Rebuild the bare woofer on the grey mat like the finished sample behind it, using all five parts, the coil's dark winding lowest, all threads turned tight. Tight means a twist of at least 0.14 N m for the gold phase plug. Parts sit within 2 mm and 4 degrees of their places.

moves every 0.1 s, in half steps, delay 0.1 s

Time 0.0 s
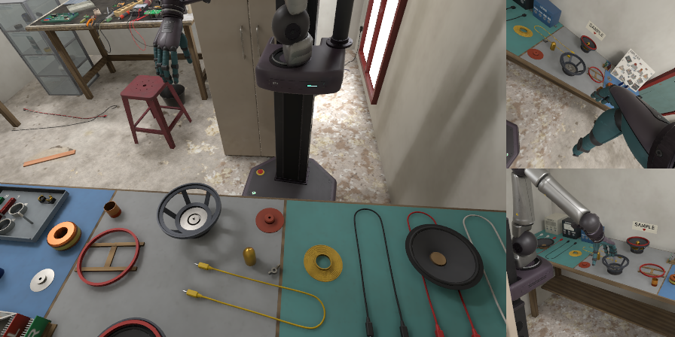C548 R435605451500600500474500403096t515488623i521606624m504606625r487607622l472604602e511503477

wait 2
Ri501500500r500489501l500498501
Ri502500500m501500500r500458494l502476507
Rm502500500r502437467l506446496
Rm502500500r503449447l507439468
Ri501500500r502476456l505461455
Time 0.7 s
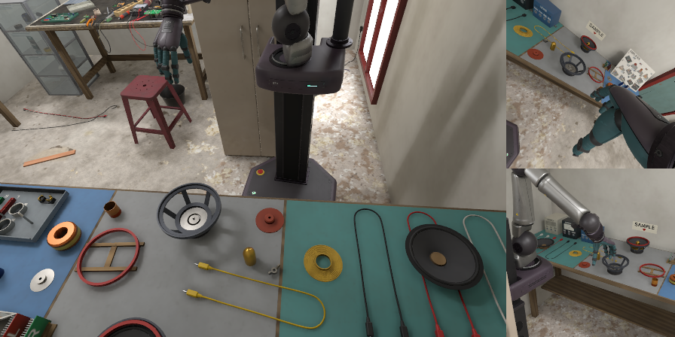C548 R435605451500600500474500403096t515488623i523605624m505606625r488563614l474578609e511503477

Rr501496479l501489465
Rl500501483
Rr500500498
Rr500501496l501500497 B505501500
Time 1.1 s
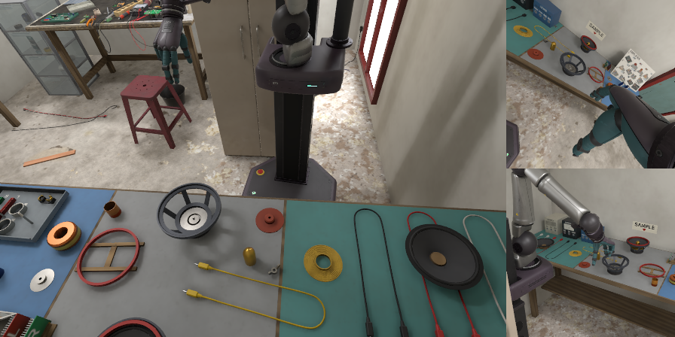C548 R435605451500600500474500403096t515488623i524605624m506606625r490539570l478539563e511503477

B516502500
Rr500500498 B532503500
Rr500500499 B545505500
B553506500
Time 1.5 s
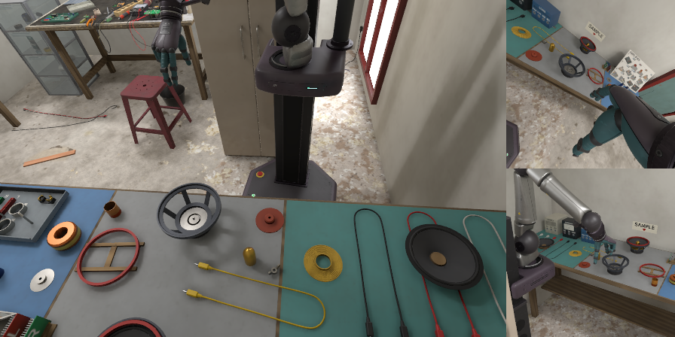C548 R435604445500600500474500404096t515488623i524605624m506606625r490540567l479539560e510503470

B555506501
B552506501
B543505500
B530503500
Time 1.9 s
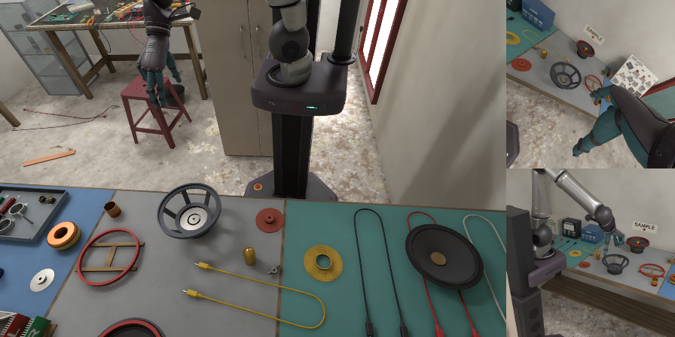C548 R431605420500600500474500403096t515488623i524605624m506606625r490540567l479539560e506503447

B514501500
hold
hold
hold
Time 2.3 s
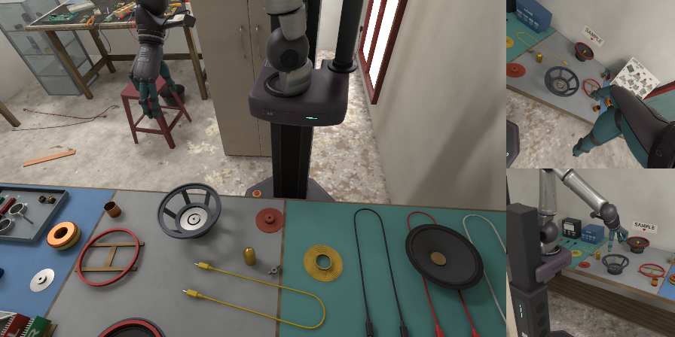C548 R430605412500600500474500403096t515488623i524605624m506606625r490540566l479539560e505503438

hold
hold
hold
hold
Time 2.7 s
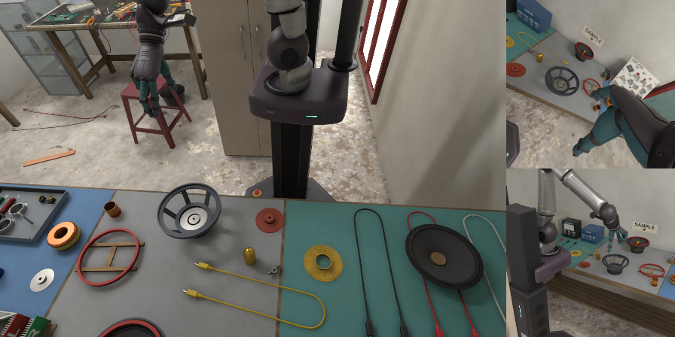C548 R430605412500600500474500403096t515488623i524605624m506606625r490540566l479539560e505503439

R517512474500496500500t500502501i500497501m500498500
R535526444500494500500t500512501i500485501m500488500
R554538415500490500500t500511501
R564544403500486500500t500513501i500489500m500488500
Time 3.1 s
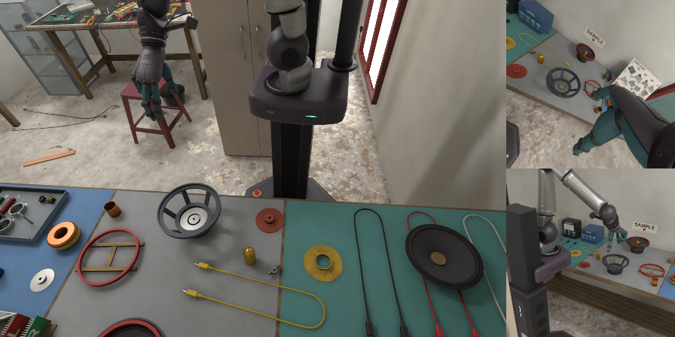C548 R432606409500600500476500403095t515491624i524600626m506603625r490540566l479539560e505503438

R567546398500484500500t500512500i500490500m500488500
R569548396500482500500t500512500i500489500m500488500
R568548394498480500500t500511500i500489500m500488500
R568548394498478500500t500503500i500500499m500498500l500500499
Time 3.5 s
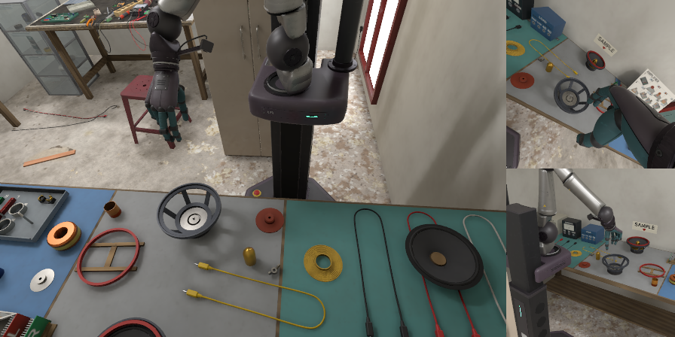C548 R442614391500600501484501401062t515508625i524584626m506586625r490540566l479539560e505503437

R568546394498476500500t500513499i500495499m500494499r500500498l500500498
R569548396500476500500t500503500i500498500m500496500r500500499l500500499
R569548396500476500500t500503500
R569548396498476500500t500508499i500494500m500495499
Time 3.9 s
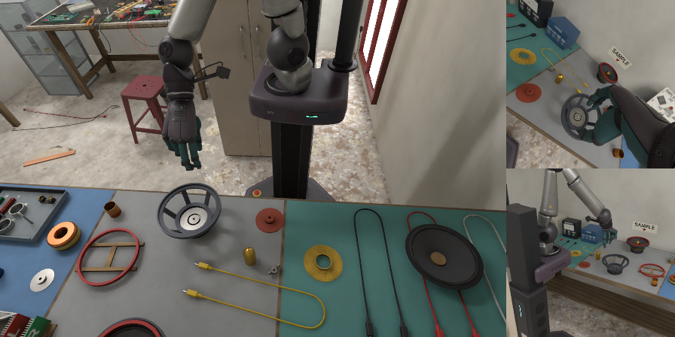C548 R454623373500600500498500400045t515518624i524577625m506578625r490540565l479539559e497504433

R568546394498478500500t500499500i500499500m500499500r500500501l500500501
R568546394498478500500t500498500
R568546394498480500500i500503500
R569548396498480500500
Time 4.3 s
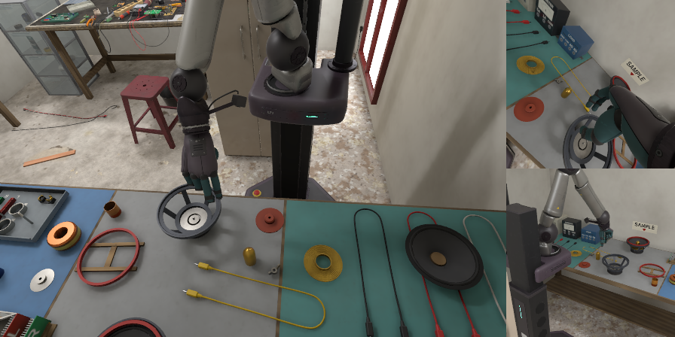C548 R465631354500600500512500401042t515519624i524575625m506576625r490540566l479539559e486508424

R567552398498482500500
R562558406498486500500
R550564424500490500500
R534566448500494500500
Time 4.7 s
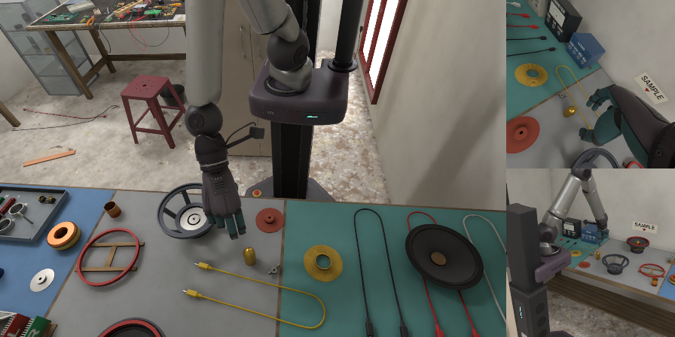C548 R476640336500600500523500403045t515517624i524577625m506576625r490540566l479539560e476516411

R519546474
hold
hold
hold
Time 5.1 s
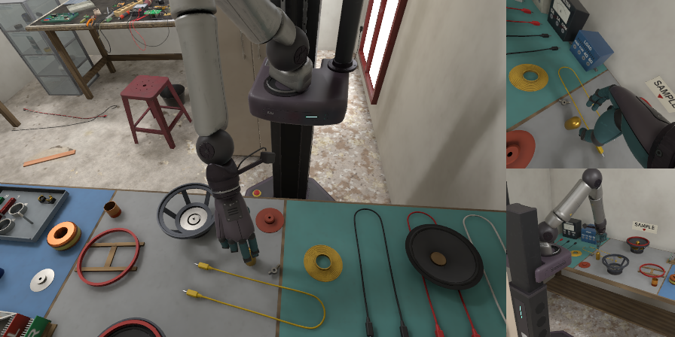C548 R481649329500600501525501403045t515517624i524577625m506576625r490540566l479539560e466525404

hold
hold
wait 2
R501500504
hold
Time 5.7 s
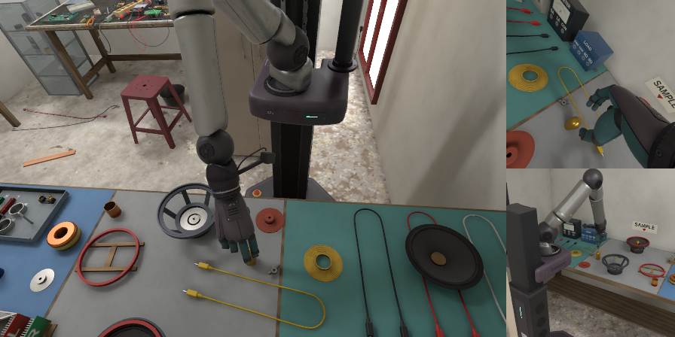C548 R481649329500600500525500403045t515517624i524577625m506576625r490540566l479539560e466525405

hold
R500498502
hold
hold
R503522504
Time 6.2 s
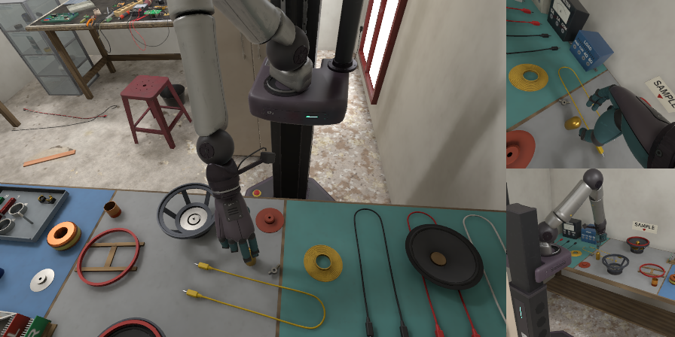C548 R481649329500600500525500403045t515517624i524577625m506576625r490540566l479539560e465525405

R503546505
R501564506
R499564504
R500560502
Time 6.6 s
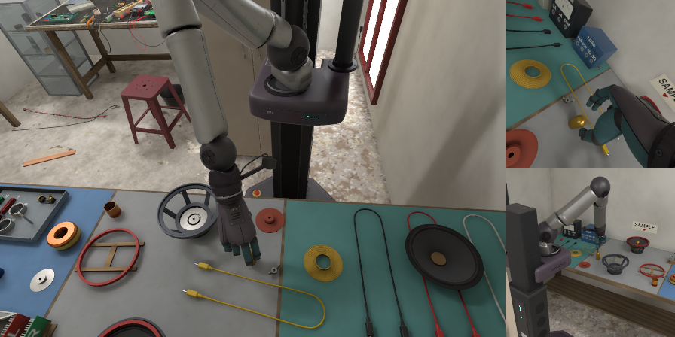C548 R481656330500600501525501403045t515517624i524577625m506576625r490540566l479539560e452536408

R502550500
R502534500
hold
hold
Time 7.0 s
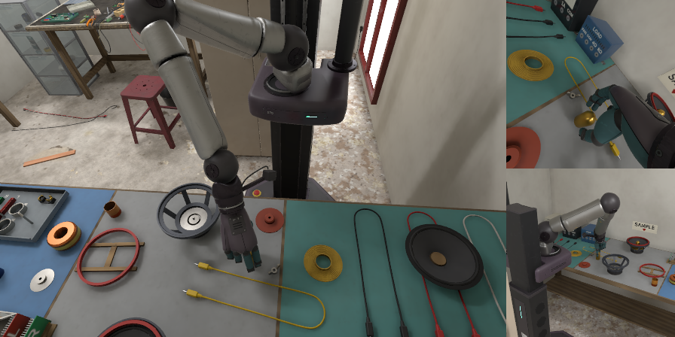C548 R481665330500600500525500403045t515517624i524577625m506576625r490540566l479539560e441551410

hold
hold
Rt500506500i500495500m500495500
hold
Ri500495500m500495500
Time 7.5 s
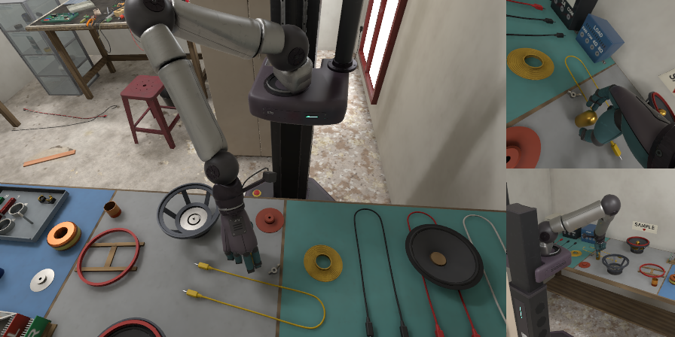C548 R481666330500600500525500403043t515518624i524576625m506575625r490540566l479539560e440553410

Rt500504500i500495500m500495500
Rt500504500i500495500m500495500
Rt500504500i500495500m500495500
Rt500504500i500495500m500495500
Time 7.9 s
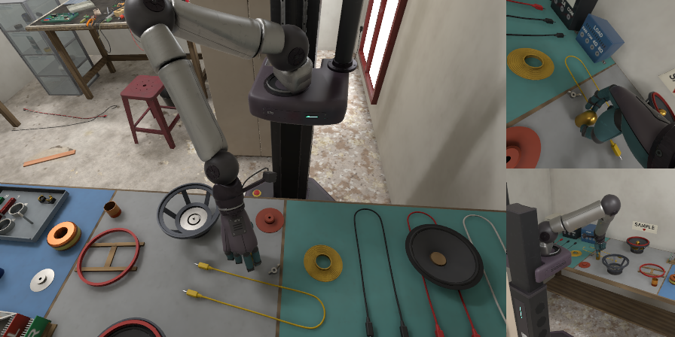C548 R481666330500600500525500403030t515524624i524569625m506568625r490540566l479539560e440553410

Rt500499500i500495500m501500500
Ri500495500
Rt500504499i500499500m500498499
Rt501511498i499499499m500495499r500500498l500500499
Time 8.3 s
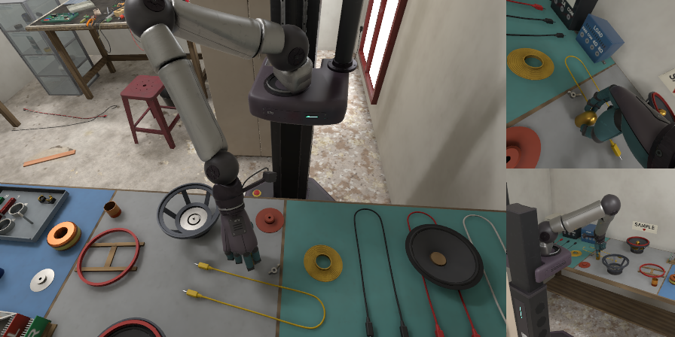C548 R481666330500600500525500403027t515523625i524564626m507567626r490540566l479539560e440552410

Rt501512498i499498499r500500497l501500497
R500484502t501509498e507486503
R500460502t500509498i500496499m499495498r500500497l501501497
R501438504500496500500t500510498i500495499m499493498r500500497l501500498
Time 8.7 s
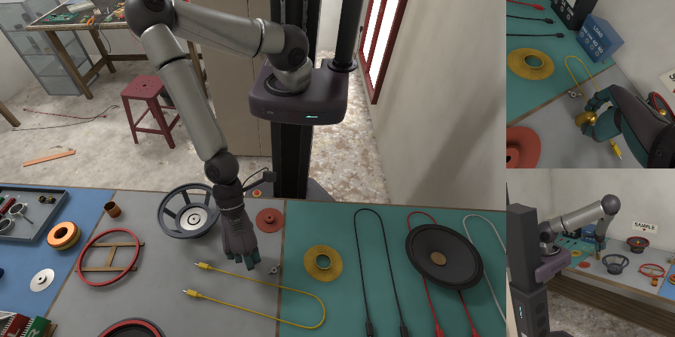C548 R481665330500600500525500403025t515526624i523565625m507567626r490540564l479539557e440552411

R501432506500492500500l500500498
R498428502498490500500t500511497i499495498m500493497r500500497l500500498
R496424501498490500500t501513497i499494498m500493497l500500498
R478422511498470500500t501515496m500492497r500501497l500501498
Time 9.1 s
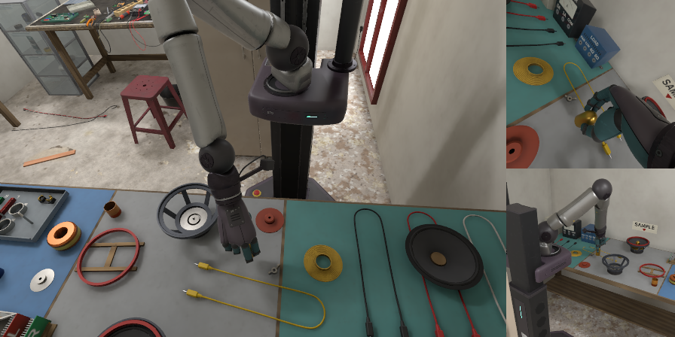C548 R481655330500600500529500404024t515526624i524564625m506566626r490540561l479540555e456533406

R452422532498440500500l500501498
R426436556502408500500r500501498l500501498
R409458574504390499500r500501498
R400482582504380501500
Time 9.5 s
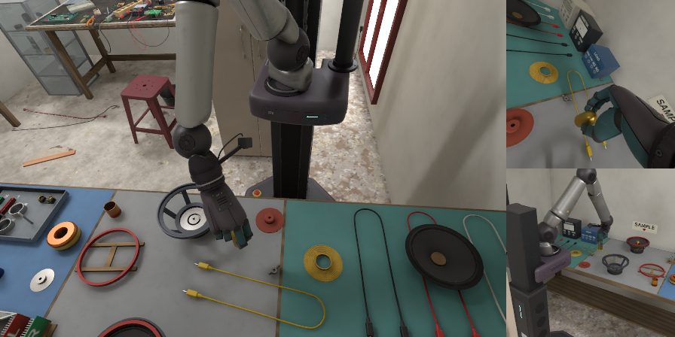C548 R475642333500600498556498417023t515526624i524564625m506566625r490541558l478541552e474520404

R396496581504376501500
R396504581502376500500r499502499l500501499
R394506579502380500500
R401508573502398500500
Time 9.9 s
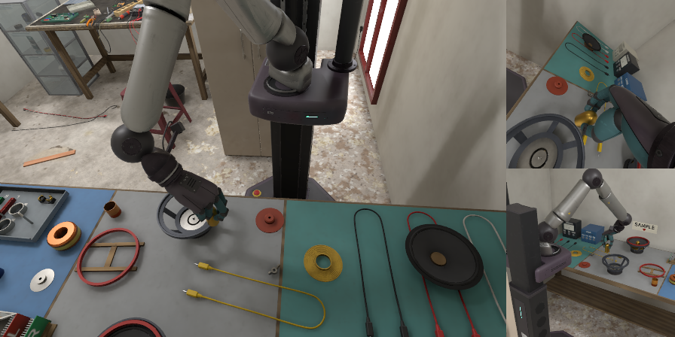C548 R458640347499600499597500474023t515526624i524564625m506566626r490542556l478541551e466526402

R415506562502422500500
R440504545502450500500
R468504525
R490504510500488500500
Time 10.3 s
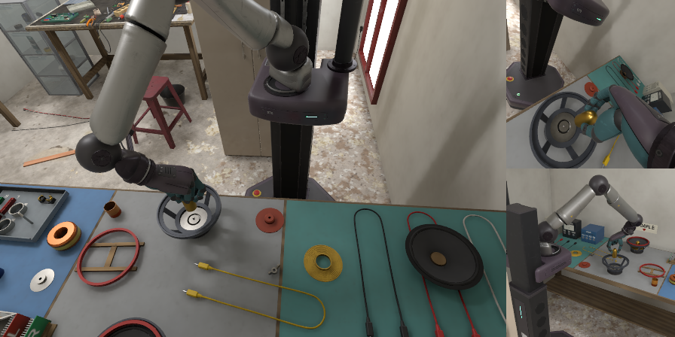C548 R443640358500600500597500524023t515526624i524564625m506566626r490543556l478542551e459533401

hold
R500500502
hold
R500504502
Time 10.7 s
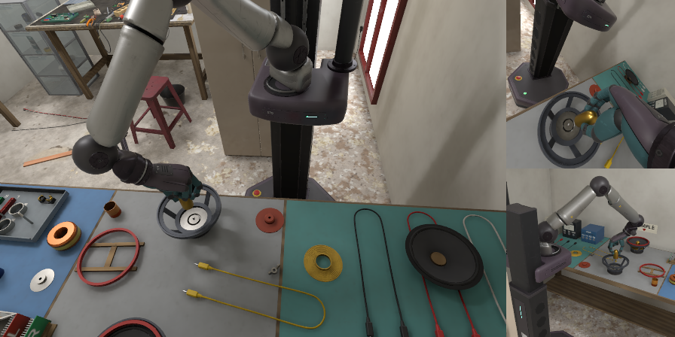C548 R441641359500600500596500529023t515526624i524564625m506566626r490543556l478542551e458534400

R500528502498500498500
R501552504496500499500
R501570504
R501570504
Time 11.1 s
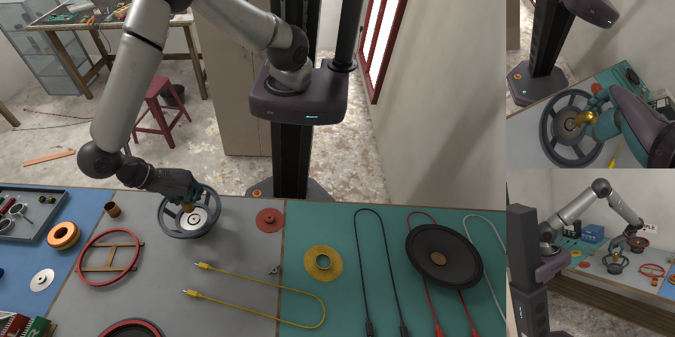C548 R441647359501600499596500529023t515526624i524564625m506566626r490543556l478542551e457536400

R500556502
R500540502
R500526502
R502520502
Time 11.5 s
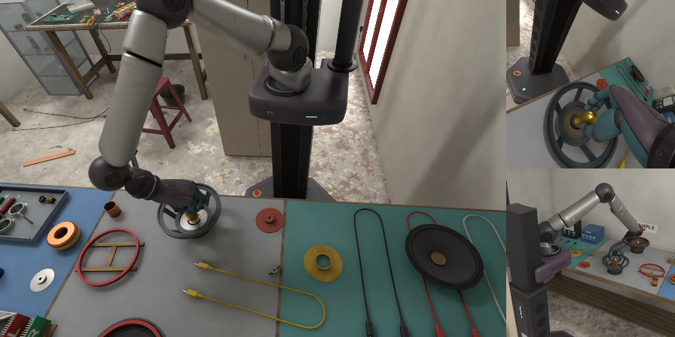C548 R441656359501600498596500529023t515526624i524564625m506566626r490543556l478542551e453542398

hold
R502504502
R502500502
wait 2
R502500502500548500500t499514497m500492497e494490520
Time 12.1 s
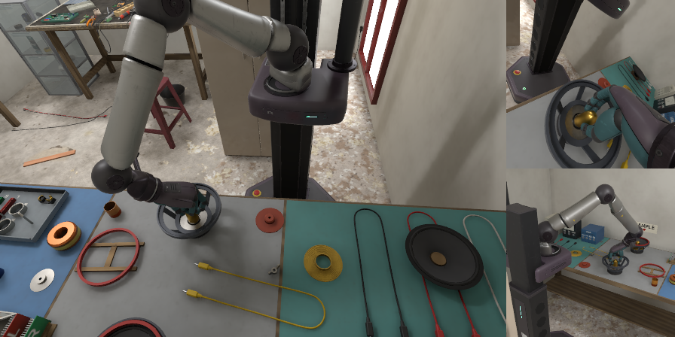C548 R441658359501600498596500529023t516526624i524564625m506566625r490543556l478542551e452544397

R502500500498598500500
R502500500498634500500
R500500498498646498500e500454569
R498500498500648498500
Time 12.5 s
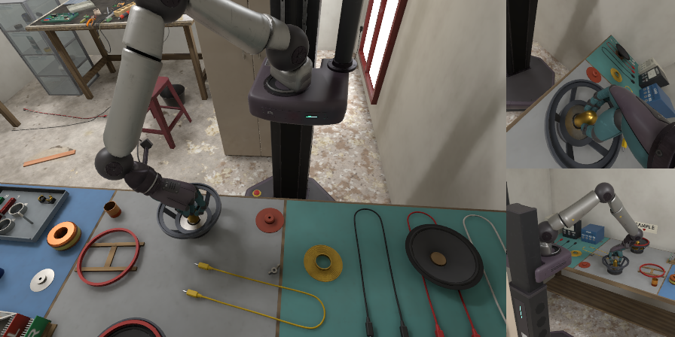C548 R441658359499600498599500486024t515526625i524564625m507565625r490543556l478542551e451540403

R496500499500648498500
R496500499498644500500
R494500499498638500500
R495500503500608502500
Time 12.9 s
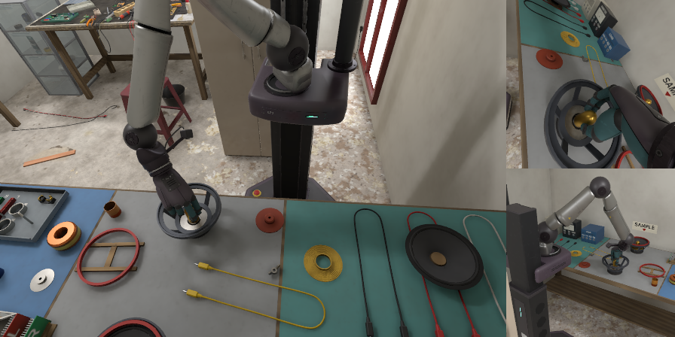C548 R441658359499600498553499415024t516526625i524564625m507565625r490543556l478542551e453531415

R497500505502570500500
R497502505502542500500t499516496e479508549
R499508504502530500500e459532570
R499508504502526500500e428576625
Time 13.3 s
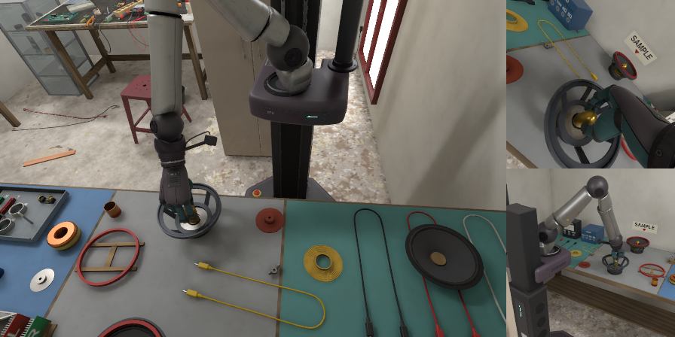C548 R441658359498600500506500400023t515526625i524564625m507565625r490543556l478542551e451530427

R499504506500524500500e419606651
R497498505500524500500e429616643
R495498503498524502500t503513497m500491497
R495498503498526502500
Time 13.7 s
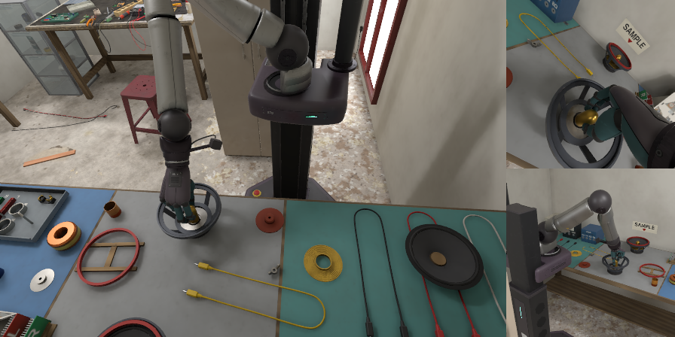C548 R441659359499600501491501400023t513528624i524565625m507567625r490543556l478542551e440543447

R495498503498526502500
R496498503500526502500e483554534
R496498503500530500500
R496500503500556500500i498492498
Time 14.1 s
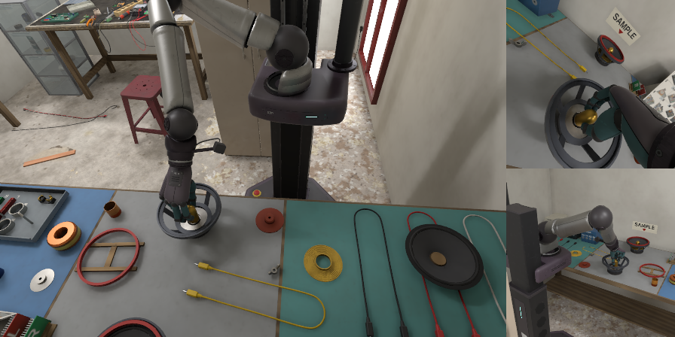C548 R441659359498600500476500403024t515528624i524566625m507567625r490543556l478542551e436555457

R496500503500588502500e468586492
R496498503500618502500
R495498503500636502500e466576405
R495498505498644502500e474566375
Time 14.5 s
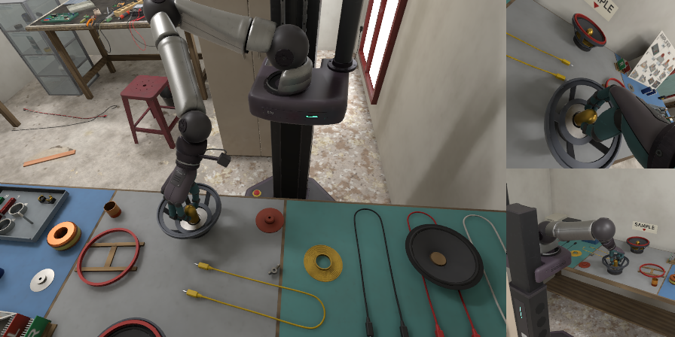C548 R441659359499600502437501422023t516528624i524566625m507566625r490543556l478542551e431568457

R497498505501648504500e483564358
R499500506503648504500e497538354
R500500508505648503500e518480349
R502500508504646501500e536434358
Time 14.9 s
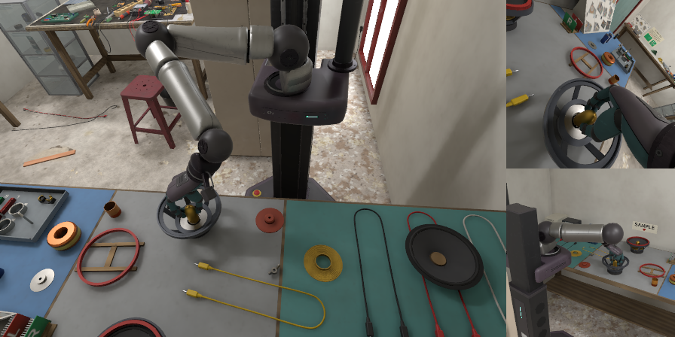C548 R441659359501600501400501497024t517526625i524564625m507564625r490543556l478542551e427578435

R502498508502648502500t498515496m499495498e546424374
R501498506502648502500e541442404
R501498506502648502500e531470430
R501498504502648500500e518490458
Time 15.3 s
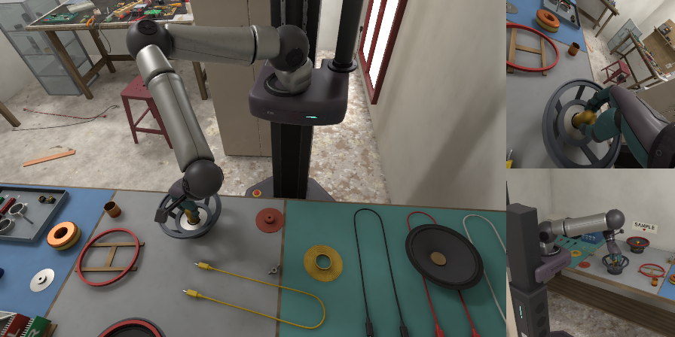C548 R441659360502600501434501575024t517525625i524564625m506563624r490543556l478542551e433567414

R503498504502648500500t498517496i499496499
R503498504500648500500
R502500502500648500500
R502500502500648498500e472532563
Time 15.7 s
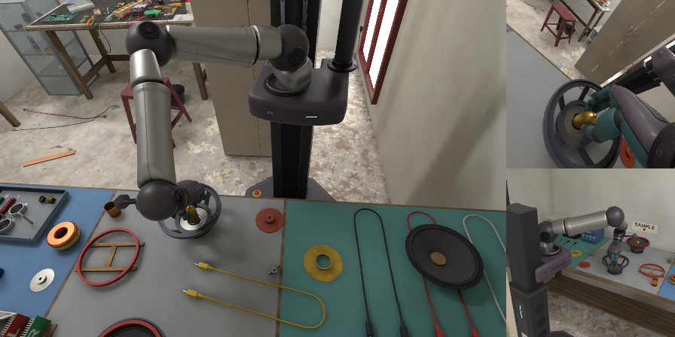C548 R441659360502600500515500599024t514524625i523563625m506563624r490543556l478542551e434567410

R500500502500648498500e468534584
R500498502498648498500t503517496
R500498500498648498500
R500500500498650498500e485498628
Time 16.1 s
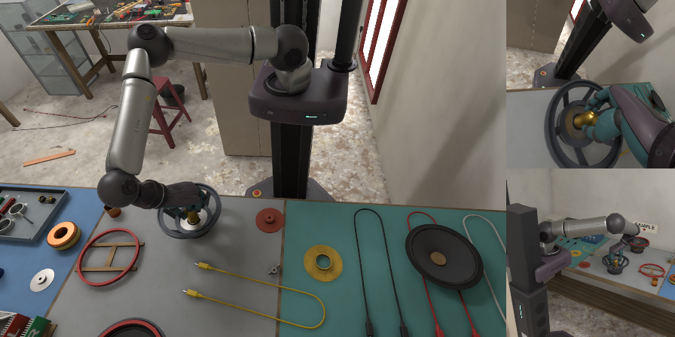C548 R441659360501600499585500553024t512525625i523563625m506564625r490543556l478542551e430572422

R498500500498650500500t505517496e493498636
R498500500498650500500e502506647
R498498500498650500500
R498498500496650501500
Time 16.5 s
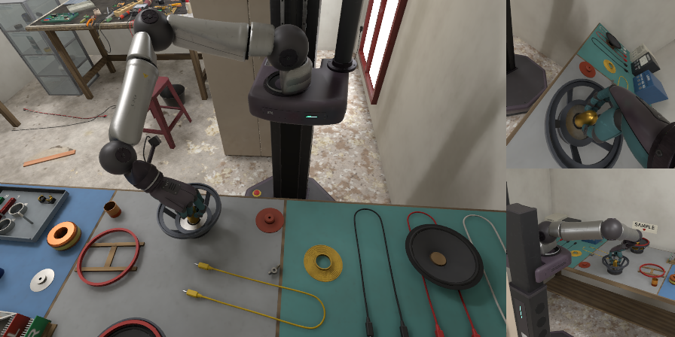C548 R441659359499600499595501469024t512526624i523564625m506566625r490543556l478542551e428571444

R496500501496648501500t505515496i499493498m500492498
R498500502496642501500
R498500502498630500500
R499500504498614502500
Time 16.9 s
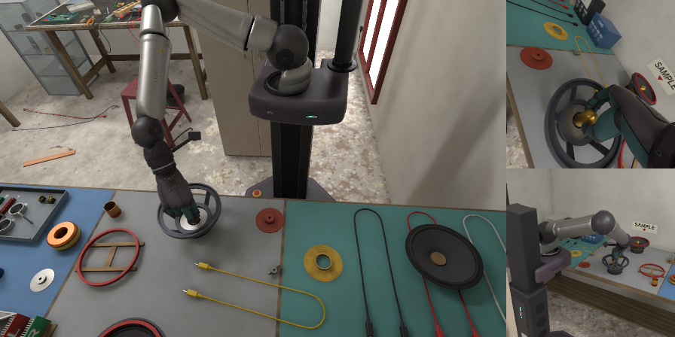C548 R441659359499600501537501407023t514527624i524565625m506565625r490543556l478542551e435556454

R495498505496580503500
R495496505
hold
hold
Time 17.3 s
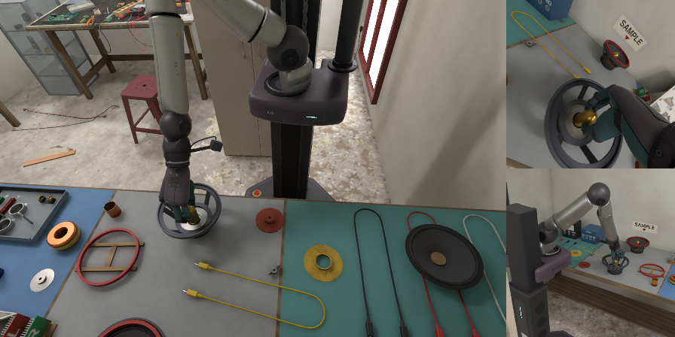C548 R441659359499600500486500401024t515527624i524565625m506566625r490543556l478542551e446534436

hold
R498498502500494502500t501510498i499493499m500494498
R498500502500482502500t500503499i500498499m500498499
R500500502500448502500t500499500i500501500m500501500
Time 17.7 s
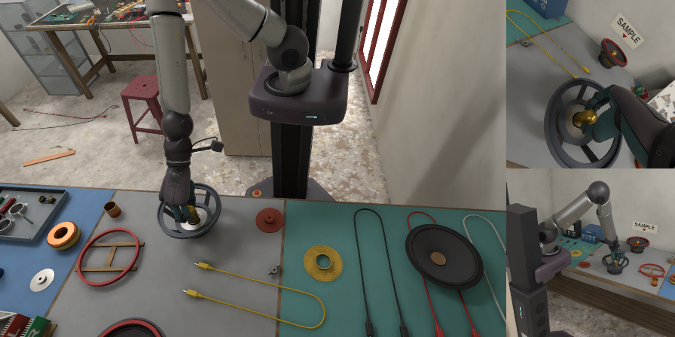C548 R441659359499600500485500401024t516527624i524566626m506566625r490543556l478542551e447534435

R500500502500414502500t500497500i500503500m500503500e419640635
R496498503498386500500t500495500i500505500m500505500e417682631
R494496501498370500500t499494500i500506500m500506500r500498504l500498504
R496494501498362500500t499496500r500499504l500499503
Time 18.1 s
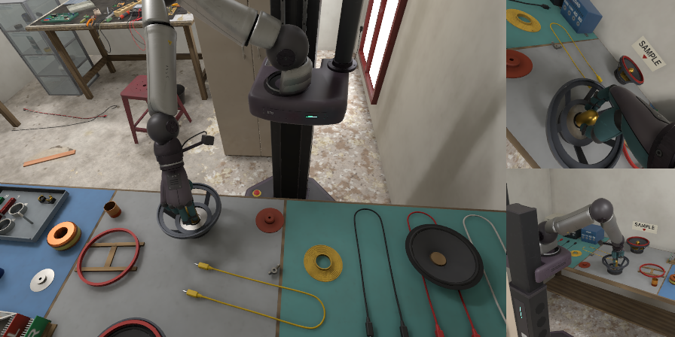C548 R441659359498600501527501404030t516524624i524569626m506569625r490543556l478542551e436552453

R502496500498356498500t499499500m500502500r500498507l501498506
R504498501500354498500
R506500501500354498500r500500504l500500503
R506498501502354500500r500500502l500500502
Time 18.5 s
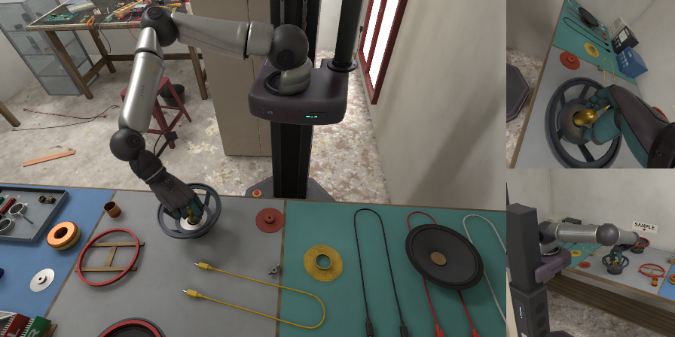C548 R441659359498600498589500455038t515520624i524573626m506573625r490541562l478540556e428575450

R506498501502354500500r500500502l500500502
R504498501502354500500l501499502e511510375
R504498501502356500500r500500502
R504498501502356502500e527474390
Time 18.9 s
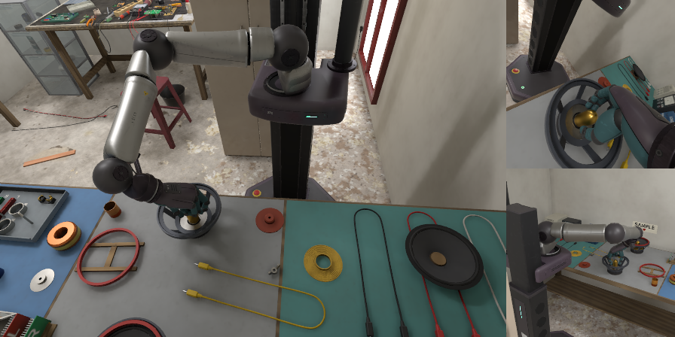C548 R441659359501600497592500539037t515521624i524573626m506573625r490541565l478539559e428580429

R504496501503354504500e537436401
R502496500501354504500e542422414
R502496502500354502500
R500496502502354502500
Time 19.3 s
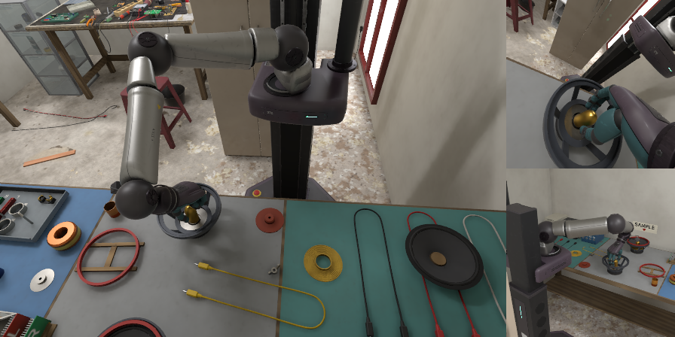C548 R441659359502600499531501595037t515521624i524573626m506573625r490541566l479539560e432572412

R500496502502354502500
R500496502502356502500
R500498502500356500500e508446529
R500498502500356500500
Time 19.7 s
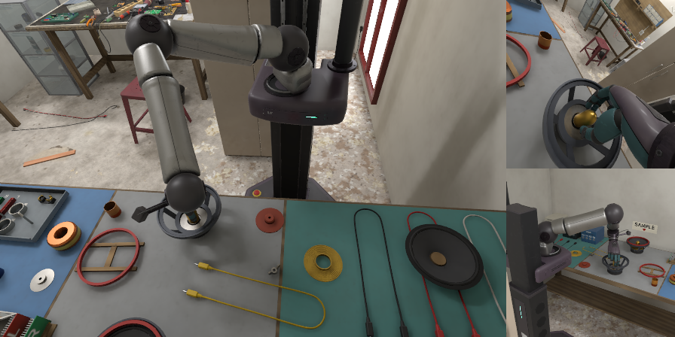C548 R441659359502600501448500585037t515521624i524573626m506573625r490541566l479539560e436562409

R500498502500356500500e501450563
R502498502500356502500
R502498500500356502500e499454596
R502498500500356500500
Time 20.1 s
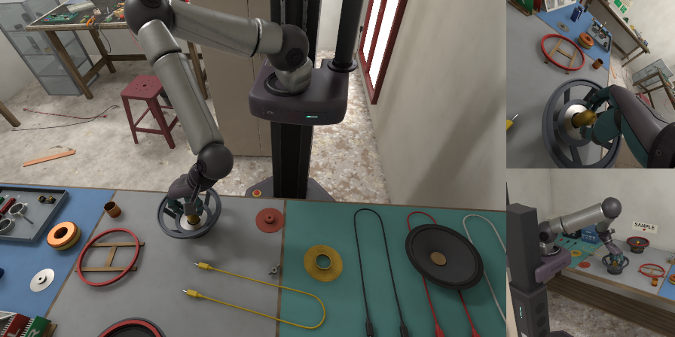C548 R441659359501600502401500516037t515521624i524573626m506573625r490541566l479539560e437553419

R502498502500356500500e505462622
R502498502498356500500
R503498504498356500500
R501498504498356498500
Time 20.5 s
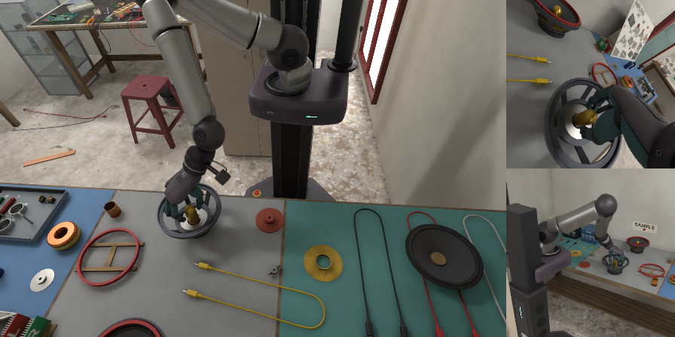C548 R441659359498600503423501436037t515521624i524573626m506573625r490541566l479539560e438546437

R500498502498360498500
R498496502498360498500
R498496500498360498500
R498496502500358498500e498508433
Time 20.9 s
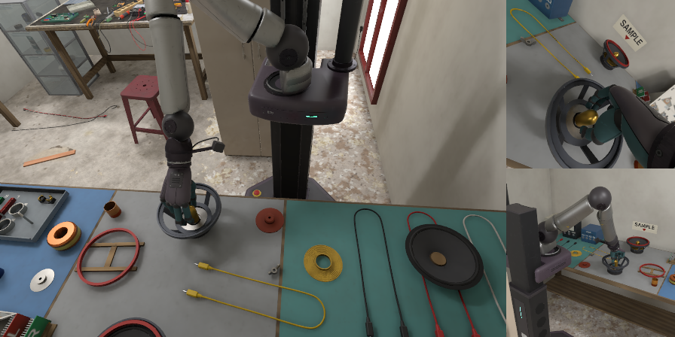C548 R441659359497600500498500400037t515521624i524573626m506573625r490541566l479539560e444537439

R499498504500356498500
R499498504502356500500
R496498503502356500500
R496498503502356500500
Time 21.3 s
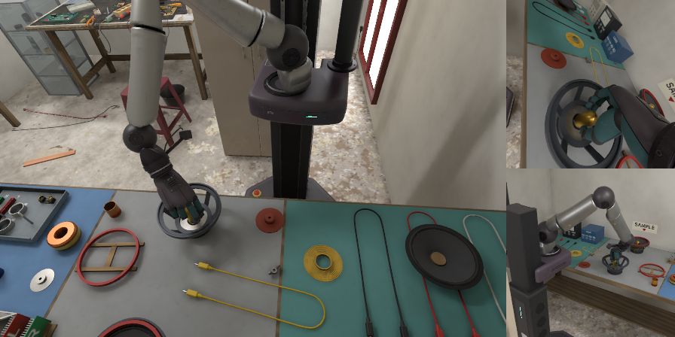C548 R442659359498600497574500433037t515521624i524573626m506573625r490541566l479539560e442541429

R496498501502356500500e497550405
R498498500502358500500
R498498498502358500500
R500498498502356500500
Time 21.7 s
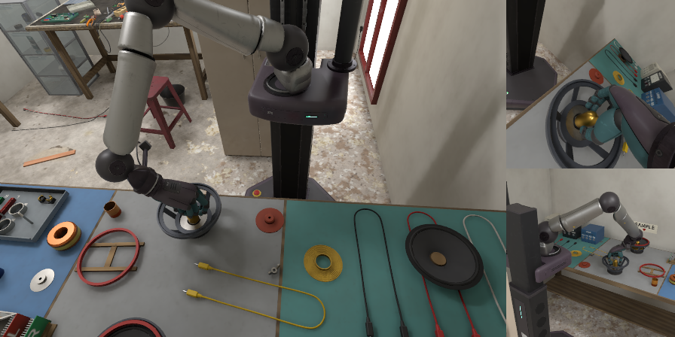C548 R441659360500600497599500512037t515521624i524573626m506573625r490541566l479539560e441549414

R499498496502356500500
R501498496502382500500
R501498496500428502500
hold
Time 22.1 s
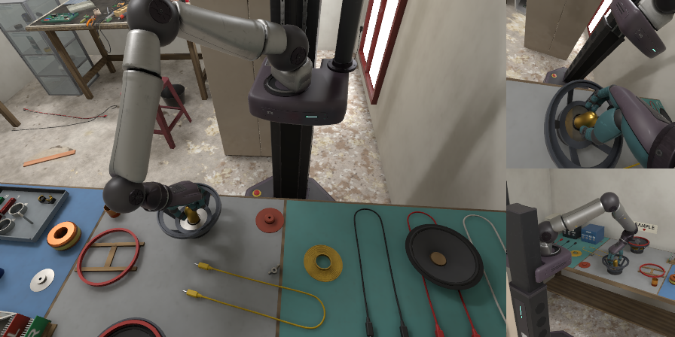C548 R441659360502600499558499581037t515521624i524573626m506573625r490541566l479539560e445552401

hold
R500498500500498500500
hold
hold
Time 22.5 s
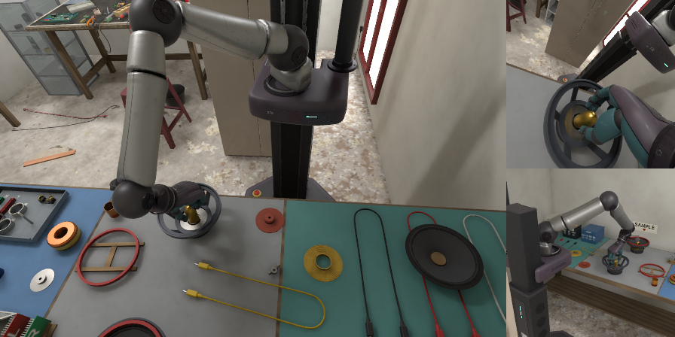C548 R441659359502600499546500589037t515521624i524573626m506573625r490541566l479539560e446551399

Rt500505500i500494500m500495500
hold
Rt500505500i500494500m500495500
Rt500499500i500494500m500495500
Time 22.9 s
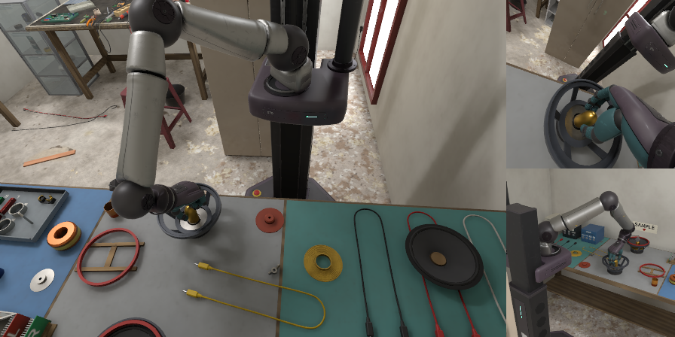C548 R441659359502600499546500589030t515524625i524568626m506569625r490541566l479539560e446551399

R502500502i500494500m500495500
Ri500494500m500495500
Ri500499500m500495500
Rt500505499i499497499m500498499r500500499
Rt501511498i499495498m500496498r500500497l500500498
Rt501516497i498492498m500494497l501500497
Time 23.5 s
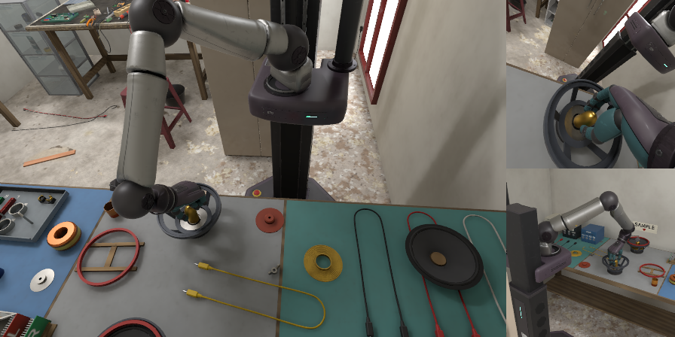C548 R441659360502600499546500589026t515522624i524563626m506564626r490541566l479539560e446551399

R500498500500508500500t501512498i499493498r500500497
R502498500500548500500t500509498m499495498r500500497l501501497
R502500502500594500500
R502500500500628500500t501509498r500500497l500500498
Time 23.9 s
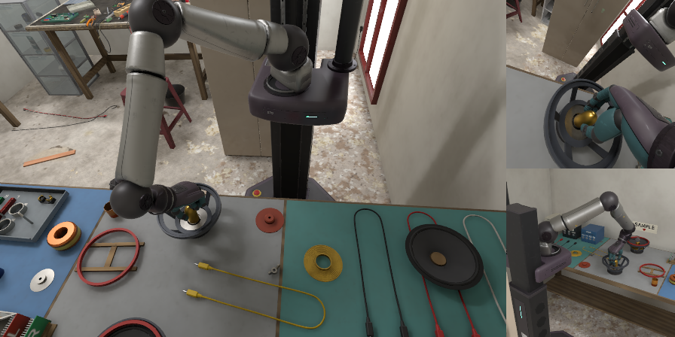C548 R441659359502600499553500585024t515525624i524563626m507564625r490541562l479539556e446552399

R500500500500642500500t501511498m500494498r500500497l500500498
R500498498498644500500t502512498i498493498l500500498
R500498498498646500500t502513497i498492497m500493497r500501497l500501498
R498498498498646500500l500501498
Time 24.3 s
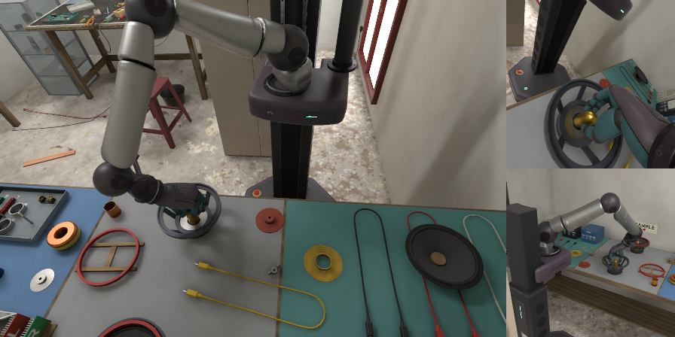C548 R441659359500600498598500522024t515525624i524563626m506564625r490540559l479540553e441550411

R498500498498646500500t501513497r500501498
R496498499498646500500r500501499l500501499
R496498501498646500500
R496498501498646500500
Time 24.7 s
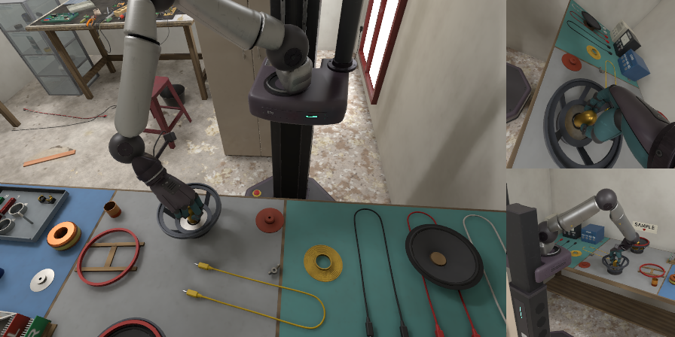C548 R441659359499600499580500440023t516525624i524563625m506564625r490542557l478541551e442542426

R496498501498646500500t499513497m500494498r499501499
R496500503500644500500
R495500505500642502500
R497500507502640502500e463554540
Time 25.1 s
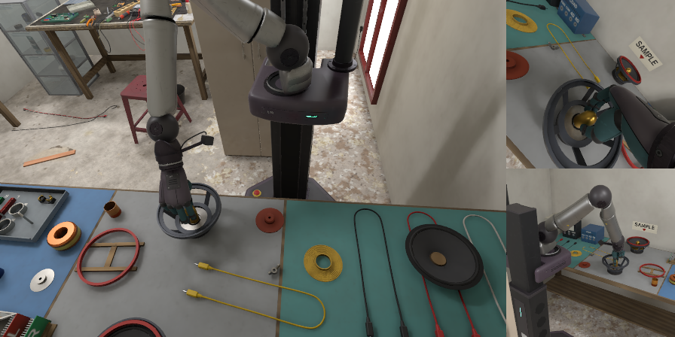C548 R441659358499600499506499400023t516524624i524563625m506563625r490543556l478541551e444537438

R497500507502638502500
R497500507500640502500e466558452
R497500507500642502500
R497500507501644504500e483548389
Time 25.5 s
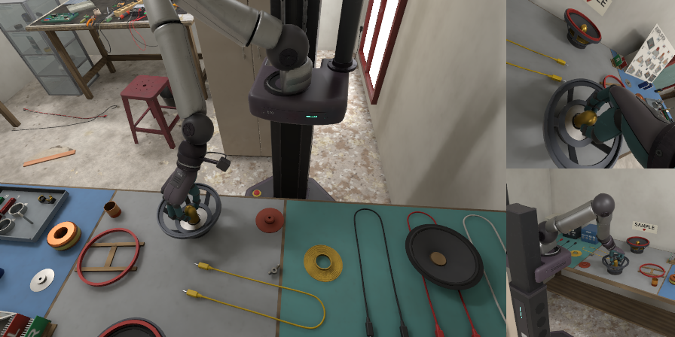C548 R441659358500600501430501429023t515524624i524563625m506563625r489543556l478541551e438546440

R499500506503644504500
R501500506502644502500e497552388
R501500506502646502500
R503500505502646502500e500558420
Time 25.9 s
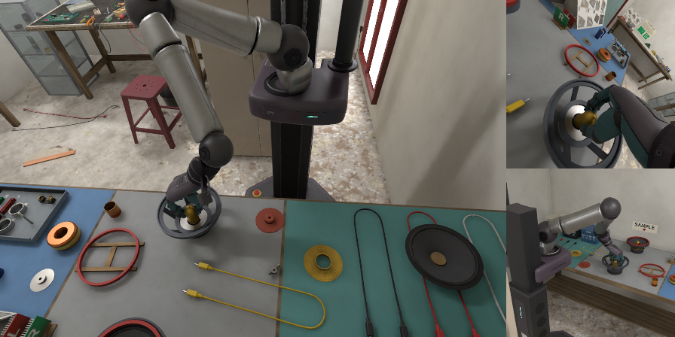C548 R440659359501600501400501506024t515524624i524562625m506563625r489543556l478541551e436554422

R503500505504646499500
R503500505502644500500
R503500504502644500500
R505500503502646500500e499528478
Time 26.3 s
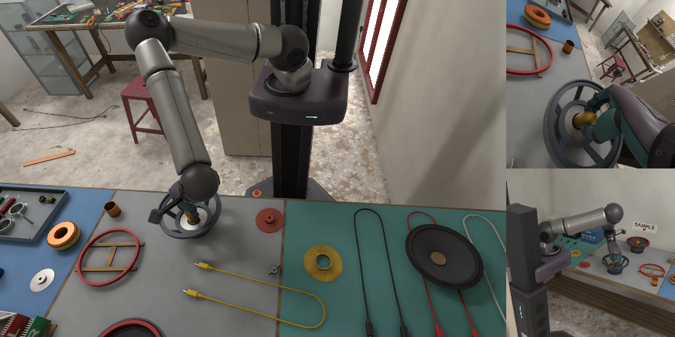C548 R440659359502600501440501580023t515524624i524562625m506563625r489543556l478541551e435563411

R504500501502646500500
R504500501500646500500
R502500500500646500500
R502500500500646500500e471532567
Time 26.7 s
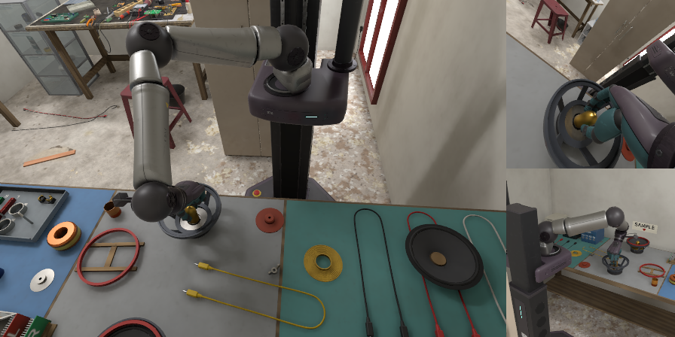C548 R441659360502600500523500597023t514524624i524562625m506563625r489543556l478541551e434568410

R502500498500644498500
R500500498498644498500e473516606
R500500498498646500500
R500500498500646500500e486500631
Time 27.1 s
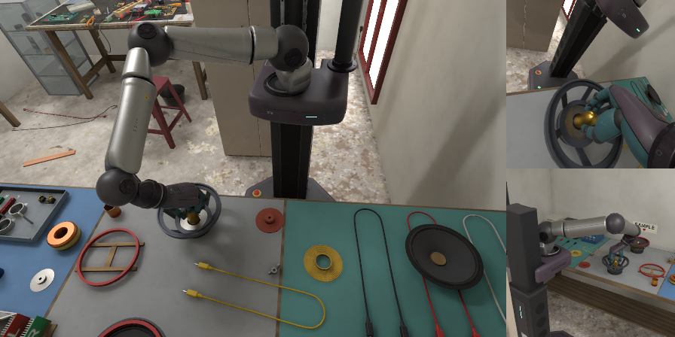C548 R441659359501600498589500547023t513524624i524562625m506564625r489543556l478541551e430572423

R498500498500646500500e492508642
R496500499498646500500
R496500499498648502500e516476627
R496500501498648502500
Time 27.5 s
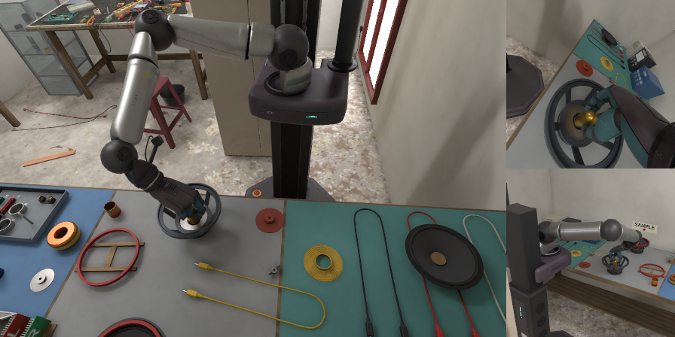C548 R441659359500600499593500463023t514525624i524563625m506564625r489543556l478541551e429571445

R496500501496646503500
R496502501496636503500
R498502502496622503500
R496500503498604502500t502513497i499492498
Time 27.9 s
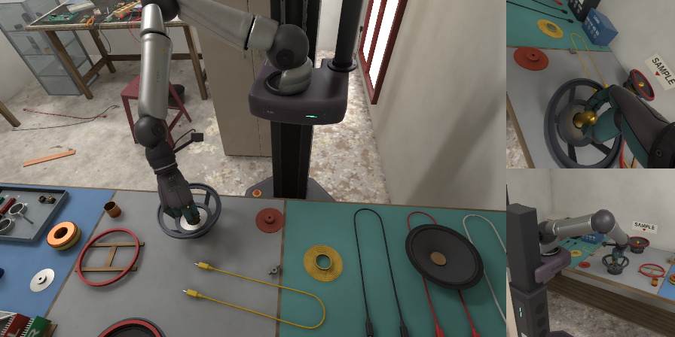C548 R441659358499600501532501405023t514525624i524563625m506564625r489543556l478541551e435555453

R495498505496570503500
hold
R495498505
hold
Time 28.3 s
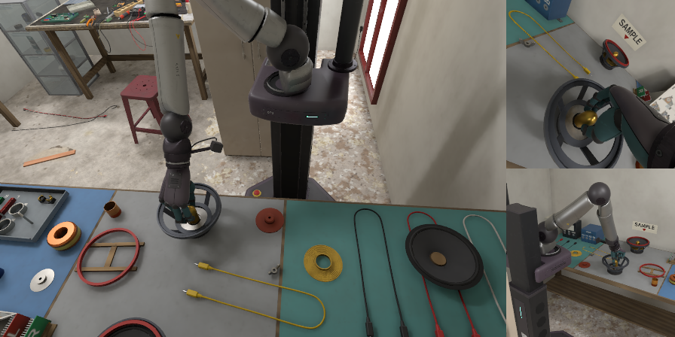C548 R441659358499600500485500401023t515525624i524563625m506564625r489543556l478541551e446534435

hold
R500498502500500500500
hold
hold
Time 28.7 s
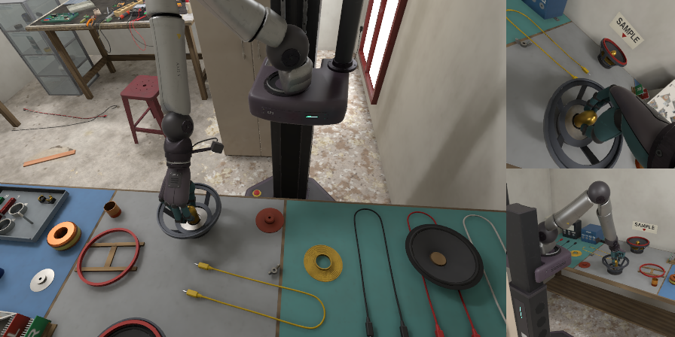C548 R441659358499600500484499401023t515525624i525563626m507564625r489543556l478541551e447534434

hold
hold
R500498502500500500500
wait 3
R500500502500492502500t501509498i499494499m500496499
R499500504501480504500t500502500i500499500m500499500
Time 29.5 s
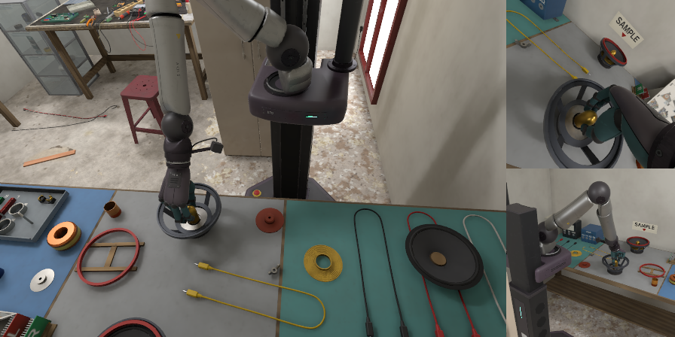C548 R441659358500600500483500401024t515525624i525563626m507564625r489543556l478541551e447534434

R501502504501448504500t500498500i500502500m500502500
R503502504500416502500t499496500i500504500m500504500
R498500502500390500500t499494500i500509500m500508500r500500501l500500501e416690640
R494494501498374500500i499508500m500508500r500500503
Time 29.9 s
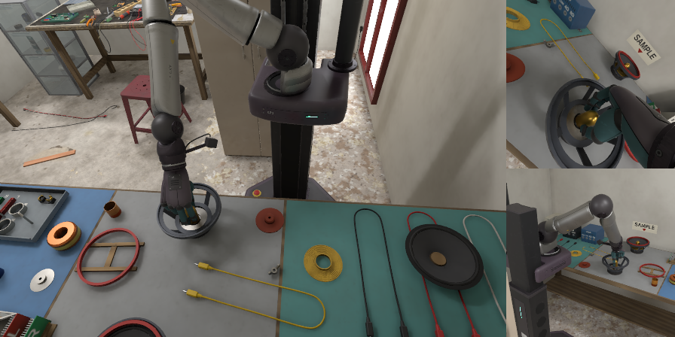C548 R442660359499600501517501401030t515522624i525566626m507567626r489543556l478541551e439545447

R498494500498364500500t500499500m500505500r500499504l501498505
R504496501498358498500r500498507l501499503
R506498501500354498500t500502500l501497504
R508498500500354498500m500499500r500499504l501498503
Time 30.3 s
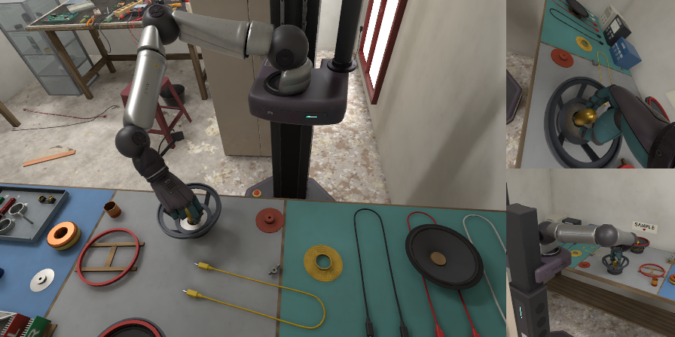C548 R441659359498600498582501443039t515520624i524573626m507574626r490541562l478540555e429573455

R506498501502354498500
R506498501502354500500r500500502
R506498501502354500500l500501501
R507498503502354502500
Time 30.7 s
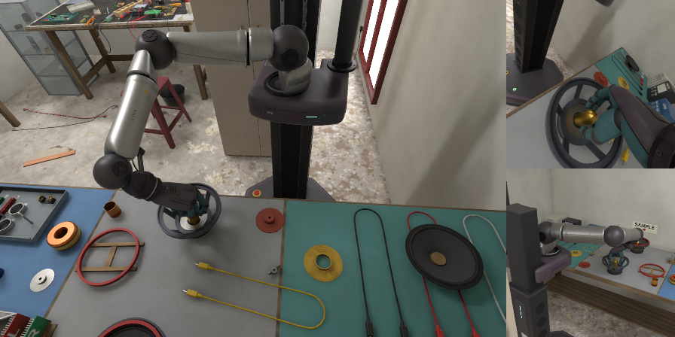C548 R441660359501600497597500526037t515521624i524573626m507573626r490540565l479538558e427581435

R506498501502354502500l500501501
R504496501502354502500e536438397
R504496501502354502500l500500501e539424412
R502496502502354502500
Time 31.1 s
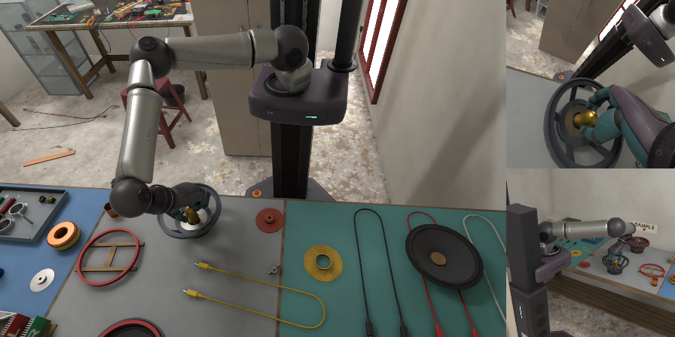C548 R441660359503600498543500590037t515521624i524573626m507573626r490540566l479539559e430578417

R502498502502354502500
R500498502500356502500
R500496502500356502500
R500498502500356500500e509446525
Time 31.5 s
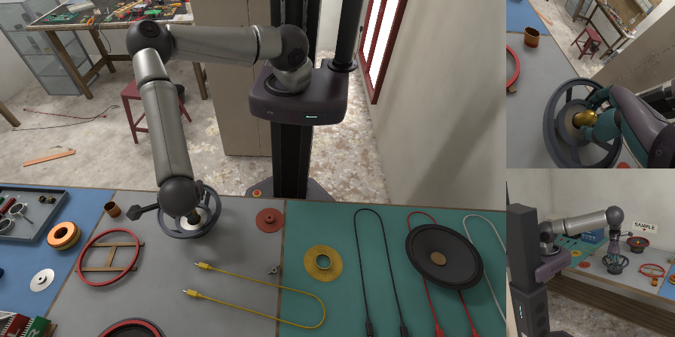C548 R441660359502600501460500591037t515521624i524573626m507573626r490540566l478539559e435566409

R500498502500356500500
R500498500500356500500e500448561
R500498500500356502500
R502498500500356502500e499452594
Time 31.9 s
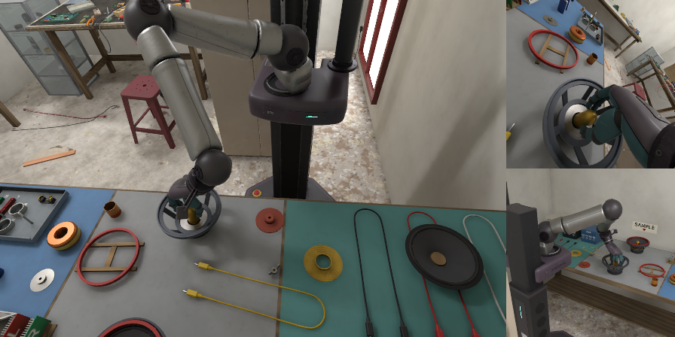C548 R441660359501600502404500529037t515521624i524573626m507573626r490540566l478539559e436557415

R504498501500354500500
R504498501500354500500e505460622
R502498502498356500500
R502498502498356500500
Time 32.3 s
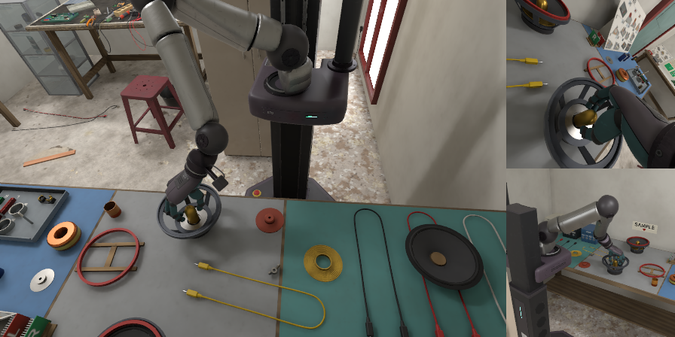C548 R441660359499600503416501446037t515521624i524573626m507573626r490540566l478539559e437549432

R500498502498358500500
R501498504498358498500
R500496502498360498500
R498496502498360498500e519478443
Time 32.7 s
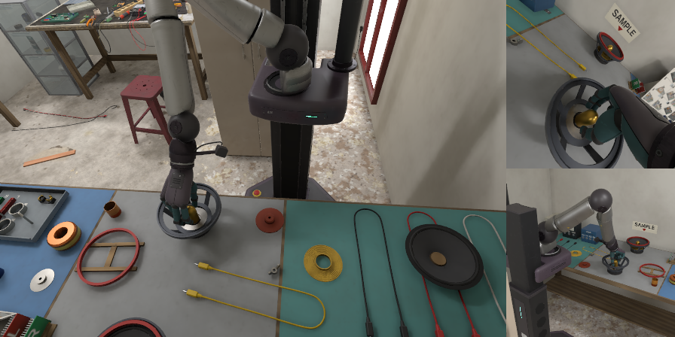C548 R441660359497600501485500401037t515521624i524573626m507573626r490540566l478539560e442540441

R498496502500358498500
R499496504500356498500
R499498504502356498500
R497498505502356500500
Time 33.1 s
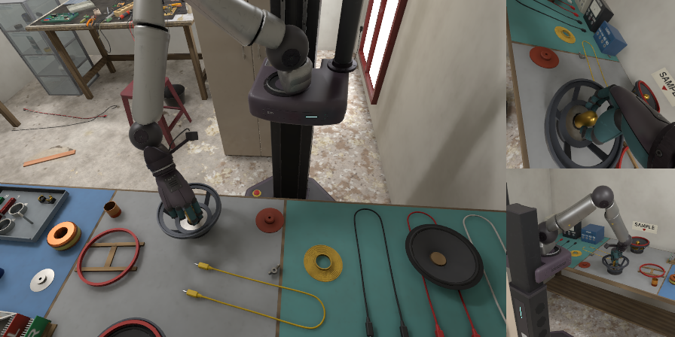C548 R442659359498600498565500424037t515521624i524573626m507573626r490540566l478539560e443539431

R496498503502356500500
R498498500502356500500
R498498498502358500500
R498498498502358500500
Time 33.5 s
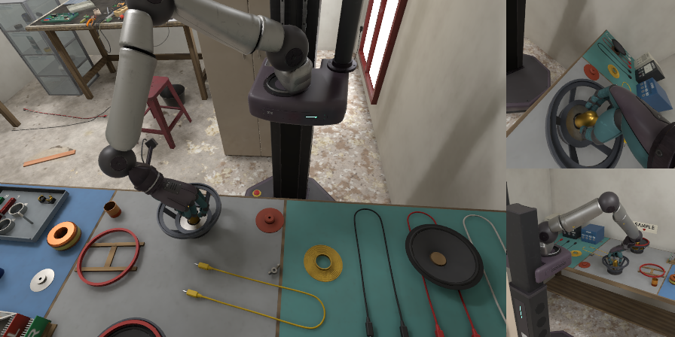C548 R442660360500600497600500500037t515521624i524573626m507573626r490540566l478539560e440547418

R500498498502356500500
R500498498502356500500
R501498496500378500500
R501496496500424502500
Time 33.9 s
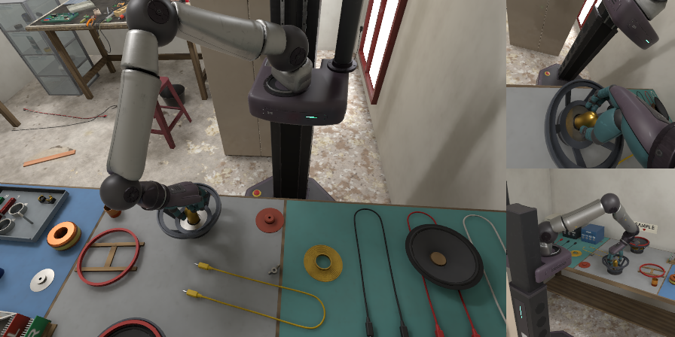C548 R441660360502600498566500575037t515521624i524573626m507573626r490540566l478539560e443552404

R501496496500464502500
hold
R500500500500498500500
hold
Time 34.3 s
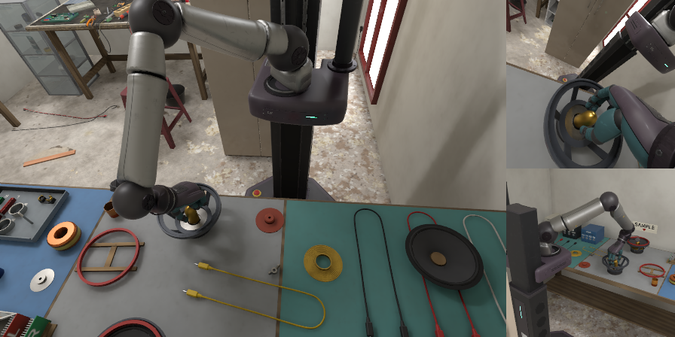C548 R441659359502600499546500589037t515521624i524573626m507573626r490540566l478539560e446552399

Rt500505500i500493500m500495500
hold
Rt500505500i500493500m500494500
Rt500499500i500493500m500494500
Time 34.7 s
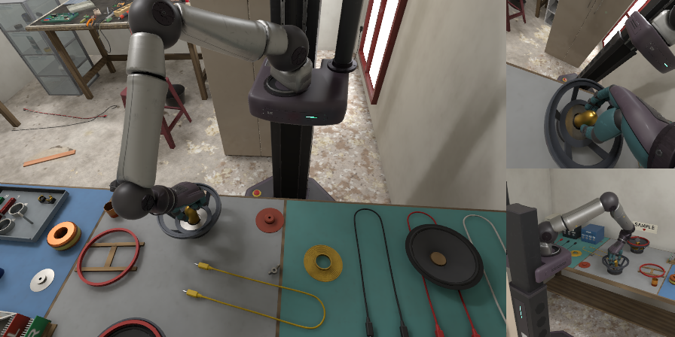C548 R441659359502600499547500588029t515524625i524567626m507568626r490540566l478539560e446552399

R502498502t500499500i500493500m500494500
Ri500497500m500494500
Rt500507499i499497499m500498499
Rt501514497i499495498m499497498r500500497l501501498
R502500500500506500500t501518496i499492497m499495497
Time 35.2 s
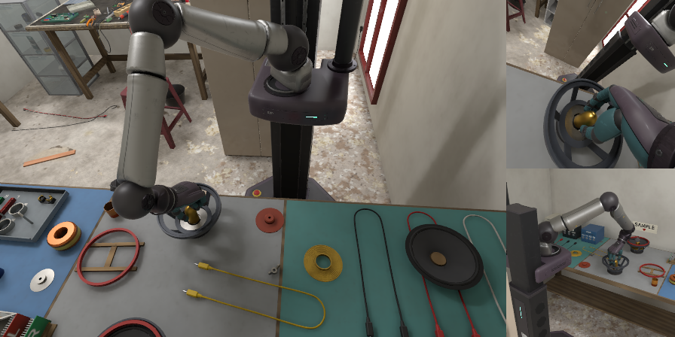C548 R441659360502600499547500588026t515523625i524563626m507564626r490540566l478539560e446552399

R502500500500542500500t501516496m499494497r500500497l501501497
R502498502500588500500t501516496i498490497m500492497r500500497
R502498500500624500500l501500498
R502498500500636500500r500500497l500500498
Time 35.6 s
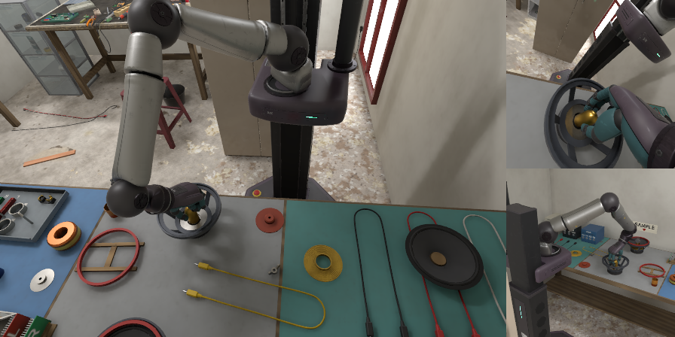C548 R441659359502600499565500576023t515525624i524563626m506564625r490540563l479540556e444552401

R500498500500614500500
R500498500500584500500r500501497l500500498
R500498500500560500500
R500498500498552500500r500501497l500501498
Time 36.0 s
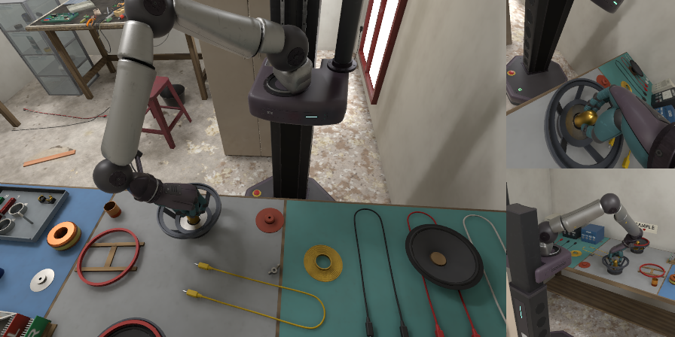C548 R441659359501600499598500518023t514525624i524563626m506564625r490540560l479540554e441551412

R500498500498548500500
R500498500498550500500
R500498500498576500500r500501499l500501498
R498498498498606500500
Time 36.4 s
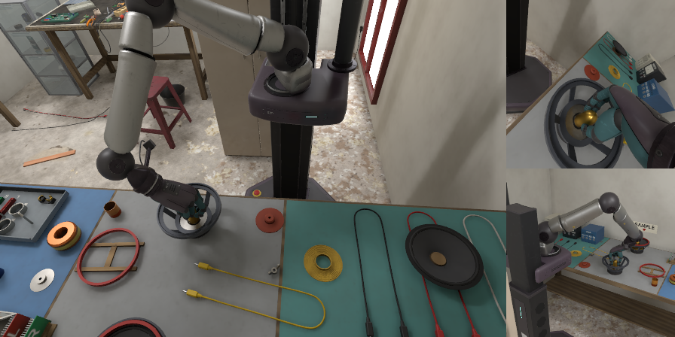C548 R441659359500600498599500487023t515526624i524563626m506564625r490541557l478541552e440548418

R498498498498630500500
R496498501500640500500e520448569
R496498501500644500500
R496500501500644502500
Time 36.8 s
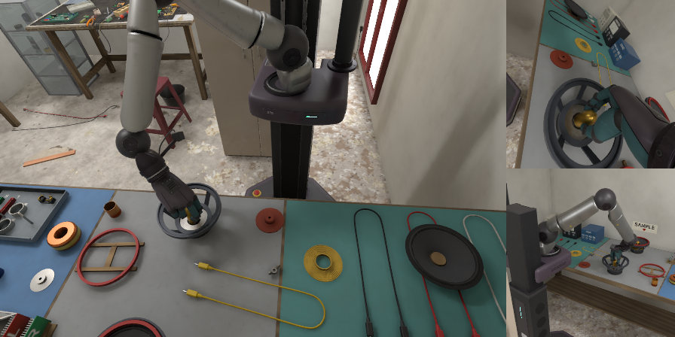C548 R441659358499600498568499427023t516525624i524563626m506564625r490542556l478542551e442541429

R496500503500642502500
R497500505500638502500
R497500505500638502500
R497500507500636502500e460564514
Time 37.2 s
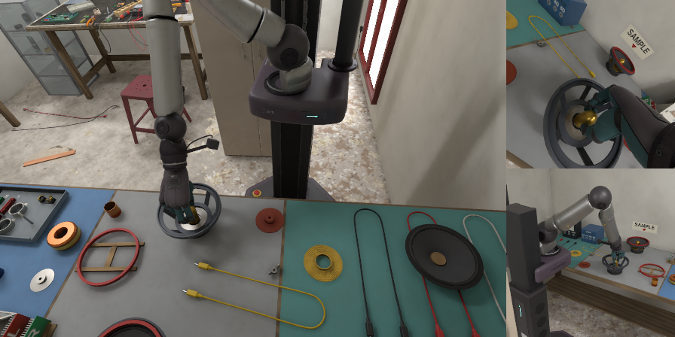C548 R441660358498600500490500400023t516525624i524563626m506563625r490542556l478542551e443539440

R497500507500638502500e465560466
R497500507500640502500
R499500506502642502500e482548393
R499500506502644502500
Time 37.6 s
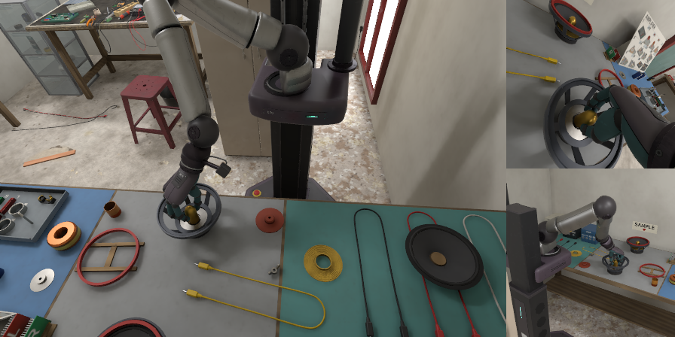C548 R441660359500600501420500439023t516525624i524563626m506563625r490542556l478542551e437548438

R499500506502644502500e496550389
R501500506502644502500
R503500505502644502500t500516496m500495498r500501499e501556414
R503500505504644501500
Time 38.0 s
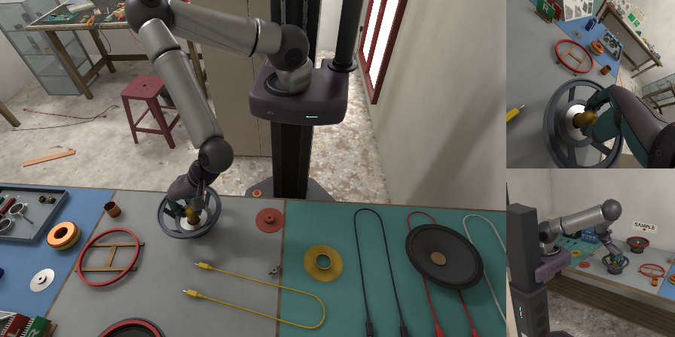C548 R440660359501600501402501521023t515524624i524562626m506563625r490542556l478542551e435556420

R503500505504644499500e496562450
R505500503502642500500e500544461
R505500503502642500500e501528475
R504500501502642500500
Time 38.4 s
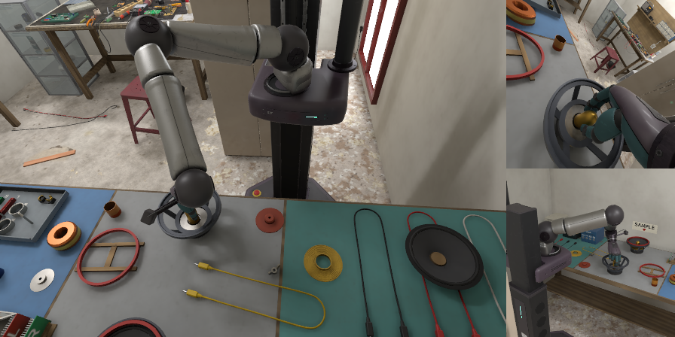C548 R441660359502600501451500587023t515524624i524562626m506563625r490543556l478542550e435565410

R504500501500644500500
R502500500500644500500
R502500500500644500500
R502500500500644498500e469532580
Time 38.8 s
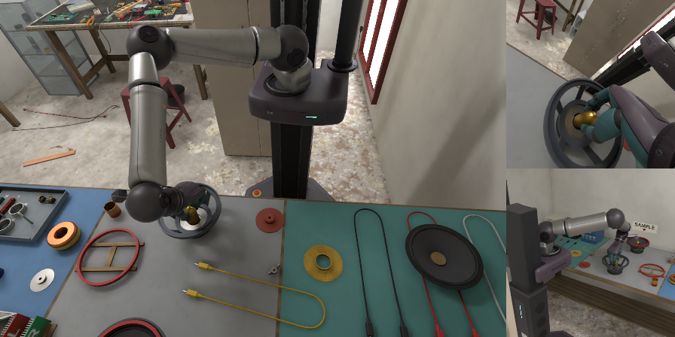C548 R441660360502600500534500594023t515524624i524562626m506563625r490543556l478542550e434570411

R500500498498644500500
R500500498498644500500
R500500498500612500500
hold
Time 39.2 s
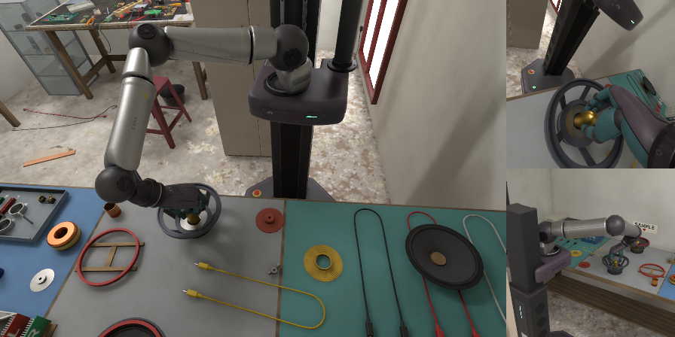C548 R441660359501600499593500537023t514525624i524562626m507564625r490543556l478542550e429573425

R498500498498526500500
hold
hold
R500500500t503516496m499493497
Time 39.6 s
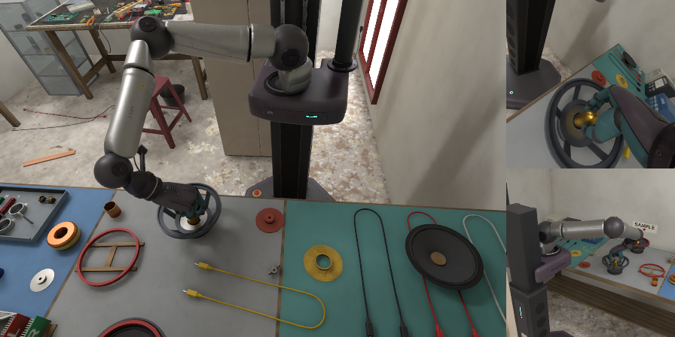C548 R441660359501600498600499509023t514525624i524563626m507564625r490543556l478542550e428572432

hold
R500500500500506500500t504520495i498488496m499490496
R498502502500530500500t504525492i498485495m500488495e498500531
R499504504500556502500t504526492
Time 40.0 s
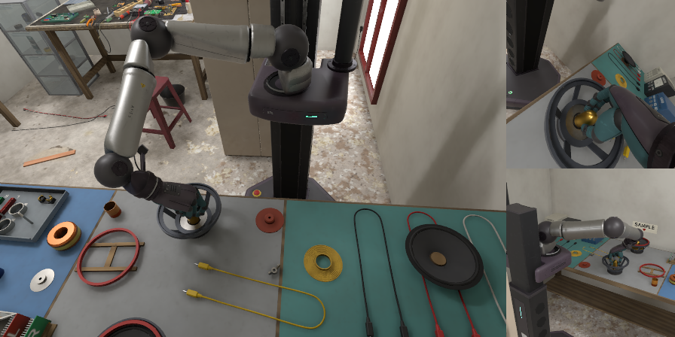C548 R441660359501600498600499508023t514525624i524563626m506564625r490543556l478542550e428572432

R499508506498572502500e497506576
R499508506498574502500e498512582
R499508506498564500500
R499508504500554500500
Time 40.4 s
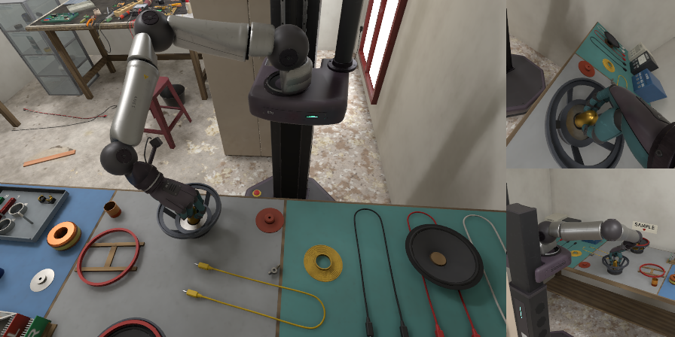C548 R441660359500600498596500472022t512526624i525562626m507564625r490543556l478542550e428572443

R498508502500546500500t510525492m499486495
R498508502500540502500
R499508504500532502500t512525492
R499506504500524502500e504498520
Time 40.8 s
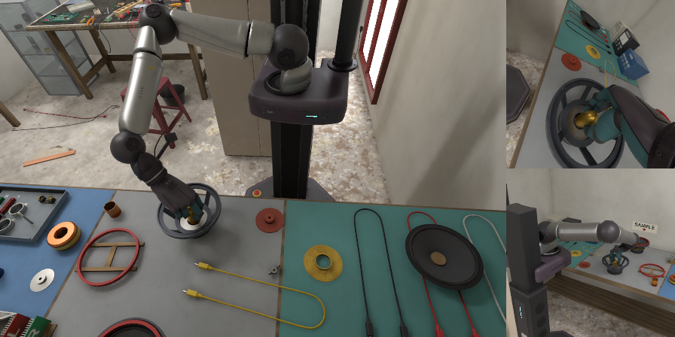C548 R441660359500600498584499445021t509527624i525561626m507565625r490543556l478542550e429571450

R499506504500518502500t514525492
R499506504500514502500e501508516
R500500500500498500500e500500498
Rt516525492i496486495m499485494
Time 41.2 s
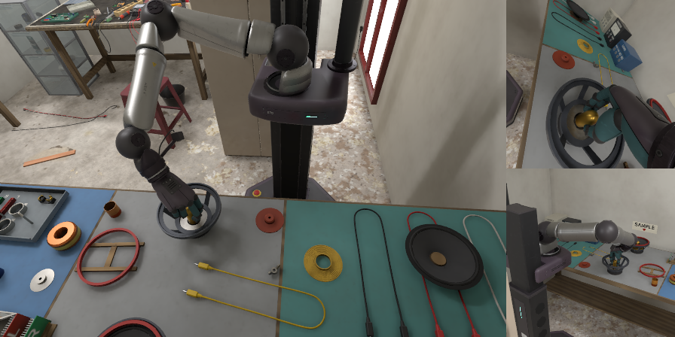C548 R441660359500600498576499435021t509527624i525561626m507565626r490543556l478542550e430570453

hold
R502500502
hold
Rt511520495i497489496m499490496
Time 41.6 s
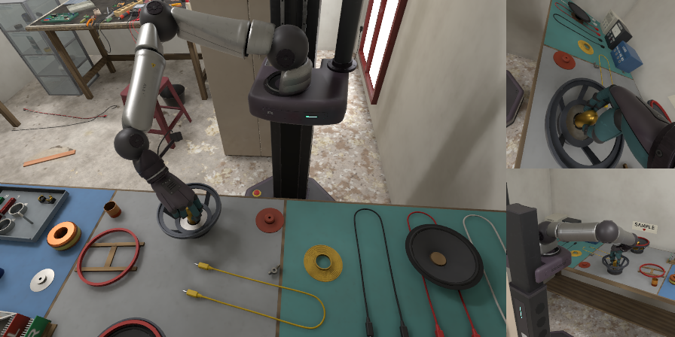C548 R441660359500600498578499438022t512526624i525562626m506564626r490543556l478542550e430570452

R501498504t504507499i499496499m500496499
Rt500499500i500501500m500501500
R500494502t500497500i500503500m500503500
R502486502t500495500i500505500m500505500
R502456502t502486500i500514499m500514499r500498504l501499504e504496518
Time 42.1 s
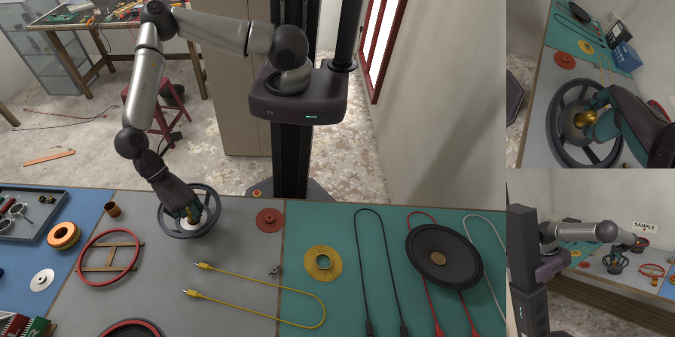C548 R441659359500600499578499438027t511524624i525565626m506568626r490543556l478542550e430570452

R498424502500494500500t503491500i499516499l500499503e506488521
R479408506500458500500i499511499m500508499r500498507l501498506
R457412509500418502500t502500500i499503500m500501500l500499502
R437436513500384500500r500500504l501498503
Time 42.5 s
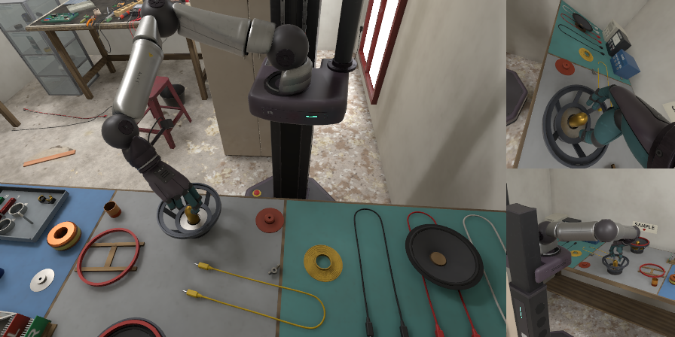C548 R439648360500600498586499448051t514514624i524580625m506580625r490540561l478540555e430568454

R427464513500368500500r500500502l501499503
R426486515502362500500r500500502
R429496514502360500500r500500502e506508370
R433502514502360500500l500500501e519478376
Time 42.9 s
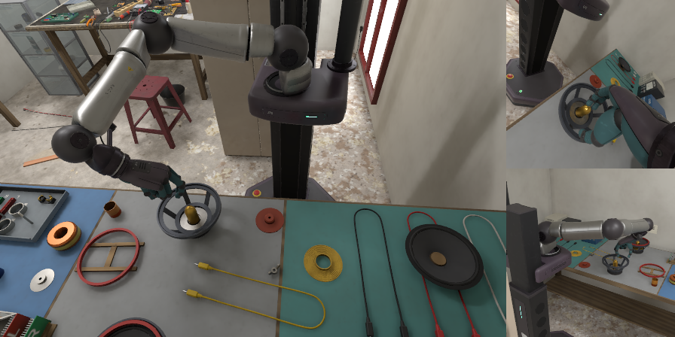C548 R427642362500600498598500521049t515514624i524579625m506579625r490540565l479539558e428572438

R435504513502360502500e536440385
R437504513502360502500e545420401
R438502515503360504500e548416427
R438502515502360502500e537432462
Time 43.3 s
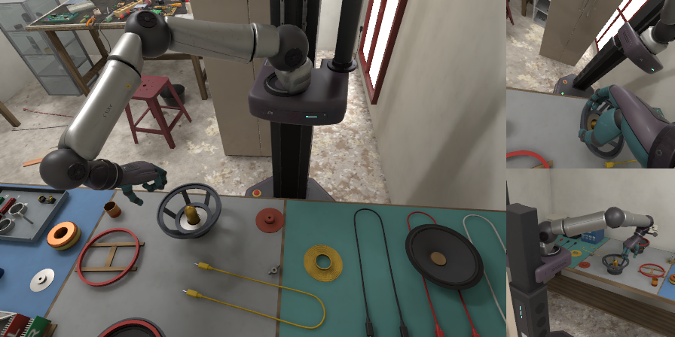C548 R416643365501600498551501586049t515514624i524579625m506579625r490540566l479538559e432565419

R438504517502360502500
R438504515502358502500
R436504515500358502500
R436504515500358502500
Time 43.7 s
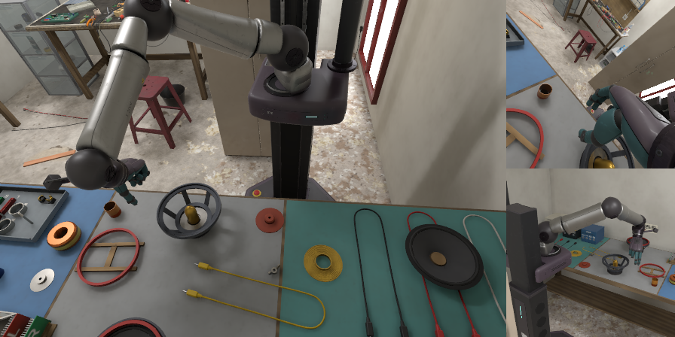C548 R405644367501600500472501596049t515514624i524579625m506579625r490540566l479539559e437554416

R434506516500358502500
R432508516500358502500
R430508516500360502500e499480616
R426514517498362500500
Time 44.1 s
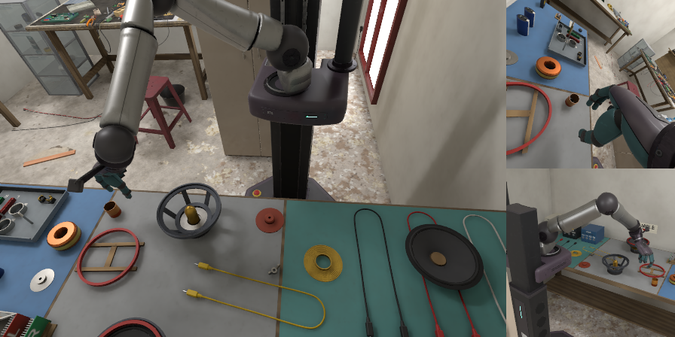C548 R393645370501600501410501544049t515514624i524579625m506579625r490540566l479539559e439546429

R422520518498366500500
R428534519498388502500
R440548516498416502500
R461540510498450502500
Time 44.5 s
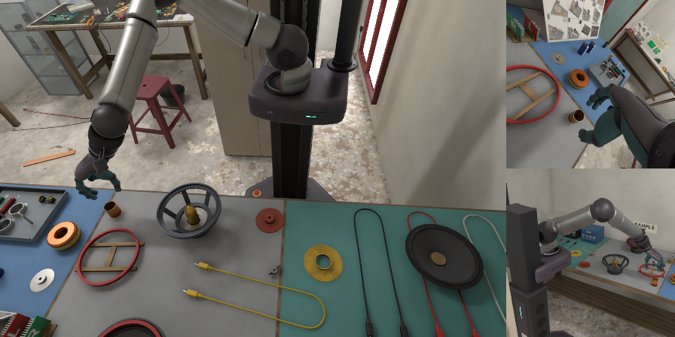C548 R380649373501600501404502473049t515514624i524579625m506579625r490540566l479539559e437548448

R480524504
R495508503498492502500
hold
R502500502
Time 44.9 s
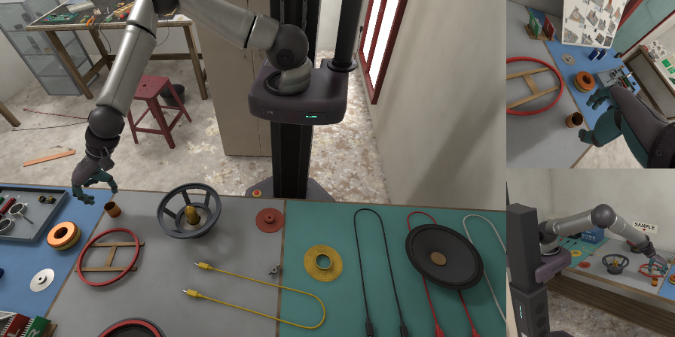C548 R376654374500600501409501458049t515514624i524579625m506579625r490540566l479539559e435553452

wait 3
R504498499
R506498499
hold
hold
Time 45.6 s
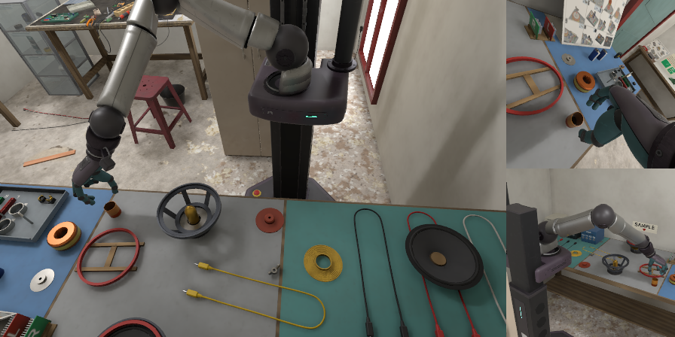C548 R376654373500600501409501458049t515514624i524579625m506579625r490540566l479539559e435553452

hold
R501526494e489524496
R500552490
R502570489
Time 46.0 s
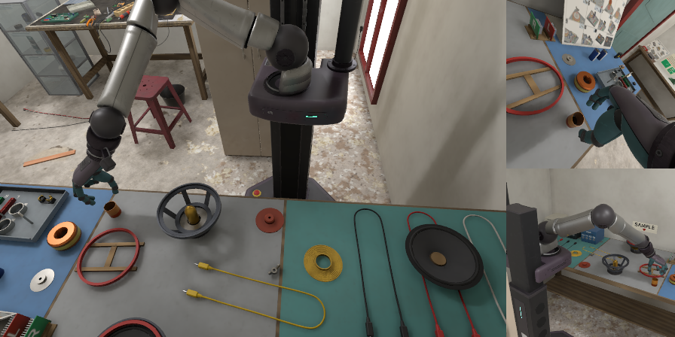C548 R376655373500600501409500458049t515514624i524579625m506579625r490540566l479539559e435554452

R503566493
R504546497
hold
hold
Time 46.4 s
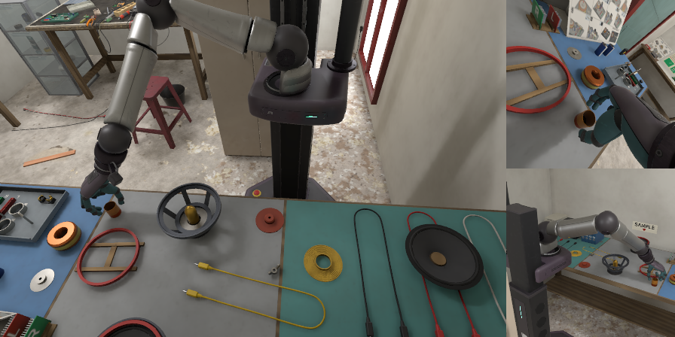C548 R376666372500600501409501458049t515514624i524579625m506579625r490540566l479539559e432562449

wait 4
R500496502
hold
hold
hold
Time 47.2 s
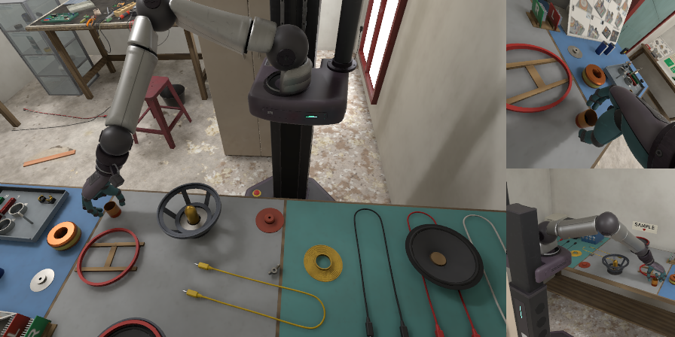C548 R376667372500600501409501458049t515514624i524579625m506579625r490540566l479539559e431562449

Rt500505500i500495500m500495500
hold
Rt500505500i500495500m500495500
Rt500504500i500495500m500495500
Rt500504500i500495500m500495500
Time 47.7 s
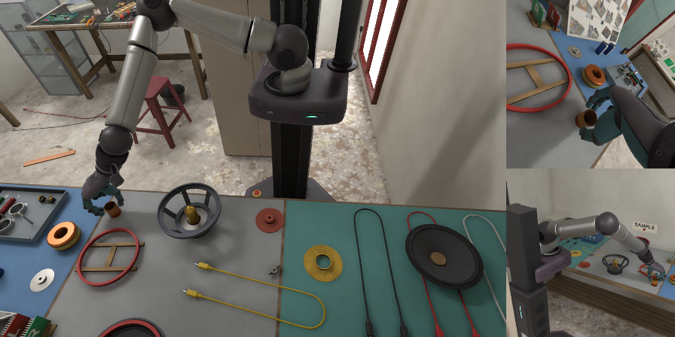C548 R376667372500600501409500458040t515519624i524574625m506574625r490540566l479539559e431562449

Rt500504500i500495500m500495500
Rt500504500i500495500m500495500
Rt500499500i500495500m500499500
Rt500499500i500495500
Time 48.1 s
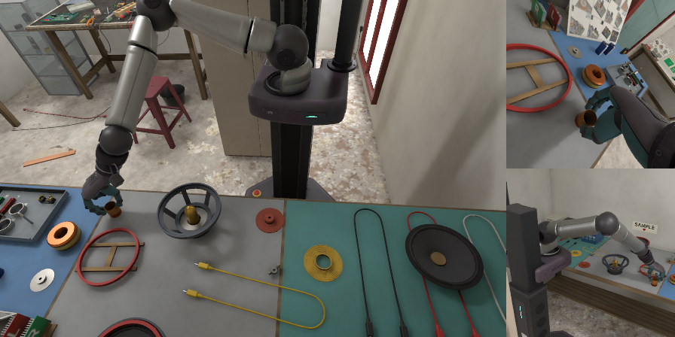C548 R376667372500600501409500458031t515522625i524568625m506569626r490540566l479539559e431562449

Rt500502500i500499500m500498500
Rt500509499i499499500m500496499r500500499l500501500
Rt501512498i499498499m500495498r500500497l500501498
R502494502t501510498l501500497
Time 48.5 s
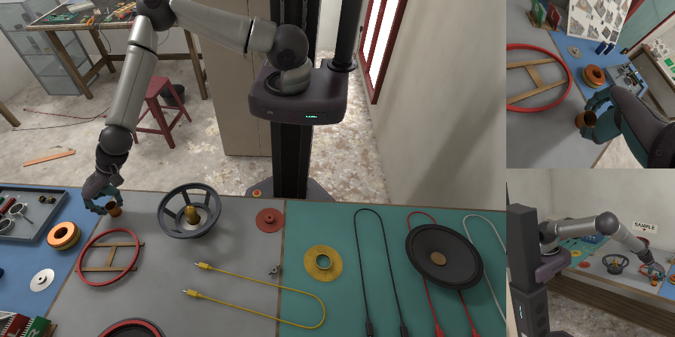C548 R376667372500600501409500458030t515522625i524566626m506568626r490540566l479539559e431562449

R502468502t501510498i500495498m500494498r500500497l501500497e506484509
R502436502r500500497l501501498
R506402501500498500500t500510498l500500498
R518384498i499495499r500500497l500500498
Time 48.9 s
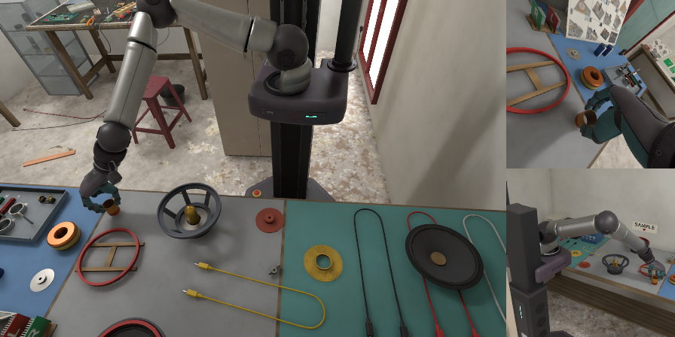C548 R376662372500600501409500459029t515523624i524566625m506568625r490540562l479539556e432559450

R549392492500496500500t500511498l500500498e540424518
R583414487500494500500r500500497l500501498e542428516
R612444481500492500500l500501498e540438508
R626466478500492500500t501513497i499494499m500493498r499501498l500501498e536444497
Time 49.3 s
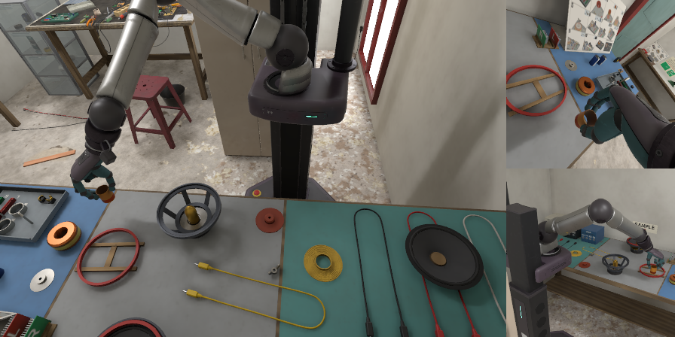C548 R383645371500600501410500457029t515523625i524566625m506568625r491540559l479540553e439547453

R632486479500492498500e529456492
R634496479500492498500l500501499e522466487
R636502478500492498500r500501499e517474484
R636504476500492500500e512480477
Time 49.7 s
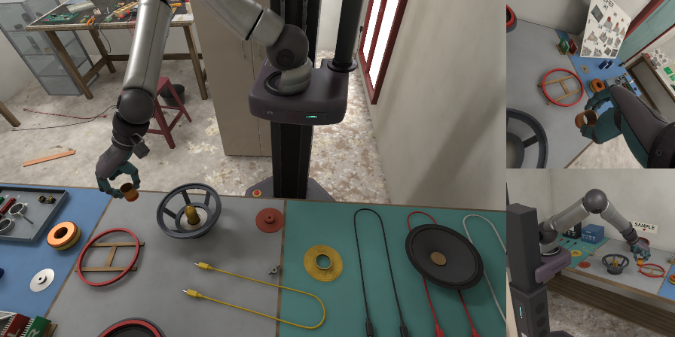C548 R405641366500600500412500452028t515523624i524566626m506568626r490541557l478541552e445538452

R636504476500492500500e508484472
R634502477500492500500r500502499e505486466
R621502481500494500500e503490465
R601502485500494500500e501494465
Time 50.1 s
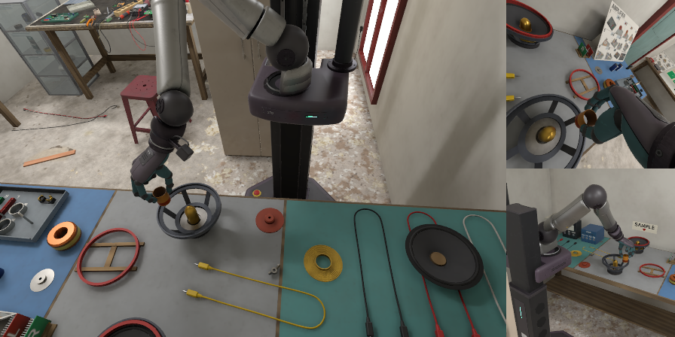C548 R428641362500600500414500448028t515523624i524566626m506568626r490542556l478542551e446535448

R565502491
hold
hold
hold
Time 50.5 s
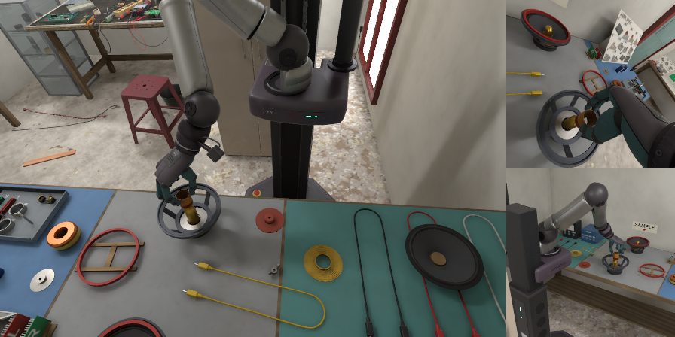C548 R441642359499600500416500446028t515523624i524566626m506568626r490543556l478542551e446534443

hold
hold
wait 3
R501524496
R503548493
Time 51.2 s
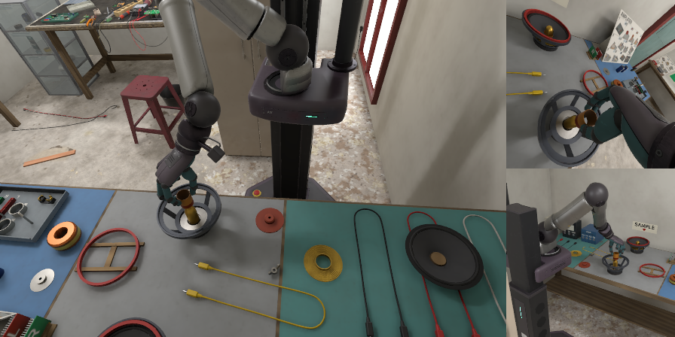C548 R441642359500600500416500446028t515523624i524566626m506568626r490543556l478542551e446534443

R503568493e459560470
R501570496e458564474
R502566500500500500500e463560477
R502556502e469552480
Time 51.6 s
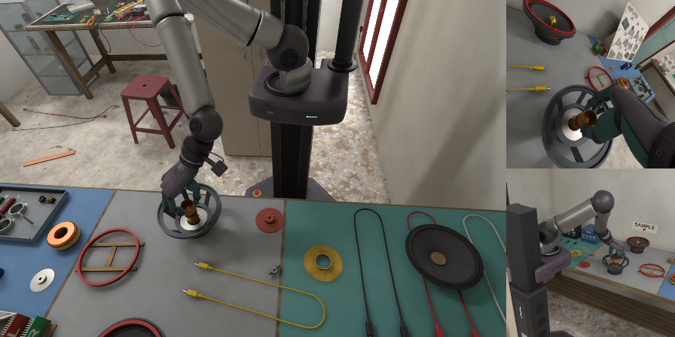C548 R441653358500600500416500446028t515523624i524566626m506568626r490543556l478542551e440542438

R502544502
R502532502
R502526502
R502522502
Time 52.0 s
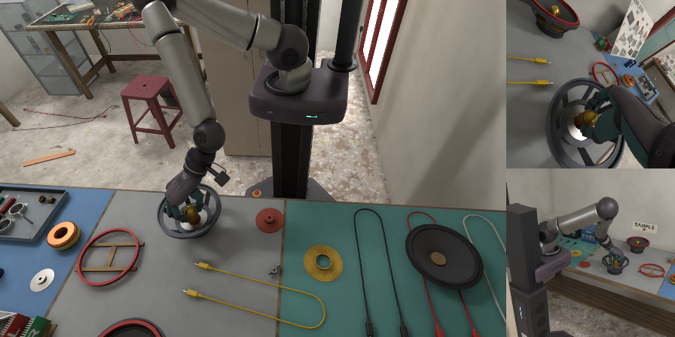C548 R441661358500600501416500446028t515523624i524566626m506568626r490543556l478542551e436550436

hold
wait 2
Rt501510498i499495498m500494498
R500498502t500503500i500498500m500498500
R500494502t500499500i500501500m500501500
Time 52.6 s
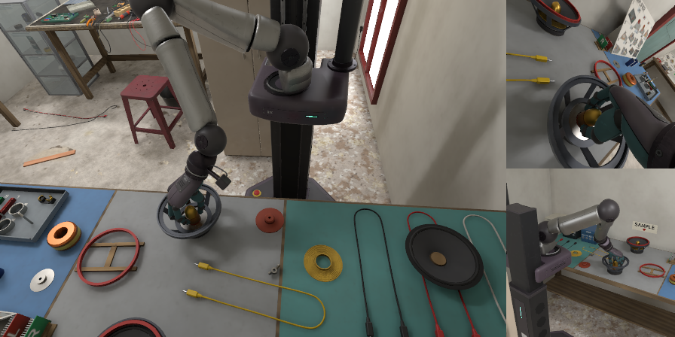C548 R441663358500600501416500446029t515523624i524566625m506568626r490543556l478542551e435552434

R500486502t500497500i500503500m500503500
R502458502t500495500i500505500m500505500e517466515
R504426499t500488499i500516499m500513499r500498504l500500503e533438524
R514400497500494500500t500493500i500513500m500510500r500499503l500499503e551414530
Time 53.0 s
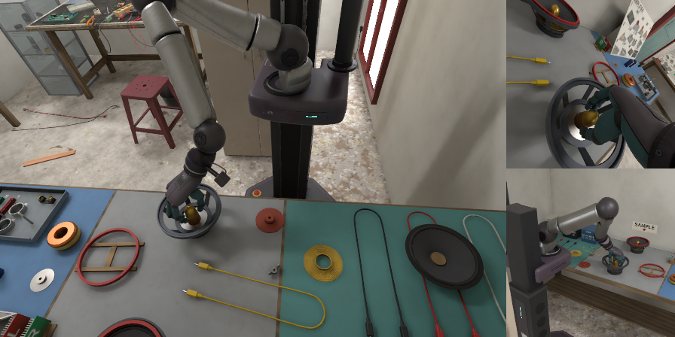C548 R441659358500600501416500446037t515519625i524570626m506572626r490543556l478542551e436550435

R529392492500488500500i500508500r500498507l501498506e561408530
R563414479500478500500m500501500r500499504e551428510
R593446467500470500500t500501500r500500504l500500503e533458483
R614478458500462500500r500500502l500500502e512486459
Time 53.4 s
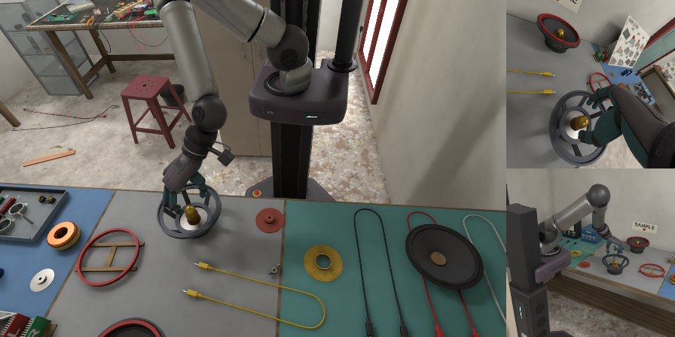C548 R447643356500600500420500440053t515513625i524581626m506581625r490541562l479539557e445536439

R620498457500458500500r500500502l500500502e499504445
R618508457500456500500e494514440
R614510458500456500500r500499501e493518436
R610510461500454498500r500499501e497520437
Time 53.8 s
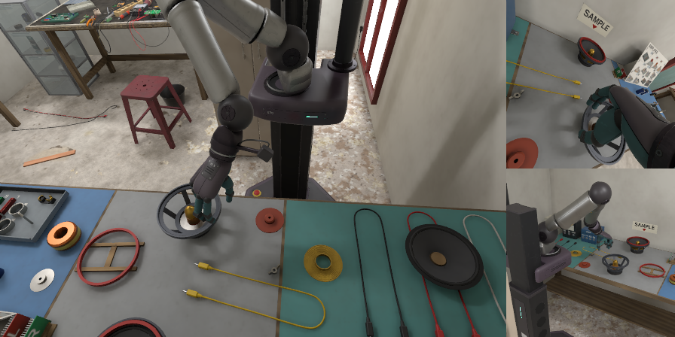C548 R467642348499600501438500422052t515513624i524581626m506580625r490541565l478540559e446535431

R608510461498454498500r500499501e497522435
R607510464498454498500e501526434
R609512463498456500500e504526428
R608510461500456500500e509526425
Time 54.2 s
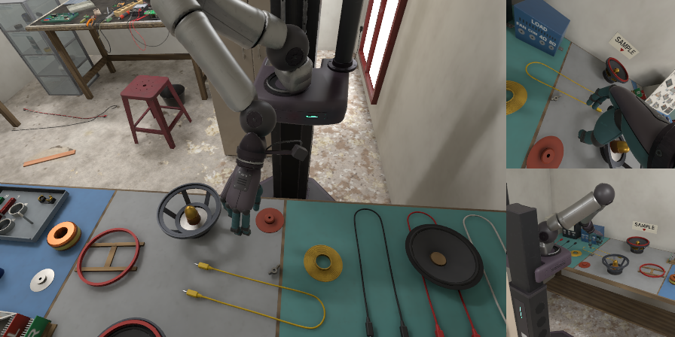C548 R486644341500600500461500408052t515513624i524581626m506580625r490540566l478540559e445538420

R612510461500456500500e514526420
R616510458500456500500e522526416
R622514457498456498500e529530410
R622518457498460498500e536536405
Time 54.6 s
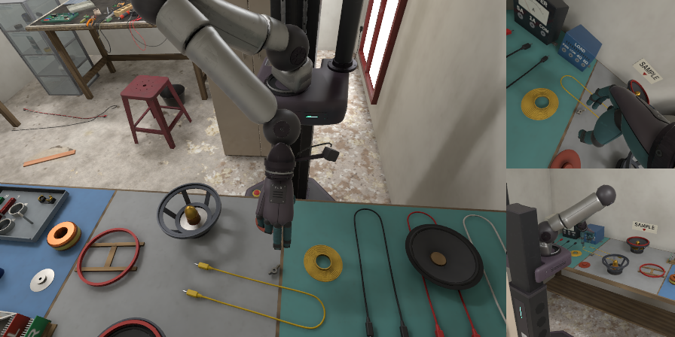C548 R505646333499600500486500401052t515513624i524581626m506580625r490540566l478540559e448543406

R618526459498464498500e538544405
R596540468500474500500e533554412
R569550478500484500500
R537540490
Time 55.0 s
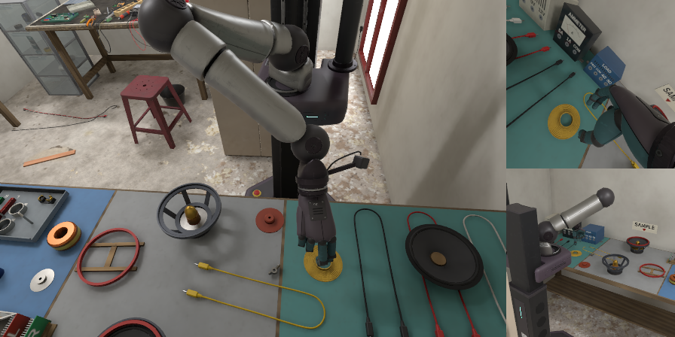C548 R524652326499600500506500400052t515513624i524581626m506580625r490540566l478540559e454550390

R516522497
hold
hold
hold
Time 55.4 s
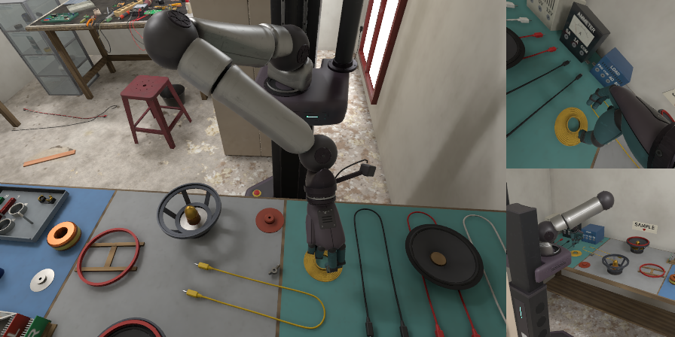C548 R527656325500600500508500400052t515513624i524581626m506580625r490540566l478540559e456555384

hold
hold
R496496503
hold
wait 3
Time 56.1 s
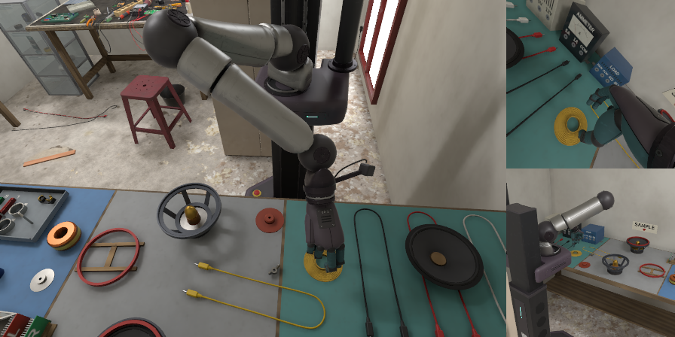C548 R527656325500600499508500400052t515513624i524581626m506580625r490540566l478540559e455555384

R503528504
R503558505e495556475
R504580507e492576469
R504580507e492578473
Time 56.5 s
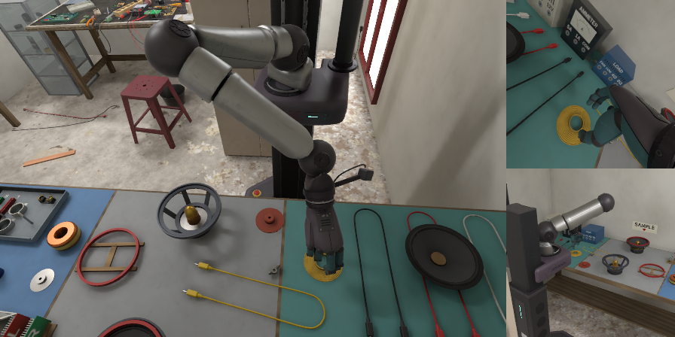C548 R527661325500600500508500400052t515513624i524581626m506580625r490540566l478540559e455558382

R504562507e494562481
R501542506
R500522502
hold
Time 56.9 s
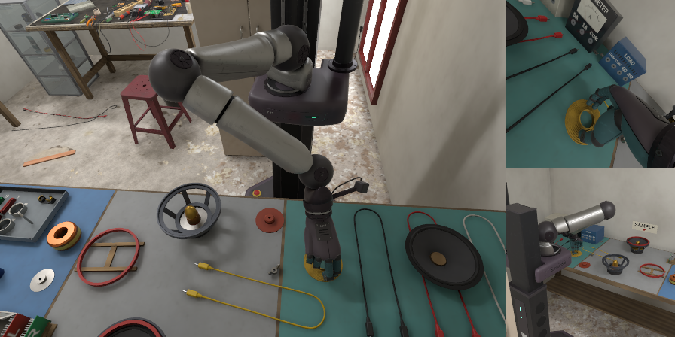C548 R528672326500600500508500400052t515513624i524581626m506580625r490540566l478540559e454570378

hold
Ri499500500
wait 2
Rt500505500i500495500m500495500
hold
Ri500495500m500495500
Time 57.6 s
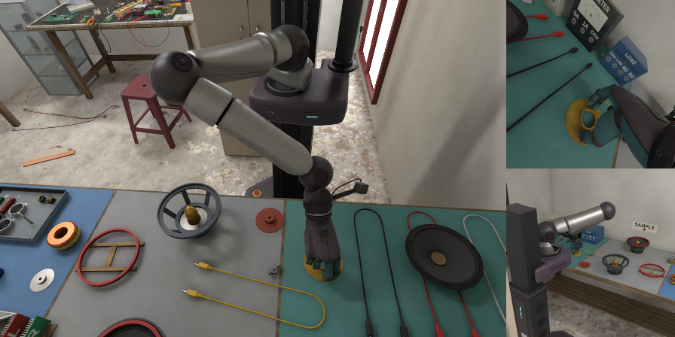C548 R528672326500600500508500400052t515513624i523580626m506579625r490540566l478540559e454571378

Rt500505500i500495500m500495500
Ri500494500m500495500
Rt500505500i500494500m500495500
Rt500505500i500494500m500498500
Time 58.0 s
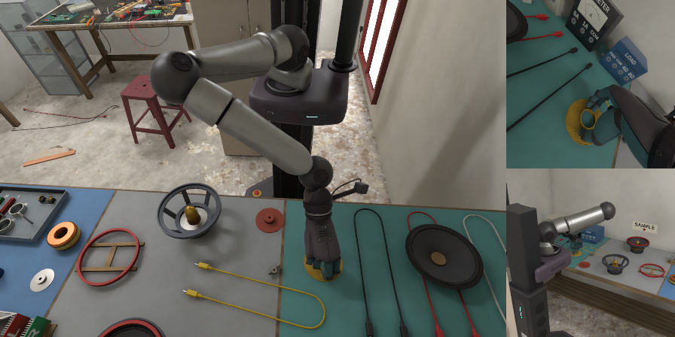C548 R528672326500600500508500400041t515517625i524574626m506573625r490540566l478540559e454571378

Rt500505500i500494500m500501500
Rt500500499i500494500m500501500
Rt500504499i500498499m500497499
Rt501509499i499497499m500495499r500501498l501500498
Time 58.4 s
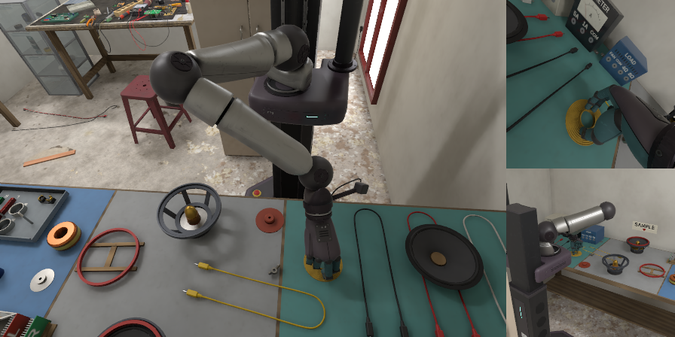C548 R528672326500600499508499400037t515519625i524569626m506572626r490540566l478540559e454571378

Rt501512499i499497499m500494499r500500497
R498486502t501510499m500496499l501500497
R498460502t501509499i500495499m500495499r500500497
R498426502t501508499m500496499r500500497l500500498e503432524
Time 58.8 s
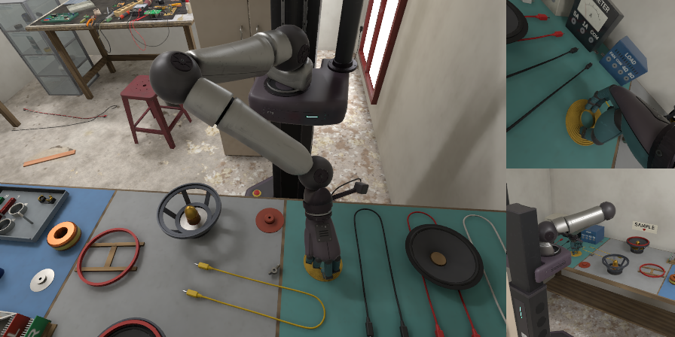C548 R527672326500600500508500400035t515520624i524569626m506571625r490540563l479540557e454570378

R495392505t501506499i500496499r500500497l500500498e504404540
R476384511500502500500i499497499l500500498e497392564
R441394522500504500500t500507499r500501498l500501498e482394591
R409422535500508500500t500508499e468412613
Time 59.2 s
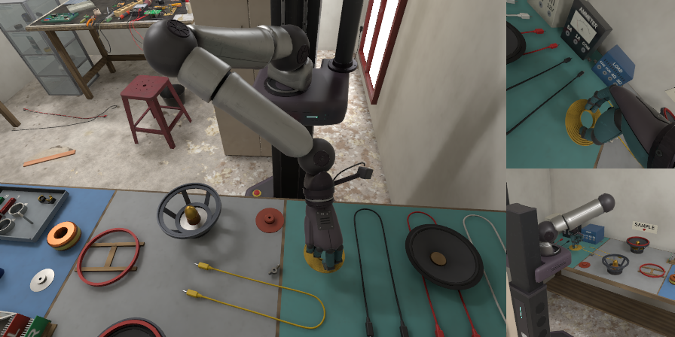C548 R526657326500600499507499400035t515519625i524568625m507571625r491540560l479540554e454556384

R385450544500510500500t500509499l500501499e460434623
R373476548500512500500t500507499r499501499e458454623
R367492550500514500500e461466620
R368500552500514500500e469474617
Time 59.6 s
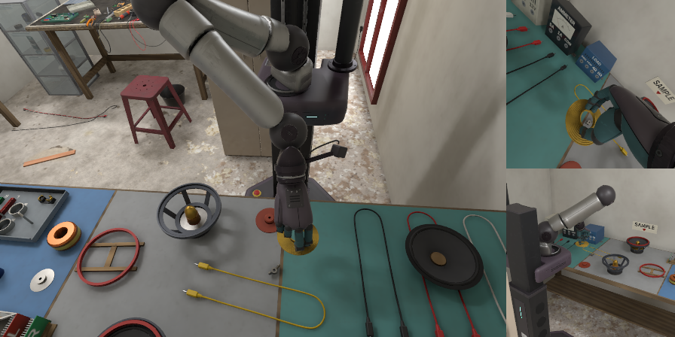C548 R509646333499600499502499400035t515520625i524569625m507571625r490541559l479541553e448543404

R368502552500516500500e479476615
R368502552500516500500e490476608
R367502550500516500500e499474602
R367502550500514500500e509472592
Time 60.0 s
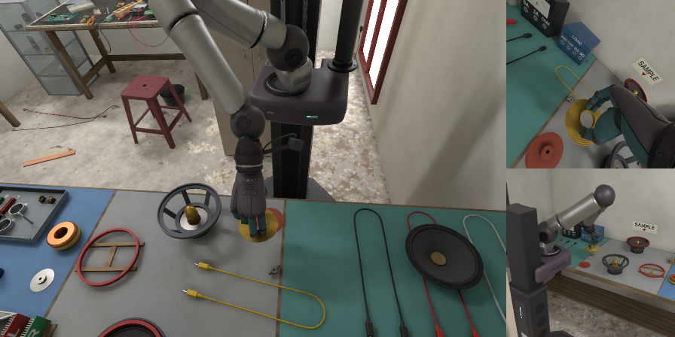C548 R486646341500600499493499400035t515519625i524569625m507571625r490541558l478541553e444539424

R367502550500514500500e516472578
R367502550500514500500e523468565
R368502552500512502500e530464545
R375502548500510502500e533462524
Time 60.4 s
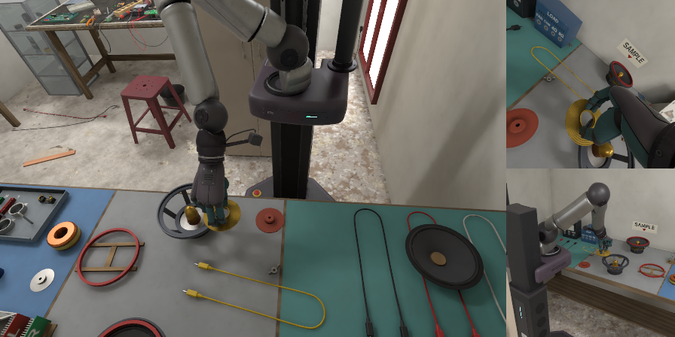C548 R463647350500600499485499401035t515519625i524569625m507571625r490541558l478541553e446534439

R390500543500508502500e533464503
R419500531500506500500e525472493
R455498517
hold
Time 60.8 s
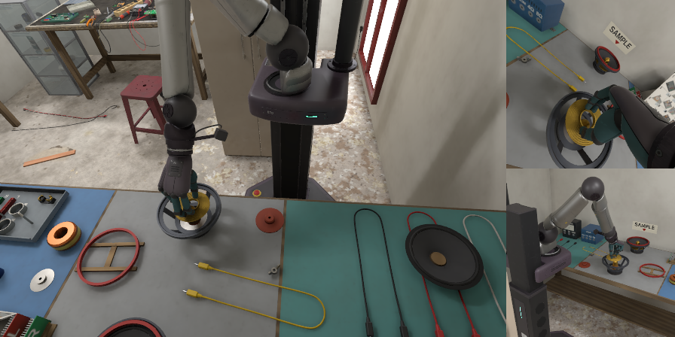C548 R443647358499600499480499402035t515519625i524569625m507571625r490541558l478541553e452528441

R496498503
hold
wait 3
R504500501
hold
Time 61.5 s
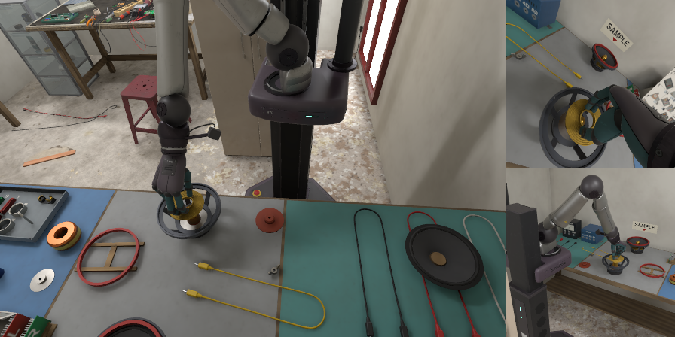C548 R441647358500600499479499402035t515519625i524569625m507571625r490541558l478541553e453527441

hold
R502500500
hold
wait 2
R504522501502500502500
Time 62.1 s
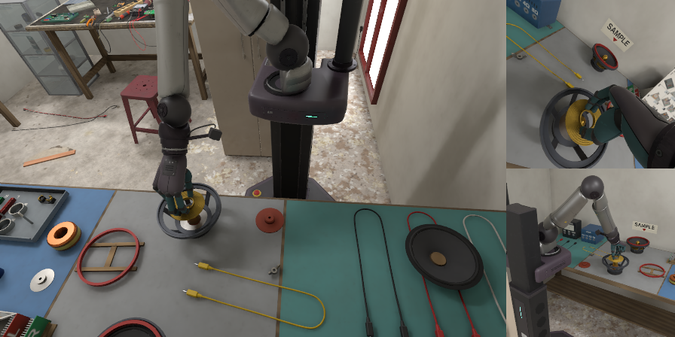C548 R441648358500600499479499402035t515519625i524569625m507571625r490541558l478541553e452527441

R506544501e448562523
R506554501502500502500e435580530
R502550502
R502540502
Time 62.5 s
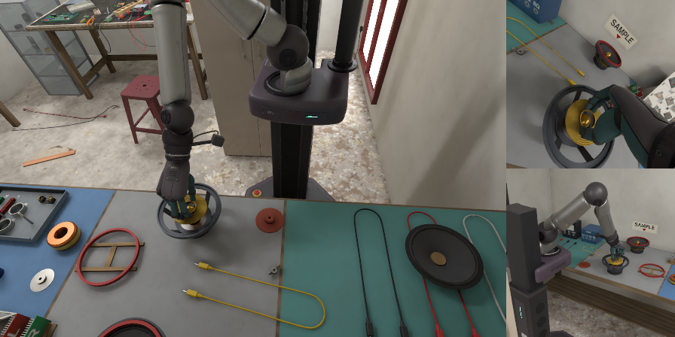C548 R442653358499600501479500402035t515519625i524569625m507571625r490541558l478541553e446535443

R502530502
R502524502
R502522502
R502522502
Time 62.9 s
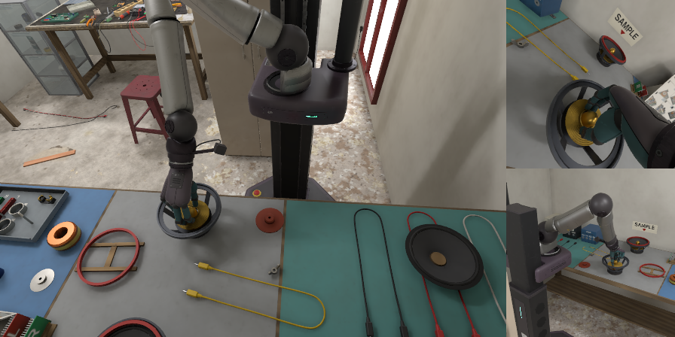C548 R442660358499600501479501402035t515519625i524569625m507571625r490541558l478541553e439544446

R502520500
hold
hold
R500500502
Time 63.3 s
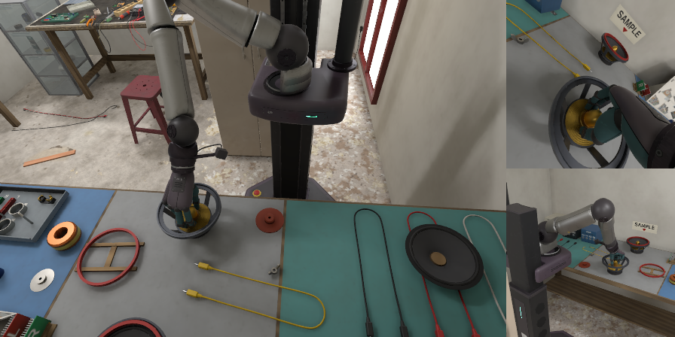C548 R442663358499600501479501402035t515519625i524569625m507571625r490541558l478541553e437549447

hold
R500500502
hold
Re503496495
Re510480480
Re516468466
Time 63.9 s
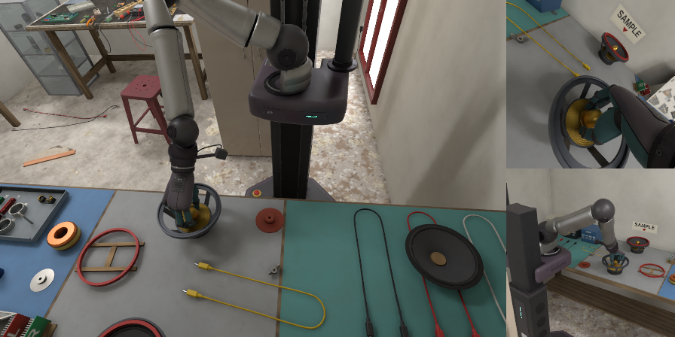C548 R442663358499600501479500402035t515519625i524568625m507571625r490541558l478541553e437549447

Re518464460
Re519468461
Rt499508499i500498500m500496498e517472466
Re516476468
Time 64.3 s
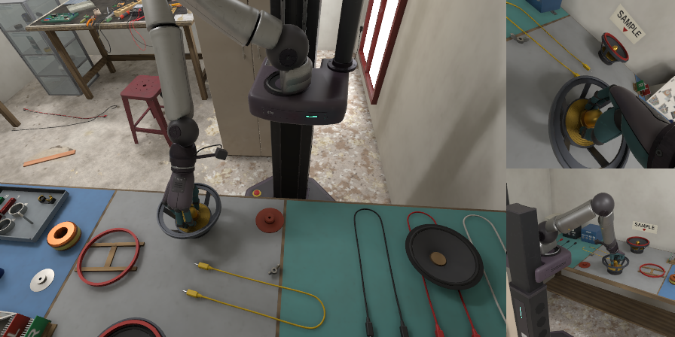C548 R442663358499600501479500402035t515519625i524568625m507571625r490541558l478541553e440543441

Re516478470
Re515480472
Rt500505499m500497499e513484475
R502498502t500501500i500499500m500499500
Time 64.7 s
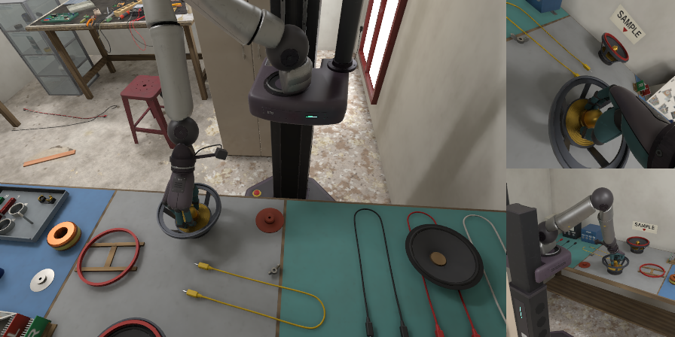C548 R442663358499600501479500402035t514520625i524569625m507571625r490541558l478541553e442539436

R502496502t500498500i500502500m500501500
R502492502t500496500i500504500m500504500
R502480502t500494500i500510500m500507500r500500501l500500501
R502450500t501494500i500510500m500508500r500498503
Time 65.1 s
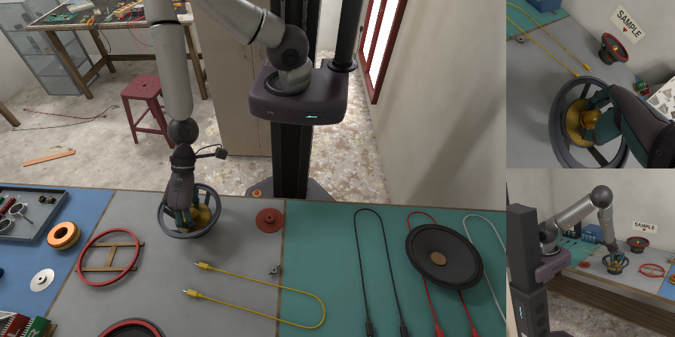C548 R442663358499600501479501402039t514517625i524570626m507572625r490541558l478541553e444538434

R506418501498498500500t501498500m500505500l500500502
R518392498496494501500r500498503l501498503
R540390498492490502500r500500502l501498503
R576416493488482500500r500500502l501499504
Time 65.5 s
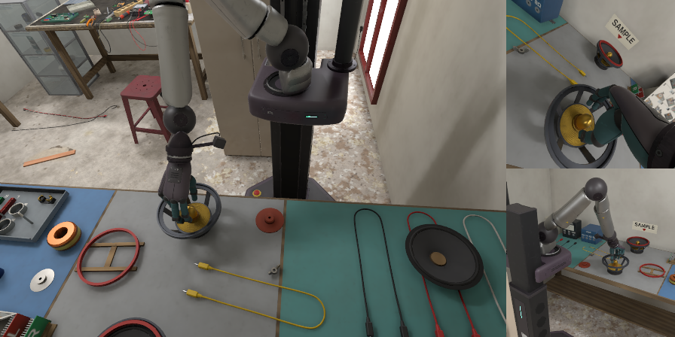C548 R443651358498600500480499402052t515513625i524580626m507580625r490539561l478540555e452528437

R608446488484478501500r500500502l500499502
R627474484480472500500r500500502l500500502
R636490484478470501500r500500502
R638498484475468499500
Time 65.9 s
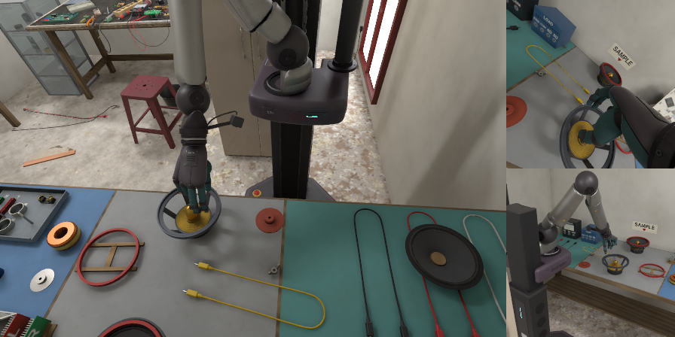C548 R459640355498600491492491401051t515513625i524580626m507580625r490539564l478539558e457523444

R638500484475466497500r500501501
R635500482474464495500r500501501
R633500483473462495500e425592485
R631500483472462493500e425604474
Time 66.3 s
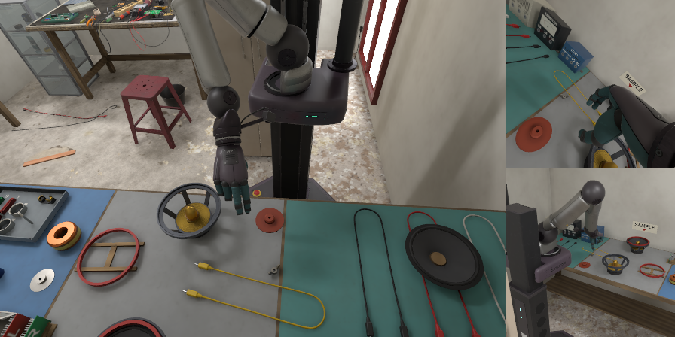C548 R482640352502597477512477403051t515513625i524580626m507580625r490540566l478539559e447533445

R630500486474462491500e429612463
R627500484473462489500
R625502484475462489500
R625502484475462487500
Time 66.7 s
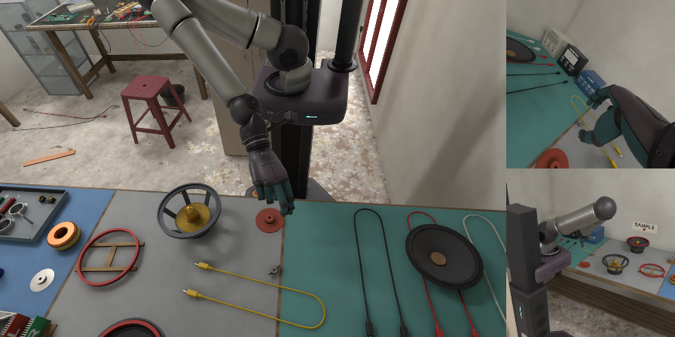C548 R505639348512592463531461413051t515513625i524580626m507580625r490540566l478539559e435551439

R627502482475460487500
R629502482476462484500
R631502481478462484500
R633502481480464484500e505634407
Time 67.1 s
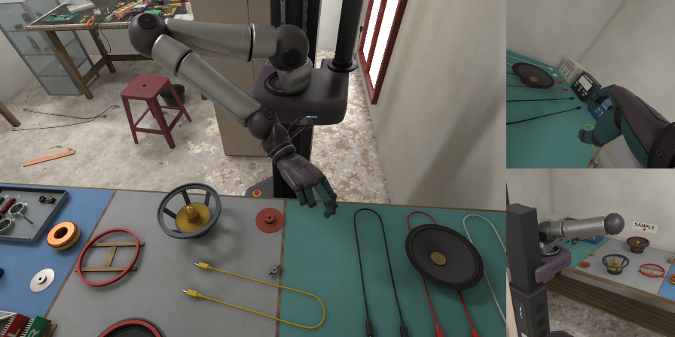C548 R527640344529585455546447429051t515513625i524580626m507580625r490540566l478539559e429572426

R633502483482464483500e522630406
R633502483482468483500
R633502481484470483500
R635508481487472484500
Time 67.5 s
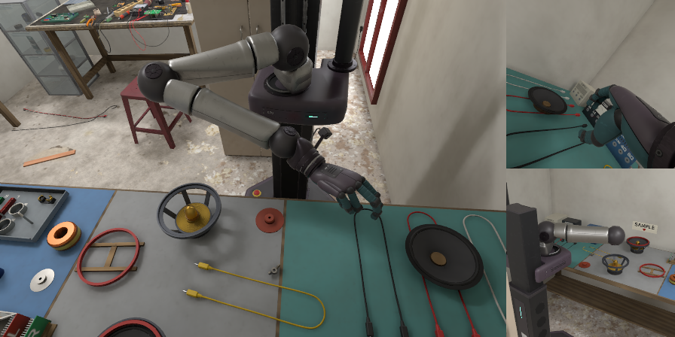C548 R550640340546576454554435447051t515513625i524580626m507580625r490540566l478539559e432593409

R625518483489476486500
R602536487492484489500
R570544492494490493500
R536534497
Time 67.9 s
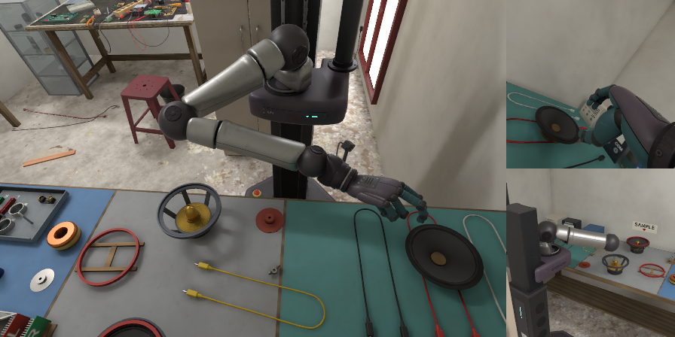C548 R572643336558569457555427459051t515513625i524580626m507580625r490540566l478539559e442612394

R515516501
hold
hold
hold
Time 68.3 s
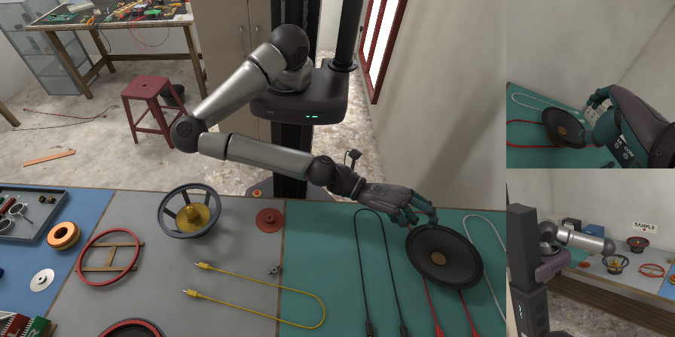C548 R577647335560567457555426461051t515513625i524580626m507580625r490540566l478539559e446619392

hold
hold
R498498502
R496496503
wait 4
Re500484490
Re500468480
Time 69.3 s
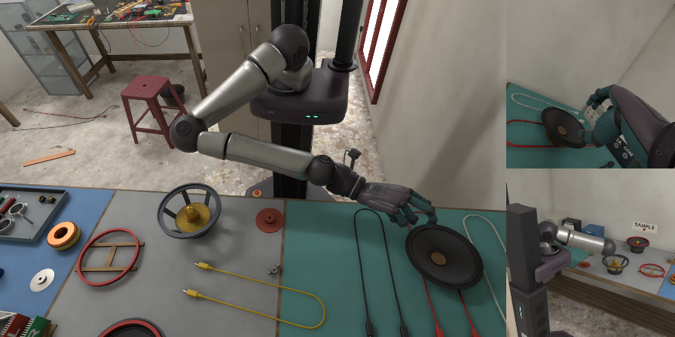C548 R577647336560567457555426461051t515513625i524580626m507580625r490540566l478539559e446619393

Re502452471
R500500502t500501500i500499500m500499500e505444466
R503518504t500505500i500495500m500495500e510464471
R503544505e512504487
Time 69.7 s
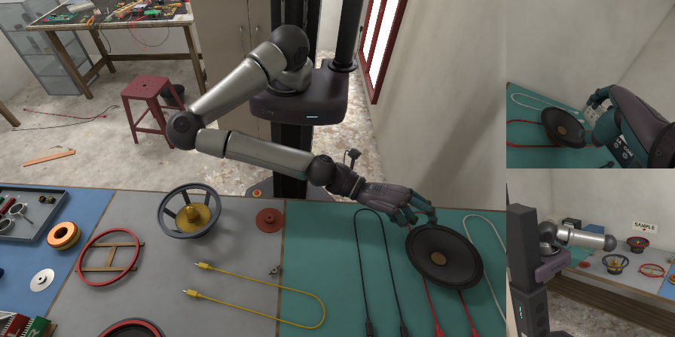C548 R577647336560567457555426461051t515514625i524580626m507580625r490540566l478539559e446612389

R509570506t500505500i500495500m500495500e517550503
R515584505t500504500i500494500m500495500e520570508
R524580497t500504500e531558492
R531570490t500501500i500499500m499500500e539532472
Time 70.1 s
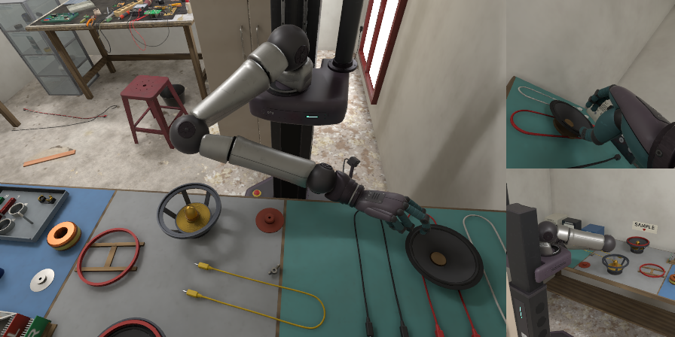C548 R578656336560567457555426461039t515519625i524574626m507573625r490540566l478539559e449617387

R526548488t500505499i499497499m500498499r500500499e536512466
R517526492t500501500i500499500m499500500r500500501
Rt500504500i500497500m500498500r500500499
Rt501507499i500496500m500496500r500500497l501500497
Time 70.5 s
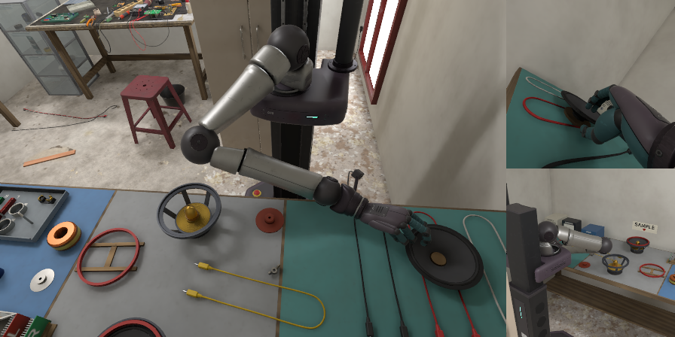C548 R583666334560567457555426461032t515523624i523570625m506571625r490540566l478539559e454621383

Rt500501500i500501500m500499500r500501500l500500501
Rt500498500i500502500r500500501l500500501
Rt499502500i500495500m500496500
Rt500504500i500495500m500496500
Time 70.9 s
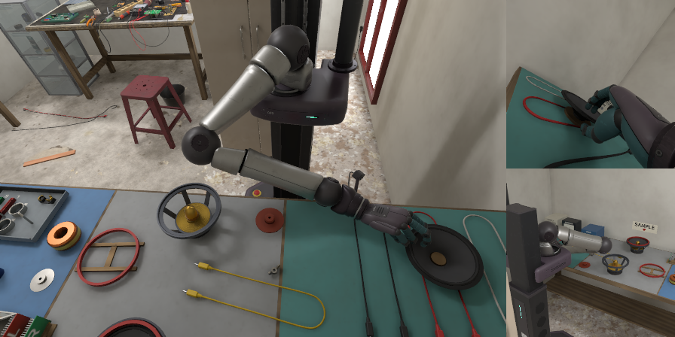C548 R583667334560567457555426461030t515525624i524570625m506570625r490540566l478539559e455621383

Ri500495500m500496500
Rt500504500i500495500m500496500
Rt500503500i500495500m500496500
Rt500503500i500495500m500496500
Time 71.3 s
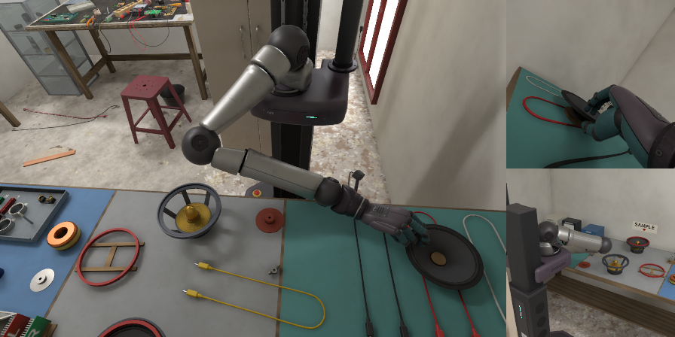C548 R583666334560567457555426461018t515530624i524562626m506564625r490540566l478539560e454621383

Rt500503500i500495500m500496500
Rt500503500i500495500m500496500
Rt500504500i500494500m500496500
Rt500504500i500494500m500496500
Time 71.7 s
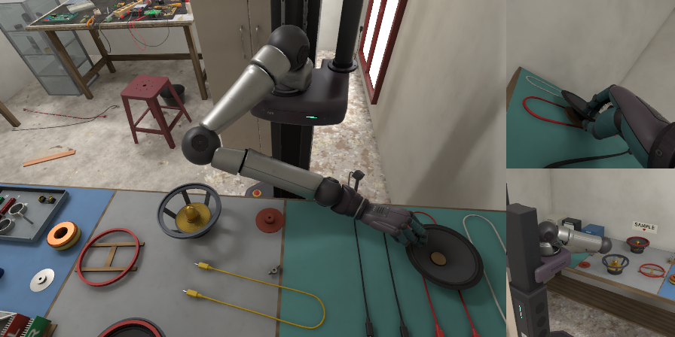C548 R583666334560567457555426461009t515534624i524556626m506559625r490540566l478539560e454621383

Rt500504500m500496500
Rt500499500i500499499m500496500
Rm500495500
Rt500505498i499495498m500499499
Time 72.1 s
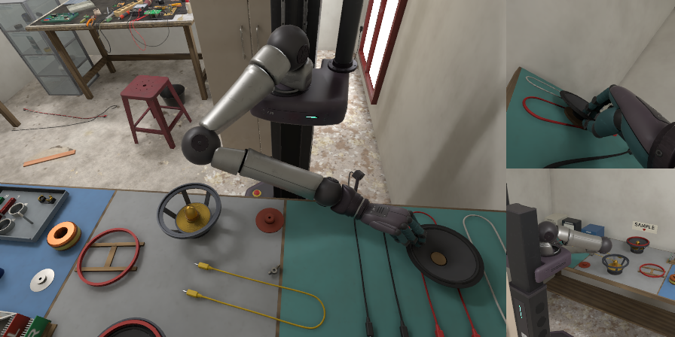C548 R583666334560567457555426461005t515534625i524554626m506554625r490540566l478539560e454621383

Rt501513496i498492498m500498498r500500498l501500498
Rt501519494i497489497m500495497r500500497
R502494500i497489496m500494496l501500497
R509474494i497488495m499493496r500500497
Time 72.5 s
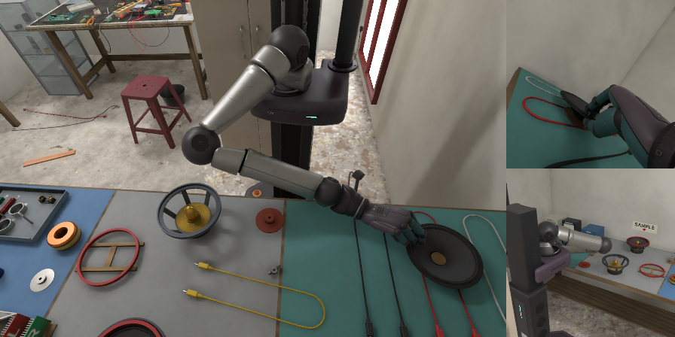C548 R583666334561567457555426462000t515539623i524554626m506554625r490540564l479539558e454621383

R518446488t501513496r500500497l501500497
R525412483
R522386485i497491497r500500497l500500498
R501374496500506500500l500500498
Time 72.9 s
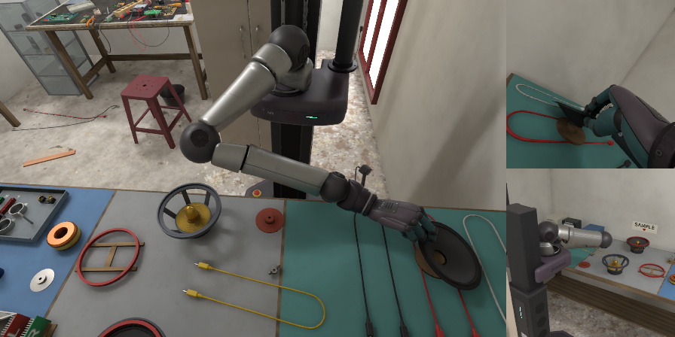C548 R586656331561567457555426461000t514540623i524551625m506554624r490540561l479539555e456614378

R471378510500510498500e477384499
R431406524498514498500t503512495i497491496r500501498l500501498e443416542
R398436531497516496500
R379464537497518496500
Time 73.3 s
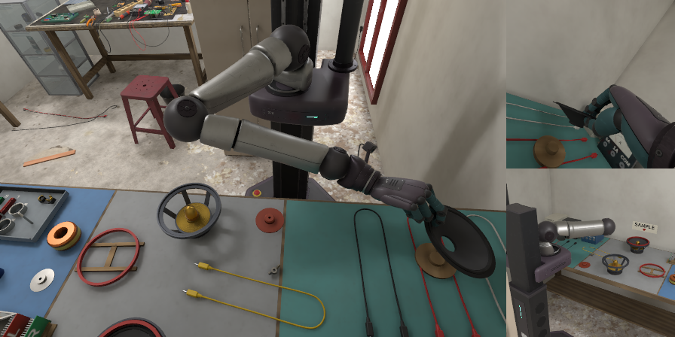C548 R580637333558567453552426459000t514540623i524550626m506554624r490540558l479540552e453595376

R370482541497520496500r500501499l500501499
R368494541497522496500
R368498541497522496500e421516663
R370500541497524496500t503512496r499501499l500501499e431522680
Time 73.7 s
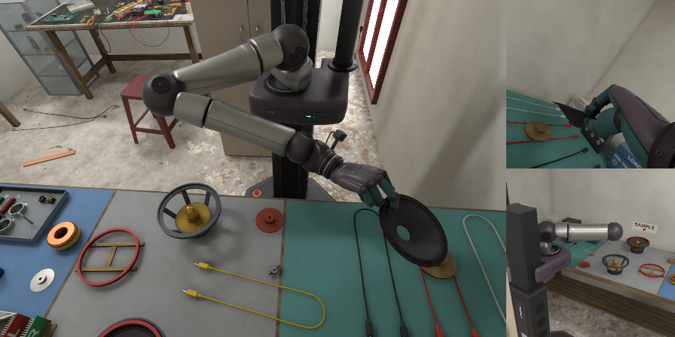C548 R557634339553565445545424454000t515540623i524551625m506554624r490541557l478541551e437592397

R370500541495524497500e447520690
R370500543495526497500e465514699
R370502541496526499500e486516709
R370502541498526498500e507506705
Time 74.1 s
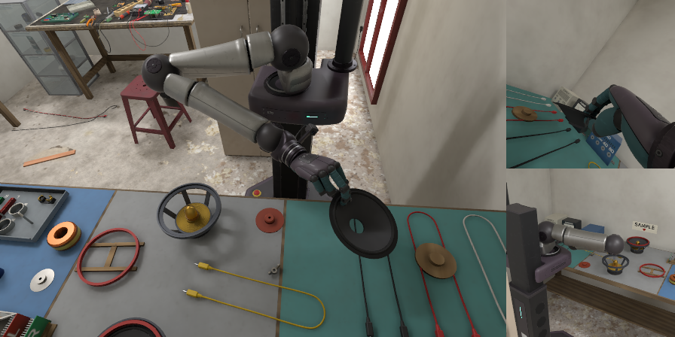C548 R534634346546562436536422450000t514540623i524551625m506554624r490542556l478542551e427595429

R370500541497526496500e524486687
R367502539497526496500e528452658
R370502541496526499500
R370502541496526499500
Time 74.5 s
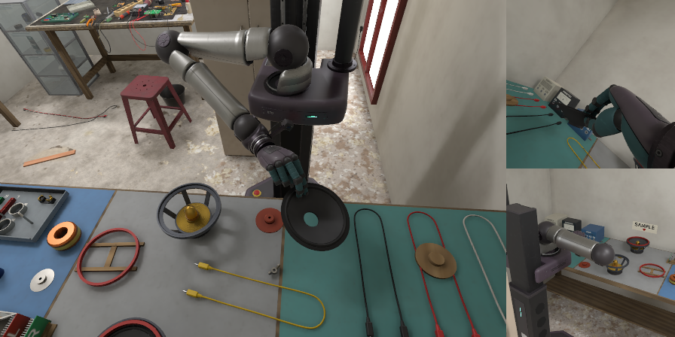C548 R511634353536560429527420446000t515540623i524551625m506554624r490542556l478542551e430593462

R372502541496526499500e529382551
R371500539496524499500e526372509
R371502539496524499500e521366481
R369500537496524499500e522384467
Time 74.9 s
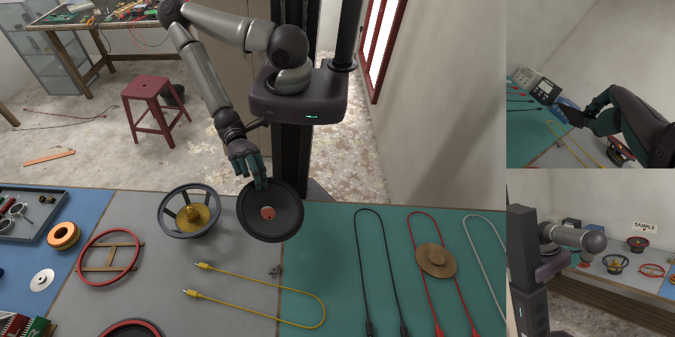C548 R488635360525558422518418445000t515540623i524551625m506554624r490542556l478542551e435574474

R369500537496524499500e522412477
R368500535496522499500e518432480
R369500537496520501500e517454492
R369502537496518501500e513470495
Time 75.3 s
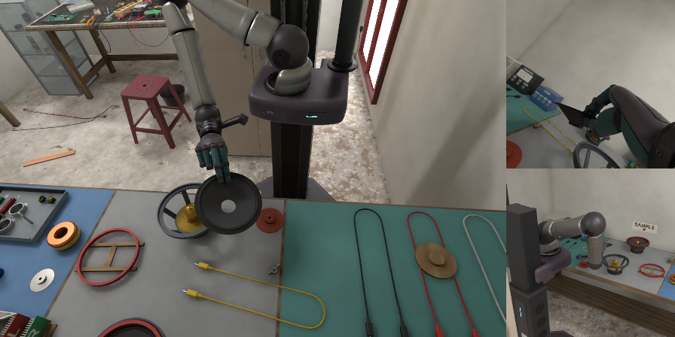C548 R465635367515556419510417445000t515540623i524551625m506554624r490542556l478542551e439557470

R375508536496516501500e503482485
R394522530498512500500e492502481
R420532520498508500500
R453528512
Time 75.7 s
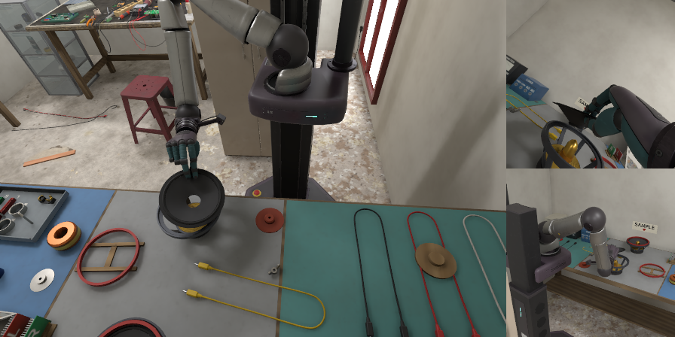C548 R444637373508555417505416446000t515540623i524551625m506554624r490542556l478542551e440553468

hold
hold
hold
hold
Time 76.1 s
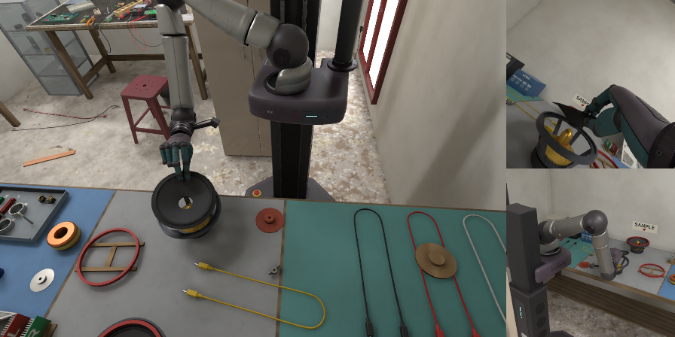C548 R440640374507554416505416446000t515540623i524551625m506554624r490542556l478542551e438556467

hold
hold
R504500499
R506500499
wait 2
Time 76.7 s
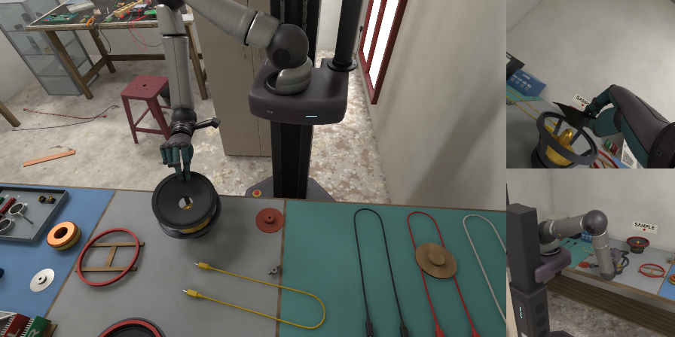C548 R440640374507554416505416446000t515540623i524551625m506554624r490542556l478542551e438556467

R502500500
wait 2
R500506502499500496500
R497516505500500492500
R497528507500500490500
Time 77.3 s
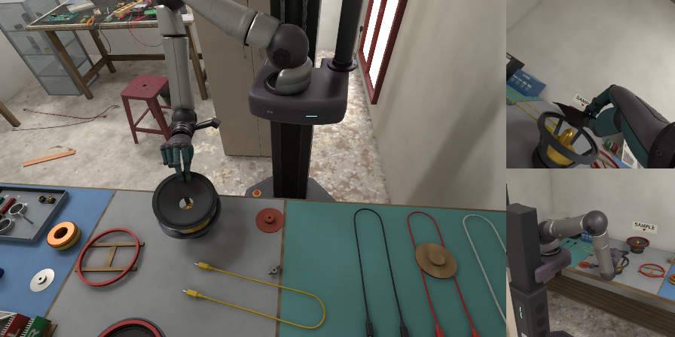C548 R441640374508554416504416446000t515540623i524551625m506554624r490542556l478542551e438556467

R497534507500500492500
R499536506499500494500
R499530504
R500524502
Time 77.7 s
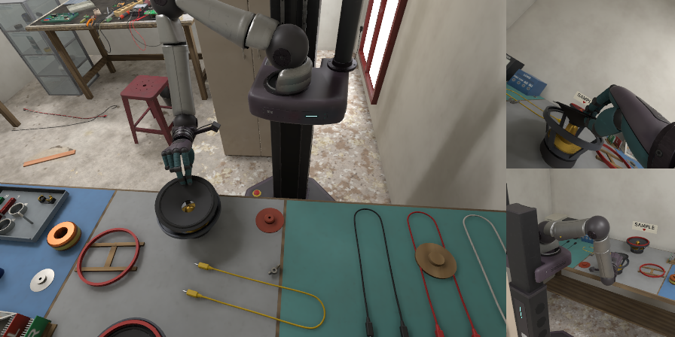C548 R440646375510553416499416446000t515540623i523551625m506554624r490542556l478542551e436561467

R502520502
R502518502
R502512500
R502506500
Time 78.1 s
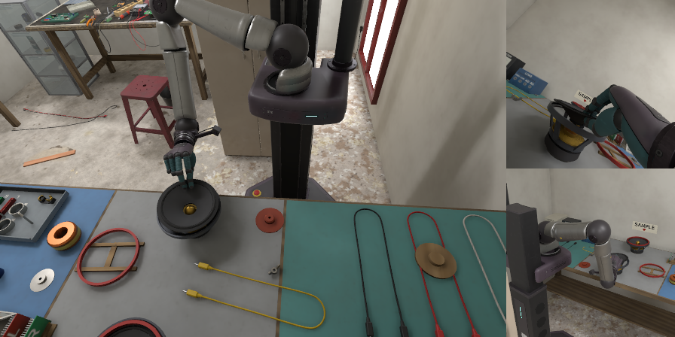C548 R440650375511553416499415447000t514540623i523551625m506554624r490542556l478542551e434565466

R502502498
R502500498
R503500495
hold
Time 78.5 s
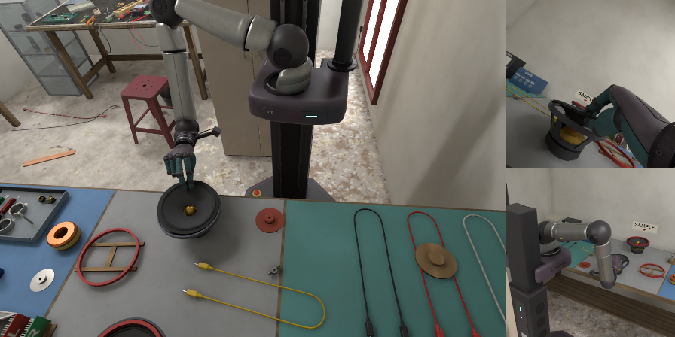C548 R440650375511553416499415447000t514540623i523550625m506554624r490542556l478542551e434566466

hold
Rt502507498i499495498m500497498
Rt500501500i500503501m501504500l501500500
Rt500501500
Rt500501500i500504501m501504500
Ri499504501m501504500
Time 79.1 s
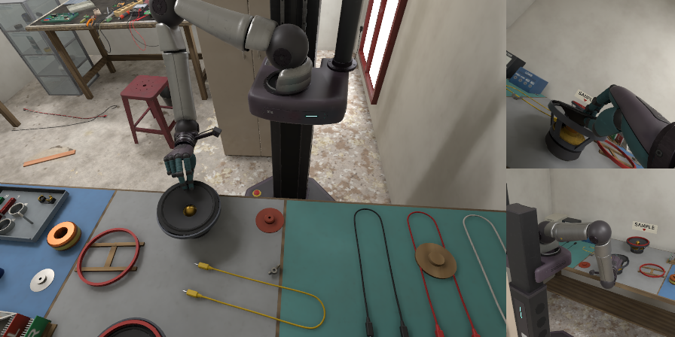C548 R440650374510553416499415447001t514539624i524553626m506556624r490542556l478542551e434566466

Rm500504500
Ri500503501m500504500
Ri501503501m500504500
Ri502503500m500504499
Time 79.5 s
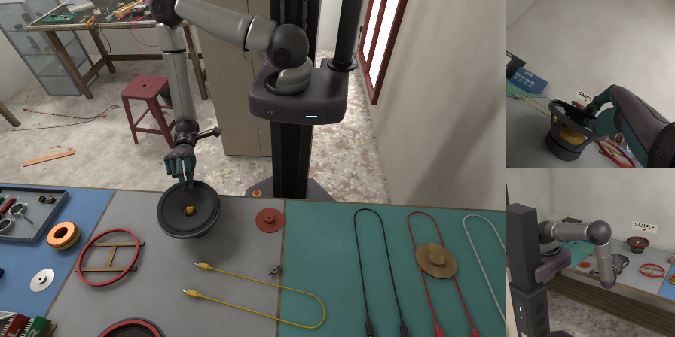C548 R440650374511553416499415447005t514539624i523557627m507561624r490542556l478542551e434566466

Ri501503500m500504499
Ri501503501m500504500
Ri501503501m500505501
Ri501503501m500505501
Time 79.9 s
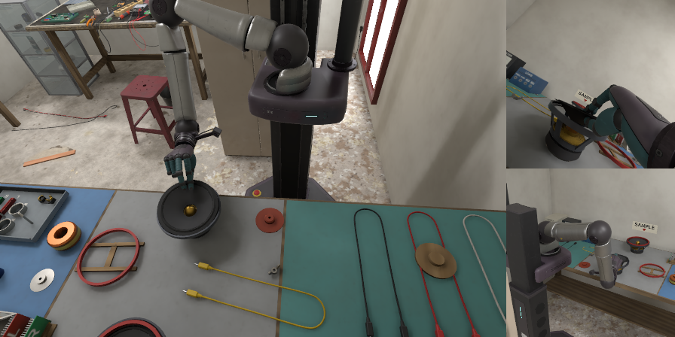C548 R440650374511553416499415447007t514539624i524558628m507566623r490542556l478542551e434566466

Ri501503500m500505500
Rm501505500
R500498502i500503500m501505500
R502498508i500503500m501506500
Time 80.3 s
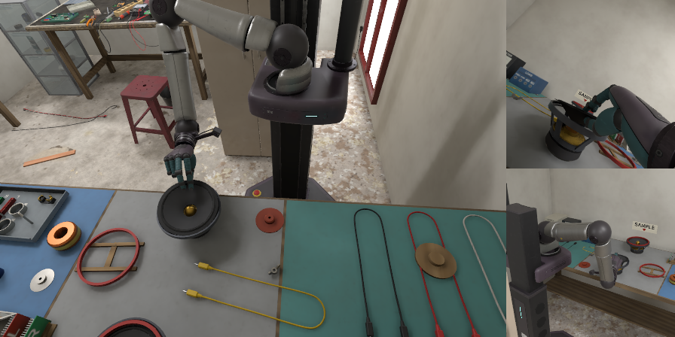C548 R440650374511553416499415447013t514539624i525562628m507572624r490542556l478542551e434566466

R501498514i500503500m500505500
R502498518i501503500m500504500e507496515
R502498518i501503500
R502496518i501503500
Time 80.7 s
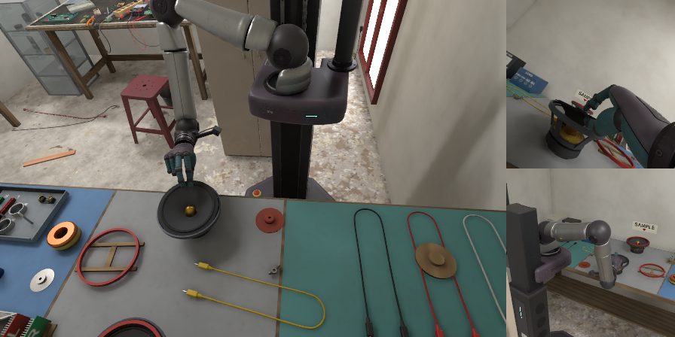C548 R440650376510553416499416446017t514540624i525566628m508578624r490542556l478542551e434566467

R504496518i501503500
R503498516i500503500
R502500512i500503500
R502500510i500503500
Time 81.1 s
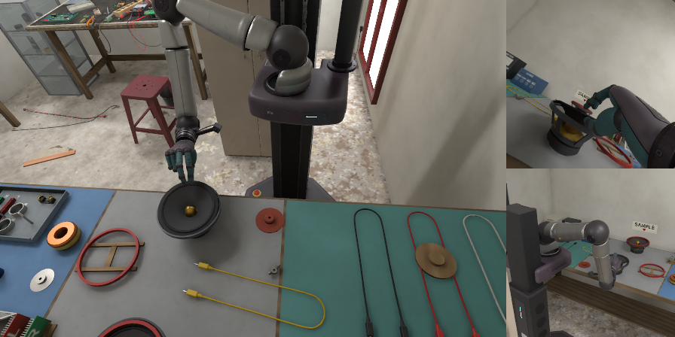C548 R440650379510553416499415447020t514540624i527569628m508579624r490542556l478542551e435565469

R502500510i501503500
R502498512i501503500
R502498510i499504500m499500501
Ri498504500m498501501
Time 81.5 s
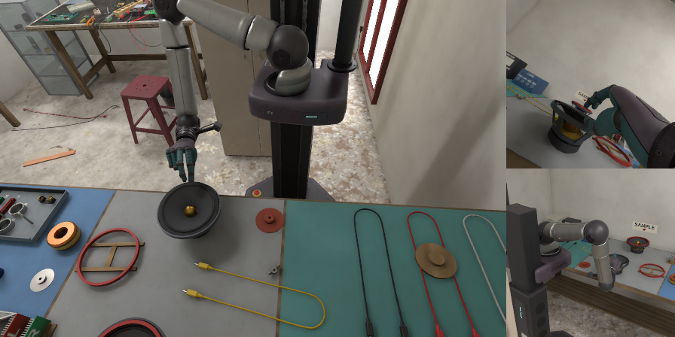C548 R440650381510553416499415447021t514540623i527573628m508579624r490542556l478542551e436565470

Ri498504500m497501501
Ri498504500
Ri498504499
Ri498504499m499500500
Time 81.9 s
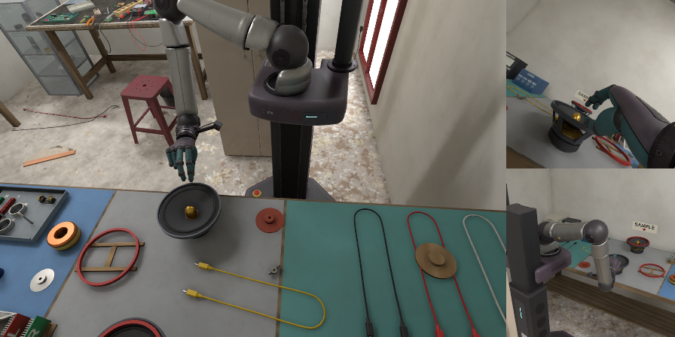C548 R440650382510553416499415447024t514540623i525578628m505580625r490542556l478542551e436565470

R500494500t501488501i500487497m502486500r500498507l500498506
R494470499502502500500
R482444493504504501500
R457440468515510501500t500496500m500496500e523426481
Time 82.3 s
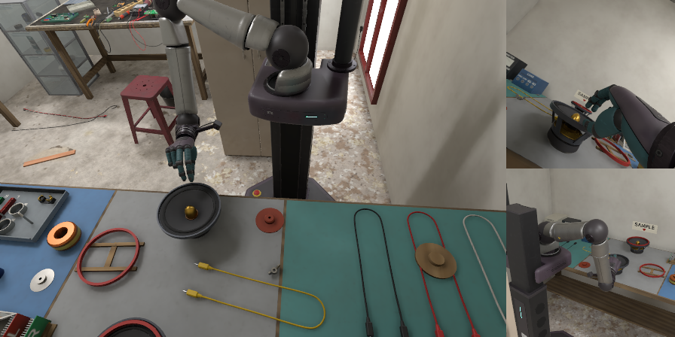C548 R440649382510553416499416446023t515532624i524570626m506570625r490540561l478540555e437563470

R430454437525516501500r500500502l500500502
R412476412535524499500
R404492401541528500500r500500502
R403502397547532499500r500500502l501500501e513444414
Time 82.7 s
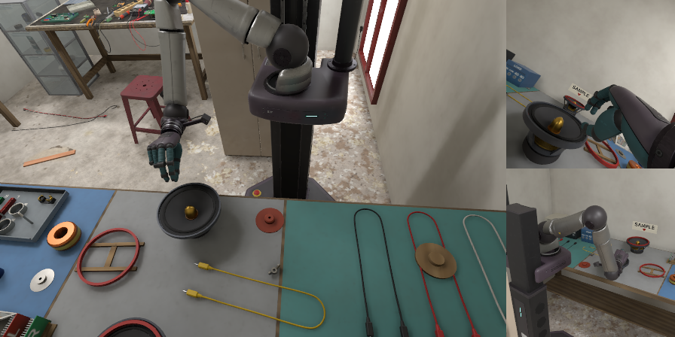C548 R429641374504563423494423437023t515528624i524566625m506566625r490540564l478540558e440550464

R403506395551534498500e516448407
R403506393554536495500e518452398
R403506395556538493500l500499501
R410504400551536490500
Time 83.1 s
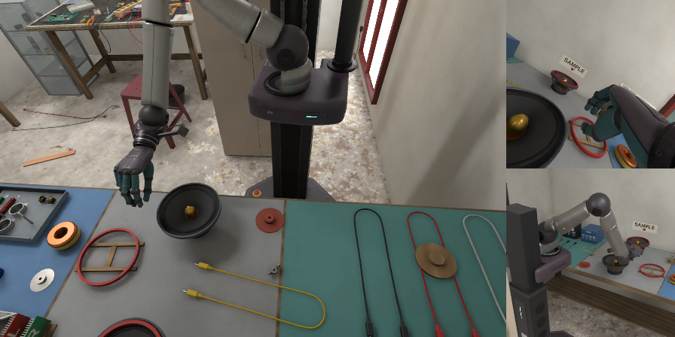C548 R411643357493583444479444420023t515528624i524566625m506566625r490540566l479540559e442541448

R418504409547532488500
R427506421541528490500
R431506432533524493500e521500383
R437504441525520495500
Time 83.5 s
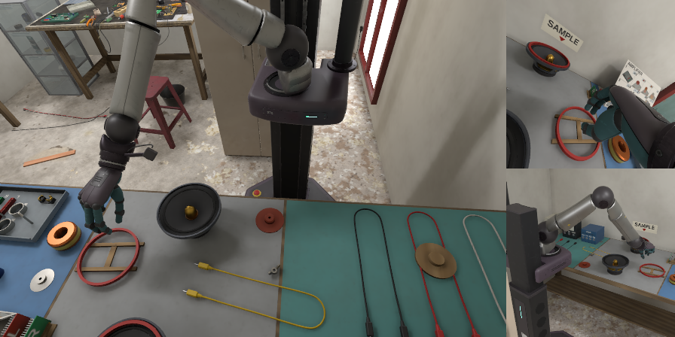C548 R397645342493596472460471413023t515528624i524566625m506566625r490540566l478539560e443539431

R444500444524516495500
R441502441523516493500
R431510431525518491500
R427520425524518489500
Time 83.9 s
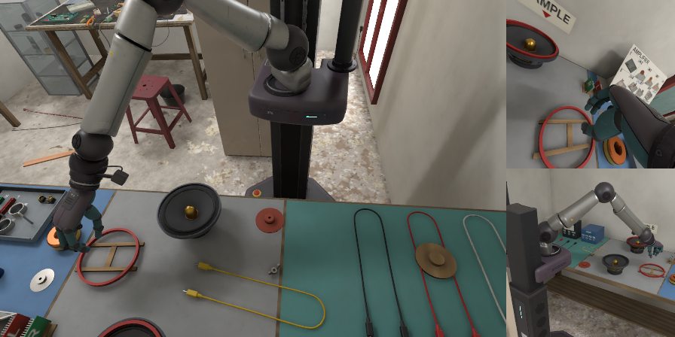C548 R386647333495599487450486414023t515528624i524566625m506566625r490540566l478539560e451540404

R442536434521514492500
R462544455513508495500
R481534479
R493516493
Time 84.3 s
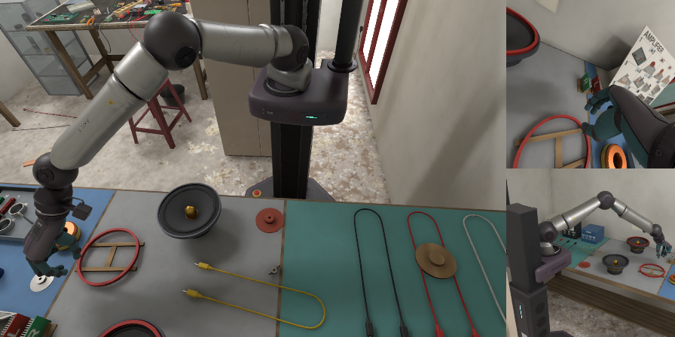C548 R375652322500600500443500418023t515528624i524566625m506566625r490540566l478539560e456557382

R498504500500502502500
hold
hold
R502522500e490514502
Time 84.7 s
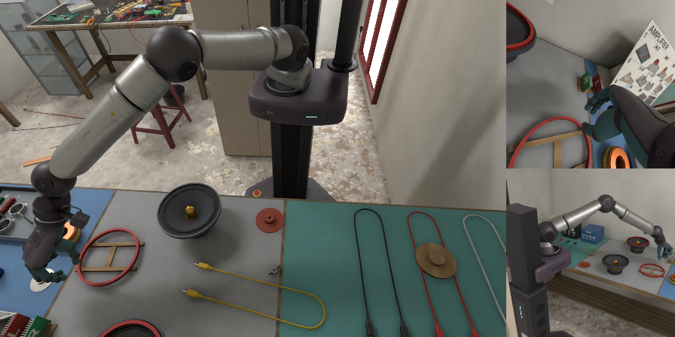C548 R374655321500600501442500418023t515528624i524566625m506566625r490540566l478539560e456560380

R504544499
R504564497
R504570497
R504566497
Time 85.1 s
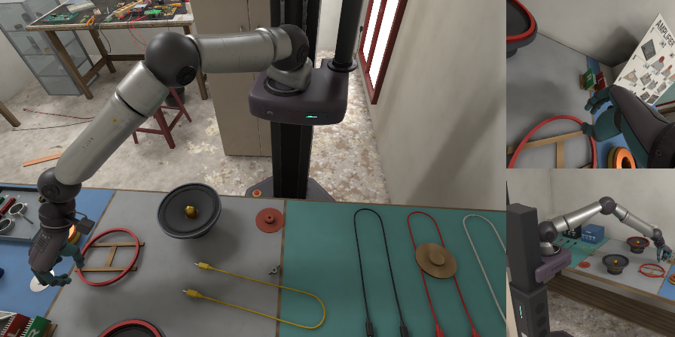C548 R374661320500600501442501418023t515528624i524566625m506566625r490540566l478539560e454564380

R502554500
R502534502
hold
hold
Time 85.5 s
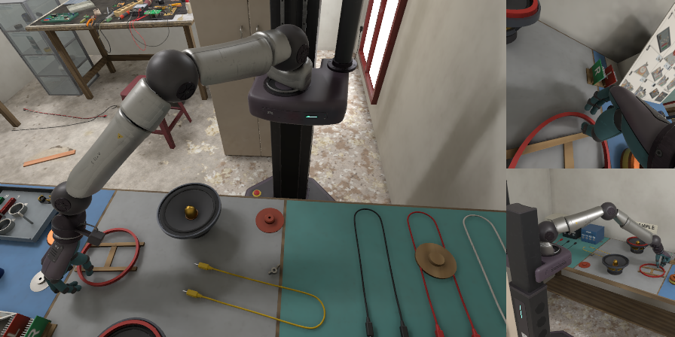C548 R374671320500600501442501418023t515528624i524566625m506566625r490540566l478539560e452571380

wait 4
R503498504
hold
hold
hold
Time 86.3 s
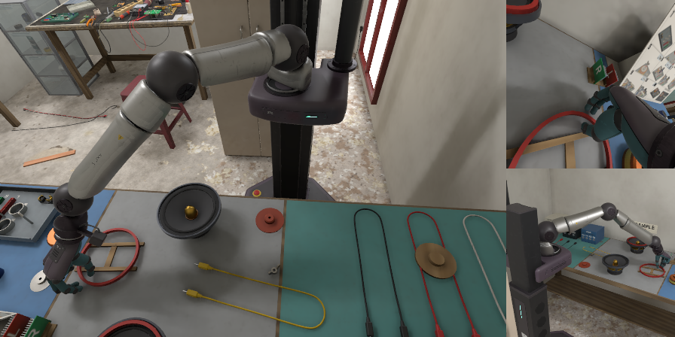C548 R374672320500600501442500418023t515528624i524566625m506566625r490540566l478539560e452571380

Rt500505500i500496500m500495500
hold
Ri500496500m500495500
Rt500504500i500496500m500495500
Rt500504500i500496500m500495500
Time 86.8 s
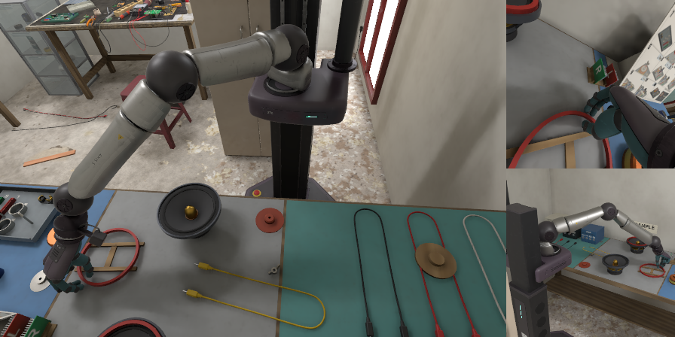C548 R374671320500600501442500418015t515532624i524563625m506561625r490540566l478539560e452571380

Rt500504500i500496500m500495500
Rt500504500i500496500m500495500
Rt500504500i500496500m500495500
Rt500504500i500495500m500497500
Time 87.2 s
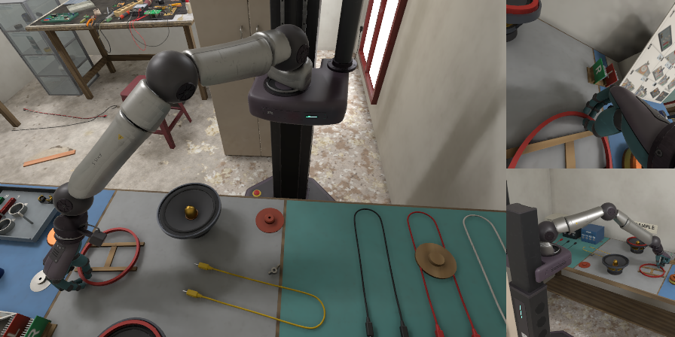C548 R374671320500600501442500418005t515537624i524558625m506556626r490540566l478539560e452571380

Rt500499500i499495500m500500499
Ri499495500
Rt500508498i499498499m499495498r500500499l501500499
Rt501516495i499497498m499492497r500500497l501501498
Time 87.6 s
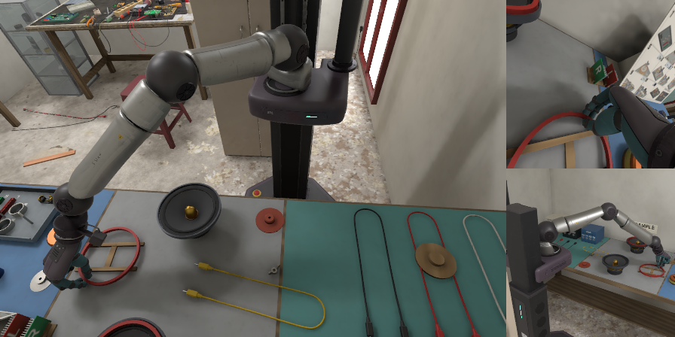C548 R374671320500600501442500418003t515536625i524553626m507555625r490540566l478539560e452571380

Rt501516495l501500497
R500494502i499496498r500500497l501500497
R500474502i499495498m500493497r500500497l501500497
R502446502r500500497
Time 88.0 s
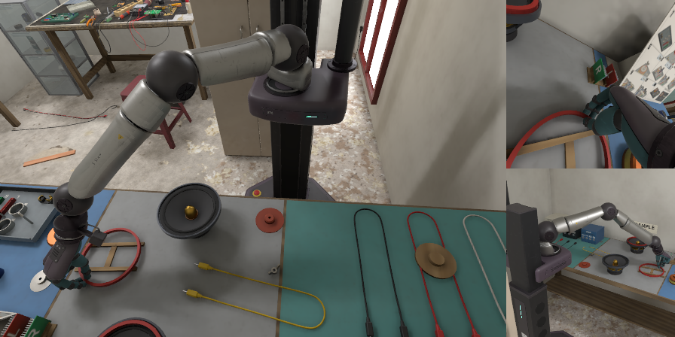C548 R374671320500600501442500418000t515538625i524554625m506553625r490540563l479539557e452571380

R502410502t501514495r500500497l500500498e515444505
R507388503m499493497r500501497l500500498
R525380511t501515495i498494498l500500498
R551388522500502500500m499492497r500501497l500501498
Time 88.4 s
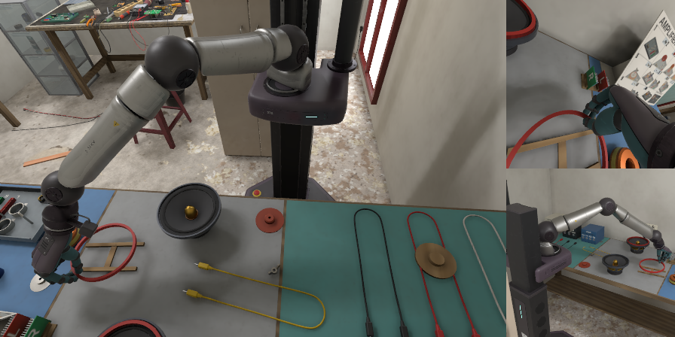C548 R374659320500600500442500418000t515538625i524554625m507553625r490540560l479539554e455562380

R581416536498502500500m499492496r500501498
R605444546t501517493i499493497m500491495l500501499e557382539
R619474553498502500500t501518493r500501499l500501499e548392554
R628488555498502500500r500501499
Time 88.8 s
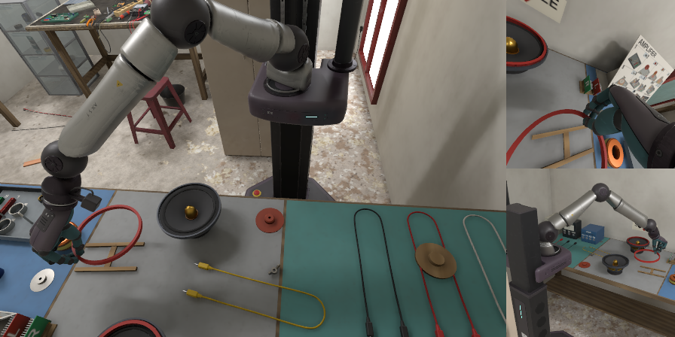C548 R385644325499600499441499419000t516538625i523554625m506552625r490541557l479540552e464543384

R628500557l500501499
R626504558498502500500t500518493r499501499
R620506555
R611506553500502500500e454468624
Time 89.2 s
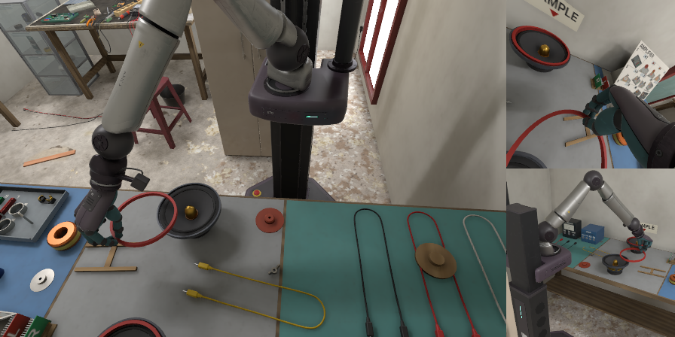C548 R407642333498600498440497420000t516538625i524554625m508552625r490542556l478542551e469527397

R603502546e452486614
R597500537e464496591
R575498527498500500500e478498562
R544498517e490498531
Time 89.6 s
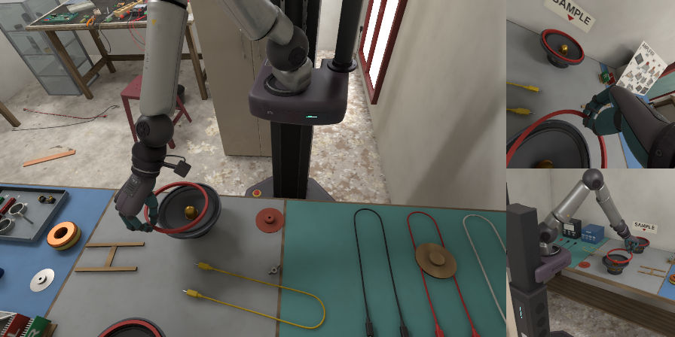C548 R425643342498600498439497420000t516538625i524554625m508552625r489542556l478542551e461523418

hold
R507500503
hold
hold
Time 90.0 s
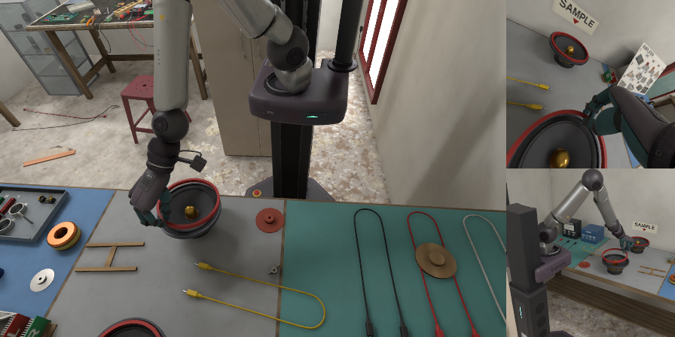C548 R430643343497600497439496421000t516538625i524554625m508552625r489542556l478542551e459523422

R492510502506500499500
R484522501510500498500
R484530501
R492532502
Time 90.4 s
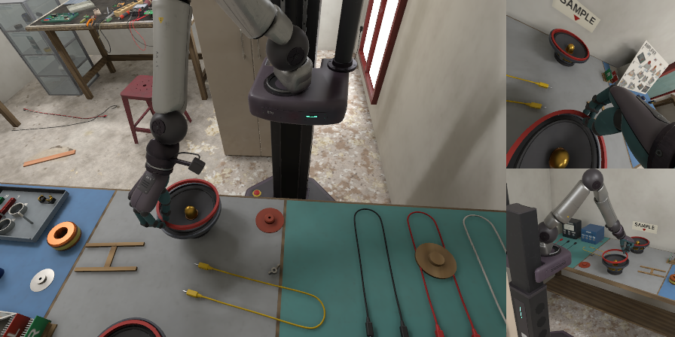C548 R429645344498600500439499421000t516538625i524554625m508552625r489542556l478542551e460523419

R496528503
R500522502
R502514502
R503508504i499495498m498490495r500501500
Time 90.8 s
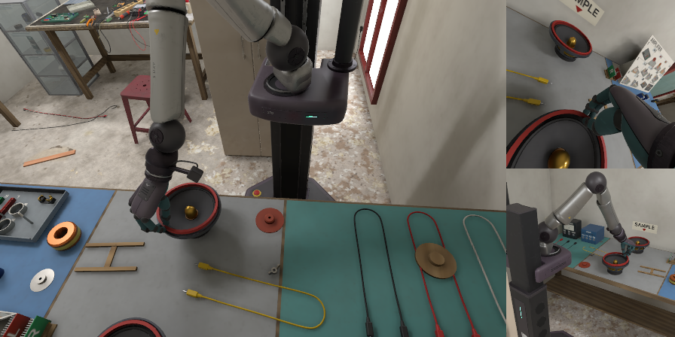C548 R428650344499600501439500420000t516538625i524554625m508552625r489542556l478542551e456527417

R503502505
R506500507
hold
hold
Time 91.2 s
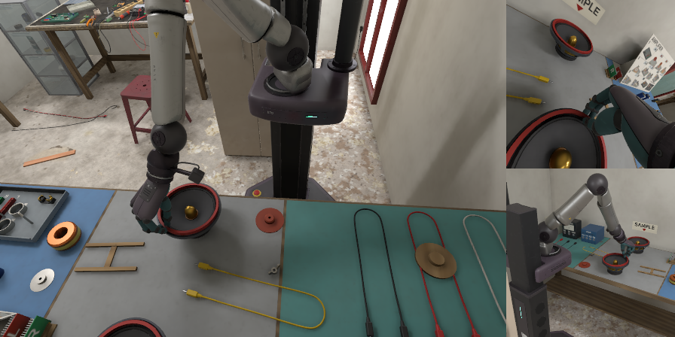C548 R428651344498600501439500420000t516538625i524554625m507552625r490543556l478542551e455528418

hold
R503498504t500513495i499496498m498492496
R503496504t500504499i500498500m499497499
R503494504t500499500i500501500m500501500
R502490502t500497500i500503500m501503500
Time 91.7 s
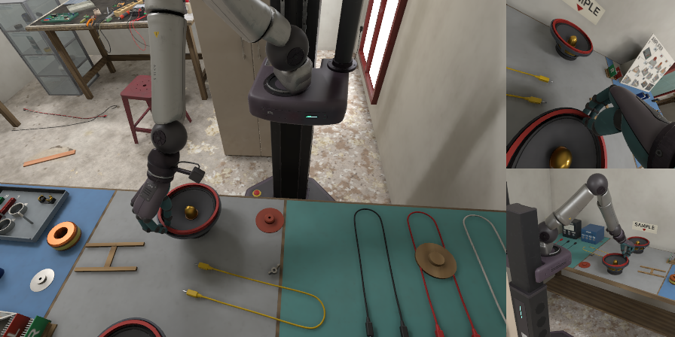C548 R428651344498600501439500420001t516538625i525555625m507553626r490543556l478542551e455528419

R502470502t500495500i500505500m501505500
R502450502t499484500i500513500m501520500r500498503l500498504
R505438503t499481500i499516500m499523499r500499503l500499503
R506440507i499516500m499517499r500498507l501498506
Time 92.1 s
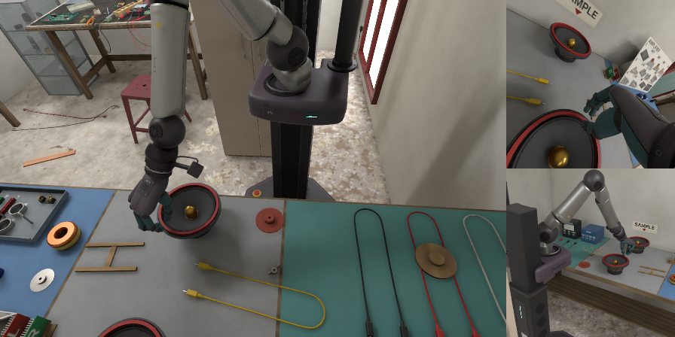C548 R429646345499600501439500420022t515528625i524564625m508566626r490542558l478540553e459524418

R508446509m499506500r500500504l501500503e609450453
R506448509l500500503e624456438
R511440512r500500502l500500502e635460440
R517418525498500498500e639460470
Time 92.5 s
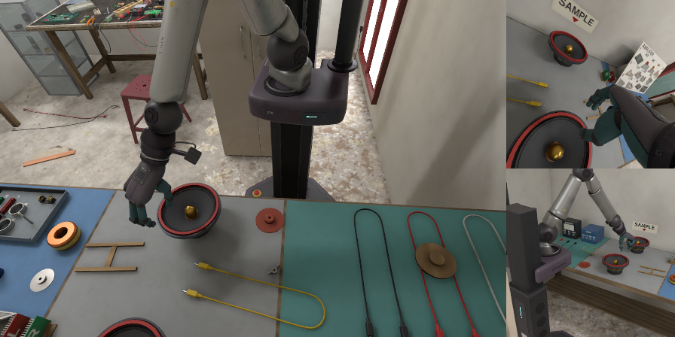C548 R430637346499600502440501420045t515517625i524577625m507577626r490541562l478540557e476516411

R526404538m499500500r500500502e628458506
R530406545r500500502l501500501
R527424541
R516454527r500499501l501500501
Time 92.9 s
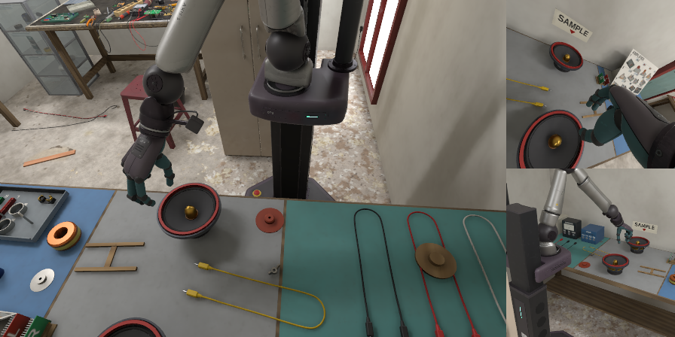C548 R434621351499600500440500420045t515517625i524577625m506577626r490541565l478539559e498509410

R505480515502500498500r500499501
hold
R498498502
hold
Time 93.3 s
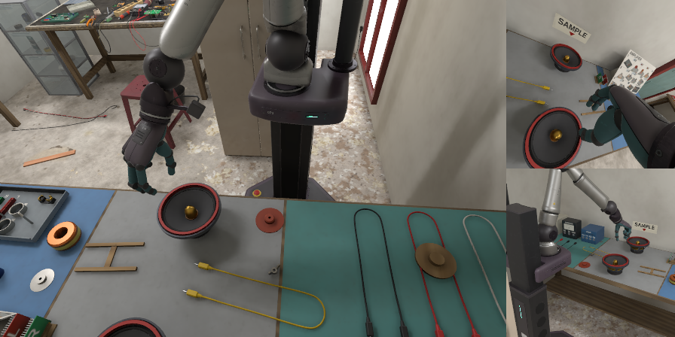C548 R435618354500600501440501420045t515517625i524577625m506577626r490540566l479539559e504506414

hold
hold
hold
hold
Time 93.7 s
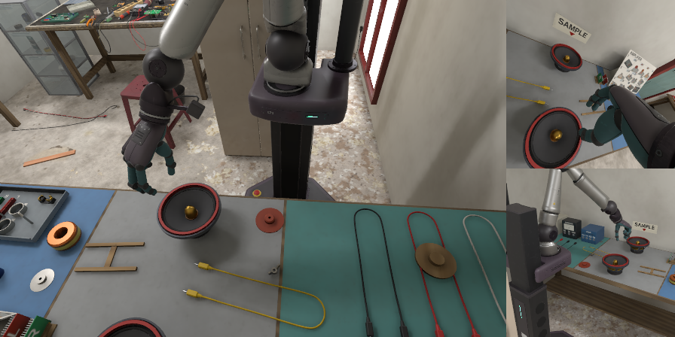C548 R436618353500600501440501420045t515517625i524577625m506577626r490540566l479539559e504507413

hold
hold
hold
hold
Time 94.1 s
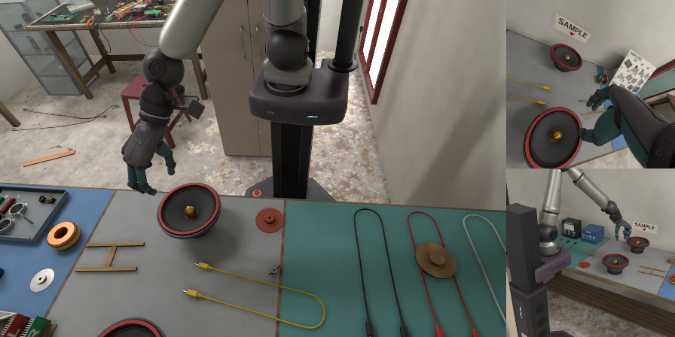C548 R435618353500600501440501420045t515517625i524577625m506577626r490540566l479539559e504507413

done
